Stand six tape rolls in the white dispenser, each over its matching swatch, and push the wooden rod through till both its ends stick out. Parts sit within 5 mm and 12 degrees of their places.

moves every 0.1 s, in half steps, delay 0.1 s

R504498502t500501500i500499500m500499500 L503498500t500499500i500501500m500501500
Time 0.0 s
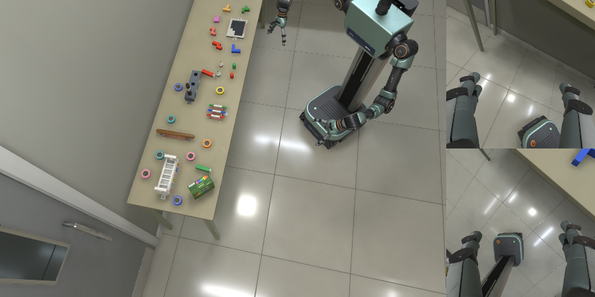C566 R561915622486595473446515583126t500425646i512574647m488574647e610844705 L612946466431572509488476596126t500575645i512426647m488426647e713934503

R503496503499496501500t500509500i500491500m500491500 L506494495503498500500t500491500i500509500m500509500
R501492504498490504500t500512500i500488500m500488500 L511488488506492497500t500488500i500512500m500512500
R498488504497478508500t500511500i500489500m500489500 L521476473513482496500t500489500i500511500m500511500
R497486503495466510500t500508499i500490499m500490499 L532462458520474495500t500491500i500511500m500511500
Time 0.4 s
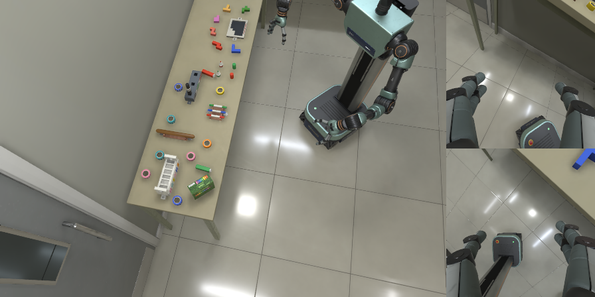C566 R561914622485595471442515580112t500435646i512564647m488564647e610847707 L613945464432573509484473595113t500566646i512436647m488436647e713933502

R496486498495462510500t500507500i500489500m500489500 L538456450524470494500t500493500i500511500m500511500
R499488496497466511500t500506500e497562508 L538456452524470494500t500494500i500509500m500509500
R502488493497470511500t500506500i500495500m500495500e490606501 L536460457522472494500t500494500i500504500m500504500
R502490487495468512500t500501500i500499500m500499500e482628486 L536460459520472495500t500497500i500499500m500499500
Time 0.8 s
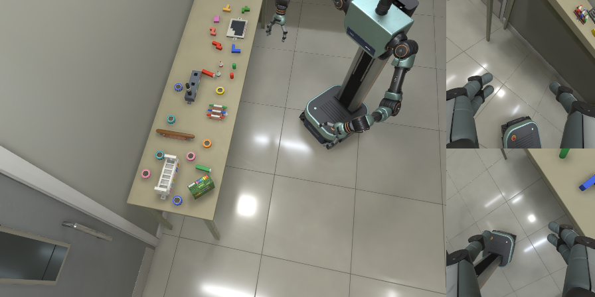C566 R560911621486593465423512563093t500443646i512553647m488553647e610860709 L621937454433574507464460584093t500557646i512447647m488447647e718927494

R501488483495462512500t500507501i500491500m500491500 L542448454524466494500t500497501i500506500m500506500
R503486473495456515500t500502500i500499500m500499500 L554436446530458495500t500502500i500502500m500502500
R506484468495456515500i500498500m500498500 L563426441533454495500t500498500
R509484465496460514500t500500499i500503500m500503500 L570418440536450495500t500484499i500510500m500510500
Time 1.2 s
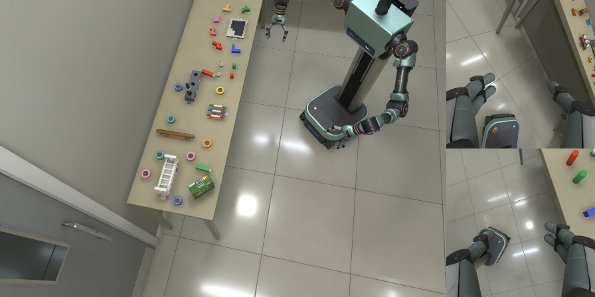C566 R559909616489590458408506538083t500448646i512548647m488548647e606885705 L630926444435576503442448563088t500555646i512450647m488450647e723919486

R508486474497470511500 L572414446536448495500t500498499i500500499m500500499
R507490483498480507500 L575412452536448498500t500501500i500498500m500498500
R506496495 L574412460534448499500t500506500
R504498499500496503500 L576412464534450499500
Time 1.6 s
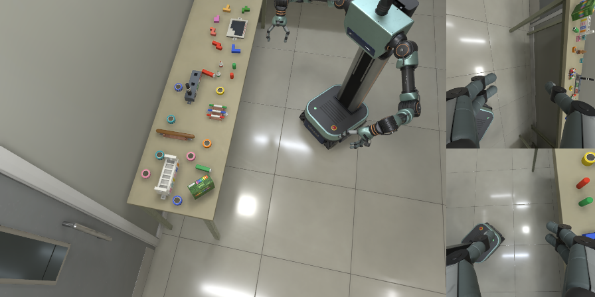C566 R560907611491588454402501520085t500448645i512550647m488550647e602897695 L643911434436577500426439528080t500550646i512452647m488452647e733906478

L568420471531454499500
R501498501500500500500 L556434479524462500500
L537456488517474501500
L522474494508486500500
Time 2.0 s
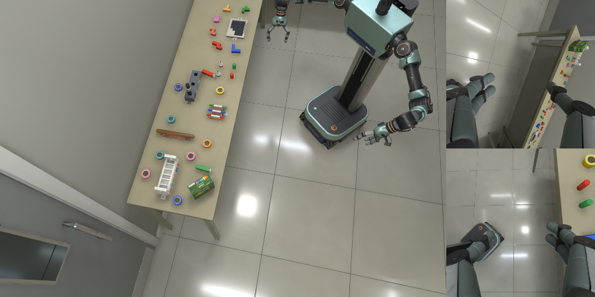C566 R561907611491588454402500518086t500448645i512550647m488550647e601898694 L658893427437578495423437487086t500552646i512449647m488449647e741894474

L510488499506494500500
hold
L503498503500500500500
hold
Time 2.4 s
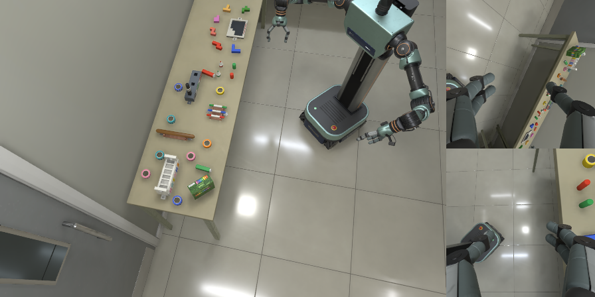C566 R561907610491588454402500518086t500448645i512550647m488550647e601899693 L659891426437578496424438481086t500552646i512449647m488449647e742892473

hold
hold
R501500504 L503498503
R503498506 L504496504
hold
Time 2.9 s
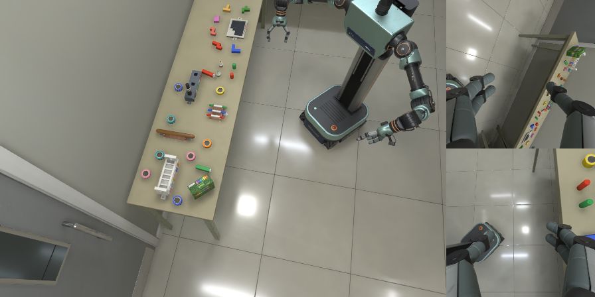C566 R561907611491588454402500518086t500448645i512550647m488550647e601899694 L659891426437578495424438481086t500552646i512449647m488449647e743892474

R504498504
hold
hold
hold
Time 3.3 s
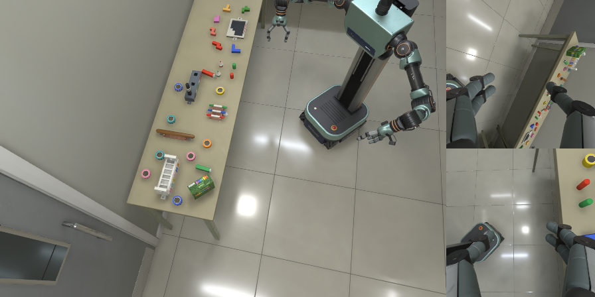C566 R561907611491588454402500518086t500448645i512550647m488550647e602898695 L660891426437578495424438481086t500552646i512449647m488449647e743892474

B504501498
B509502496
L500500500 B515502494
B521503492
B528504489
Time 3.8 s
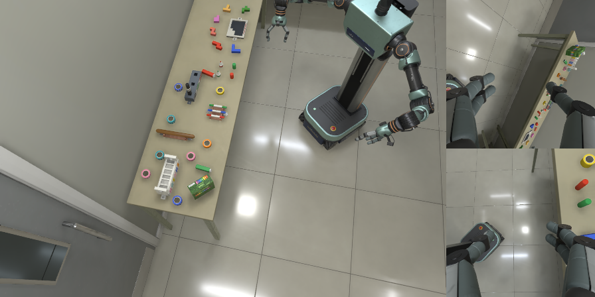C566 R560906611491588454402500519086t500448645i512550647m488550647e600898693 L657891426437578496424438482086t500552646i512449647m488449647e739892471

B533506486
B538506484
B543507482
B548507480
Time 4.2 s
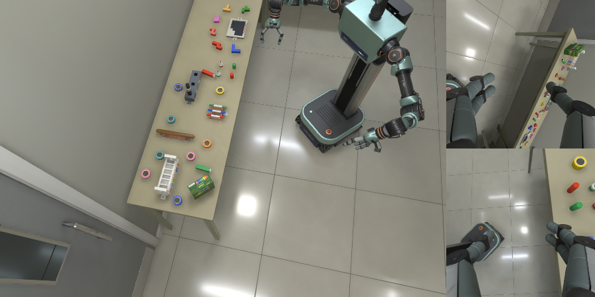C566 R549907607489588454403500523086t500448645i512550647m488550647e594898688 L639891418437578498423438485086t500552646i512449647m488449647e724892461

B552508478
B556508477
B560509475
B564509473
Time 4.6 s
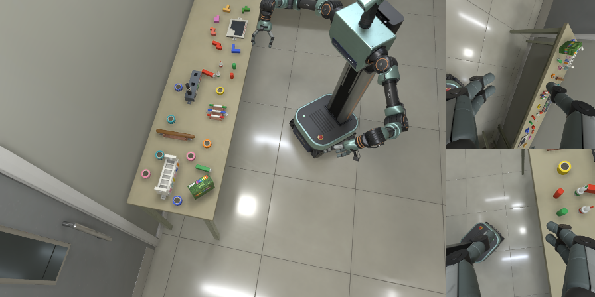C566 R534907602486588455404500529086t500448645i512550647m488550647e583898681 L612891408437578502422438490086t500552646i512449647m488449647e700892446

B567510472
B568510472
B570510471
B573510469
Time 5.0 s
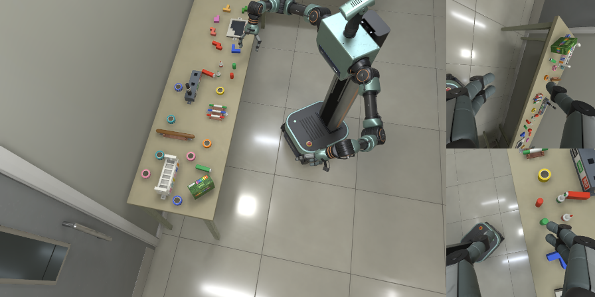C566 R513907598483588457407500536086t500448645i512550647m488550647e569898672 L576891398438578507422438496086t500552646i512449647m488449647e667892429

B572510470
B574511469
B574511469
B573511469
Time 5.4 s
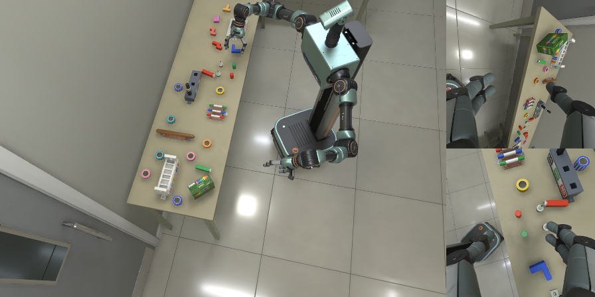C566 R490907595479588458410500544086t500448645i512550647m488550647e552898664 L535891390438578512422438503086t500552646i512449647m488449647e628892413

B571510471
B571510471
B568510472
B567510472
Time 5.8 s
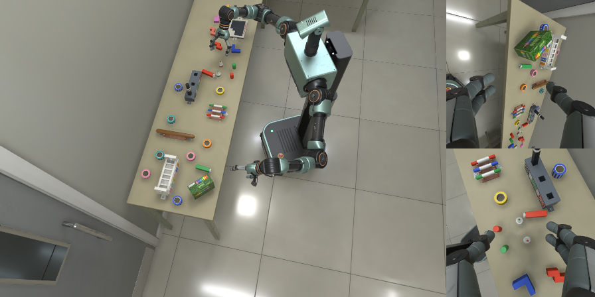C566 R467907593476588460415500552086t500448645i512550647m488550647e535897658 L494891386440578518422438509086t500552646i512449647m488449647e589892401

B563509473
B559508475
B557508476
B552508478
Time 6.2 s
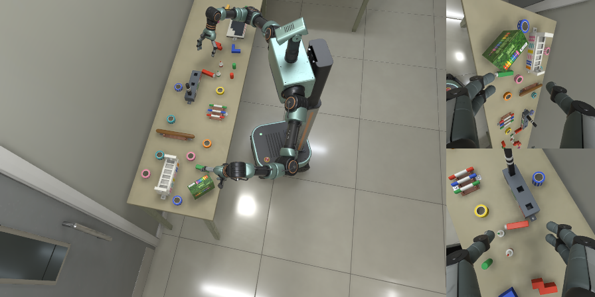C566 R446907594473588462419500559086t500448645i512550647m488550647e520897653 L457891385442578523423438516086t500552646i512449647m488449647e553892393

B547508480
B543507482
B539506484
B533505486
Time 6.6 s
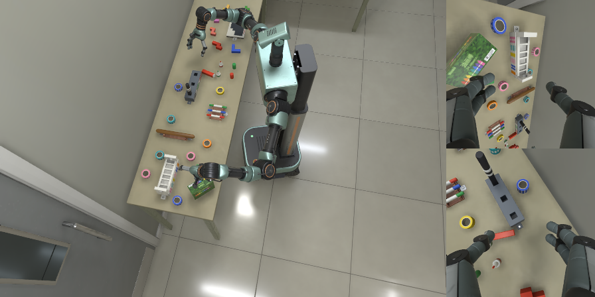C566 R431907596470588464423500563086t500448645i512550647m488550647e508897650 L429891387443578526424438520086t500552646i512449647m488449647e526892388

B527505489
B522504491
B516503493
B510501496
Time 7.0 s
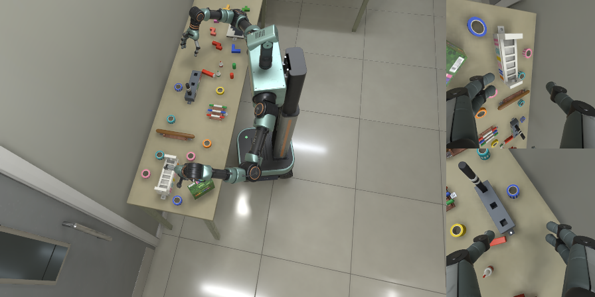C566 R422907597469588465425500566086t500448645i512550647m488550647e500897649 L413891388444578528425438523086t500552646i512449647m488449647e509892386

hold
hold
hold
hold
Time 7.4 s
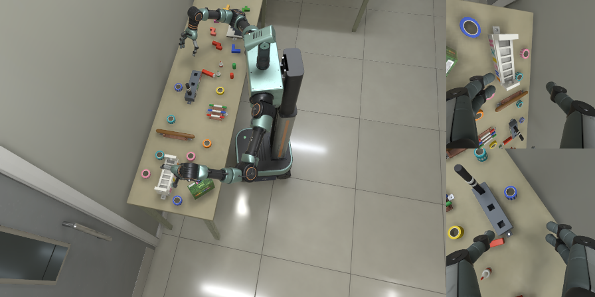C566 R420907598469588465425500566086t500448645i512550647m488550647e499897649 L409891389444578528425438523086t500552646i512449647m488449647e506892386

hold
hold
L503500503499502501500
L507502505496506501500
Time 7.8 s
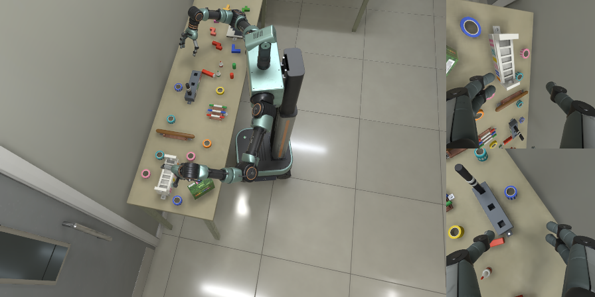C566 R420907598469588465425500566086t500448645i512550647m488550647e498898649 L410891389444578528425438523086t500552646i512449647m488449647e506892386

L508504509491510502500
L508508512488516505500
L509514516481524509500
L510518520474534510500
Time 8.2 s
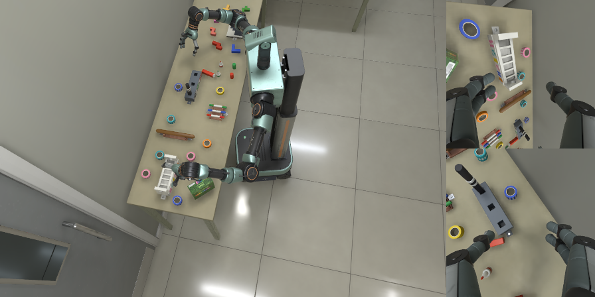C566 R420907598469588465425500566086t500448645i512550647m488550647e498897649 L410892390445578528428438532086t500552646i512449647m488449647e507892386

L513520523471540510500
L513520523470542511500
L513520521471542513500
L513518521471544513500
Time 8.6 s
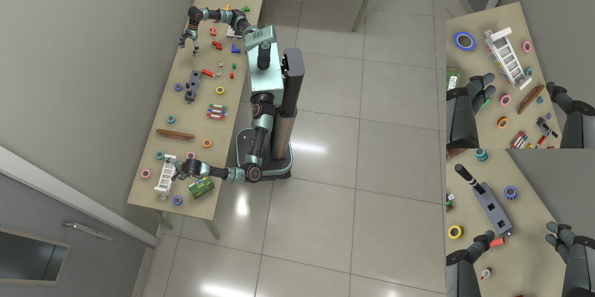C566 R420907598469588465425500566086t500448645i512550647m488550647e498898649 L412896394446580527442441557086t500552646i512449647m488449647e511892385

L513518521470544511500
L510516520468544512500
L509516519470544514500
L510516518471544513500
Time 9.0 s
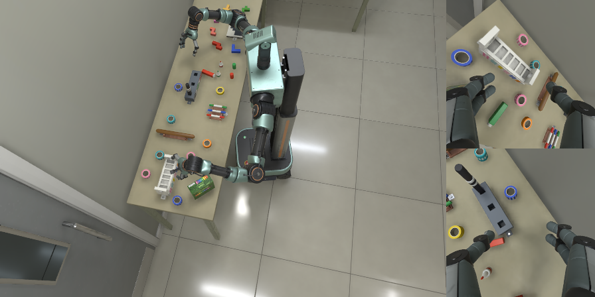C566 R420907598469588465425500566086t500448645i512550647m488550647e498898649 L414901399447581526473455585086t500552646i512449647m488449647e515891384

L510516518471546510500
L510516518470546511500
L510514518471544513500
L512514516472544511500
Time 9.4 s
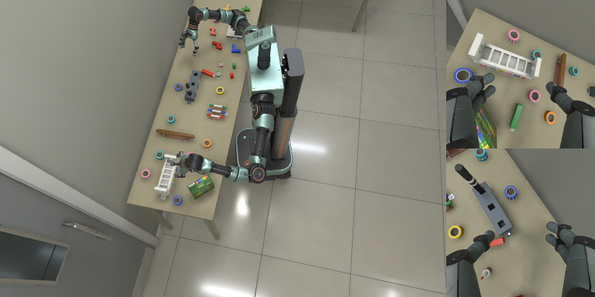C566 R420907598469588465425500566086t500448645i512550647m488550647e498898649 L415904402449582526501471596086t500552646i512449647m488449647e517892383

L509512516472546511500
L509514516472546511500
L509514516472544511500
L511514515474544513500
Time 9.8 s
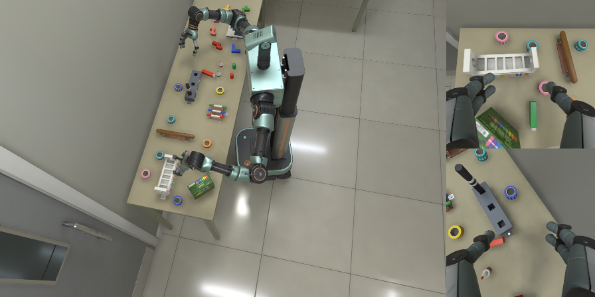C566 R420907598469588465425500566086t500448645i512550647m488550647e498898649 L417907405450583525534493594086t500552646i512449647m488449647e518891383

L511514515474546513500
L511512515472548511500
L509512516472546511500
L508514515472546511500
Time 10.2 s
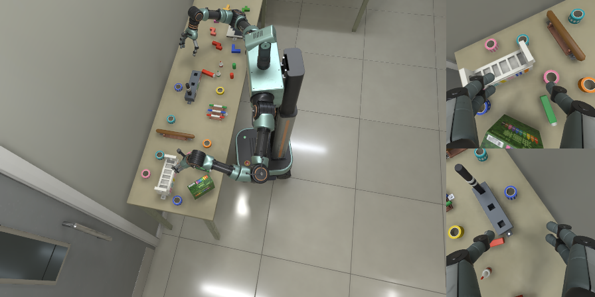C566 R420907598469588465425500566086t500448645i512550647m488550647e498898649 L418911409451584525565516574086t500552646i512449647m488449647e520891383

L509514513475546511500
L511514515475546511500
L511512515474546513500
L509512516474546513500
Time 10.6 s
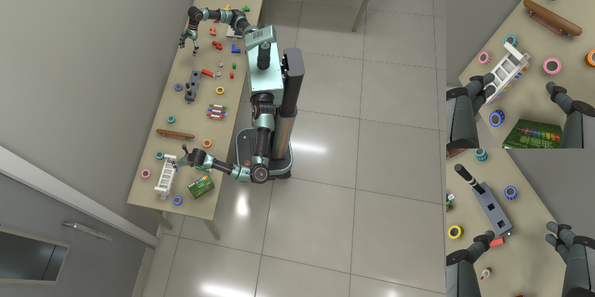C566 R420907598469588465425500566086t500448645i512550647m488550647e498898649 L420914412453585525583533544086t500552646i512449647m488449647e521892383

L508512515475546511500
L509514513475546511500
L509516513474548513500
L511514515474548513500
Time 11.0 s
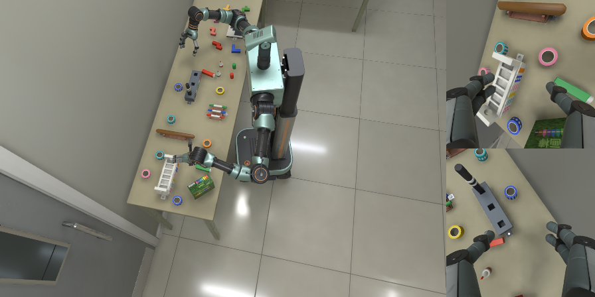C566 R420907598469588465425500566086t500448645i512550647m488550647e498898649 L421917415454585525589546509086t500552646i512449647m488449647e521894383

L509514516475548511500
L509514516475548511500
L509514516477548513500
L511516515477548513500
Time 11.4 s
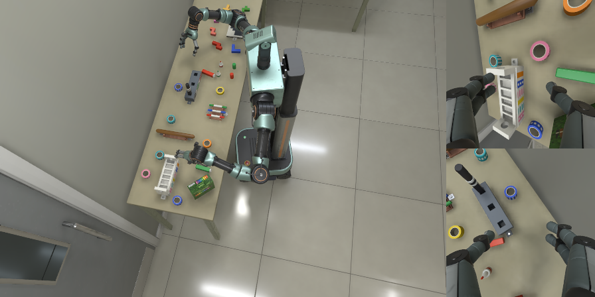C566 R420907598469588465425500566086t500448645i512550647m488550647e498898649 L422921418455586525581551470086t500552646i512449647m488449647e521896384

L511516515477548513500
L511516515477546513500
L509516516477548513500
L509516516477548513500
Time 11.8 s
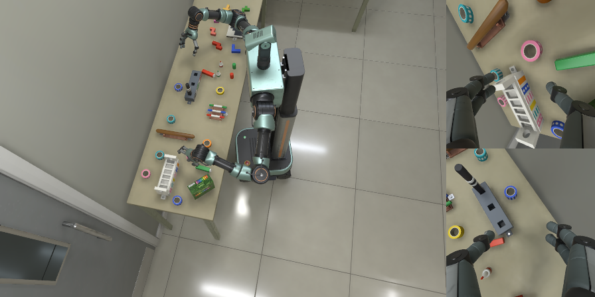C566 R420907598469588465425500566086t500448645i512550647m488550647e498898649 L423924421456586526563550441086t500552646i512449647m488449647e522897384

L509516516477548513500
L509518516477548513500
L510518518478548514500
L510518518478548514500
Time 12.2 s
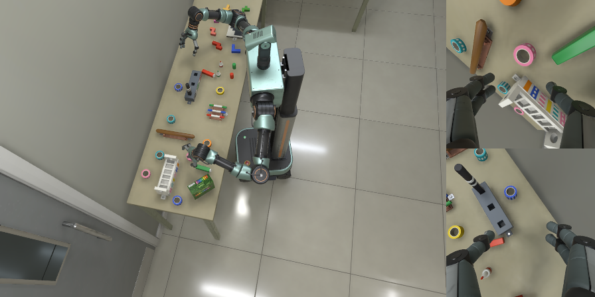C566 R420907598469588465425500566086t500448645i512550647m488550647e498898649 L425928425457586527529541414086t500552646i512449647m488449647e522901386

L509520516478548514500
L509524516478548514500
L510526518478548514500
L508526517478546514500
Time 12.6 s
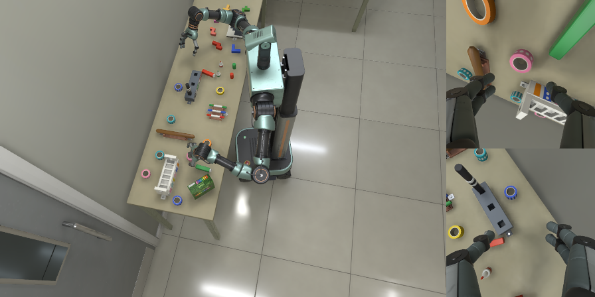C566 R420907598469588465425500566086t500448645i512550647m488550647e498898649 L426932428457586528498530405086t500552646i512449647m488449647e523905388

L506526513481540512500
L505524512485534511500
L503516506490524507500
L503510503493514504500
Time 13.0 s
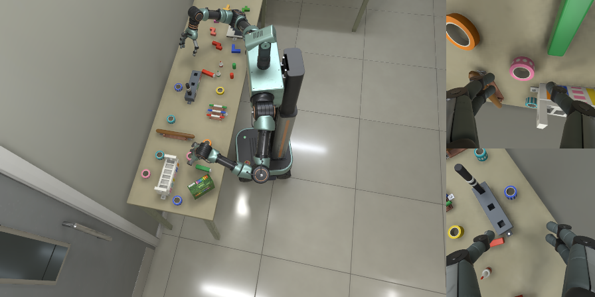C566 R420907598469588465425500566086t500448645i512550647m488550647e498898649 L427939431458586529464513408086t500552646i512449647m488449647e524911391

L503506500497508503500
L503504500499506501500
hold
hold
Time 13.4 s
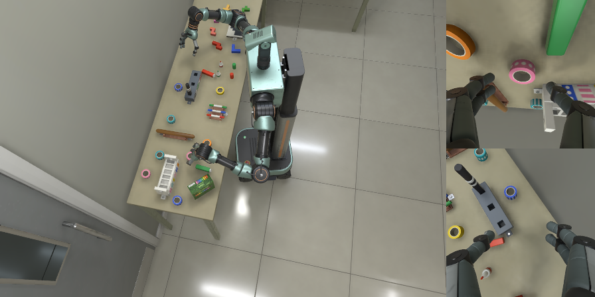C566 R420907598469588465425500566086t500448645i512550647m488550647e498898649 L427941432459586529456509410086t500552646i512449647m488449647e524913392

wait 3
L503502500499500501500t500493500i500507500m500507500
L501506501i500510500m500510500
L500510503i500504500m500504500
L499510501t500499500i500504500m500504500
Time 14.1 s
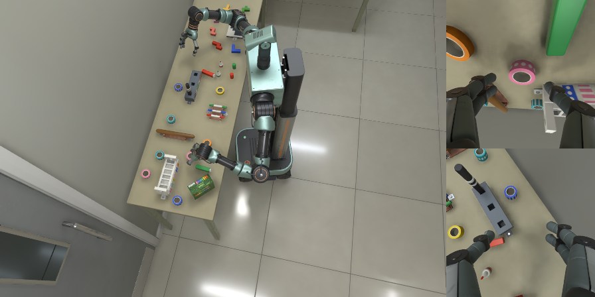C566 R420907598469588465425500566086t500448645i512550647m488550647e498898649 L427941432459586529456508411076t500547646i512454647m488454647e524914393

L500510500i500503500m500503500
L500510500t500500499
L500510500t500498500
L501510501t500496500
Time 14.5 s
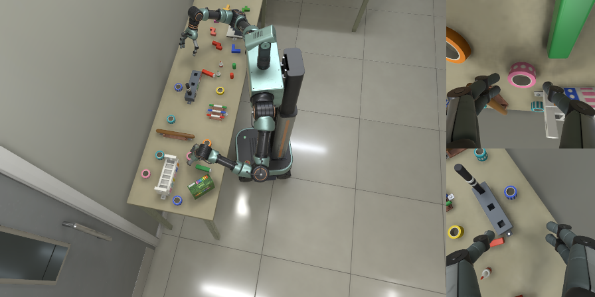C566 R420907598469588465425500566086t500448645i512550647m488550647e498898649 L426944432459586529456509411071t500546646i512458647m488458647e524917395

L501510501t500497500i500502500m500502500
L500510500t500492499i500507499m500507499
L500510500t500499500i500500499m500500499
L500510500i500498500m500498500
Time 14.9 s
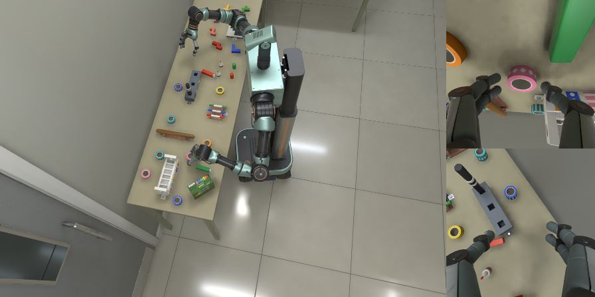C566 R420907598469588465425500566086t500448645i512550647m488550647e498898649 L426946433459586529456509411064t500542646i512461647m488461647e524919396

L501510501
L501508501
L500508500
L500510500
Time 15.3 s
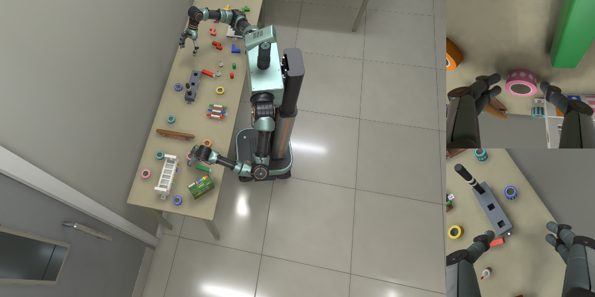C566 R420907598469588465425500566086t500448645i512550647m488550647e498898649 L426949433459586529456509411066t500542646i512459647m488459647e524921398

L501510501
L503498500
hold
hold
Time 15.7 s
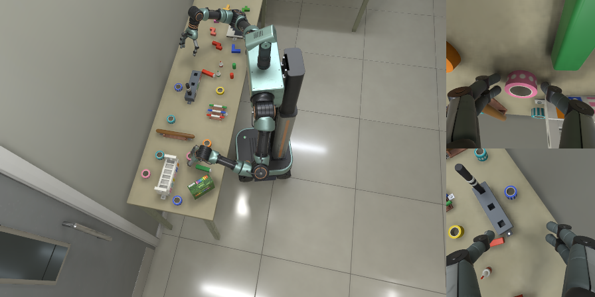C566 R421907598469588465425500566086t500448645i512550647m488550647e498898649 L426950433458586528456508411067t500542646i512459647m488459647e524922399

hold
hold
hold
L503500500t500497500i500503500m500503500
L503502500t500488500i500512500m500512500
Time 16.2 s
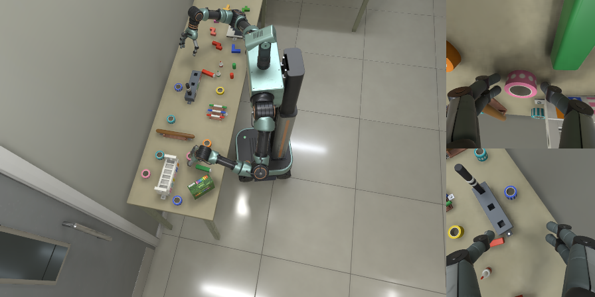C566 R420907598469588465425500566086t500448645i512550647m488550647e498898649 L425950433458586528456508411066t500542646i512459647m488459647e524922399

hold
Lt500496499i500502499m500502499
Lt500492498i500505499m500505499
Lt500490498i500506499m500507499
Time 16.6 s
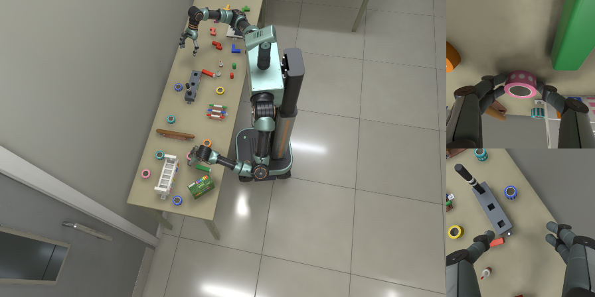C566 R420907598469588465425500566086t500448645i512550647m488550647e498898649 L425950433458586528456508411051t500535646i512468647m488466647e524922399

Lm500508499
Li500507499m500509499
L503498497i500507499m500510498
L502490496t500492498
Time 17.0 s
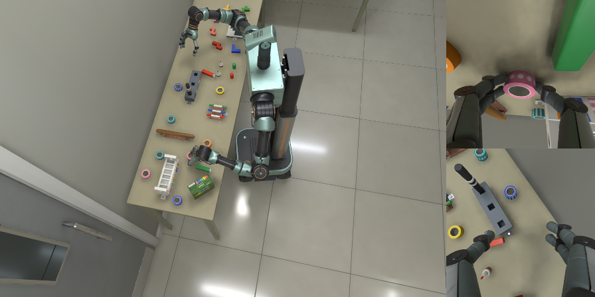C566 R420907598469588465425500566086t500448645i512550647m488550647e498898649 L426950433459586529456509411046t500532645i512470646m488467647e524922399

L501476499
L501450501501500501500
L501426499
L495416488
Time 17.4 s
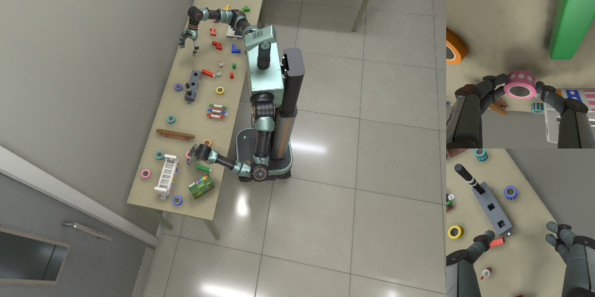C566 R420907598469588465425500566086t500448645i512550647m488550647e498898649 L425945433458586529456509411046t500532645i512471646m488468646e523919397

L483418475
L464424451
L451436434500498500500
L459460445503482497500
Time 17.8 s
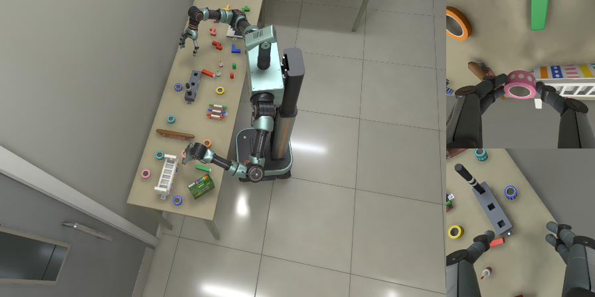C566 R420907598469588465425500566086t500448645i512550647m488550647e498898649 L420927426458586529456509411046t500532645i512471646m488468646e516911392

L472474463504462496500
L486486478507448496500
L491488481507446496500
L491490484509446498500
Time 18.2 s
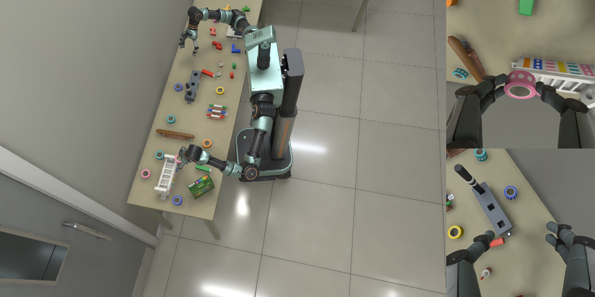C566 R420907598469588465425500566086t500448645i512550647m488550647e498897649 L414923419455586522477513403045t500532645i512471646m488468646e509911394

L489490485511444498500
L489492485511444498500
L491492487510446499500
L491492487511446501500
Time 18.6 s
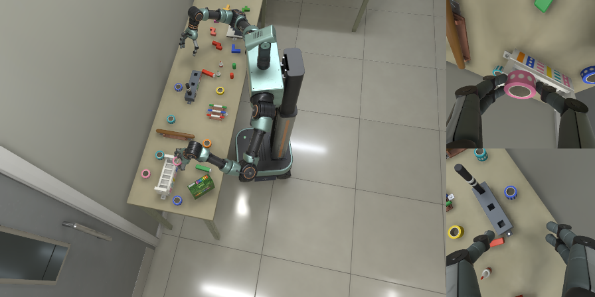C566 R420907598469588465425500566086t500448645i512550647m488550647e498898649 L411921414450586508521521405045t500532645i512471646m488468646e507913397

L492492488513446502500
L492492488513444502500
L492494488511446503500
L492494488512448505500
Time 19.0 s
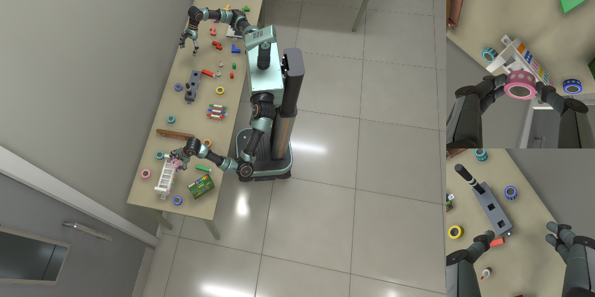C566 R420907598469588465425500566086t500448645i512550647m488550647e498897649 L409920412448586496555529422045t500532645i512471646m488468646e502917401

L492494488514446506500
L492494488514446506500
L492494488512446508500
L492492488512446508500
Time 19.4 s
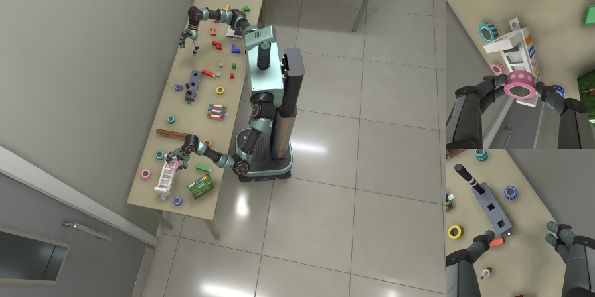C566 R420907598469588465425500566086t500448645i512550647m488550647e498898649 L407919409449585485576537447045t500532645i512471646m488468646e497921407

L493494490514446509500
L493494490512446511500
L492494488512446513500
L492496488512448513500
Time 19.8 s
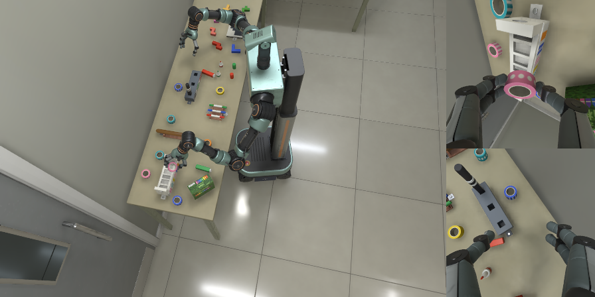C566 R420907598469588465425500566086t500448645i512550647m488550647e498897649 L405918407451583474587546484045t500532645i512471646m488468646e491923415

L492496488512448513500
L492494488511448515500
L492494488509448516500
L492494488510448518500
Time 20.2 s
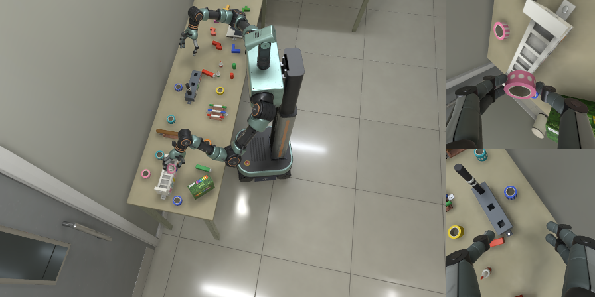C566 R420907598469588465425500566086t500448645i512550647m488550647e498897649 L403917404455581463582554520045t500532645i512471646m488468646e486925422

L492496488509448519500
L492496488509448519500
L491494487509448522500
L491494487507450523500
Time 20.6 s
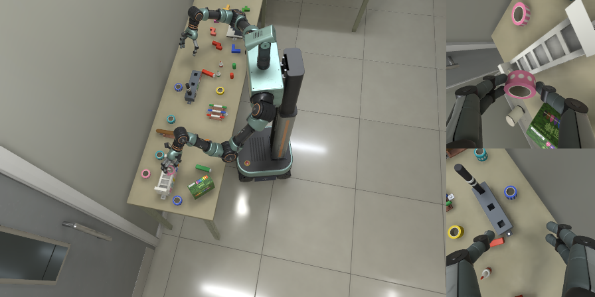C566 R420907598469588465425500566086t500448645i512550647m488550647e499897649 L401916401462579452557561555045t500532645i512471646m488468646e482925429

L491496487506450522500
L491496487506450524500
L491496487504452526500
L491496487503452527500
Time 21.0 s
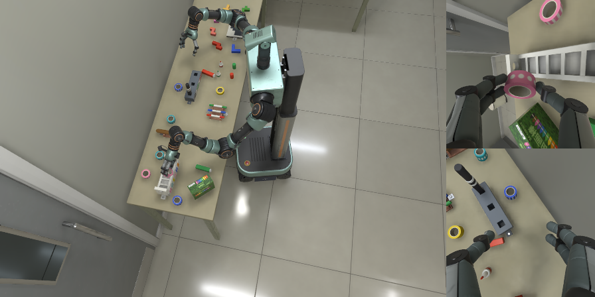C566 R420907598469588465425500566086t500448645i512550647m488550647e499897649 L399915398468575442523565572045t500532645i512471646m488468646e478924434

L491496487503450527500
L489496485503452530500
L489496485501454528500
L489498485501454531500
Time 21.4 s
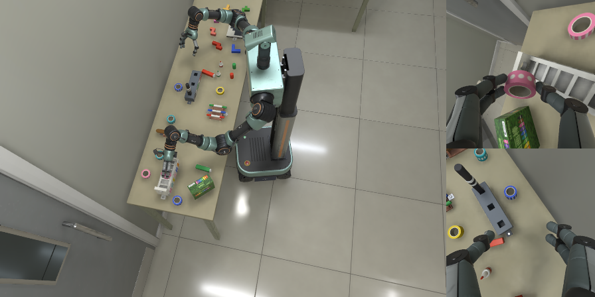C566 R420907598469588465425500566086t500448645i512550647m488550647e499897649 L397915396474571435489565575045t500532645i512471646m488468646e474922438

L489498485500454533500
L490498482497454535500
L488498484495456534500
L488498484494458535500
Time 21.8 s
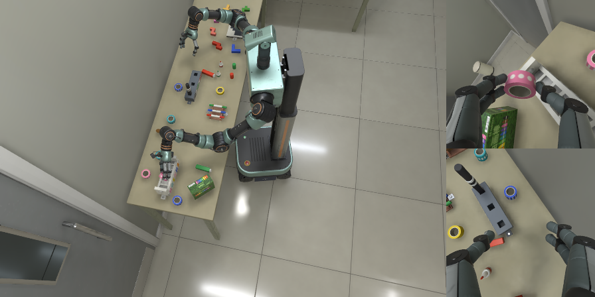C566 R420907598469588465425500566086t500448645i512550647m488550647e499897649 L394915392482565426447557563045t500532645i512471646m488468646e471920442

L487500482494460535500
L488504481494460538500
L487506479491460541500
L488512481491464541500
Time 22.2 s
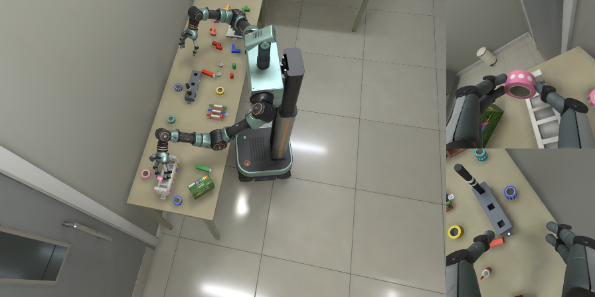C566 R420907598469588465425500566086t500448645i512550647m488550647e499897649 L391915388490558419418542540045t500532645i512471646m488468646e468917444

L489514485491468538500
L493516490493474531500
L497514494493482522500
L502510496495488515500
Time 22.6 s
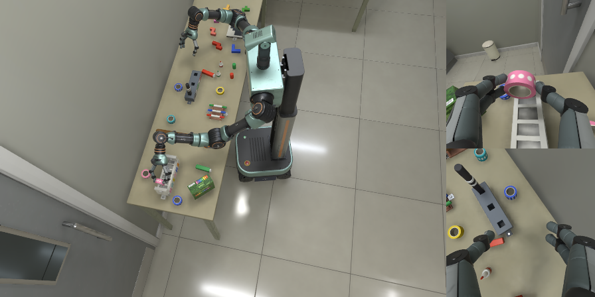C566 R420907598469588465425500566086t500448645i512550647m488550647e499897649 L388918386494550414404522519045t500532645i512471646m488468646e466915445

L504506499498494510500
L503504500500496506500
L501504499498498504500
hold
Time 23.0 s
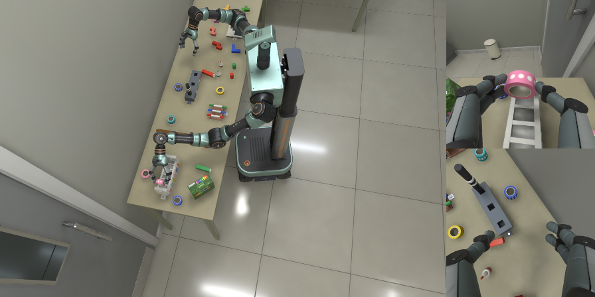C566 R420907598469588465425500566086t500448645i512550647m488550647e499897649 L388920386495548413402516514045t500532645i512471646m488468646e467916446

hold
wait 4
L504498499500498500500
hold
hold
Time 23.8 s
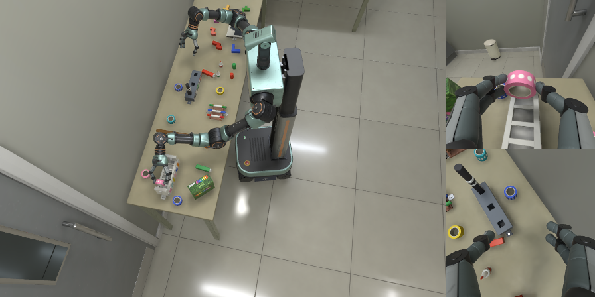C566 R420907598469588465425500566086t500448645i512550647m488550647e499897649 L388920385496548412402516513045t500532645i512471646m488468646e467916446

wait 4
L503498497
hold
hold
hold
L501504499
L500510500497500500500
L500522500496502501500
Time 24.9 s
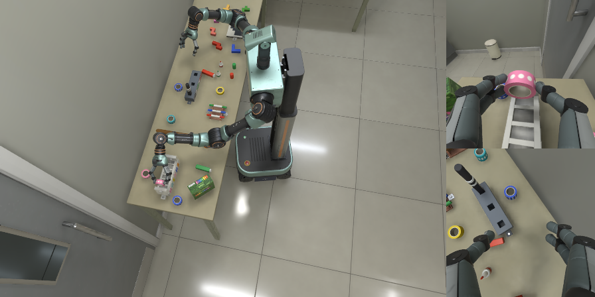C566 R420907598469588465425500566086t500448645i512550647m488550647e499897649 L388920385496548412402516513045t500532645i512471646m488468646e466916446

L501528499496502501500
L501530499
L501526499
L503524497
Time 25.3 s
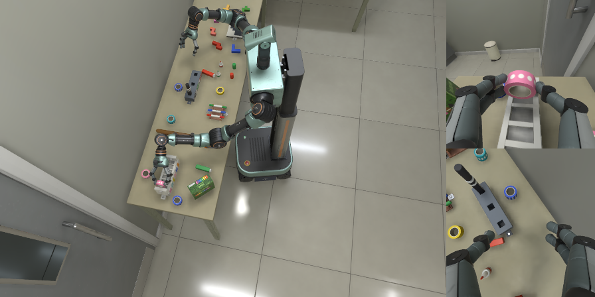C566 R420907598469588465425500566086t500448645i512550647m488550647e499897649 L388925385495545411402515513045t500532645i512471646m488468646e468918447

L502516496499500501500
L502512496
L502510496500500500500
L502508496
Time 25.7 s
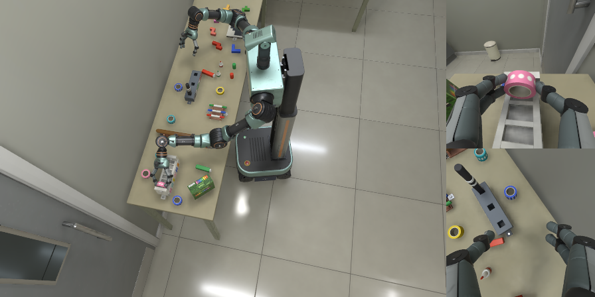C566 R420907598469588465425500566086t500448645i512550647m488550647e499897649 L388930385495545411402515513045t500532645i512471646m488468646e468918447

L502508496
L503510497
L503512500
L503510500
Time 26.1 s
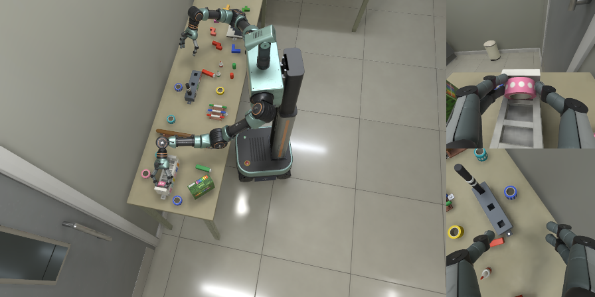C566 R420907598469588465425500566086t500448645i512550647m488550647e499897649 L387932385495545411402515513044t500531645i512473646m488468646e469919446

L503508500t500492499i500503500m500510499
hold
L501506499
hold
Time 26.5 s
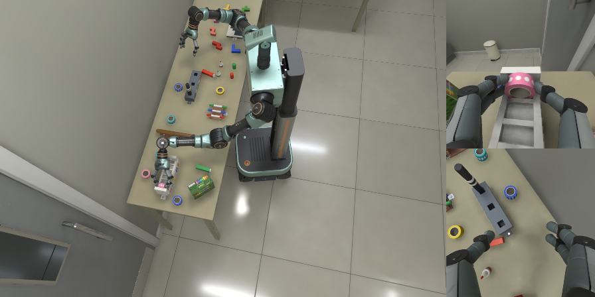C566 R420907598469588465425500566086t500448645i512550647m488550647e499897649 L388933385495545411402515513043t500530645i512473646m488468647e469919447

hold
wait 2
L504504499t500496499i500502499m500505499
Lt500499500i500501500m500500501
Lt500502500i500498500m500498500
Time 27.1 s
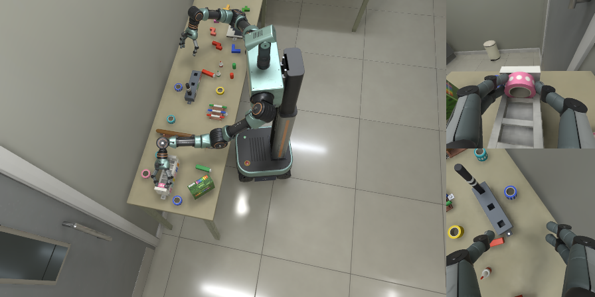C566 R420907598469588465425500566086t500448645i512550647m488550647e499897649 L388933385495545411402515513045t500532645i512473646m488467647e469919447

Lt500503500i500497500m500497500
L503500497t500504500i500496500m500496499
L501494499t500507500i500490500m500493500
L503482503t500515500i500480500m500486500
L502470509499502499500t500516500i500480500m500485500
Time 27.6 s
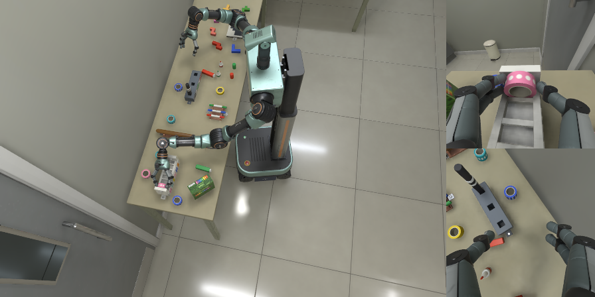C566 R420907598469588465425500566086t500448645i512550647m488550647e499897649 L388934385495545411402516513052t500535645i512469646m488464647e469919447

L495464515499510490500i500486500m500489499
L485468522498520477500i500494500m500495499
L474478528497530470500
L470488532498536464500
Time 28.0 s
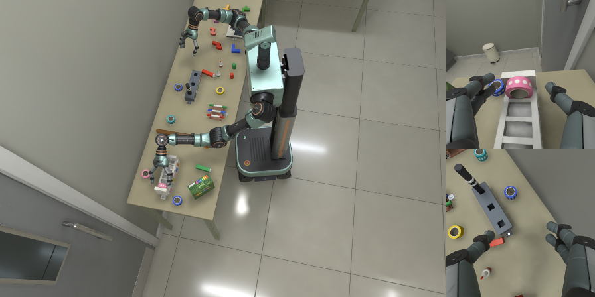C566 R420907598469588465425500566086t500448645i512550647m488550647e499897649 L386928388492545411405523520085t500551645i512449647m488449647e468918448

L473494533496536463500
L474496534496536460500
L478500533498538462500
L480500532498538462500
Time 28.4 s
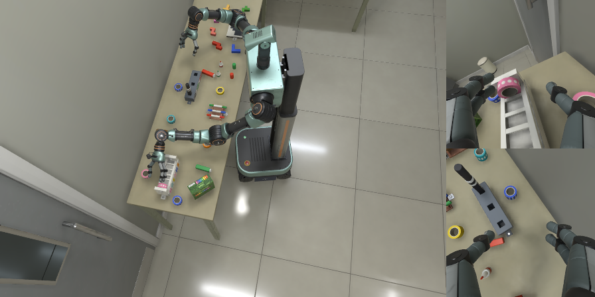C566 R420907598469588465425500566086t500448645i512550647m488550647e499897649 L380926394483546413419544539086t500552645i512449647m488449646e467918452

L483502529496538463500
L484502530495538461500
L487504530496538460500
L487502530496538460500
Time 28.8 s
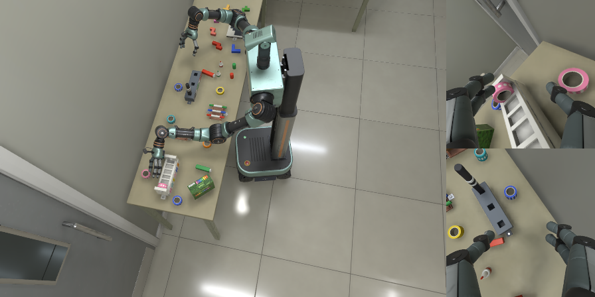C566 R420907598469588465425500566086t500448645i512550647m488550647e499897649 L375927402472551418452566557086t500552645i512449647m488449646e468919454

L490502531498538462500
L491502529498538462500
L493504531496538460500
L493504531496538460500
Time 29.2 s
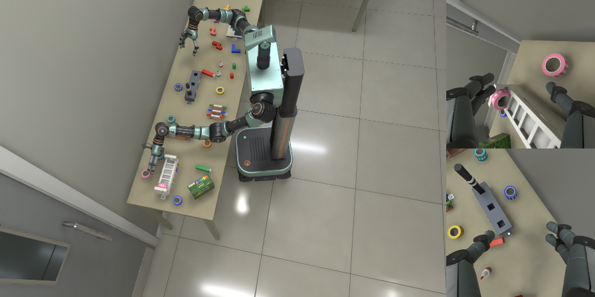C566 R420907598469588465425500566086t500448645i512550647m488550647e499897649 L372928408467558425488576564086t500552645i512449647m488449646e467918456

L496504531498538462500
L497504530498536462500
L498504531498536462500
L500504533498536462500
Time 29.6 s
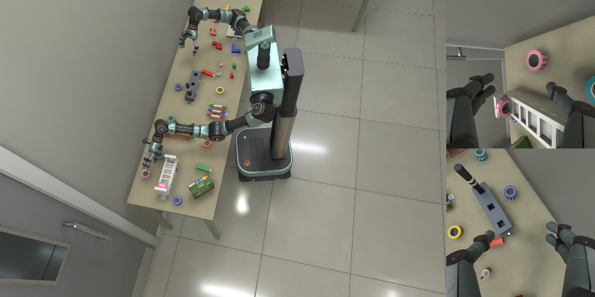C566 R420907598469588465425500566086t500448645i512550647m488550647e499897649 L370929415465566433527575560086t500552645i512449647m488449646e466917458

L501506534496538460500
L503506533496538460500
L505506533498538462500
L508508533498538462500
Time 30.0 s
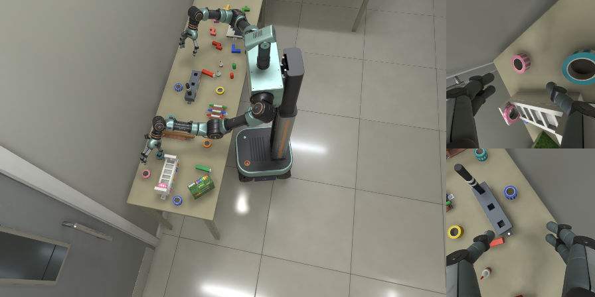C566 R420907598469588465425500566086t500448645i512550647m488550647e499897649 L370931422467573440558566548086t500552645i512449647m488449646e464914460

L510508534496538463500
L511510536498538462500
L515512535498536462500
L518514535496536460500
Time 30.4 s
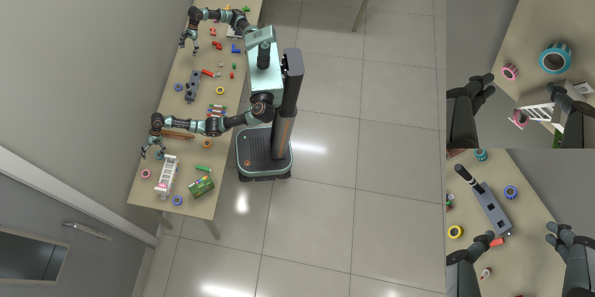C566 R420907598469588465425500566086t500448645i512550647m488550647e499897649 L371933430473580446584547528086t500552645i512449647m488449646e462911462

L522518534496536463500
L525520531496534466500
L524524521499526472500
L518522511500518479500
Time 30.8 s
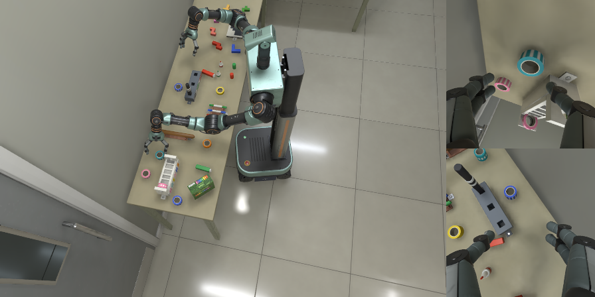C566 R420907598469588465425500566086t500448645i512550647m488550647e499897649 L375937438483585450598519500086t500552645i512449647m488449646e462910465

L510516502499512487500
L506510500500508494500
hold
L503500497500500500500
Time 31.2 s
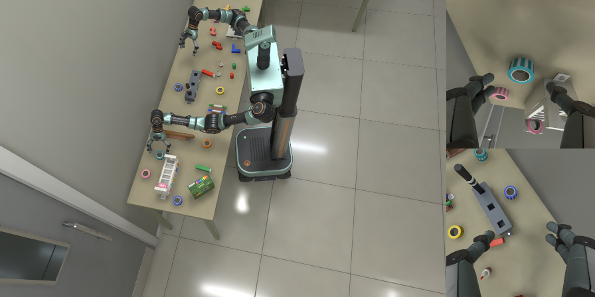C566 R420907598469588465425500566086t500448645i512550647m488550647e499897649 L377941440488587451599508490086t500552645i512449647m488449646e462910466

hold
hold
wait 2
L502506496t500493500i500504500m500505500
L500518494t500485500i500511500m500512500
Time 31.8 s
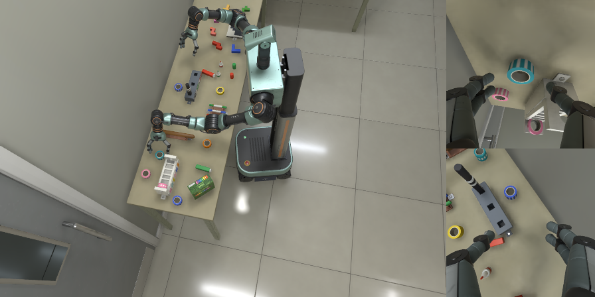C566 R420907598469588465425500566086t500448645i512550647m488550647e499897649 L377941440488587451599508490086t500552645i512449647m488449646e462910466

L499530493i500512500m500512500
L499534493t500492500i500512500m500512500
L500530494i500512500m500512500
L502520496t500497500i500511500m500510500
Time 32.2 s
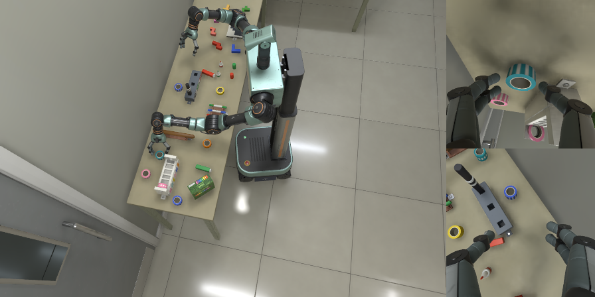C566 R420907598469588465425500566086t500448645i512550647m488550647e499897649 L377947439488586451599508490061t500538646i512460647m488461646e462911465

L503510497t500496500i500505500m500505500
Lt500495500i500505500m500504500
Lt500499500i500501500m500501500
Lt500496499i500504499m500504499
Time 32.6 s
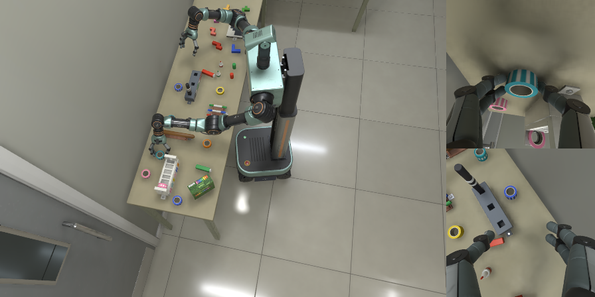C566 R420907598469588465425500566086t500448645i512550647m488550647e499897649 L376950438488586451599508490050t500535646i512469647m488468647e463911465

Lt500493499i500505499m500507499
Lt500492498i500506498m500508498
Lt500491499i500507499m500509499
hold
L503496497
L503484497
L502468496501496504500
L495458491501486516500
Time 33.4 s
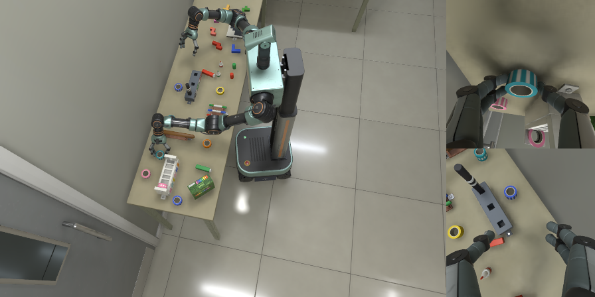C566 R420907598469588465425500566086t500448645i512550647m488550647e499897649 L377948438488587451599508490046t500534646i512472646m488470647e463911465

L489458485500478524500
L484460477501470531500
L482464471504464537500
L485470468505462539500
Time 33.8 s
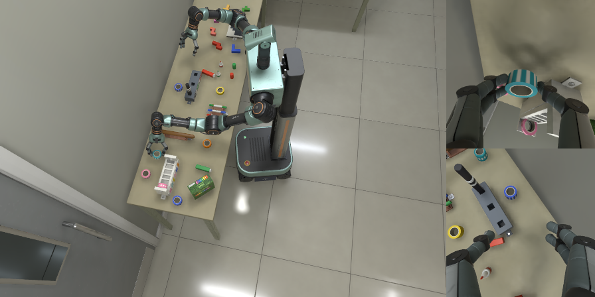C566 R420907598469588465425500566086t500448645i512550647m488550647e499897649 L373940435481584449596526507046t500534646i512472646m488470647e462911464

L489472467504462540500
L492474467502462538500
L495476467502462538500
L497478467502462538500
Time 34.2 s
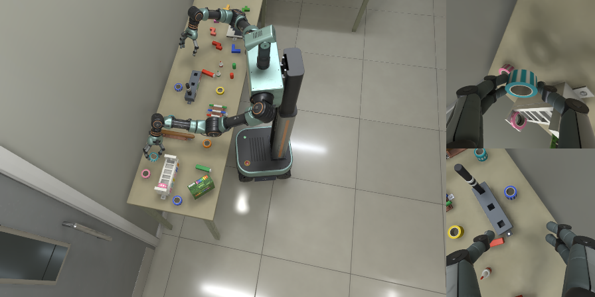C566 R420907598469588465425500566086t500448645i512550647m488550647e499897649 L370934429473579445580550533046t500534646i512472646m488470647e463912462

L502480469504464537500
L503478468504462540500
L504480469504462540500
L506482471502462538500
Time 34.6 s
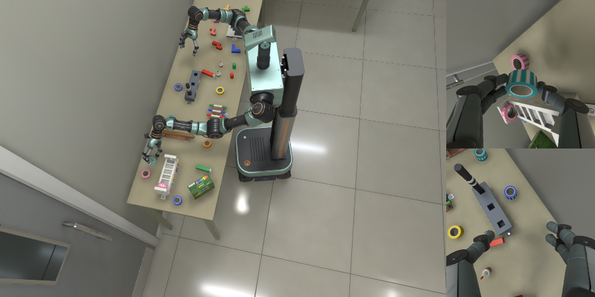C566 R420907598469588465425500566086t500448645i512550647m488550647e499897649 L370931423468573439556566550046t500534646i512472646m488470647e464914460

L506482471504464537500
L509482471502462538500
L510482469502462538500
L511482471502462538500
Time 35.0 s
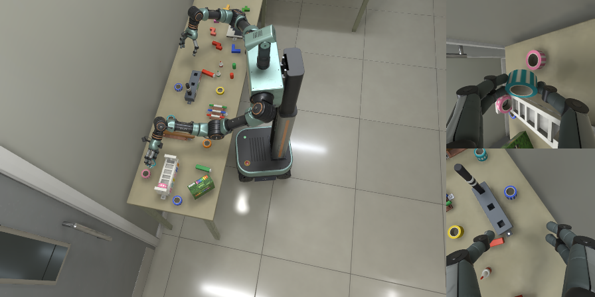C566 R420907598469588465425500566086t500448645i512550647m488550647e499897649 L371927416467564431516576563046t500534646i512472646m488470647e465916459

L513482470504462540500
L514484471504462540500
L516484473504462537500
L516484473504462537500
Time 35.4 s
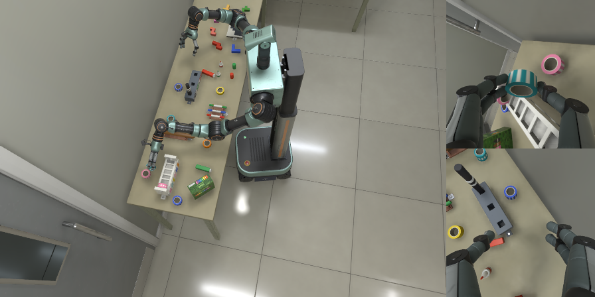C566 R420907598469588465425500566086t500448645i512550647m488550647e499897649 L373923410470557424478574564046t500534646i512472646m488470647e466917458

L518484473502462538500
L521484473502462538500
L523484471504462537500
L524484470504462540500
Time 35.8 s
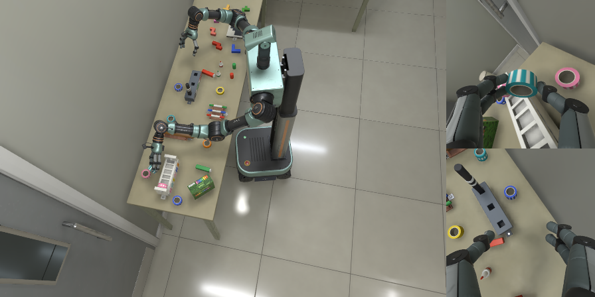C566 R420907598469588465425500566086t500448645i512550647m488550647e499897649 L377920405477551417443562554046t500534646i512472646m488470647e466917457

L527486470504462540500
L531490472502462538500
L533490471504462537500
L538494471504464537500t500491498i500504499m500508498
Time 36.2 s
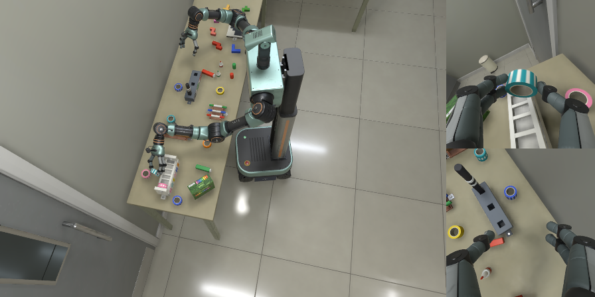C566 R420907598469588465425500566086t500448645i512550647m488550647e499897649 L382918399486548413416541536046t500534646i512472646m488470647e466916455

L540496472502466536500
L535506479503472527500
L523510487502480520500
L515512492501488513500
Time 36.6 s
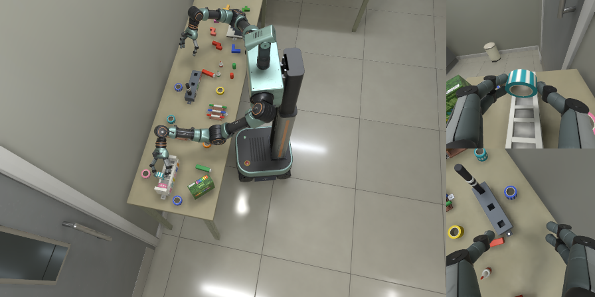C566 R420907598469588465425500566086t500448645i512550647m488550647e499897649 L389918394495547412403520517046t500534645i512472646m488470646e467918452

L507508496500494506500
L503504497
hold
hold
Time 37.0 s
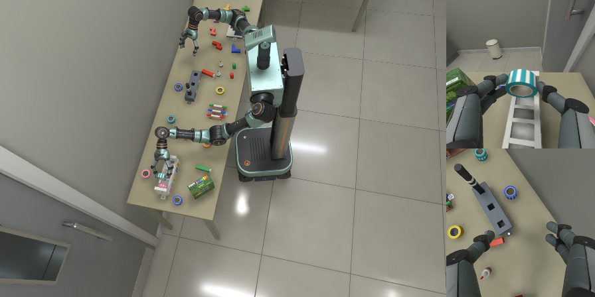C566 R420907598469588465425500566086t500448645i512550647m488550647e499897649 L390920394496547412402516512046t500534645i512472646m488470646e468918451

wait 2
L503506500501500501500
L503514500
L503524500
L501528499
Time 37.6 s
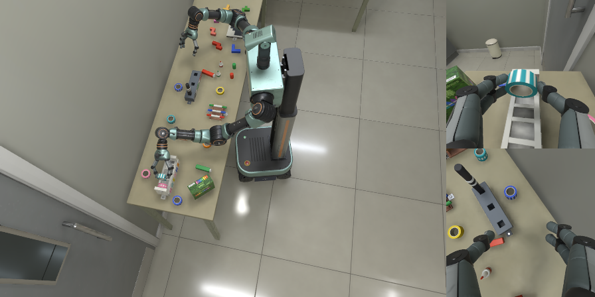C566 R420907598469588465425500566086t500448645i512550647m488550647e499897649 L390922394496547412402515513046t500534645i512472646m488470646e468919451

L503530497500502500500
L503528497
L503524497
L500516497
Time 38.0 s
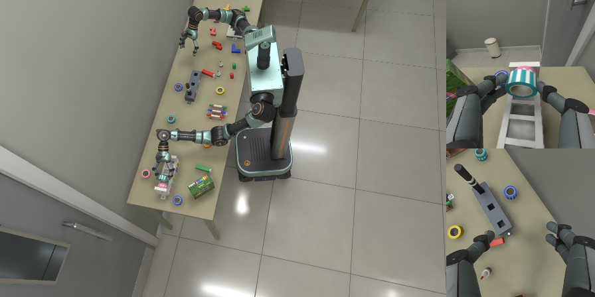C566 R420907598469588465425500566086t500448645i512550647m488550647e499897649 L390928394496547412402516513046t500534645i512472646m488470646e470921452

L502512496
L502510496
L503508495
L502508496
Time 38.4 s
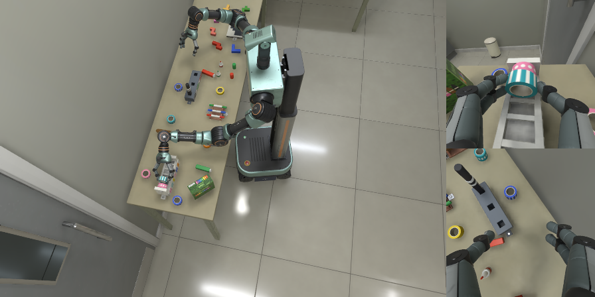C566 R420907598469588465425500566086t500448645i512550647m488550647e499897649 L390931393496547412402516513046t500534645i512472646m488470646e470921451

L503510497
L503512500
L503510500
L503508500
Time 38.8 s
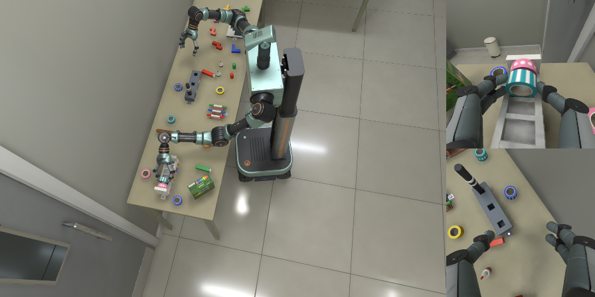C566 R420907598469588465425500566086t500448645i512550647m488550647e499897649 L390933393496547412402516513046t500534645i512472646m488470646e471922451

hold
hold
hold
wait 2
Lt500496499i500502500m500504499
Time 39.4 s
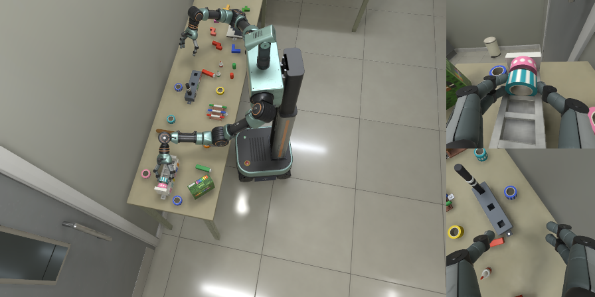C566 R420907598469588465425500566086t500448645i512550647m488550647e499897649 L390934393496547412402516513046t500534645i512472646m488470646e471922451

L503500497t500499500i500500501m500501500
Lt500501500i500498500m500498500
L501498499t500503500i500497500m500497500
L503494500t500504500i500496499m500496500
L503492500t500508500i500490500m500491500
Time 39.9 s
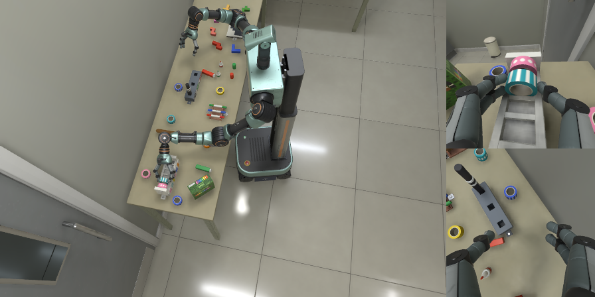C566 R420907598469588465425500566086t500448645i512550647m488550647e499897649 L390934393496547412402516513050t500536646i512470647m488468647e471922451

L503484503t500515500i500483500m500484500
L504472507501500499500i500482500m500484500
L505468509503508489500
L507472507504518478500
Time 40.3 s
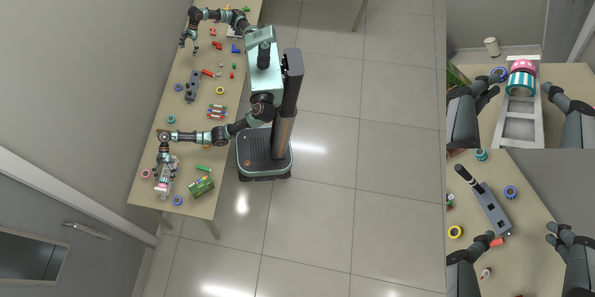C566 R420907598469588465425500566086t500448645i512550647m488550647e499897649 L390932394496548412402516513071t500546646i512459647m488458647e470921452

L511474506506530465500
L515474505509538457500
L518476505508544452500m500499500
L519476507505548452500
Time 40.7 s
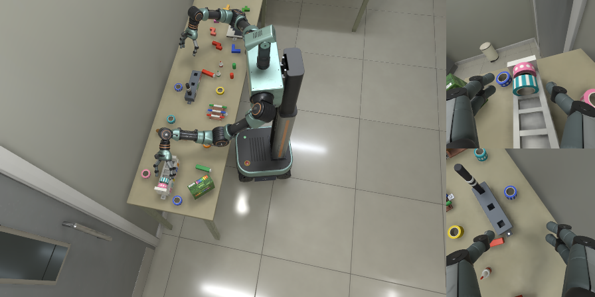C566 R420907598469588465425500566086t500448645i512550647m488550647e499897649 L391927396491552415410533529085t500552646i512449646m488450647e472923451

L521478508502548455500
L518480505500542465500
L517484504499530474500
L513488502499520484500
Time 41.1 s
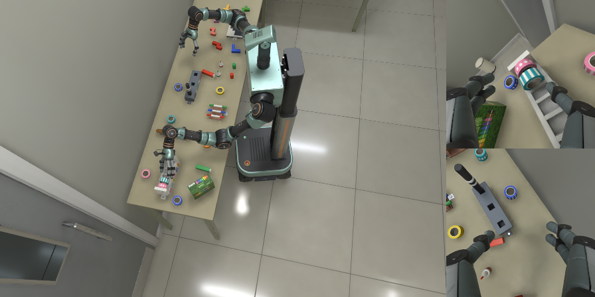C566 R420907598469588465425500566086t500448645i512550647m488550647e499897649 L395922398481560422442558558086t500552646i512449646m488449647e475926449

L507494502500510492500
hold
hold
hold
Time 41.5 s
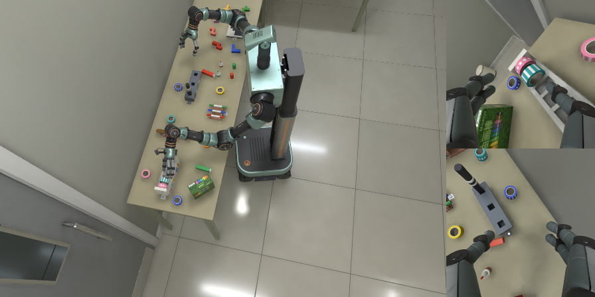C566 R420907598469588465425500566086t500448645i512550647m488550647e499897649 L396921398479561424452562563086t500552646i512449646m488449647e476927448

R504494499 L504494499
R504486499e497494497 L504486499e499488501
R504474499e497480497 L501474499e499472501
R503460500e496466496 L501460499e499460501
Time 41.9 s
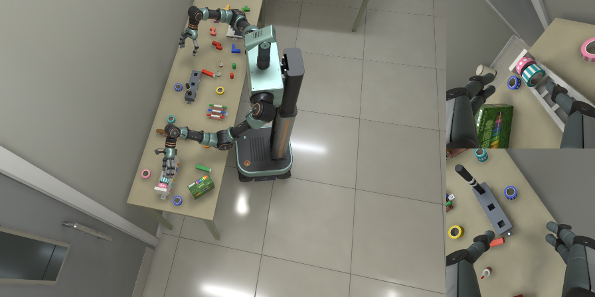C566 R420906598469588465425500566086t500448645i512550647m488550647e498897649 L396920399479561424452562562086t500552646i512449646m488449647e476926448

R504450499e492464494 L503450497e497454500
R504444499e488464492 L503444497e494452500
R504448499e489466494 L503448497e494454500
R501454499e493466495 L501456499e499456501
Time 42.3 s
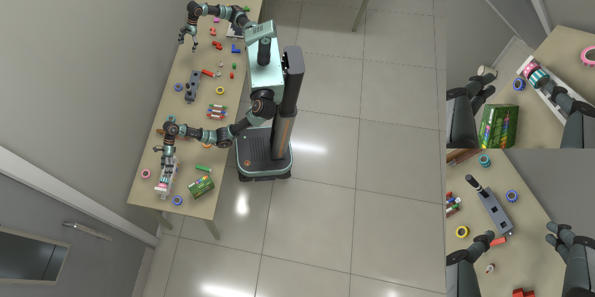C566 R420896598469588465425500566086t500448645i512550647m488550647e498889648 L396910398479561424452562562086t500552646i512449646m488449647e476918448

R503460500e497464497 L501460499e501458501
R504456499e497462497 L501456499e499456501
R504458499e497464497 L504458499e500458500
R504458499e496464496 L504458499e500458500
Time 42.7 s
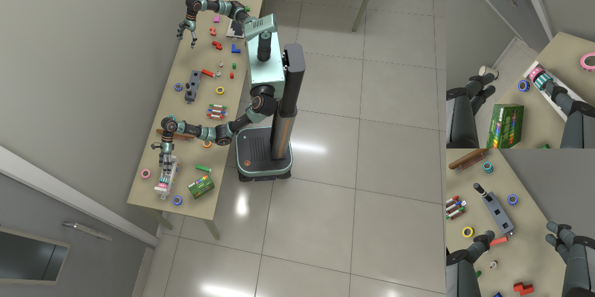C566 R420887598469588465425500566086t500448645i512550647m488550647e497880648 L396901398479561424452562562086t500552646i512449646m488449647e475909448

R503458500e496464496 L503458497e500456500
R504454499e496464496 L501456499e499456501
R504456499e496462496 L501456499e499456501
R504458499e497462497 L503458500e499456501
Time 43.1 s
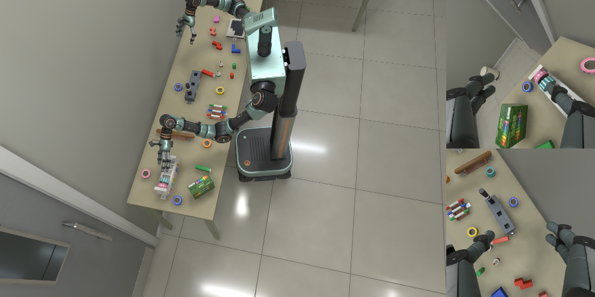C566 R420879598469588465425500566086t500448645i512550647m488550647e497871648 L396893398479561424452562562086t500552646i512449646m488449647e475900448

R504458499e497462497 L504458499e500456500
R504456499e497462497 L503458497e500456500
R504464499e501462499 L503464497e503458500
R503476500e503472500 L503478497e503470500
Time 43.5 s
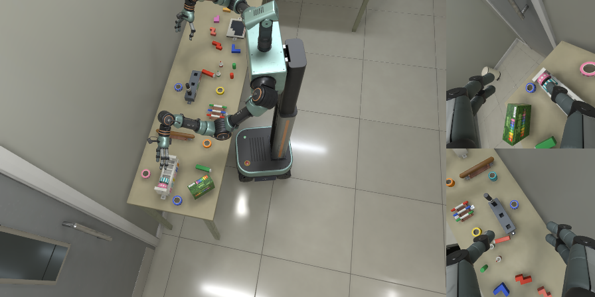C566 R420870598469588465425500566086t500448645i512550647m488550647e498862648 L396884399479561424452562562086t500552646i512449646m488449647e476891448

hold
L503498500
hold
L501496499
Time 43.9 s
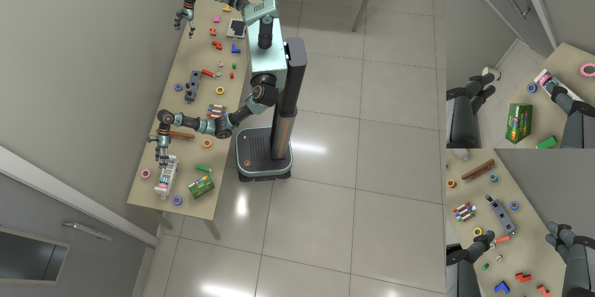C566 R420867598469588465425500566086t500448645i512550647m488550647e499858649 L396881398479561424452562562086t500552646i512449646m488449647e476888448

hold
L504498499500502500500
L510502505499506496500
L518510511498510491500
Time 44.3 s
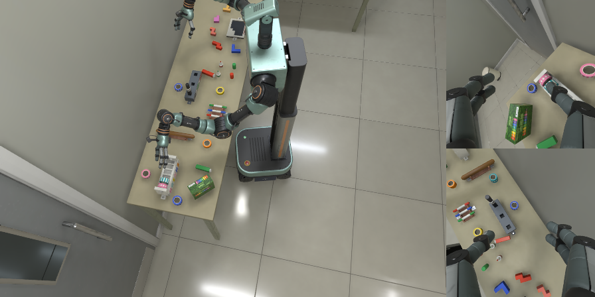C566 R420867598469588465425500566086t500448645i512550647m488550647e499858649 L396881399479561424452562562086t500552646i512449646m488449647e476888448

R504498499 L526520520497520484500
L534528529496530477500
L542534538495542470500
L546536539492548464500
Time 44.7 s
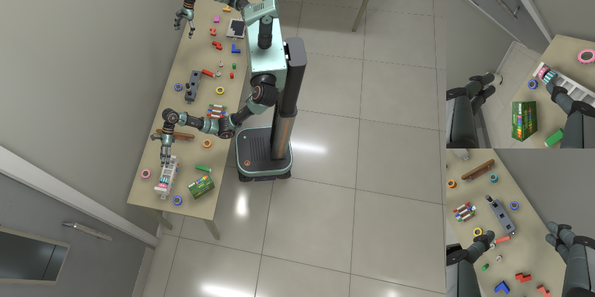C566 R420867598469588465425500566086t500448645i512550647m488550647e499858649 L400885403475562425469568567086t500552646i512449646m488449647e482893450

L546536536491552463500
L543534536489554464500
L542534535486556464500
L539534532486556464500
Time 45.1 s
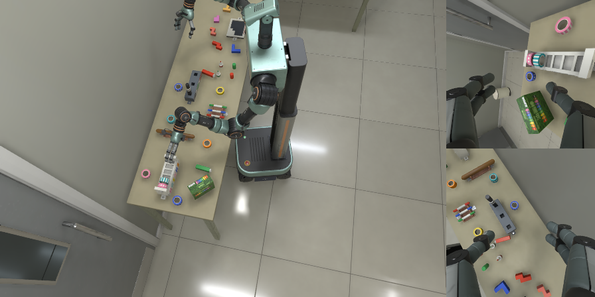C566 R420867598469588465425500566086t500448645i512550647m488550647e498858649 L409893411465565432512575565086t500552646i512449646m488449647e495902453

L539532532486556467500
L539530532486558467500
L538532530485558468500
L537530529485558471500
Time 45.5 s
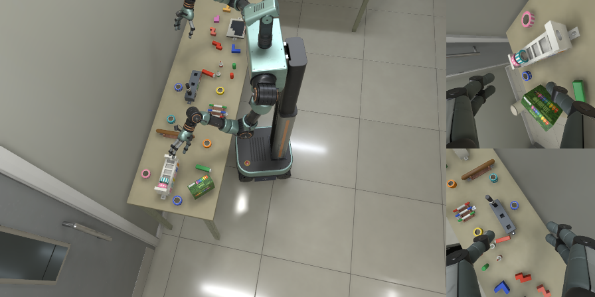C566 R420867598469588465425500566086t500448645i512550647m488550647e498858649 L417900419455568442553572544086t500552646i512449646m488449647e508907455

L537532529483560472500
L537530529482560474500
L538532530481562476500
L538532530481562479500
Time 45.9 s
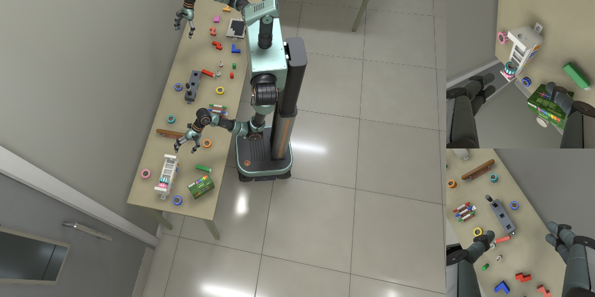C566 R420867598469588465425500566086t500448645i512550647m488550647e498858649 L424907426447572454578562507086t500552646i512449646m488449647e521909453

L538532530480562481500
L538532530480560483500
L538534530479560486500
L538536533479562486500
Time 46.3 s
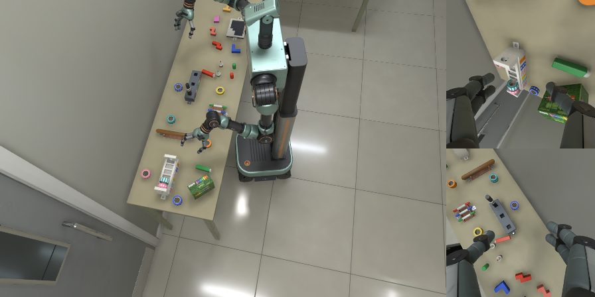C566 R420867598469588465425500566086t500448645i512550647m488550647e498858649 L431914433440574469579548463086t500552646i512449646m488449647e535909448

L541538536479564489500
L543540536478564493500
L545542538478564496500
L547548541477562499500
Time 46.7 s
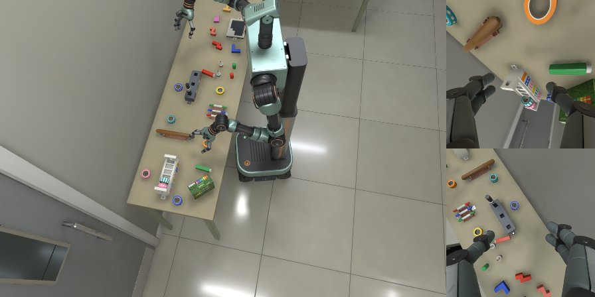C566 R420867598469588465425500566086t500448645i512550647m488550647e498858648 L438921440436575483561536429086t500552646i512449646m488449647e551906441

L549554545477562502500
L544556543479556503500
L535556536484546503500
L524546524490532504500
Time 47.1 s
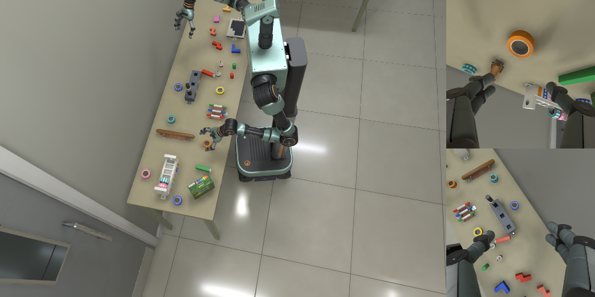C566 R420867598469588465425500566086t500448645i512550647m488550647e498859648 L447931449433574500524521405086t500552646i512449646m488449647e566900440

L514534512494520503500
L505518503496510501500
L500508500
hold
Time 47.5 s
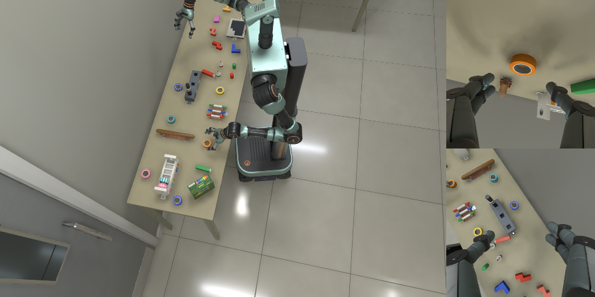C566 R420867598469588465425500566086t500448645i512550647m488550647e498859648 L451940454432573508503514401086t500552646i512449646m488449647e570898442

hold
hold
hold
L503498497
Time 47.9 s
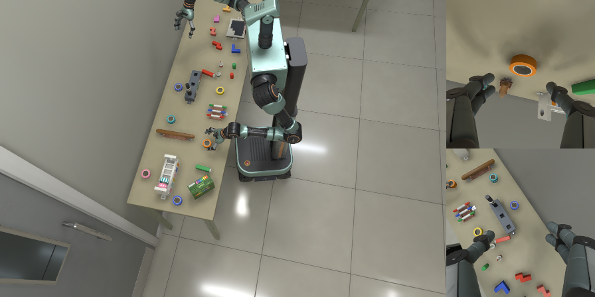C566 R420867598469588465425500566086t500448645i512550647m488550647e498859648 L451941454432573508502514401086t500552646i512449646m488449647e570898443

hold
hold
L500510500t500494500i500506500m500506500
L497522500t500488500i500512500m500512500
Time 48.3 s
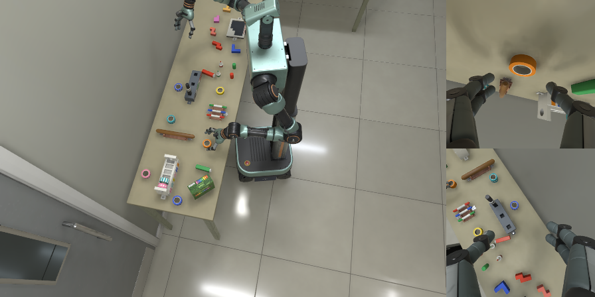C566 R420867598469588465425500566086t500448645i512550647m488550647e498859648 L451941454432573508502514401086t500552646i512449646m488449647e570898442

L496530501501498501500i500512500
L496534501t500492500i500512500m500512500
L497530500t500496500i500512500m500512500
L497524500t500495500i500512500m500512500
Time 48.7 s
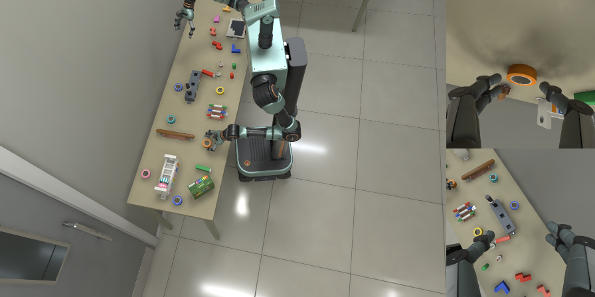C566 R420867598469588465425500566086t500448645i512550647m488550647e498859648 L449948454432573508503514401061t500540646i512462646m488462647e569899446

L499512499t500489500i500505500m500505500
Li500505500m500505500
Lt500497499m500503499
Lt500497499i500507499m500505499
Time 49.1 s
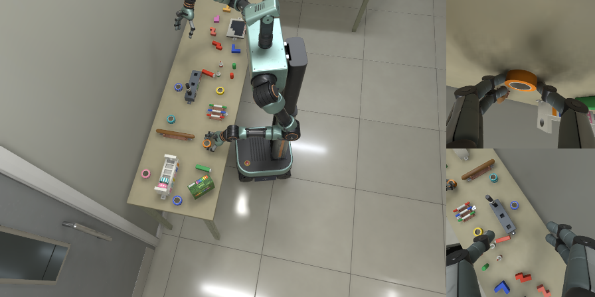C566 R420867598469588465425500566086t500448645i512550647m488550647e498859648 L449950454431572508503514401047t500533646i512469647m488471647e568900447

Lt500495499i500510498m500506499
Lt500494499i500509498
Lt500492499i500510498m500505499
Lt500491498i500510498m500505499
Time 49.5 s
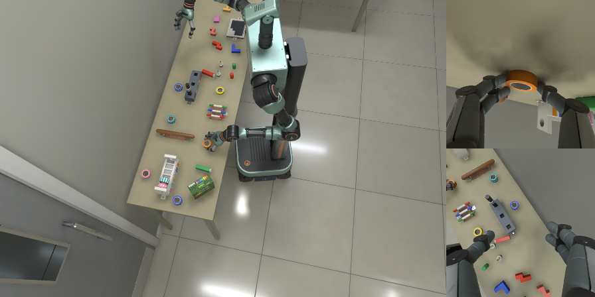C566 R420867598469588465425500566086t500448645i512550647m488550647e498859648 L449950454432572508503514401044t500534645i512471647m488475646e568900447

L503498497
L503484497501500499500
L501466499504498496500
L492446500515488489500
L480436502524480481500
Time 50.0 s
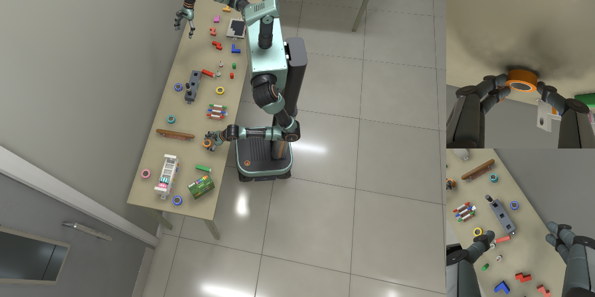C566 R420867598469588465425500566086t500448645i512550647m488550647e498859648 L449947454433573509504515401043t500533645i512471646m488476646e568900445

L473438503531474475500
L466444504534470472500
L463448504534468469500
L461450505534468469500
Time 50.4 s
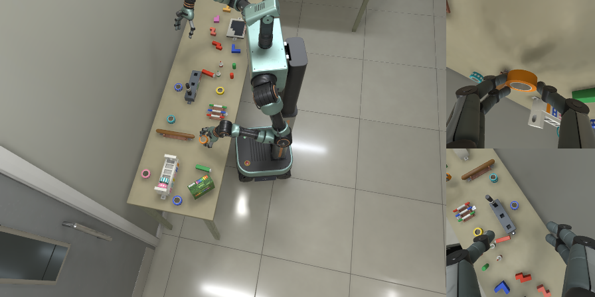C566 R420867598469588465425500566086t500448645i512550647m488550647e498859648 L444935455443581513525532409043t500533645i512471646m488476646e554904439

L461452505537468469500
L460452504536470471500
L462452502531472472500
L463456504527476476500
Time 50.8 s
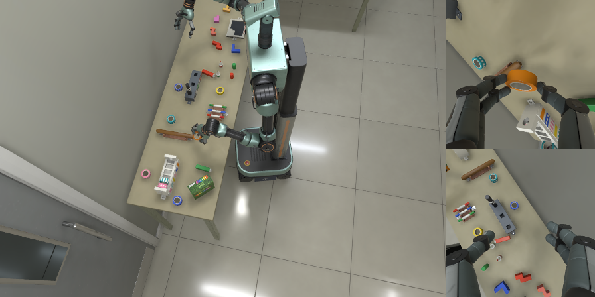C566 R420867598469588465425500566086t500448645i512550647m488550647e498858649 L435925457457587523552545427043t500533645i512471646m488476646e533906433

L470464503521482484500
L480474502513488491500
L491484502
hold
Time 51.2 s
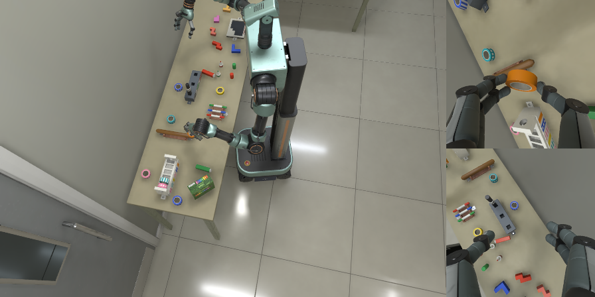C566 R420867598469588465425500566086t500448645i512550647m488550647e498858649 L429918457465588531566547441043t500533645i512471646m488476646e519904431

L503498500500500500500
L503500497
hold
B500506497
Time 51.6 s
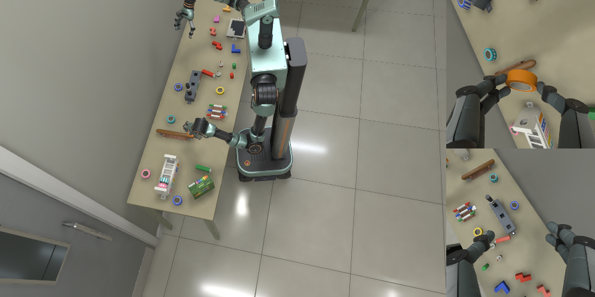C566 R420867598469588465425500566086t500448645i512550647m488550647e498858649 L428917458465588531568547443043t500533645i512471646m488476646e518904431

B500516493
B499528488
B499539483
B499549479
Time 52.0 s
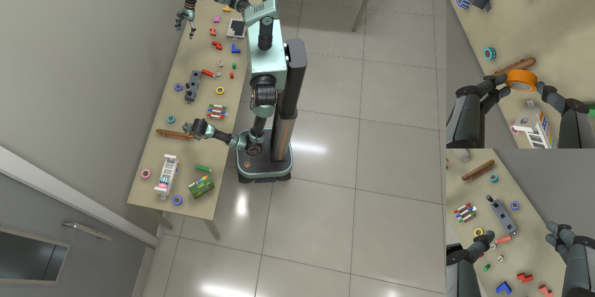C566 R422868597468588465426501568086t500448645i512550647m488550647e501858644 L427917456466589532567546442043t500533645i512471646m488476646e517904426

B499556476
B499563472
B500568469
B500569469
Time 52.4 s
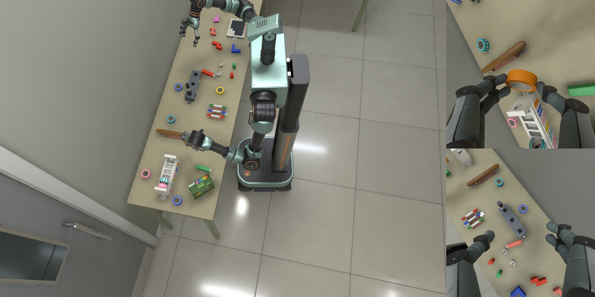C566 R428867583466588467430500572086t500448645i512550647m488550647e511859624 L426917442468588534563547438043t500533645i512471646m488476646e512904405

B500571469
B499567470
B499565471
B499559474
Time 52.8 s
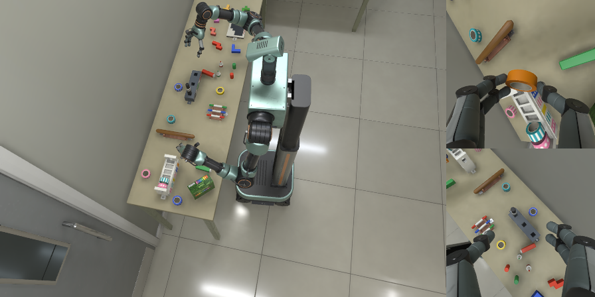C566 R436867562463588471438500578086t500448645i512550647m488550647e522858598 L419917422471588537557547432043t500533645i512471646m488476646e503904381

B500552477
B500543480
B499533485
B499521491
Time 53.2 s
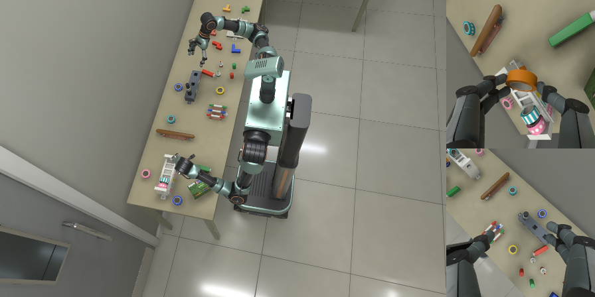C566 R441867546461588474444500583086t500448645i512550647m488550647e528858577 L414917408474588539552547429043t500533645i512471646m488476646e495904362

B500511495
hold
hold
hold
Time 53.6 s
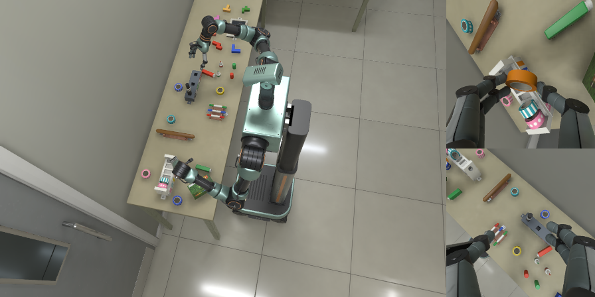C566 R441867543461588475445500584086t500448645i512550647m488550647e530858572 L413917405475588540551547428043t500533645i512471646m488476646e492904357

hold
hold
L496498498504496496500
L487494506509490489500
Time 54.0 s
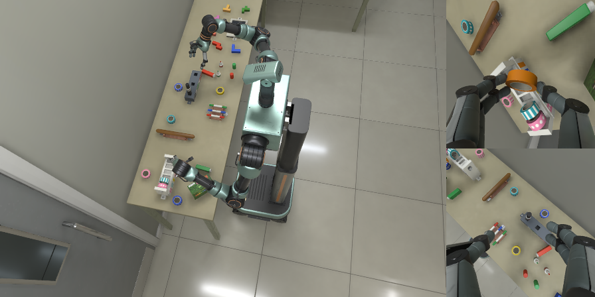C566 R441867544461588474445500584086t500448645i512550647m488550647e530858572 L413917406475588539551547427043t500533645i512471646m488476646e492904357

L477492516515484481500
L472492520520478474500
L469494520526474469500
L469494517527470465500
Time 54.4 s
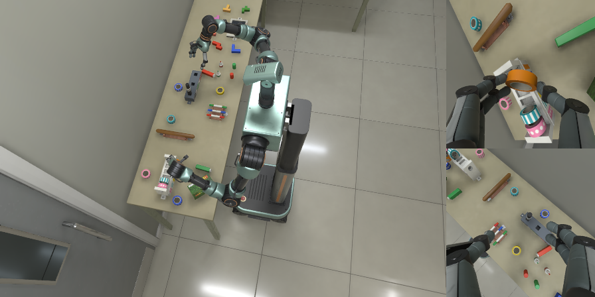C566 R442867544461588474445500584086t500448645i512550647m488550647e530858572 L409916409481587545564546438043t500533645i512471646m488476646e486903359

L471494515529468463500
L472496517529468463500
L472498517529468463500
L471502518529468466500
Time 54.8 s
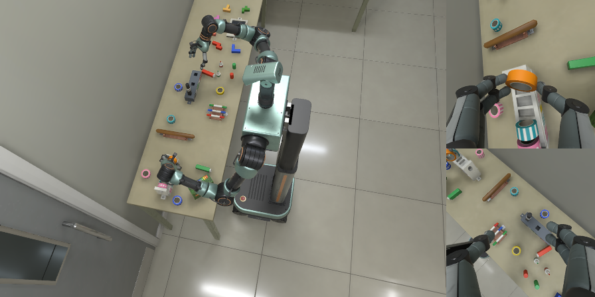C566 R441867543461588474445500584086t500448645i512550647m488550647e530858572 L402915413492580560586536463043t500533645i512471646m488476646e478900360

L474510516526472469500
L479518513523476471500
L488520508517482480500
L499518501511488488500
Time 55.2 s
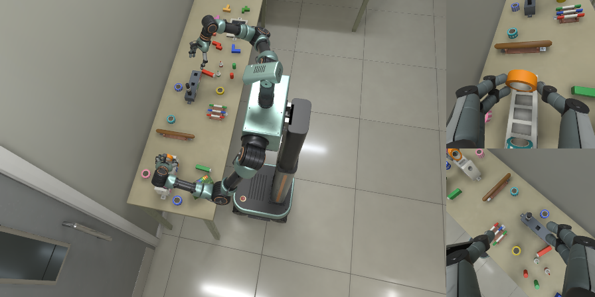C566 R441867544461588474445500584086t500448645i512550647m488550647e530858572 L396917417496569572597519487043t500533645i512471646m488476646e474898361

L503510497
hold
hold
hold
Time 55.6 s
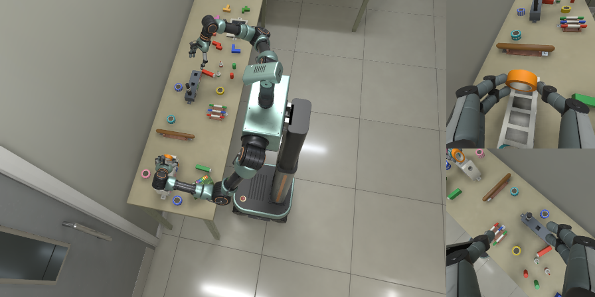C566 R442867543461588474445500584086t500448645i512550647m488550647e530858572 L396920417496566575599514493043t500533645i512471646m488476646e475898360

hold
hold
hold
L503498500
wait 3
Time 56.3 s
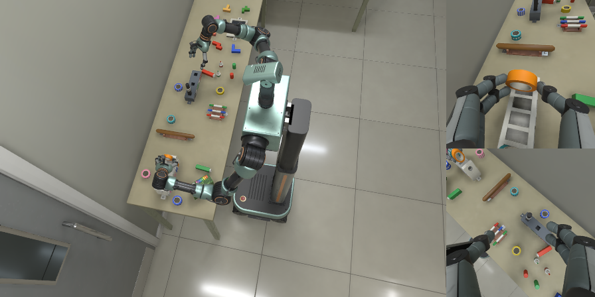C566 R441867544461588474445500584086t500448645i512550647m488550647e530858572 L396920418496566575599514493043t500533645i512471646m488476646e475898361

L501506499
L503514500503500500500
L503524500504500502500
L503528500
L503530500
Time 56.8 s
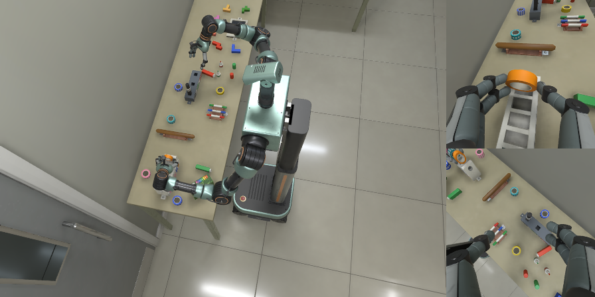C566 R441867544461588474445500584086t500448645i512550647m488550647e530858572 L396923418496565576599514493043t500533645i512471646m488476646e476899361

L503528500501498501500
L503522500
L503516500
L503512500
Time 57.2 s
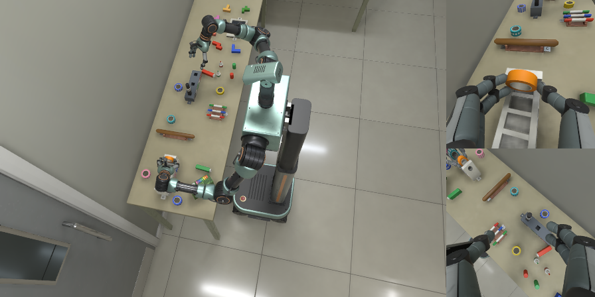C566 R441867544461588474445500584086t500448645i512550647m488550647e530858572 L396929418495564577599515494043t500533645i512471646m488476646e478900362

L501510501
L501508501
L501508501
L503510500
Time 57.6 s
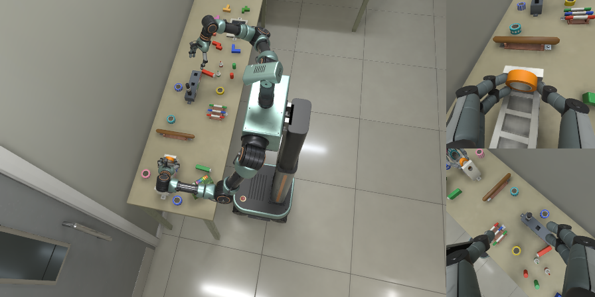C566 R441867544461588474445500584086t500448645i512550647m488550647e530858572 L396931419494564577599515494043t500533645i512471646m488476646e478900363

L501512499t500492499i500510498m500505498
L501510499
L501506499
hold
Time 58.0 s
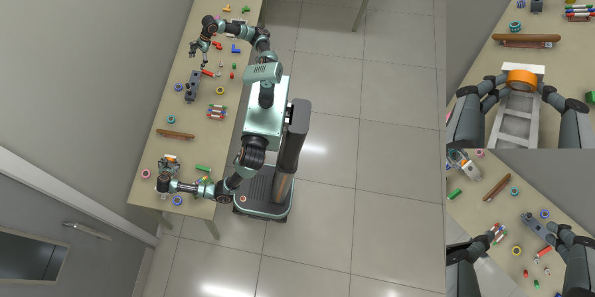C566 R441867543461588474445500584086t500448645i512550647m488550647e530858572 L396934419495564577599515494043t500533645i512471646m488476646e478901363

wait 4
L503500500t500496499i500505499m500502499
Lt500501500i500501500m500501500
Lt500502500i500498500m500498500
Lt500503500i500497500m500497500
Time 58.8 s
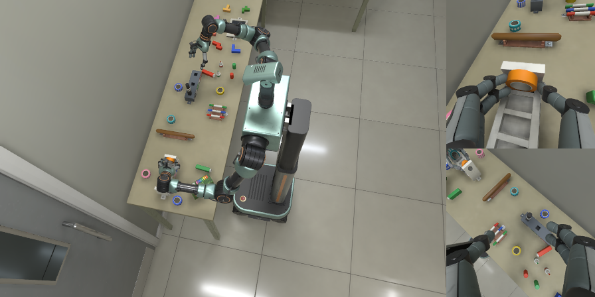C566 R441867543461588474445500584086t500448645i512550647m488550647e530858572 L396934419494564577599515494044t500534645i512471647m488476646e478901363

L501496499t500503500i500496500m500495500
L503492497t500507500i500491500m500487501
L502482493500502500500t500515500i500484500m500480501
L502468487499504501500t500515500i500482500m500479501
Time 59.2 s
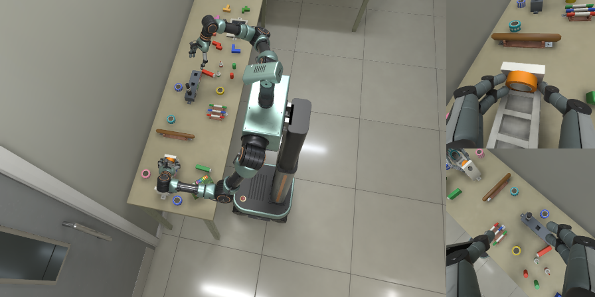C566 R441867544461588474445500584086t500448645i512550647m488550647e530858572 L396934419494564577599515494053t500538645i512467647m488471646e478901363

L504452478494514511500t500510500m500485500
L506444468490524522500
L509450457486532529500
L513460448484536533500m500498500
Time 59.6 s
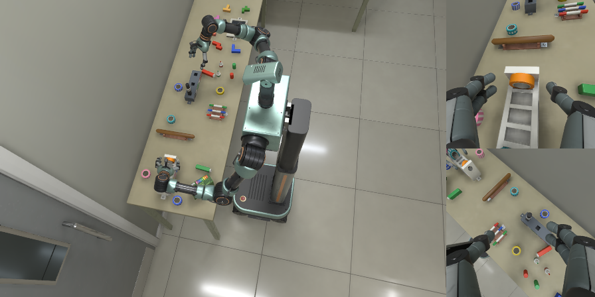C566 R441867544461588474445500584086t500448645i512550647m488550647e530858572 L396927416496566575597520487084t500552646i512451647m488452647e477899359

L514472444484538533500
L516482443483540534500
L516490446483540534500
L515494448483540534500
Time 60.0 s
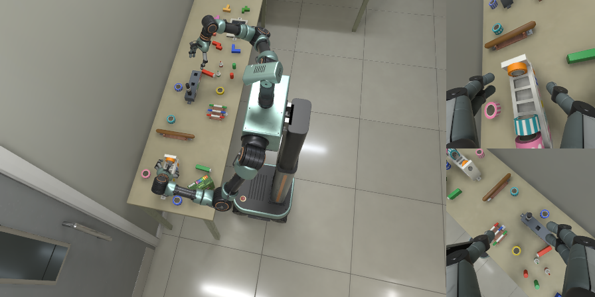C566 R441867543461588474445500584086t500448645i512550647m488550647e530858572 L399920404498575567581540457086t500552646i512449647m488449647e476896351

L515496448483540534500
L515498451481538533500
L515502451483538534500
L515504454483538534500
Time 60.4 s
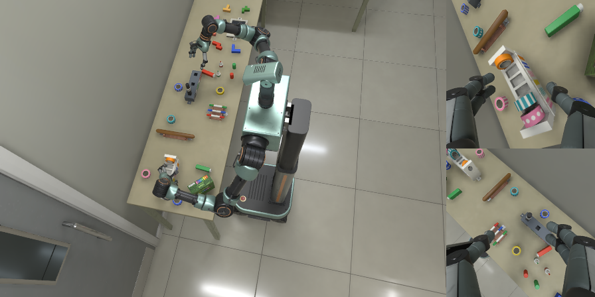C566 R441867544461588474445500584086t500448645i512550647m488550647e530858572 L402919393497582557554549432086t500552646i512449647m488449647e479893343

L517506453483538534500
L515508454484538533500
L514510453483540534500
L515512454483538534500
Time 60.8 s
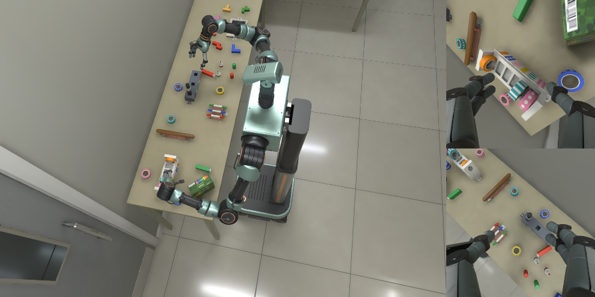C566 R441867543461588474445500584086t500448645i512550647m488550647e530858572 L404921384490587548520549415086t500552646i512449647m488449647e485889334

L515516454483538534500
L517522453483538534500
L515528454483538534500
L515534454483538534500
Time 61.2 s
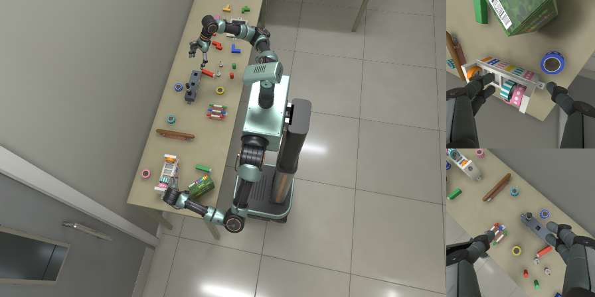C566 R441867543461588474445500584086t500448645i512550647m488550647e530858572 L407924374481589541485539409086t500552646i512449647m488449647e492882323

L512540460484538533500
L510550464483536532500
L507552475484530527500
L504548486489524523500
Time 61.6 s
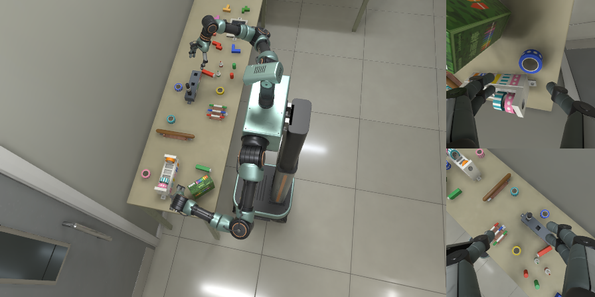C566 R442867543461588474445500584086t500448645i512550647m488550647e530858572 L409933366470588537454521414086t500552646i512449647m488449647e500875315

L502532496494516514500
L501520499495508507500
L501506501498504504500
hold
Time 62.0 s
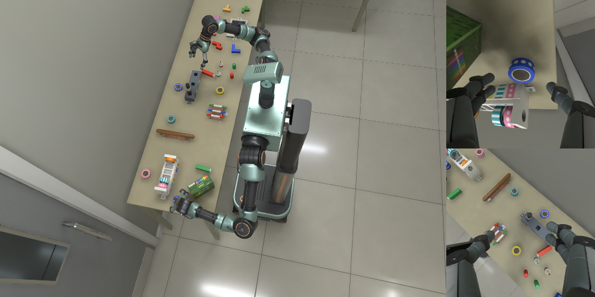C566 R442867543461588474445500584086t500448645i512550647m488550647e530858572 L409941364465587536441510420086t500552646i512449647m488449647e504878317

L503498500500500500500
hold
L501498499
hold
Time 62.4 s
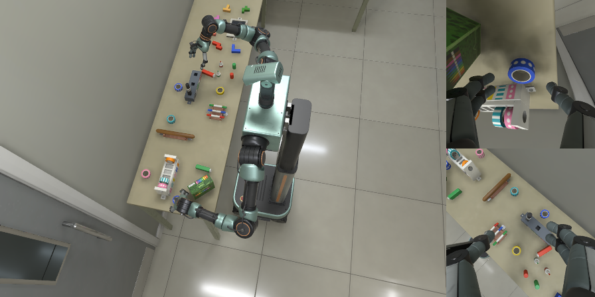C566 R441867543461588474445500584086t500448645i512550647m488550647e530858572 L409941364465586536441509420086t500552646i512449647m488449647e504878317

hold
L501508501t500491500i500508500m500508500
L500520503t500487500i500512500m500512500
L500530503i500512500
L500534503t500493500i500512500m500512500
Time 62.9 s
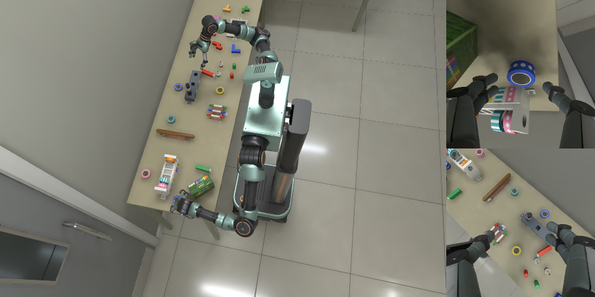C566 R442867543461588474445500584086t500448645i512550647m488550647e530858572 L408943364465586536441509420074t500546646i512455647m488455647e504881319

L500530503i500512500m500512500
L500522503t500494500i500505500m500510500
L500510500t500491500i500505500m500505500
Lt500495500i500503500m500503500
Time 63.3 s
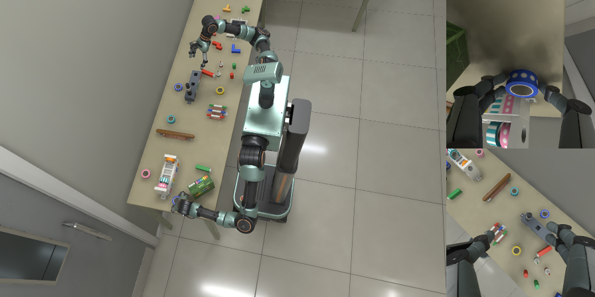C566 R442867543461588474445500584086t500448645i512550647m488550647e530858572 L408950365464586536441509420053t500537646i512468647m488469647e505886324

L503502500t500499500i500501500
Lt500498499i500503499m500506499
Lt500494499i500505499m500508498
Lt500492499i500506499m500509498
Lt500490498i500506499
Lm500508498
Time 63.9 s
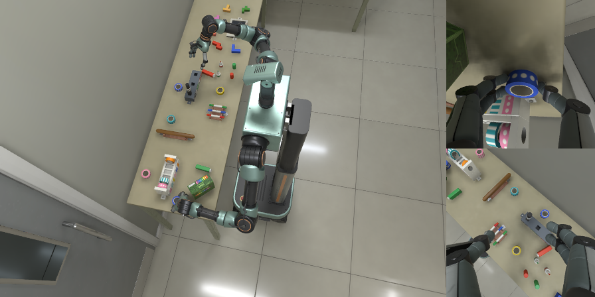C566 R442867543461588474445500584086t500448645i512550647m488550647e530858572 L408950365464586535441508420048t500536645i512472646m488470646e505887324

L503498500
L503484500501498499500m500509498
L503464500503496497500
L501436501506488486500
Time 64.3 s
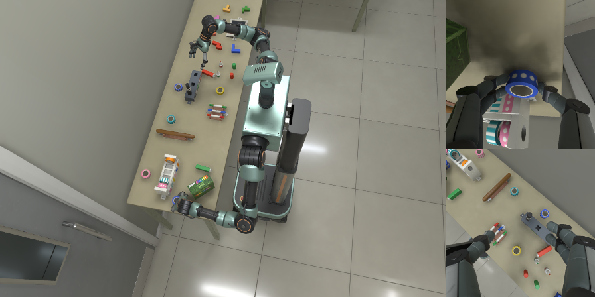C566 R441867543461588474445500584086t500448645i512550647m488550647e530859572 L408948365464586536442509419046t500535645i512472646m488471646e505886324

L498418504511478474500
L495412510516470467500
L493416517518468463500
L492422521519468461500
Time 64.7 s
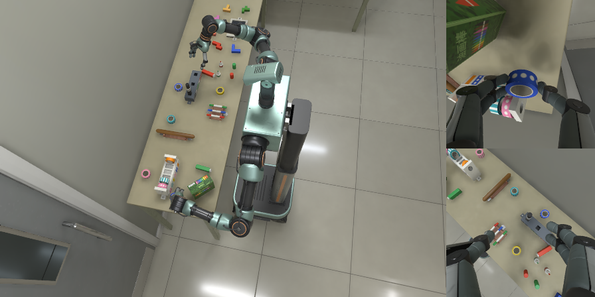C566 R442867543461588474445500584086t500448645i512550647m488550647e530858572 L407932367475589538459526412046t500535645i512472646m488471646e499879318

L492428524519466461500
L493436525519466461500
L491438529519466461500
L491444532519468461500
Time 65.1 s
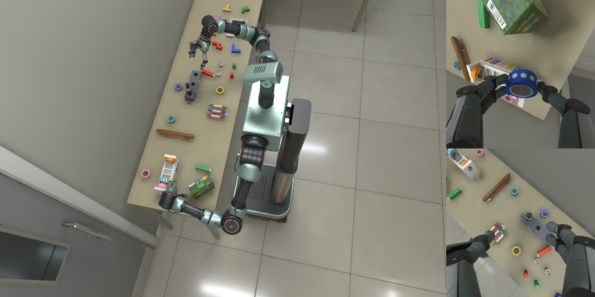C566 R441867543461588474445500584086t500448645i512550647m488550647e530858572 L406918372489588546490545411046t500535645i512472646m488471646e488879322

L490448536519466461500
L488452538518466460500
L488456540518466460500
L486460545519466461500
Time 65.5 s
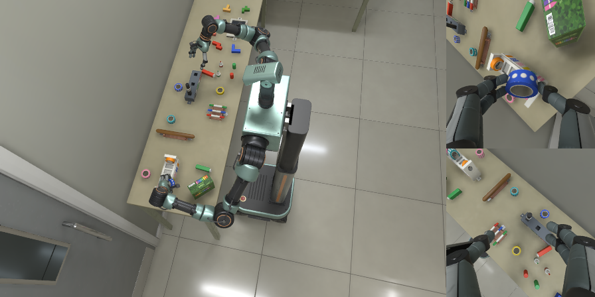C566 R441867543461588474445500584086t500448645i512550647m488550647e530858572 L403909378500584555521553418046t500535645i512472646m488471646e478882330

L486466547519466461500
L487472552519466461500
L487480555519466461500
L484490557518466463500
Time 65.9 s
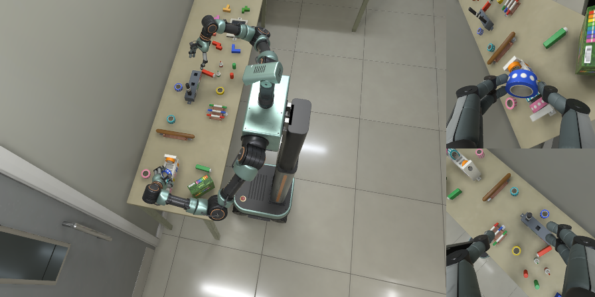C566 R441867543461588474445500584086t500448645i512550647m488550647e530858572 L400901390508573568558552437046t500535645i512472646m488471646e470884339

L481500560519466461500
L483516561519466461500
L486530559518466463500
L489550550518466463500
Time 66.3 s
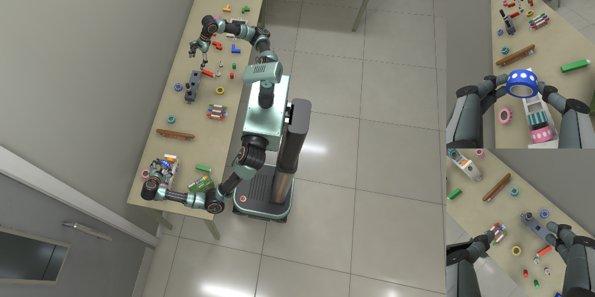C566 R441867543461588474445500584086t500448645i512550647m488550647e530858572 L396902403509561579583539461046t500535645i512472646m488471646e467888348

L492564536517468466500
L496566520514474471500
L500560508511480477500
L501540501506486486500
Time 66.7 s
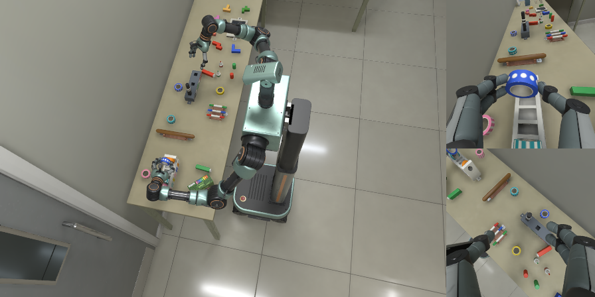C566 R441867544461588474445500584086t500448645i512550647m488550647e530858572 L394915410505550587596520482046t500535645i512472646m488471646e470893354

L503526500503492492500
hold
hold
hold
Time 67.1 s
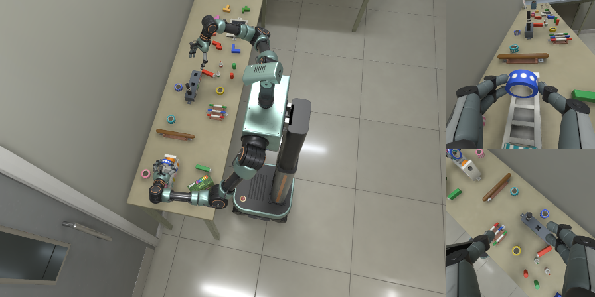C566 R441867543461588474445500584086t500448645i512550647m488550647e530858572 L394920411504547588598515488046t500535645i512472646m488471646e471894355

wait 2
L501508499501500501500
L501516499
L503524500503500500500
L501528501
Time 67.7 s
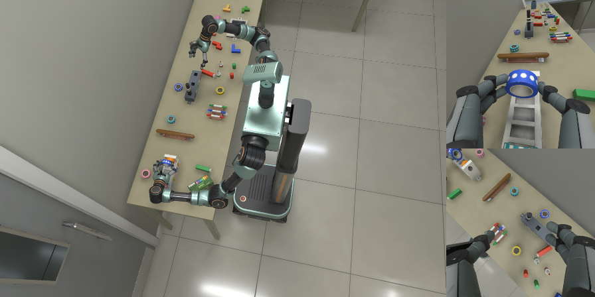C566 R441867543461588474445500584086t500448645i512550647m488550647e530858572 L394922411503547588598516488046t500535645i512472646m488471646e472895356

L501530501
L501526501500502500500
L503522500
L503516500
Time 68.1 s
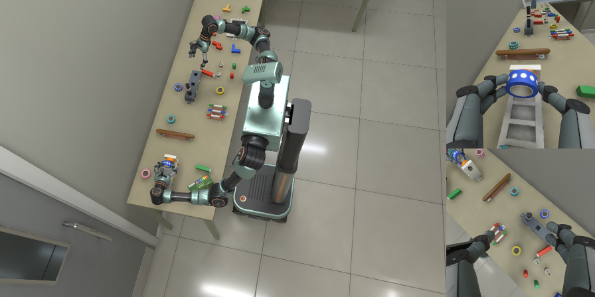C566 R441867544461588474445500584086t500448645i512550647m488550647e530858572 L394928411504546589598516488046t500535645i512472646m488471646e471895358

L503512500
L501510501
L503508503
L503508503
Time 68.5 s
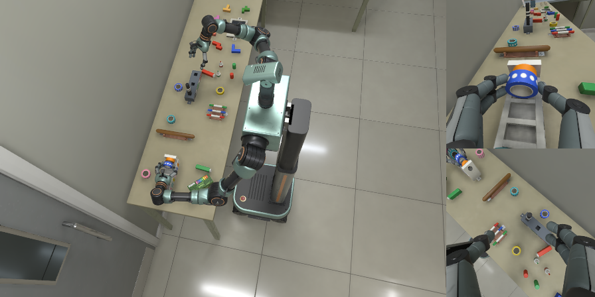C566 R441867543461588474445500584086t500448645i512550647m488550647e530858572 L394931412504546589598516487046t500535645i512472646m488471646e471895359

L503510500
L503510497
L503510497
L503506497
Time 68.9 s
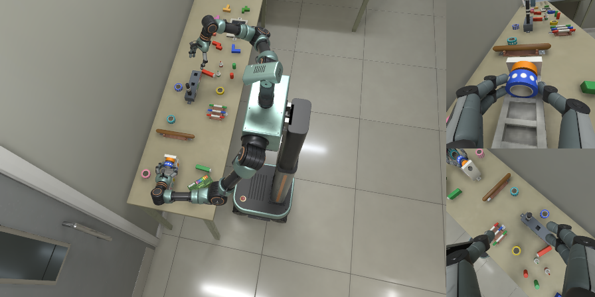C566 R441867544461588474445500584086t500448645i512550647m488550647e530858572 L394933412504546589598516487046t500535645i512472646m488471646e470895360

L501502499
hold
Lt500491499i500505499m500508499
hold
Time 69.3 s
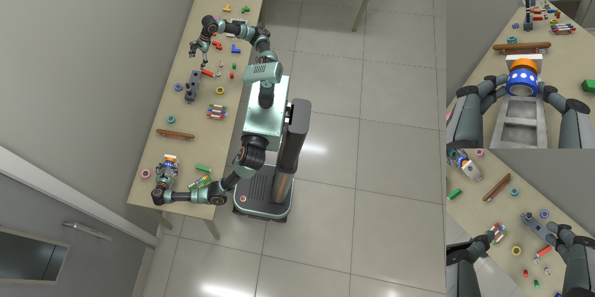C566 R441867544461588474445500584086t500448645i512550647m488550647e530858572 L394934412504546589598516487046t500535645i512472646m488471646e470895360

hold
R507508499503498500500 L503500497t500496499i500503499m500504499
R513520499507494499500 Lt500500499i500501500m500500499
R521538500514486498500 Lt500502500i500498500m500499500
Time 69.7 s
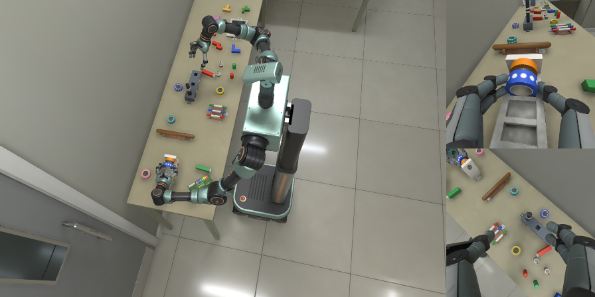C566 R442869544461589475444499583086t500448645i512550647m488550647e531858572 L394935412504546589598516487047t500535645i512472646m488471647e470895360

R528554501523480496500 Lt500503500i500497500m500497500
R534566502530474495500 L501496499t500503500i500496500m500496500
R534572499536470495500 L501494499t500505500i500492500m500493500
R533570500537468493500 L502484496501500501500t500503500
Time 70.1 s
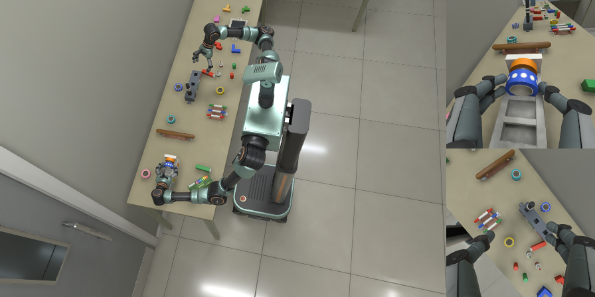C566 R447881544467593485432487572086t500448645i512550647m488550647e536857573 L394934412504546589598516487053t500538645i512469646m488467646e470895360

R533566500539466492500 L503474492t500500501i500494500
R531562499539466492500 L502456490t500499500
R531562499540466494500 L502440490
R530562500540466494500 L502430496
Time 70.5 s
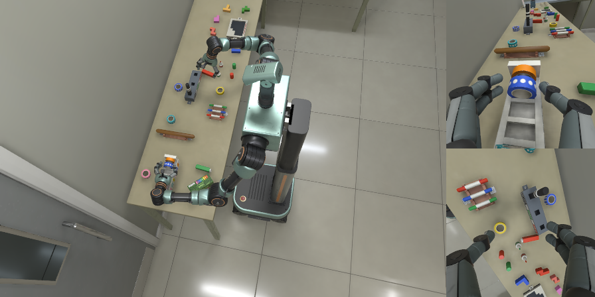C566 R452893545473596502418476551086t500448645i512550647m488550647e538868568 L394930411504546589598516487060t500540646i512463646m488463646e471895358

R530558500537466493500 L504432504
R528560499539466492500 L502444509
R528560501540466494500 L503462506
R528562501540466494500 L503480503
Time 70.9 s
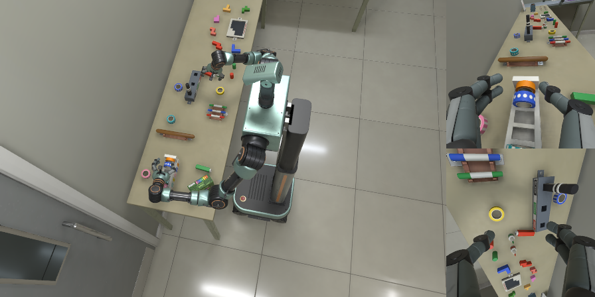C566 R458906545474594521407469522086t500448645i512550647m488550647e541885555 L394917411504546589598516487060t500539645i512463646m488462646e471894355

R528562501540468494500
R531566502540468494500 L503498500
R531568502540466494500
R531574504540466494500
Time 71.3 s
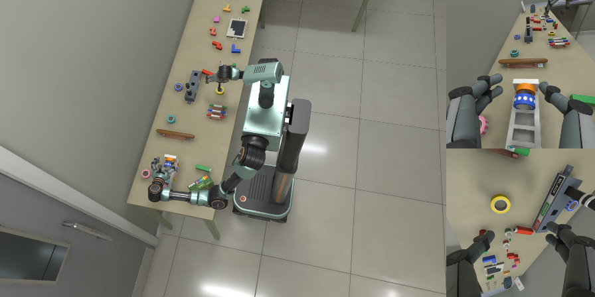C566 R463920546471587540404472491086t500448645i512550647m488550647e553900533 L394914412504546589598516487060t500539645i512463646m488462646e471894354

R529576506537468493500
R525570507533474495500
R517560507524480497500
R510542505514486498500
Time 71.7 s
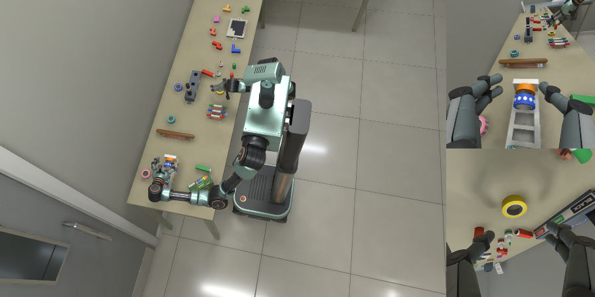C566 R469936547464575555409483462086t500448645i512550647m488550647e568902512 L394914412504546589598516487060t500539645i512463646m488462646e471894355

R504526504509492498500
R501512504
hold
R501498499
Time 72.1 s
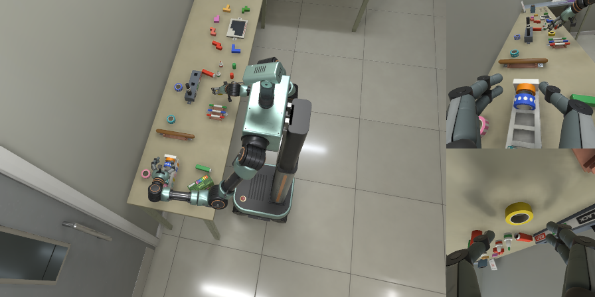C566 R469941548462573557411487457086t500448645i512550647m488550647e571902507 L394914412504546589598516487060t500539645i512463646m488462646e471894355

hold
hold
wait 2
R501498501
R500498503 L501498501
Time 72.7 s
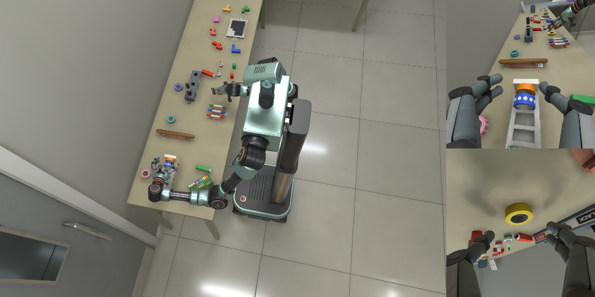C566 R469941548462573557411487457086t500448645i512550647m488550647e571902507 L394914412504546589598516487060t500539645i512463646m488462646e471894355

hold
hold
hold
R503510500t500510500i500492500m500492500
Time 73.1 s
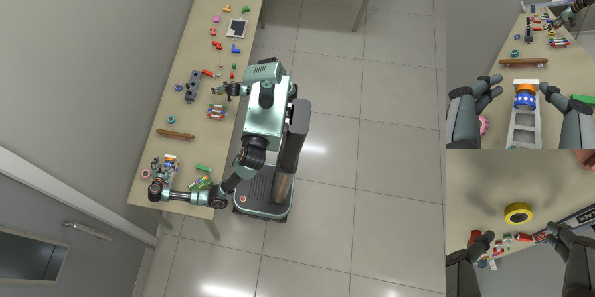C566 R469941548462573557411487457086t500448645i512550647m488550647e571902507 L394915412504546589598516487060t500539645i512463646m488462646e471894355

R501520501500498503500t500514500i500489500m500489500
R499530501i500489500m500489500
R497534503i500488500m500488500
R498530504t500503500i500488500m500488500
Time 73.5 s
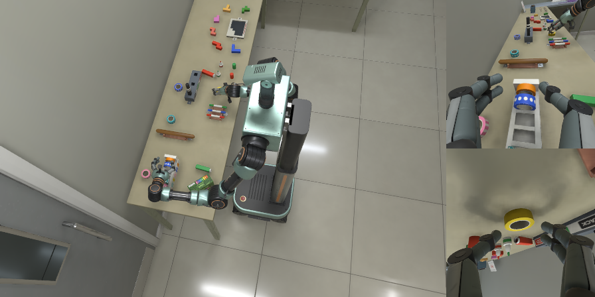C566 R469946548460572556411486456063t500460645i512540647m488540647e571902507 L394914412504546589598516487060t500539645i512463646m488462646e471894355

R500522503t500509500i500488500m500488500
R501512501t500503500i500499500m500499500
Rt500508499i500497499m500497499
Rt500511498i500494498m500495498
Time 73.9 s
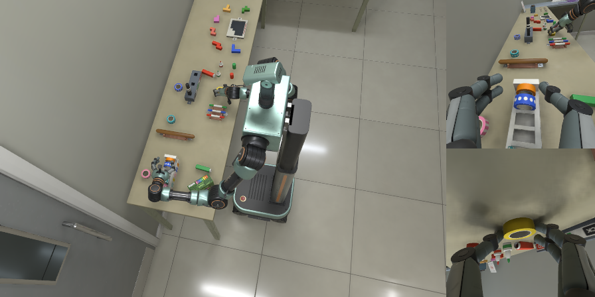C566 R468950549460572557411486456050t500464646i512532647m488531647e570902506 L394914412504546589598516487060t500539645i512463646m488462646e471894355

hold
Rt500509499i500492499m500494499
Ri500491499
Rt500508499i500490499m500497500
Rt500509498i500490498
R501498501 L501496501
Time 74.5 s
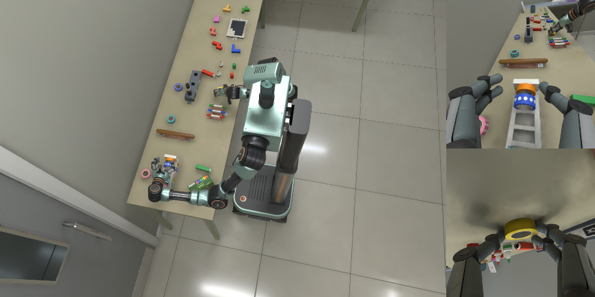C566 R468950549460572557411486456043t500468645i512531647m488525646e570902506 L394914412504546589598516487060t500539645i512463646m488462646e471894355

R501484501 L501478501
R497466500496502501500 L503458500
R485444492483506502500 L503448500
R471432483470512503500 L503454500
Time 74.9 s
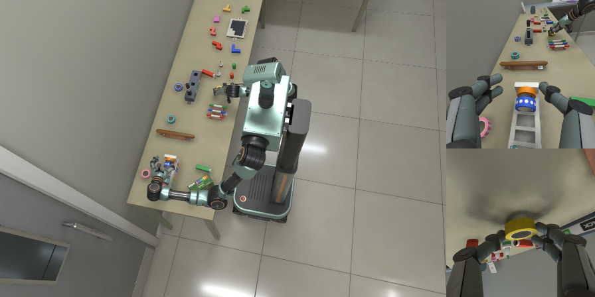C566 R468946549461573555411485457042t500468645i512531647m488525646e570902507 L394909412504546589598516487060t500539645i512463646m488462646e470893354

R453430475460516504500 L503470500
R444438470452518503500
R441444470447520504500
R444448470447520504500
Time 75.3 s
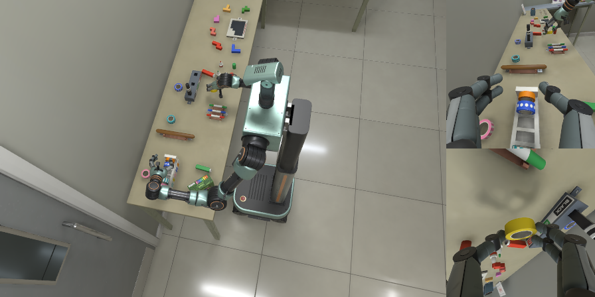C566 R457932543464586535407472474042t500468645i512531647m488525646e557904519 L394904412504546589598516487060t500539645i512463646m488462646e469892353

R448452472449520503500
R449454470449518503500
R449454470449518506500
R445454469446520506500
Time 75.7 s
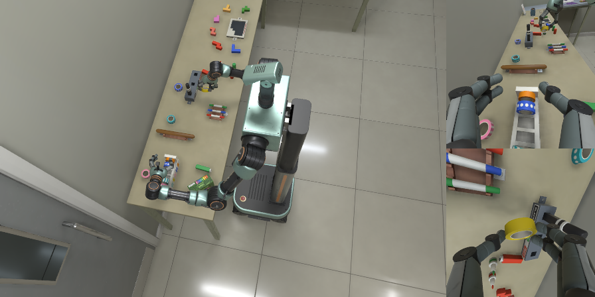C566 R446923536465593508406465499042t500468645i512531647m488525646e541901534 L394905412504546589598516487060t500539645i512463646m488462646e470892353

R441452467447520504500
R440452466450518504500t500509499m500496499
R442454466456516505500
R448458469463514504500
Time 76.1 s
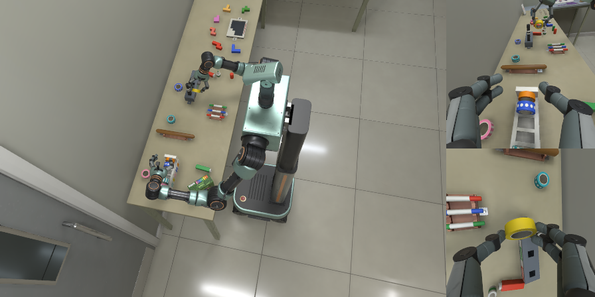C566 R433914529462590479409467525042t500468645i512531647m488525646e529897541 L394905412504546589598516487060t500539645i512463646m488462646e470892353

R463470477476508503500
R478480485487504504500
R493490493496502501500
hold
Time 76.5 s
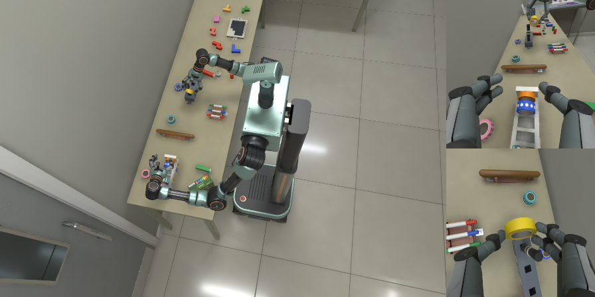C566 R426908524459585468411470535042t500468646i512531647m488525646e520896540 L394905412504546589598516487060t500539645i512463646m488462646e470892353

hold
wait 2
B499500500
B493503502
B481510505
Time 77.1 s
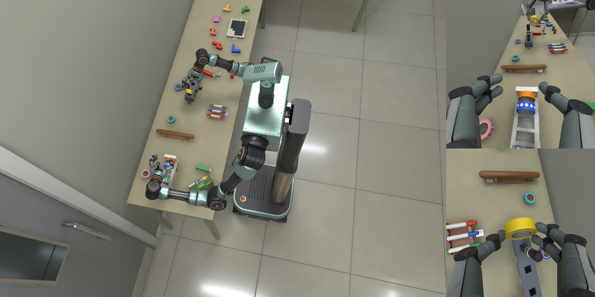C566 R426908524459585468411470535042t500468646i512531647m488525646e520896539 L394905412504546589598516487060t500539645i512463646m488462646e470892353

B467518508
B455524510
B449527512
B447528513
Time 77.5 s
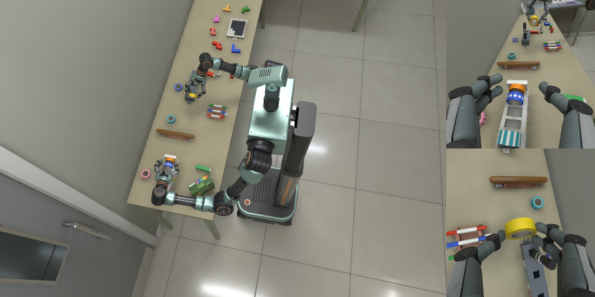C566 R431909517460585467411471534042t500468646i512531647m488525646e529896531 L401905405503546589598516489060t500539645i512463646m488462646e482892342

B449527512
B456523510
B466518508
B480511505
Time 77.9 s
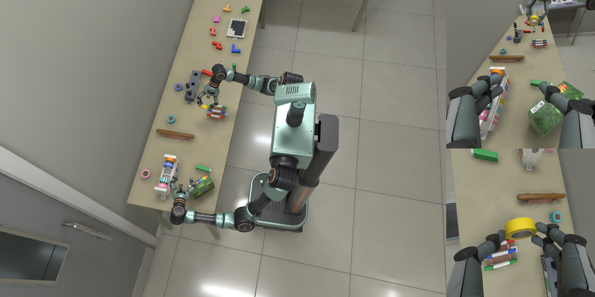C566 R451907494460585466410470530042t500468646i512531647m488525646e543896515 L425904380499545589598517493060t500539645i512463646m488462646e503892326

B495505503
B506508505
B514518510
B521531516
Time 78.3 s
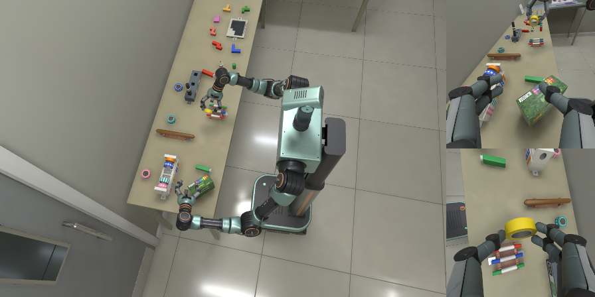C566 R454908489461585465409470529042t500468646i512531647m488525646e545896510 L430904375498546589598517494060t500539645i512463646m488462646e508892321

B526541521
B530548525
R502494487 B534554528
B535556529
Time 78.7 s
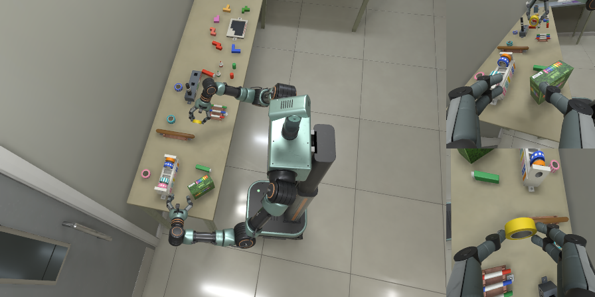C566 R436908468463585463408470524042t500468646i512531647m488525646e527897494 L418905353493546589599516499060t500539645i512463646m488462646e501892303

B535555529
B533552528
B530546524
B525539521
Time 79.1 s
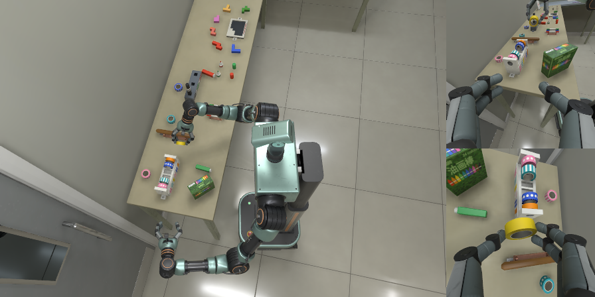C566 R414908435466585460406471516042t500468646i512531647m488525646e504896470 L406905319486546588598516507060t500539645i512463646m488462646e493892277

B519529516
B511518510
hold
hold
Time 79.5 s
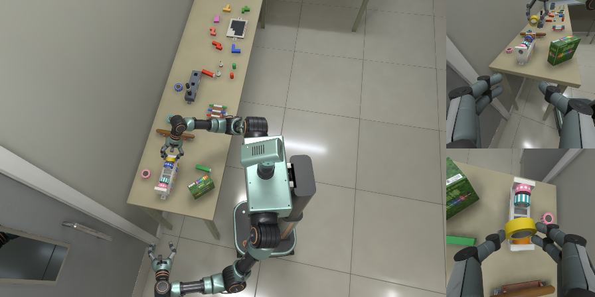C566 R403908415468586459405471512042t500468646i512531647m488525646e491896455 L401905298482545587598516512060t500539645i512463646m488462646e490892261

hold
hold
hold
hold
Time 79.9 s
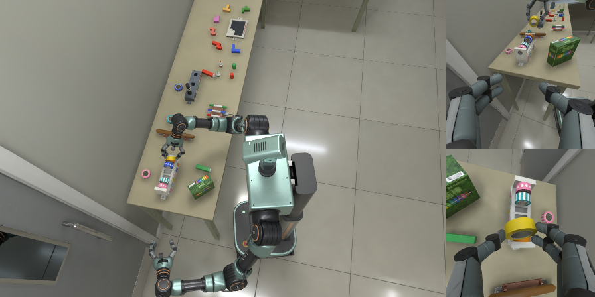C566 R405908418468585458405470512042t500468646i512531647m488525646e491896455 L402904301482546587598516512060t500539645i512463646m488462646e490892261

hold
hold
hold
hold
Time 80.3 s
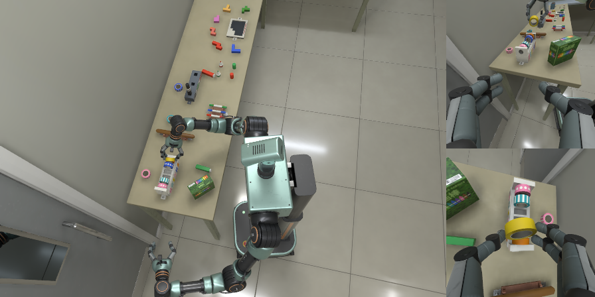C566 R403908416468585459405470512042t500468646i512531647m488525646e491896454 L401905299482546587598516512060t500539645i512463646m488462646e489892261

R493504490493502498500
R482510474485506498500
R468518459475510496500
R463524453465514494500
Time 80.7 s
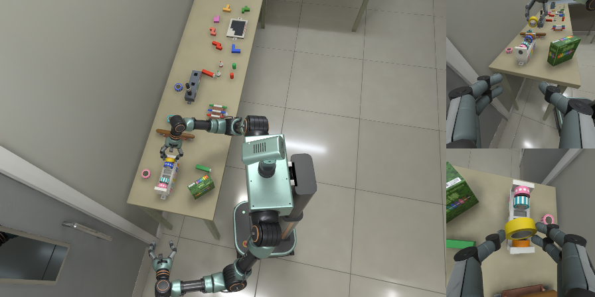C566 R402909414468584455405472515042t500468646i512531647m488525646e490897452 L401904300482546587598516512060t500539645i512463646m488462646e489892261

R466532456461516495500
R472538463462514494500
R484538477472510496500
R492532488482508498500
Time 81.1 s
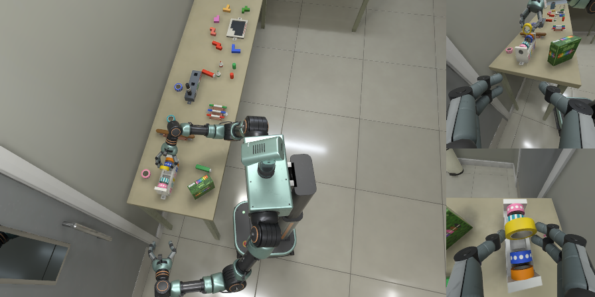C566 R395916404467571438406482530042t500468646i512531647m488525646e489900446 L401905300482546587598516512060t500539645i512463646m488462646e489892261

R500520497492504500500
hold
hold
hold
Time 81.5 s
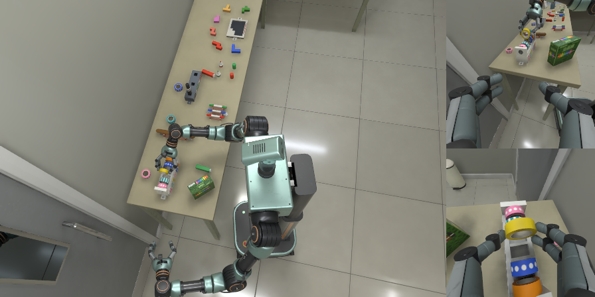C566 R393920403465566434407486535042t500468646i512531647m488525646e491901445 L401905300482546587598516512060t500539645i512463646m488462646e489892261

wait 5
R503496497
hold
hold
hold
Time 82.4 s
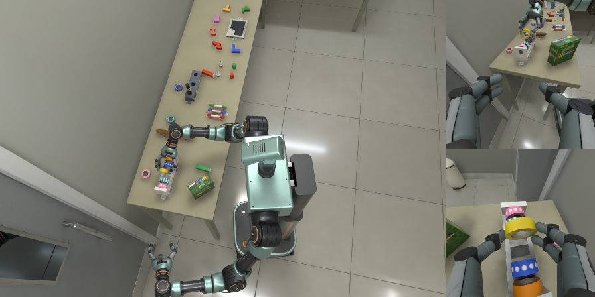C566 R393920402465566434407486535042t500468646i512531647m488525646e491901445 L401905300482546587598516512060t500539645i512463646m488462646e489892261

R501504499
R500512497
R500522497501500501500
R500528497
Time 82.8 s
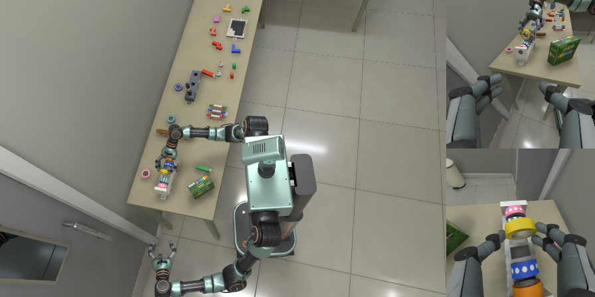C566 R393921402465566434407486535042t500468646i512531647m488525646e491901444 L401905300482546587598516512060t500539645i512463646m488462646e489892261

R502532496501500501500
R502528496501500501500
R501522499
R501516499
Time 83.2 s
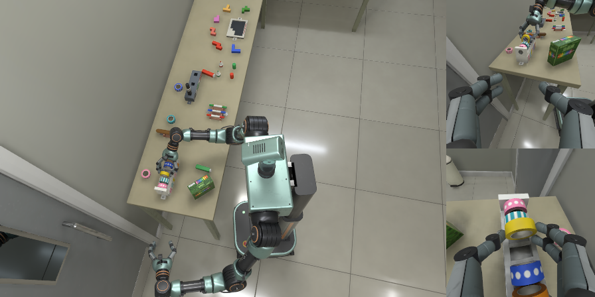C566 R393928401465567434407485534042t500468646i512531647m488525646e492902442 L401905300482546587598516512060t500539645i512463646m488462646e489892261

R501512499
R501510499
R501508499
R503508497
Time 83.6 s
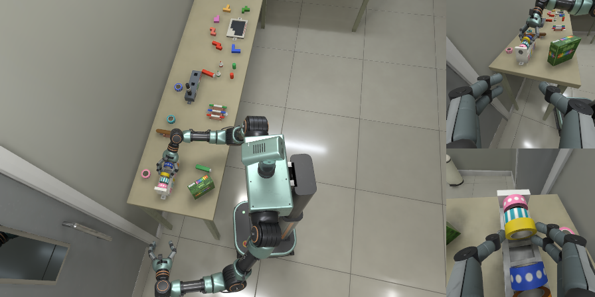C566 R393931401465567434407485534042t500468646i512531647m488525646e492903441 L401905300482546587598516512060t500539645i512463646m488462646e489892261

R501510499
R503510500
R503510503
R503510503
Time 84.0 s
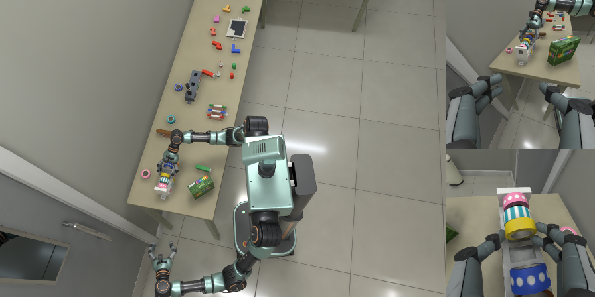C566 R393933400465567434407485534042t500469646i512531647m488525646e492903440 L401905300482546587598516512060t500539645i512463646m488462646e489892261

hold
R500500497
R501498499
hold
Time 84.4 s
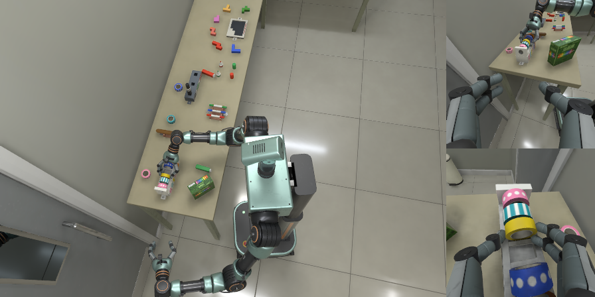C566 R392934400465567435407485534042t500469646i512531647m488525646e493903440 L401905300482546587598516512060t500539645i512463646m488462646e489892261

hold
Rt500504499i500495500m500498499
R501500501t500501500i500499500m500501500
Rt500498500i500501500m500502500
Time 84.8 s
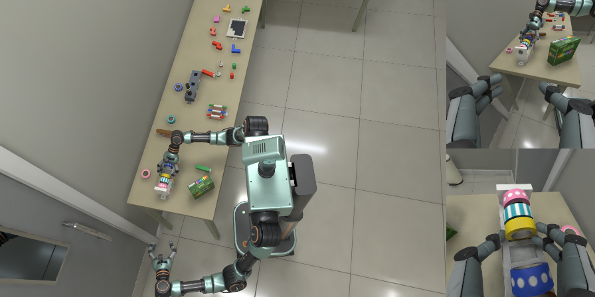C566 R393934400465567435407485534043t500468646i512532647m488525646e493903440 L401905300482546587598516512060t500539645i512463646m488462646e489892261

R501496501t500497500i500503500m500503500
R503494500t500496500i500504500m500504500
R503492500t500492500i500508500m500511501
R505482503t500485500i500515500m500519501
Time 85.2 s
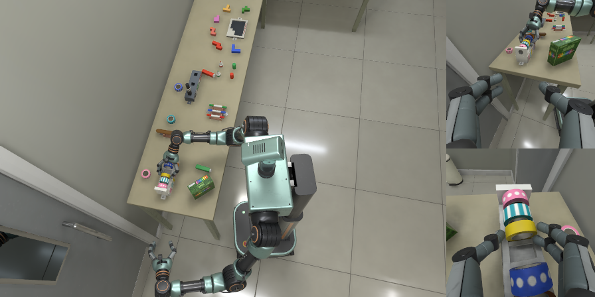C566 R393934401465567435407485534050t500465646i512535647m488529646e493903440 L401905300482546587598516512060t500539645i512463646m488462646e489892261

R505468509501498501500t500484500i500515500m500521501
R505454512508486509500m500515500
R502442511516474515500
R498438513520464519500
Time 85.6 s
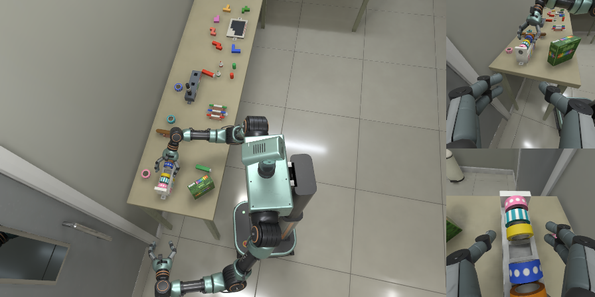C566 R393929402465567435407482531081t500450646i512549647m488548647e492902442 L401905300482546587598516512060t500539645i512463646m488462646e489892261

R489440512524460521500
R481448512526460523500
R474454510524458524500
R470462508524458524500
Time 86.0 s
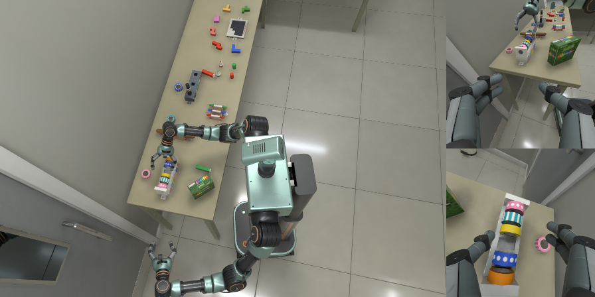C566 R390916405473574439407463497085t500448646i512551647m488550647e483898443 L401905300482546587598516512060t500539645i512463646m488462646e489892261

R466470507523460522500
R461478508526460523500
R460488506526460523500
R460496506526458523500
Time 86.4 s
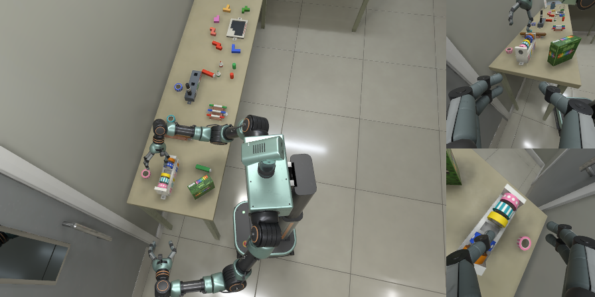C566 R383911406478580445420452464085t500448646i512551647m488550647e472892439 L401905300482546587598516512060t500539645i512463646m488462646e489892261

R460504506524458524500
R463510507524460524500
R466516507526460525500
R467520505526460525500
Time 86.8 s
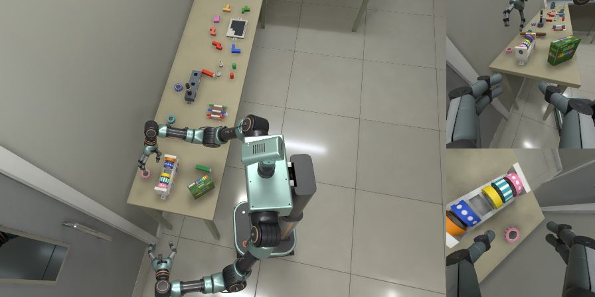C566 R374913408479586453444450434085t500448646i512551647m488550647e463887433 L401905300482546587598516512060t500539645i512463646m488462646e490892261

R470524503524460524500
R473528503524460524500
R476530503524458524500
R479534503526460523500
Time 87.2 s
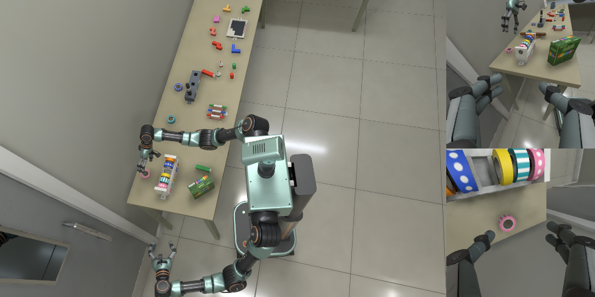C566 R367919408477589462474456414085t500448646i512551647m488550647e459884429 L401905300482546587598516512060t500539645i512463646m488462646e490892261

R480538502527460524500
R482542500526458525500
R486546502524458524500
R487550501524460524500
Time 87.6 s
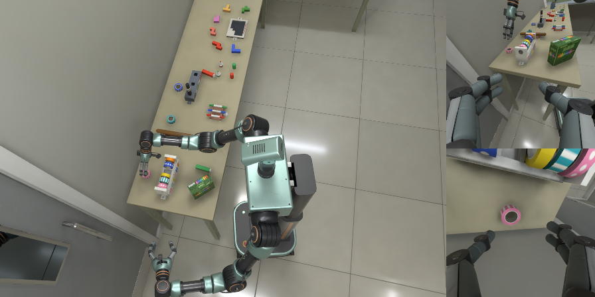C566 R362927409472591470508471405085t500448646i512551647m488550647e458883425 L401905299482546587598516512060t500539645i512463646m488462646e490892261

R489552499523462522500
R493550498520468519500
R496542498516476515500
R499528499509484510500
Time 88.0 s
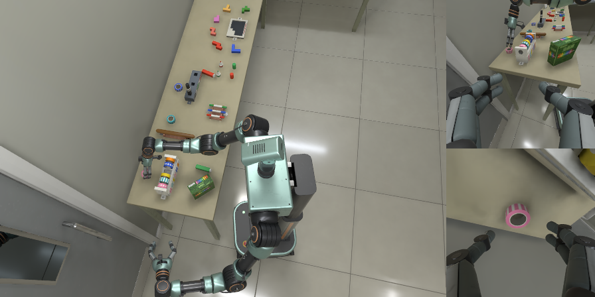C566 R360938409465591476535489407085t500448646i512551647m488550647e460885422 L401905300482546587598516512060t500539645i512463646m488462646e490892261

R500514500504492504500
hold
R503498503501500501500
hold
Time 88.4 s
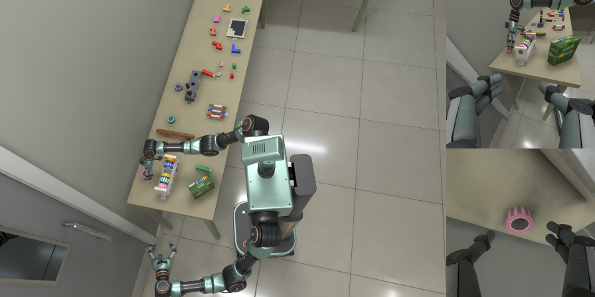C566 R359941409464590477540493409085t500448646i512551647m488550647e460886422 L401905299482546587598516512060t500539645i512463646m488462646e490892261

R503498500
R503498500
hold
hold
R503508500t500510500i500493500m500492500
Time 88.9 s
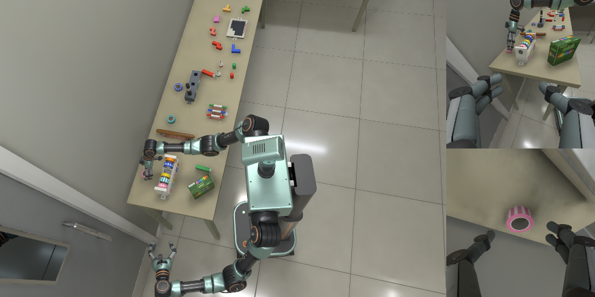C566 R359941409463590478540494409085t500448646i512551647m488550647e461886421 L401905299482546587598516512060t500539645i512463646m488462646e490892261

R503520500499500499500t500514500i500489500m500488500
R501530499t500512500i500489500
R501534499i500489500m500488500
R501530499t500503500i500488500m500488500
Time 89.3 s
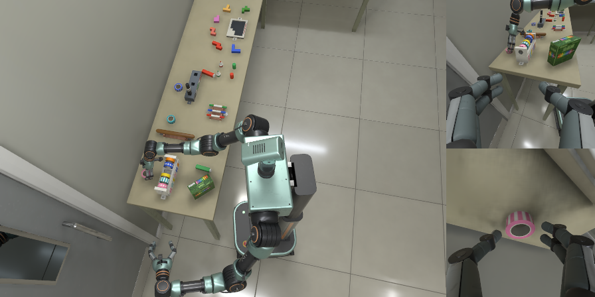C566 R359945409464591477540493409065t500459646i512542647m488541647e460886421 L401905300482546587598516512060t500539645i512463646m488462646e490892261

R500522500t500509500i500489500m500494500
Rt500504500i500494500m500495500
R503502500t500505500i500496500m500497500
Rt500502499i500498499m500497499
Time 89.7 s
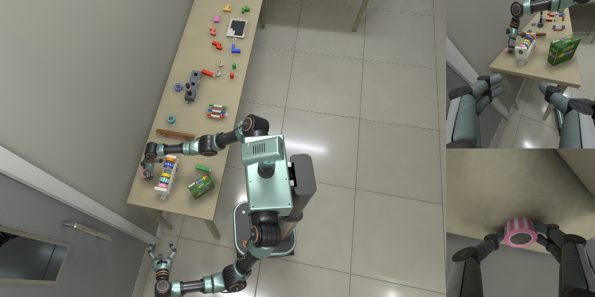C566 R359950408464590477540493409049t500465646i512531647m488532647e459884421 L401905300482546587598516512060t500539645i512463646m488462646e490892261

Rt500505499i500496499m500495499
Rt500509498i500493498m500493498
Rm500493499
Rt500510498m500492499
Ri500494499
R506498500
R503484500499500499500
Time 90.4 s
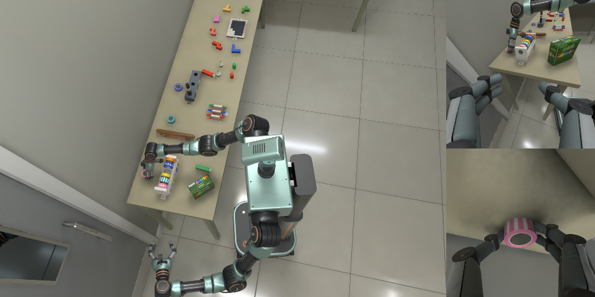C566 R359950408464590477540493409046t500467645i512529646m488530647e459884421 L401905299482546587598516512060t500539645i512463646m488462646e490892261

R503466500496504496500
R503448503488514489500
R508444503480526481500
R512442505476534476500
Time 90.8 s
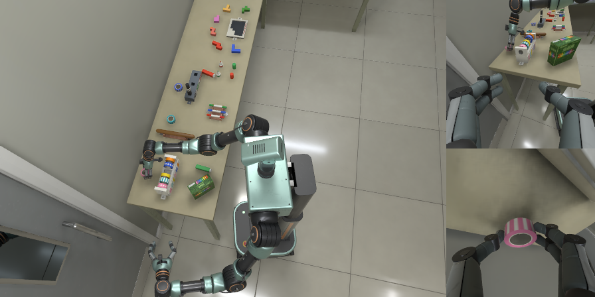C566 R359945408467591475536488407046t500467645i512529646m488530647e458884422 L401905300482546587598516512060t500539645i512463646m488462646e490892261

R517446501473536473500
R521452503470538470500
R524456503470538470500
R527460503472538469500
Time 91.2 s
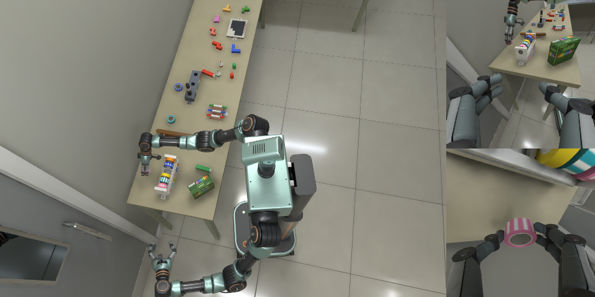C566 R362933408477590464503464407046t500467645i512529646m488530647e456881425 L401905299482546587598516512060t500539645i512463646m488462646e490892261

R530466503472538469500
R528468501470538470500
R530470503470538470500
R530472503472536472500
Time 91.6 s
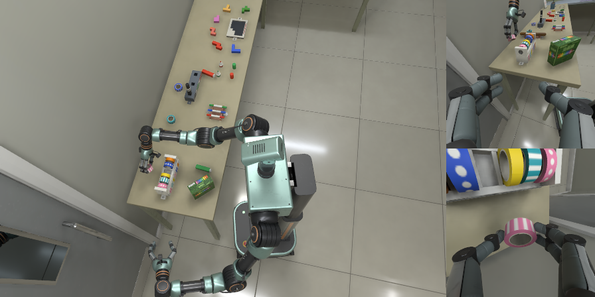C566 R368926408485586451469449420046t500467645i512529646m488530647e456880430 L401905300482546587598516512060t500539645i512463646m488462646e490892261

R531474504470538470500
R532474503470538470500
R535474503470538470500
R535476500470538470500
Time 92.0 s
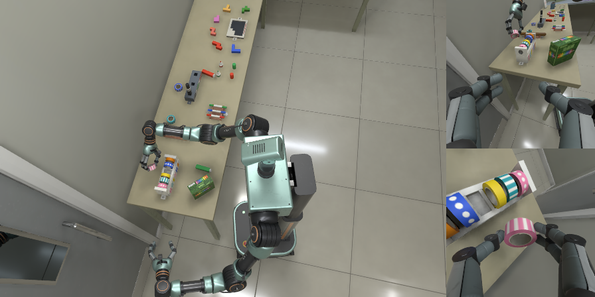C566 R374921408487577438439444444046t500467645i512529646m488530647e460883436 L401905300482546587598516512060t500539645i512463646m488462646e490892261

R537478502472538469500
R540478502472538469500
R540478502470538470500
R542482502470538470500
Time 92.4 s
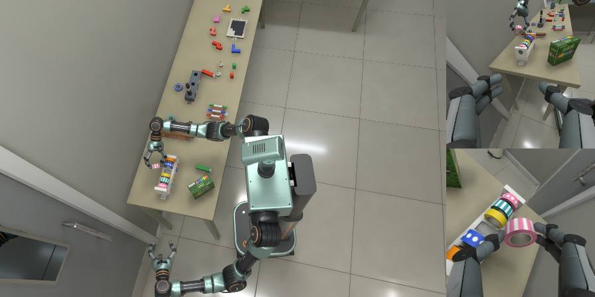C566 R381916409484567427416452474046t500467645i512529646m488530647e468888442 L401905300482546587598516512060t500539645i512463646m488462646e490892261

R547484501472538472500
R550494501472538472500
R550506501472536472500
R535520500476530476500
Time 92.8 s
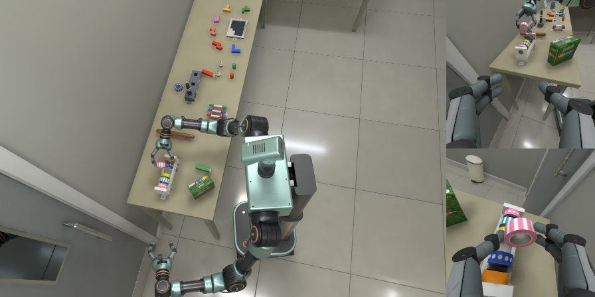C566 R390914409476556421405469507046t500467645i512529646m488530647e481894450 L401905300482546587598516512060t500539645i512463646m488462646e489892261

R521530500481524482500
R507524499488516489500
R504516499493508493500
hold
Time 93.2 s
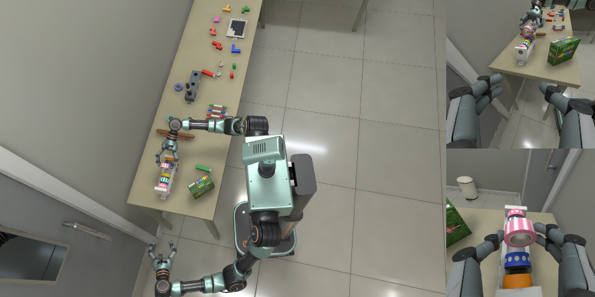C566 R394919409469549418405482525046t500467645i512529646m488530647e491897453 L401905300482546587598516512060t500539645i512463646m488462646e489892261

R503502500
hold
hold
hold
hold
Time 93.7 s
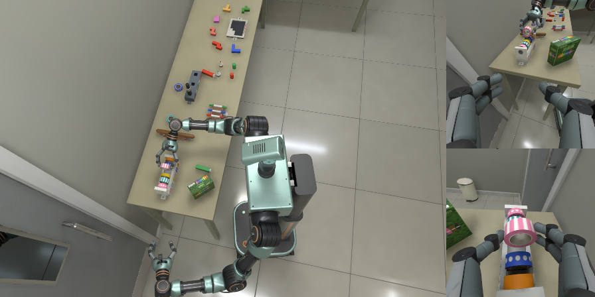C566 R394920409470549418405483525046t500467645i512529646m488530647e491897453 L401905300482546587598516512060t500539645i512463646m488462646e489892261

hold
R501504499503500503500
R503510497505500506500
R504520496507502507500
R503528495508502506500
R502528496507500505500
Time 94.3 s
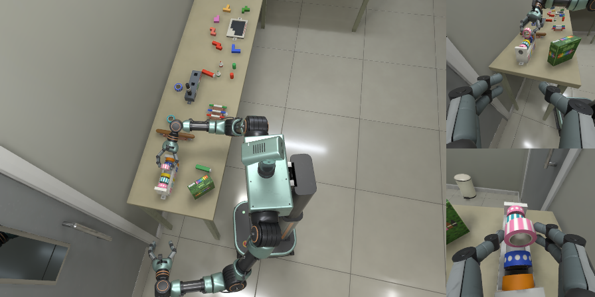C566 R394922408468551420405480525046t500467645i512529646m488530647e492898452 L401905300482546587598516512060t500539645i512463646m488462646e489892261

R503526497504500504500
R501522499503500503500
R501518499
R501512499
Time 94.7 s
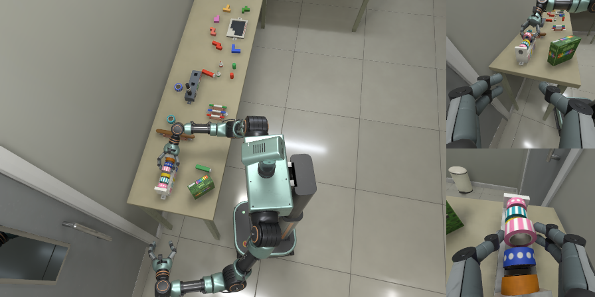C566 R394928407466552422406476524046t500467645i512529646m488530647e493899450 L401905300482546587598516512060t500539645i512463646m488462646e489892261

R503510497
R503508497
R501508499
R501510499
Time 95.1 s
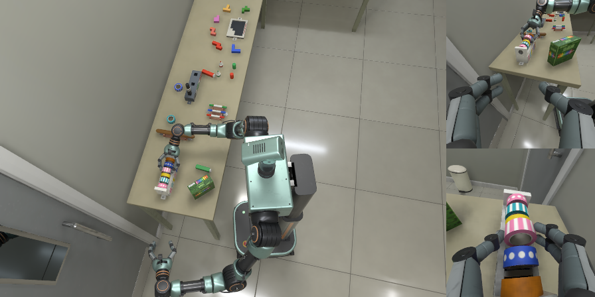C566 R394931407466552422406476524046t500467645i512529646m488530647e493900449 L401905300482546587598516512060t500539645i512463646m488462646e489892261

R501510499
R503508500
R501506501
hold
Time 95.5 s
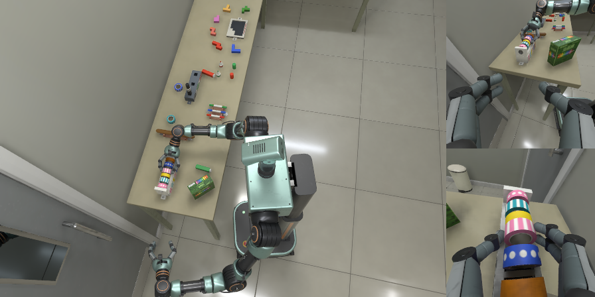C566 R393933407466553422406476524046t500467645i512529646m488530647e493900448 L401905300482546587598516512060t500539645i512463646m488462646e489892261

hold
R503498500
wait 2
Rt500504499i500498500m500496499
R503500500t500501500i500499500m500499500
R503498500t500498500i500501500m500502500
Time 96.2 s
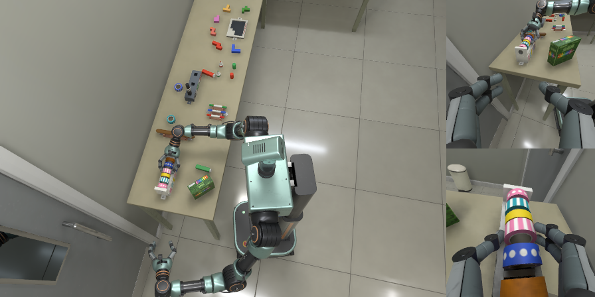C566 R393934407466553422406476524046t500467645i512529646m488530647e493900448 L401905300482546587598516512060t500539645i512463646m488462646e489892261

Rt500497500i500503500m500503500
R503494500t500496500i500504500m500504500
R503492500t500495500i500507500m500506500
R504482504t500497500
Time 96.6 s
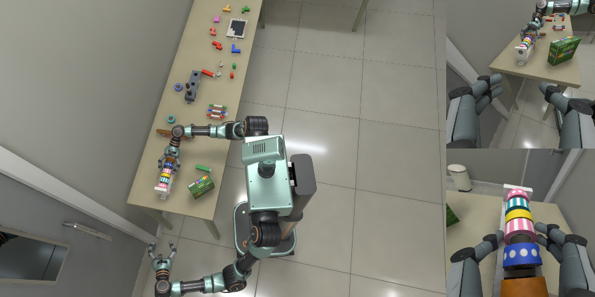C566 R393934407466553422406476524052t500463645i512531646m488533647e493900448 L401905300482546587598516512060t500539645i512463646m488462646e489892261

R507470510501498501500t500499500i500505500
R506452522514492506500
R505440533528484513500
R502440544537478518500
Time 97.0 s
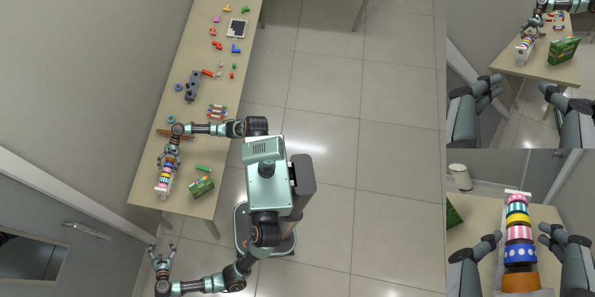C566 R394928409467555423406474521059t500461645i512537646m488537647e493899451 L401905300482546587598516512060t500539645i512463646m488462646e489892261

R500454554541476519500
R498464558543472518500
R497474556542472516500
R496482555542470514500
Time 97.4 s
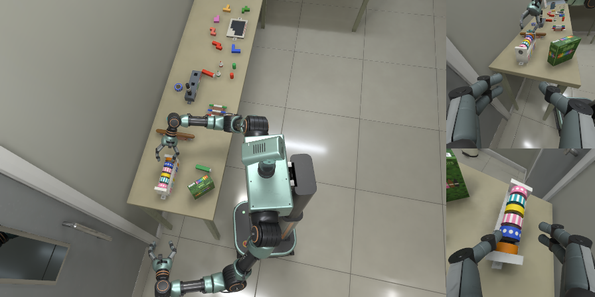C566 R394919420471571436409459496060t500461645i512538646m488538647e489894457 L401905300482546587598516512060t500539645i512463646m488462646e489892261

R494488556543468512500
R496492555543468509500
R494496554542468508500
R496498552541466504500
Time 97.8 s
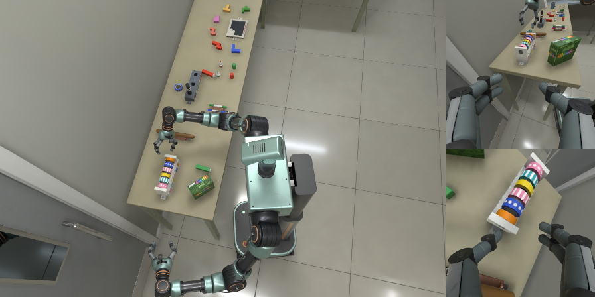C566 R393917432476585454417457463060t500461645i512538646m488538647e483890458 L401905300482546587598516512060t500539645i512463646m488462646e489892261

R496502552541464501500
R494506551540466499500
R496508552541466498500
R494512554541464495500
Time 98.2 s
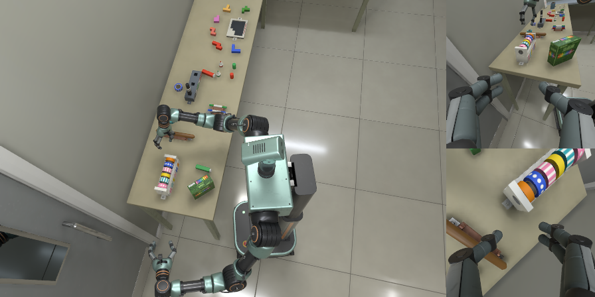C566 R391918443484595475431471434060t500461645i512538646m488538647e476888455 L401905300482546587598516512060t500539645i512463646m488462646e489892261

R494516554540464491500
R494522554537464488500
R496528555539464486500
R496540555536466484500
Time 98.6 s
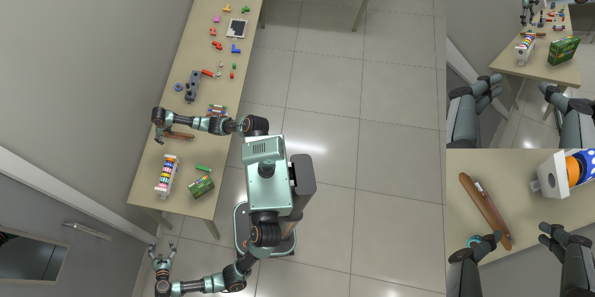C566 R390922455493600499450496413060t500461645i512538646m488538647e470886449 L401905300482546587598516512060t500539645i512463646m488462646e490892261

R497548554535468482500
R500552545529472482500
R501550534523478484500
R503540521516486491500
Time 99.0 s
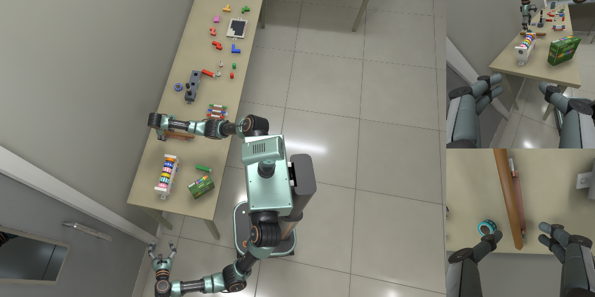C566 R389931466503597522472522407060t500461645i512538646m488538647e465885443 L401905300482546587598516512060t500539645i512463646m488462646e490892261

R504524510510492496500
R504510504
hold
R501498499500500500500
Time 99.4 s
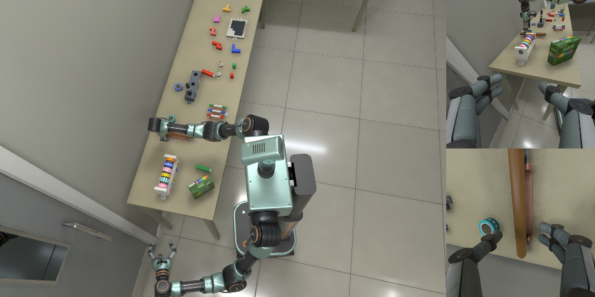C566 R389937469506595530480531407060t500461645i512538646m488538647e465886441 L401905300482546587598516512060t500539645i512463646m488462646e490892261

R501498499
hold
hold
R504508504t500508500i500492500m500492500
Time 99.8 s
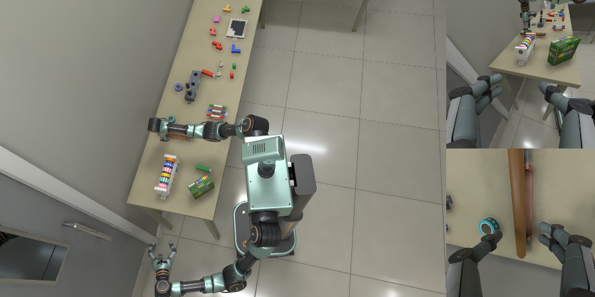C566 R389937469507595530480531407060t500461645i512538646m488538647e464885440 L401905300482546587598516512060t500539645i512463646m488462646e490892261

R504522510t500512500i500488500m500488500
R504532513t500512500i500488500m500488500
R504534513t500512500i500488500m500488500
R505530512t500512500i500488500m500488500
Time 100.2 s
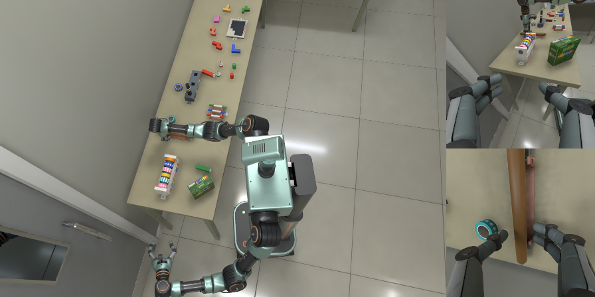C566 R389942471507595530480531407038t500472645i512527646m488527647e464885441 L401905300482546587598516512060t500539645i512463646m488462646e490892261

R505524509t500504499i500498499m500497499
R504512504t500511496i500491497m500490497
Rt500502500i500499500m500498500
Rt500511497i500491498m500491498
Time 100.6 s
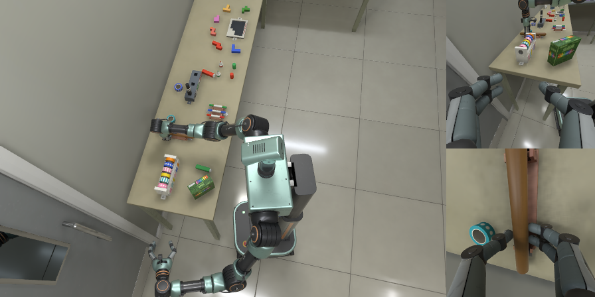C566 R389947473507595530480531407022t500480644i512520645m488519646e464885441 L401905300482546587598516512060t500539645i512463646m488462646e490892261

Rt500519493i500485496m500484495
Rt500525488i500481493m500480492
R503500500t500524489
hold
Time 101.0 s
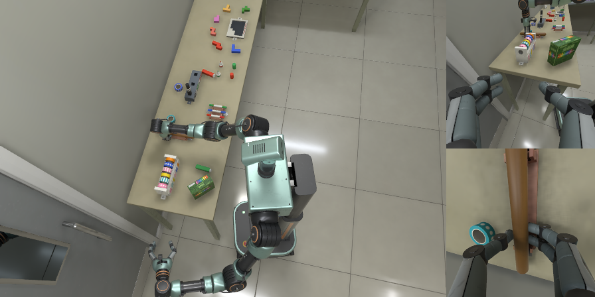C566 R389947473506595530480531407019t500482645i512518646m488518646e464885441 L401905300482546587598516512060t500539645i512463646m488462646e490892261

Ri500481493
R503496500500502500500
R503484500499502501500
R503470500497504503500
R505464503495516507500
R510468502492528512500
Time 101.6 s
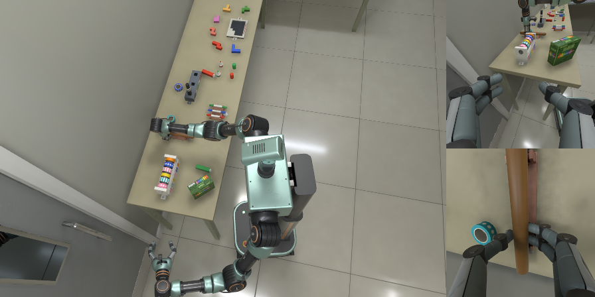C566 R389945473506595530479530407019t500482645i512518646m488518646e465885442 L401905300482546587598516512060t500539645i512463646m488462646e490892261

R515472502489538518500
R521476505486544521500
R525480507485548522500
R527484506485548522500
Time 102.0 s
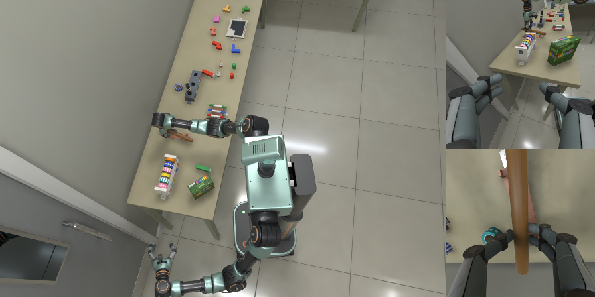C566 R391939473502597523457522412019t500482645i512518646m488518646e470887448 L401905300482546587598516512060t500539645i512463646m488462646e490892261

R527488506486548523500
R527490506486548523500
R527490506485548522500
R525490504485548522500
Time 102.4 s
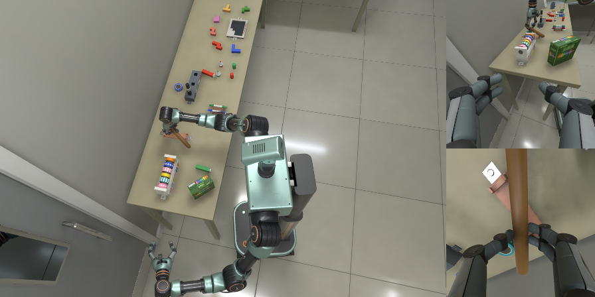C566 R396936474491599513425501434019t500482645i512518646m488518646e480889457 L401905300482546587598516512060t500539645i512463646m488462646e490892261

R525492504485550522500
R527494503485548522500
R527494503486548523500
R528494501486548523500
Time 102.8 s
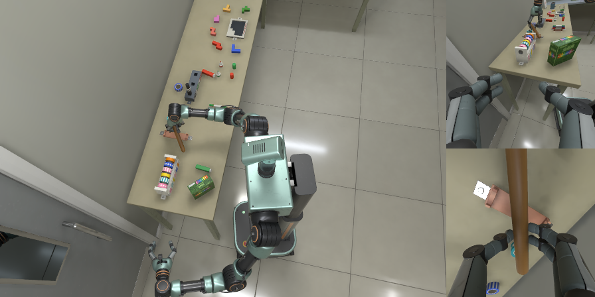C566 R401935475479597508408483465019t500482645i512518646m488518646e493888467 L401905300482546587598516512060t500539645i512463646m488462646e489892261

R531494499485548522500
R530494492485546522500
R523498484486542521500
R514502479488534516500
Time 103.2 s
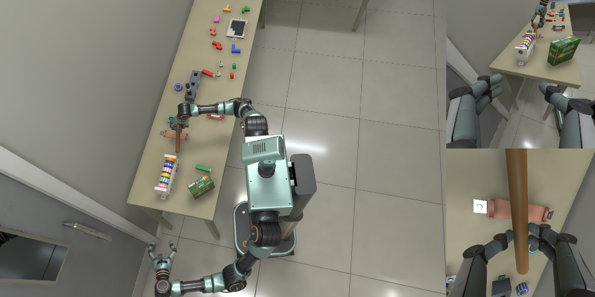C566 R406934474466594508406466499019t500482645i512518646m488518646e506884476 L401904300482546587598516512060t500539645i512463646m488462646e489892261

R505502485492522510500
R501500489495514507500
R500500494
hold
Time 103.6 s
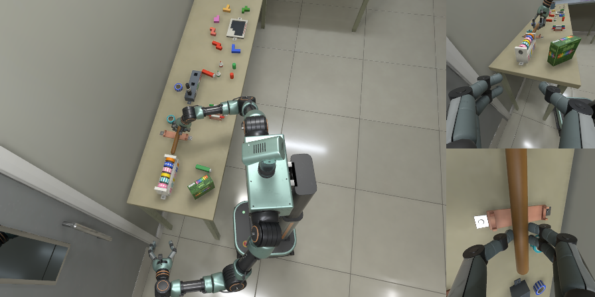C566 R407935471459591509411458519019t500482645i512518646m488518646e510884477 L401905300482546587598516512060t500539645i512463646m488462646e489892261

hold
hold
hold
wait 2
R502496490
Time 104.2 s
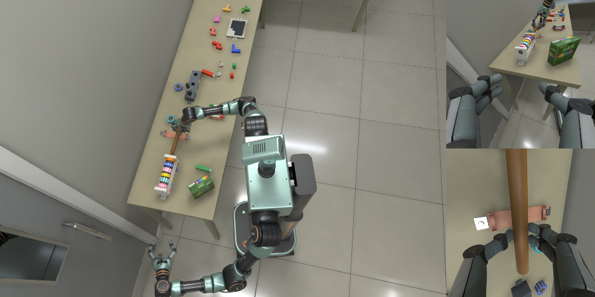C566 R407935471459591509411458519019t500482645i512518646m488518646e511884477 L401905300482546587598516512060t500539645i512463646m488462646e489892261

R501496483499498501500
R500496479497498500500
R500496479
R498496477
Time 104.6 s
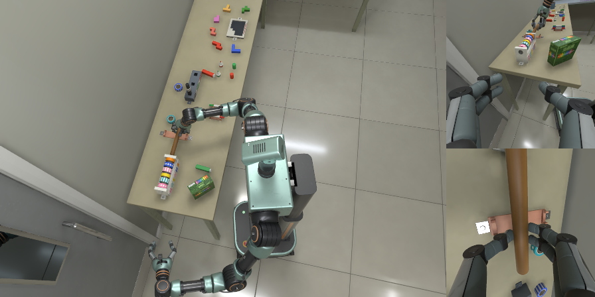C566 R407935468459591507411458519019t500482645i512518646m488518646e510885476 L401905300482546587598516512060t500539645i512463646m488462646e489892261

R497496479
R497498476
R497498473
R496498469
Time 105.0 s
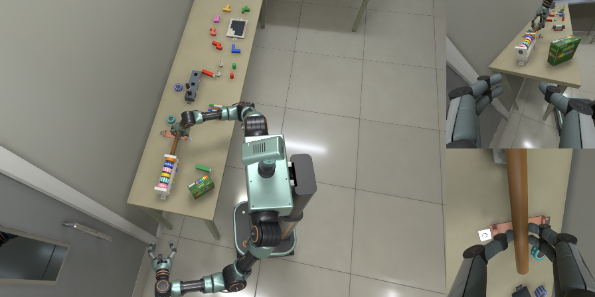C566 R406935463459591507411458519019t500482645i512518646m488518646e509889471 L401905300482546587598516512060t500539645i512463646m488462646e489892261

R493496463
R492496456
R493498450
R491498449
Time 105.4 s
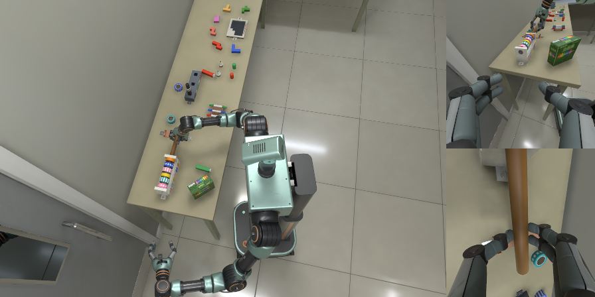C566 R404935455459591507411458519019t500482645i512518646m488518646e506895464 L401905300482546587598516512060t500539645i512463646m488462646e489892261

R493498450
R491498449
R491498449
R491498449
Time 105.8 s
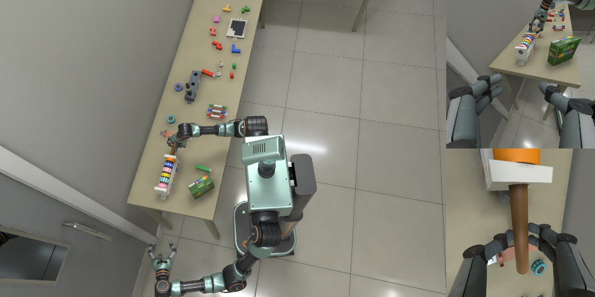C566 R402935445459591508411458519019t500482645i512518646m488518646e503901452 L401905300482546587598516512060t500539645i512463646m488462646e489892261

R493498453
R495498461
R496498474
R499498487
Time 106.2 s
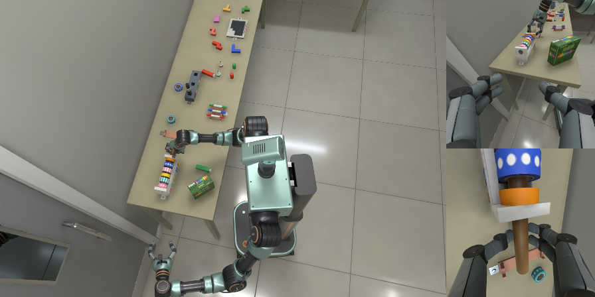C566 R400935435459591508411458519019t500482645i512518646m488518646e500905440 L401905299482546587598516512060t500539645i512463646m488462646e489892261

hold
hold
hold
hold
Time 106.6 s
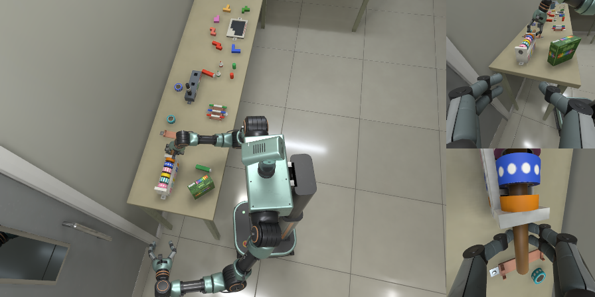C566 R400935435459591508411458519019t500482645i512518646m488518646e500906438 L401905300482546587598516512060t500539645i512463646m488462646e489892261

hold
R501498499t500512496i500490497m500490497
Rt500499500i500499500m500499500
Rt500499500i500501500m500501500
R503500503t500498500i500503500m500503500
R505500512t500497500i500504500m500504500
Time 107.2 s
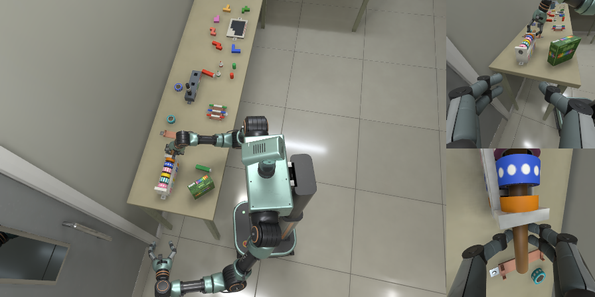C566 R400935434459591508411458519022t500479645i512519646m488519647e500906437 L401905300482546587598516512060t500539645i512463646m488462646e489892261

R507498523t500492500i500508500m500509500
R509498537t500492500
R513498550
R515498565m500502500
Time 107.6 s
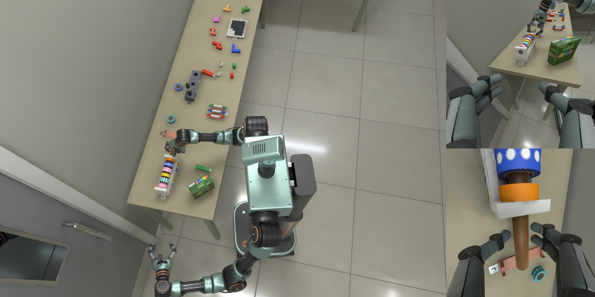C566 R401935438459591508411458519035t500473645i512526646m488526647e501904443 L401905299482546587598516512060t500539645i512463646m488462646e489892261

R517498573
R517498576i500501500
R516498574
R500492562
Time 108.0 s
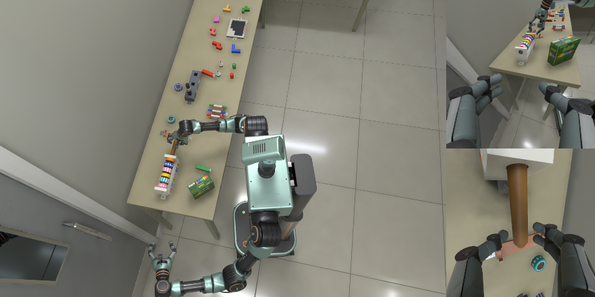C566 R403935451459591508411458519040t500471645i512528646m488528647e505897460 L401905300482546587598516512060t500539645i512463646m488462646e489892261

R485488549
R472484523
R472486501
R477490478
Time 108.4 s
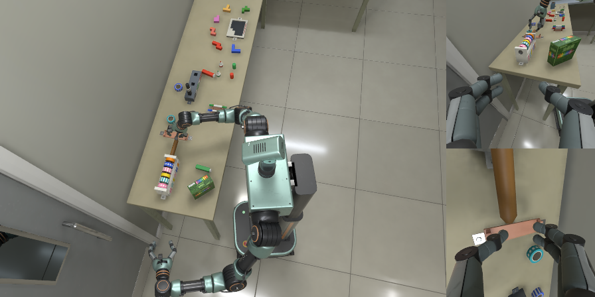C566 R402934463459591507411458519040t500471645i512528647m488528647e504892467 L401904300482546587598516512060t500539645i512463646m488462646e489892261

R488494463
R494496457
R497498457
R494498457
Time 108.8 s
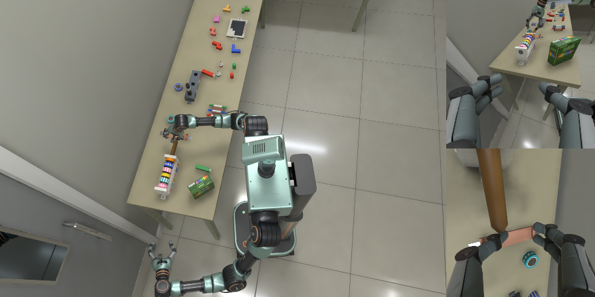C566 R397932457459591507411458519040t500471645i512528647m488528647e499896460 L401905300482546587598516512060t500539645i512463646m488462646e489892261

R492498456
R491498457
R492498456
R494498457
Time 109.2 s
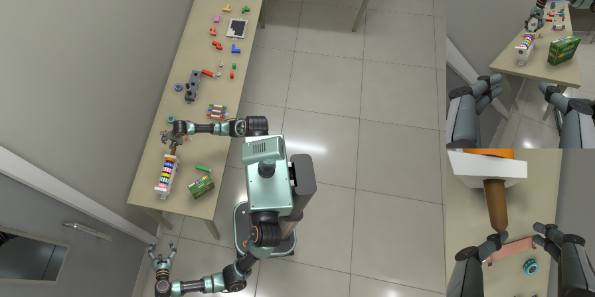C566 R396932448459591507411458519040t500471645i512528647m488528647e496900451 L401905300482546587598516512060t500539645i512463646m488462646e489892261

R495498461
R495498467
R496498471
R498498477
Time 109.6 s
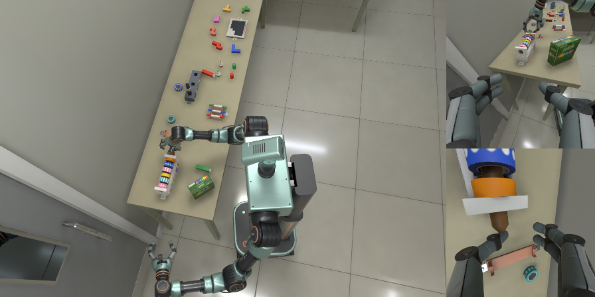C566 R394932440459591508411458519040t500471645i512528647m488528647e494903441 L401905300482546587598516512060t500539645i512463646m488462646e489892261

R499498484
R500498492
hold
hold
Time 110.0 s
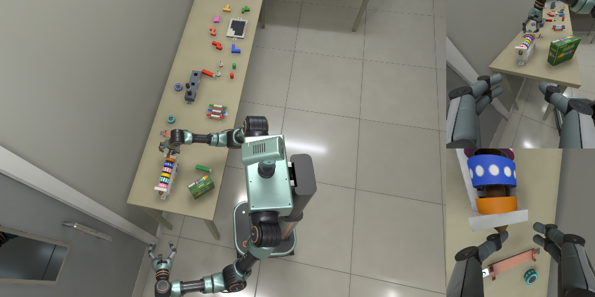C566 R393932436459591508411458519040t500471645i512528647m488528647e493904437 L401905300482546587598516512060t500539645i512463646m488462646e489892261

hold
hold
R505498514496498501500t500491500i500509500m500509500
R508496527491498502500t500485500i500515500m500515500
R512488537480500505500
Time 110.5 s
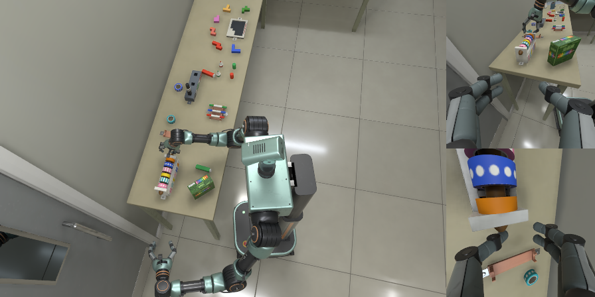C566 R393932437459591506411458519043t500469645i512530647m488529647e493903439 L401905299482546587598516512060t500539645i512463646m488462646e489892261

R515480538467500508500i500508500
R520470531457500509500
R520460519453500510500m500501500
R516456509450500510500
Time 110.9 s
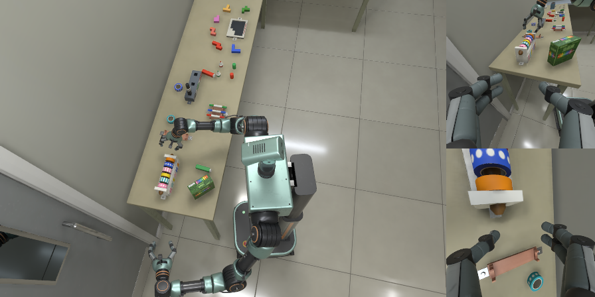C566 R396929443455588488413459527069t500456645i512542647m488543647e499896459 L401905300482546587598516512060t500539645i512463646m488462646e489892261

R515458502448500511500
R516462499448500511500
R514462498450498510500
R514460498450498510500
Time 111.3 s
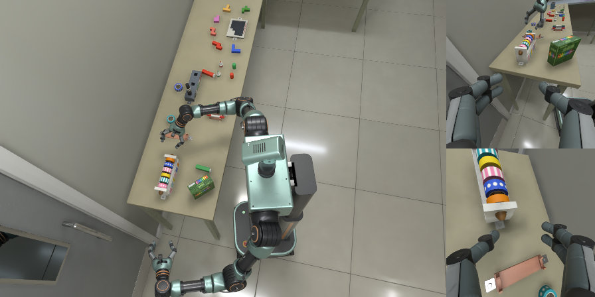C566 R398920444448576460416465541069t500456645i512542647m488543647e507882478 L401905300482546587598516512060t500539645i512463646m488462646e489892261

R516460497451500512500
R516460497457500509500
R513462496464500508500
R510468496473500506500
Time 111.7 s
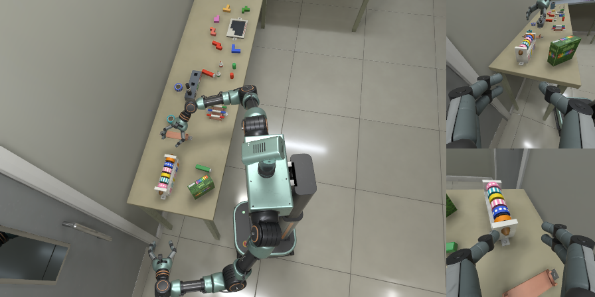C566 R401912443444555438418474551069t500456645i512542647m488543647e513871487 L401905300482546587598516512060t500539645i512463646m488462646e489892261

R509478495483500505500
hold
hold
hold
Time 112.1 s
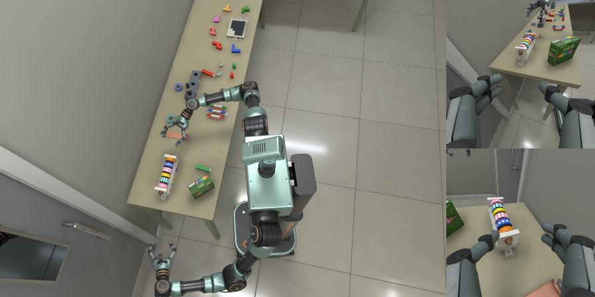C566 R402908442442544431419478554069t500456645i512542647m488543647e514868489 L401905300482546587598516512060t500539645i512463646m488462646e489892261

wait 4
R504496499
hold
hold
hold
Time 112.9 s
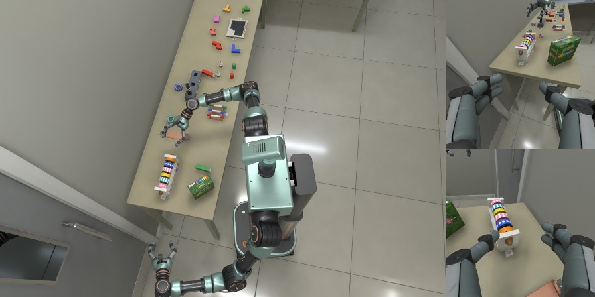C566 R402907442442544431419479554069t500456645i512542647m488543647e514868489 L401905300482546587598516512060t500539645i512463646m488462646e489892261

hold
hold
hold
hold
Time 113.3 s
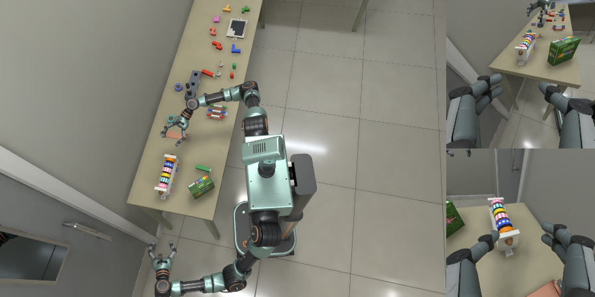C566 R402907442443544431419479554069t500456645i512542647m488543647e514868489 L401905300482546587598516512060t500539645i512463646m488462646e489892261

hold
hold
hold
hold
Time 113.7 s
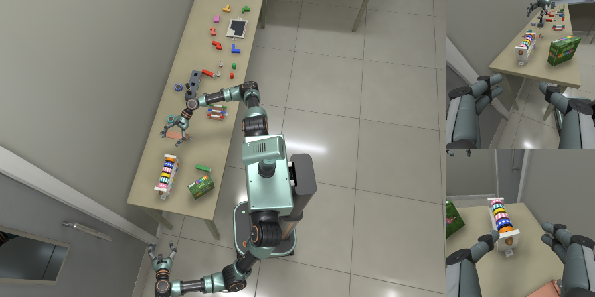C566 R402907442443544431419479554069t500456645i512542647m488543647e514868489 L401905300482546587598516512060t500539645i512463646m488462646e489892261

done
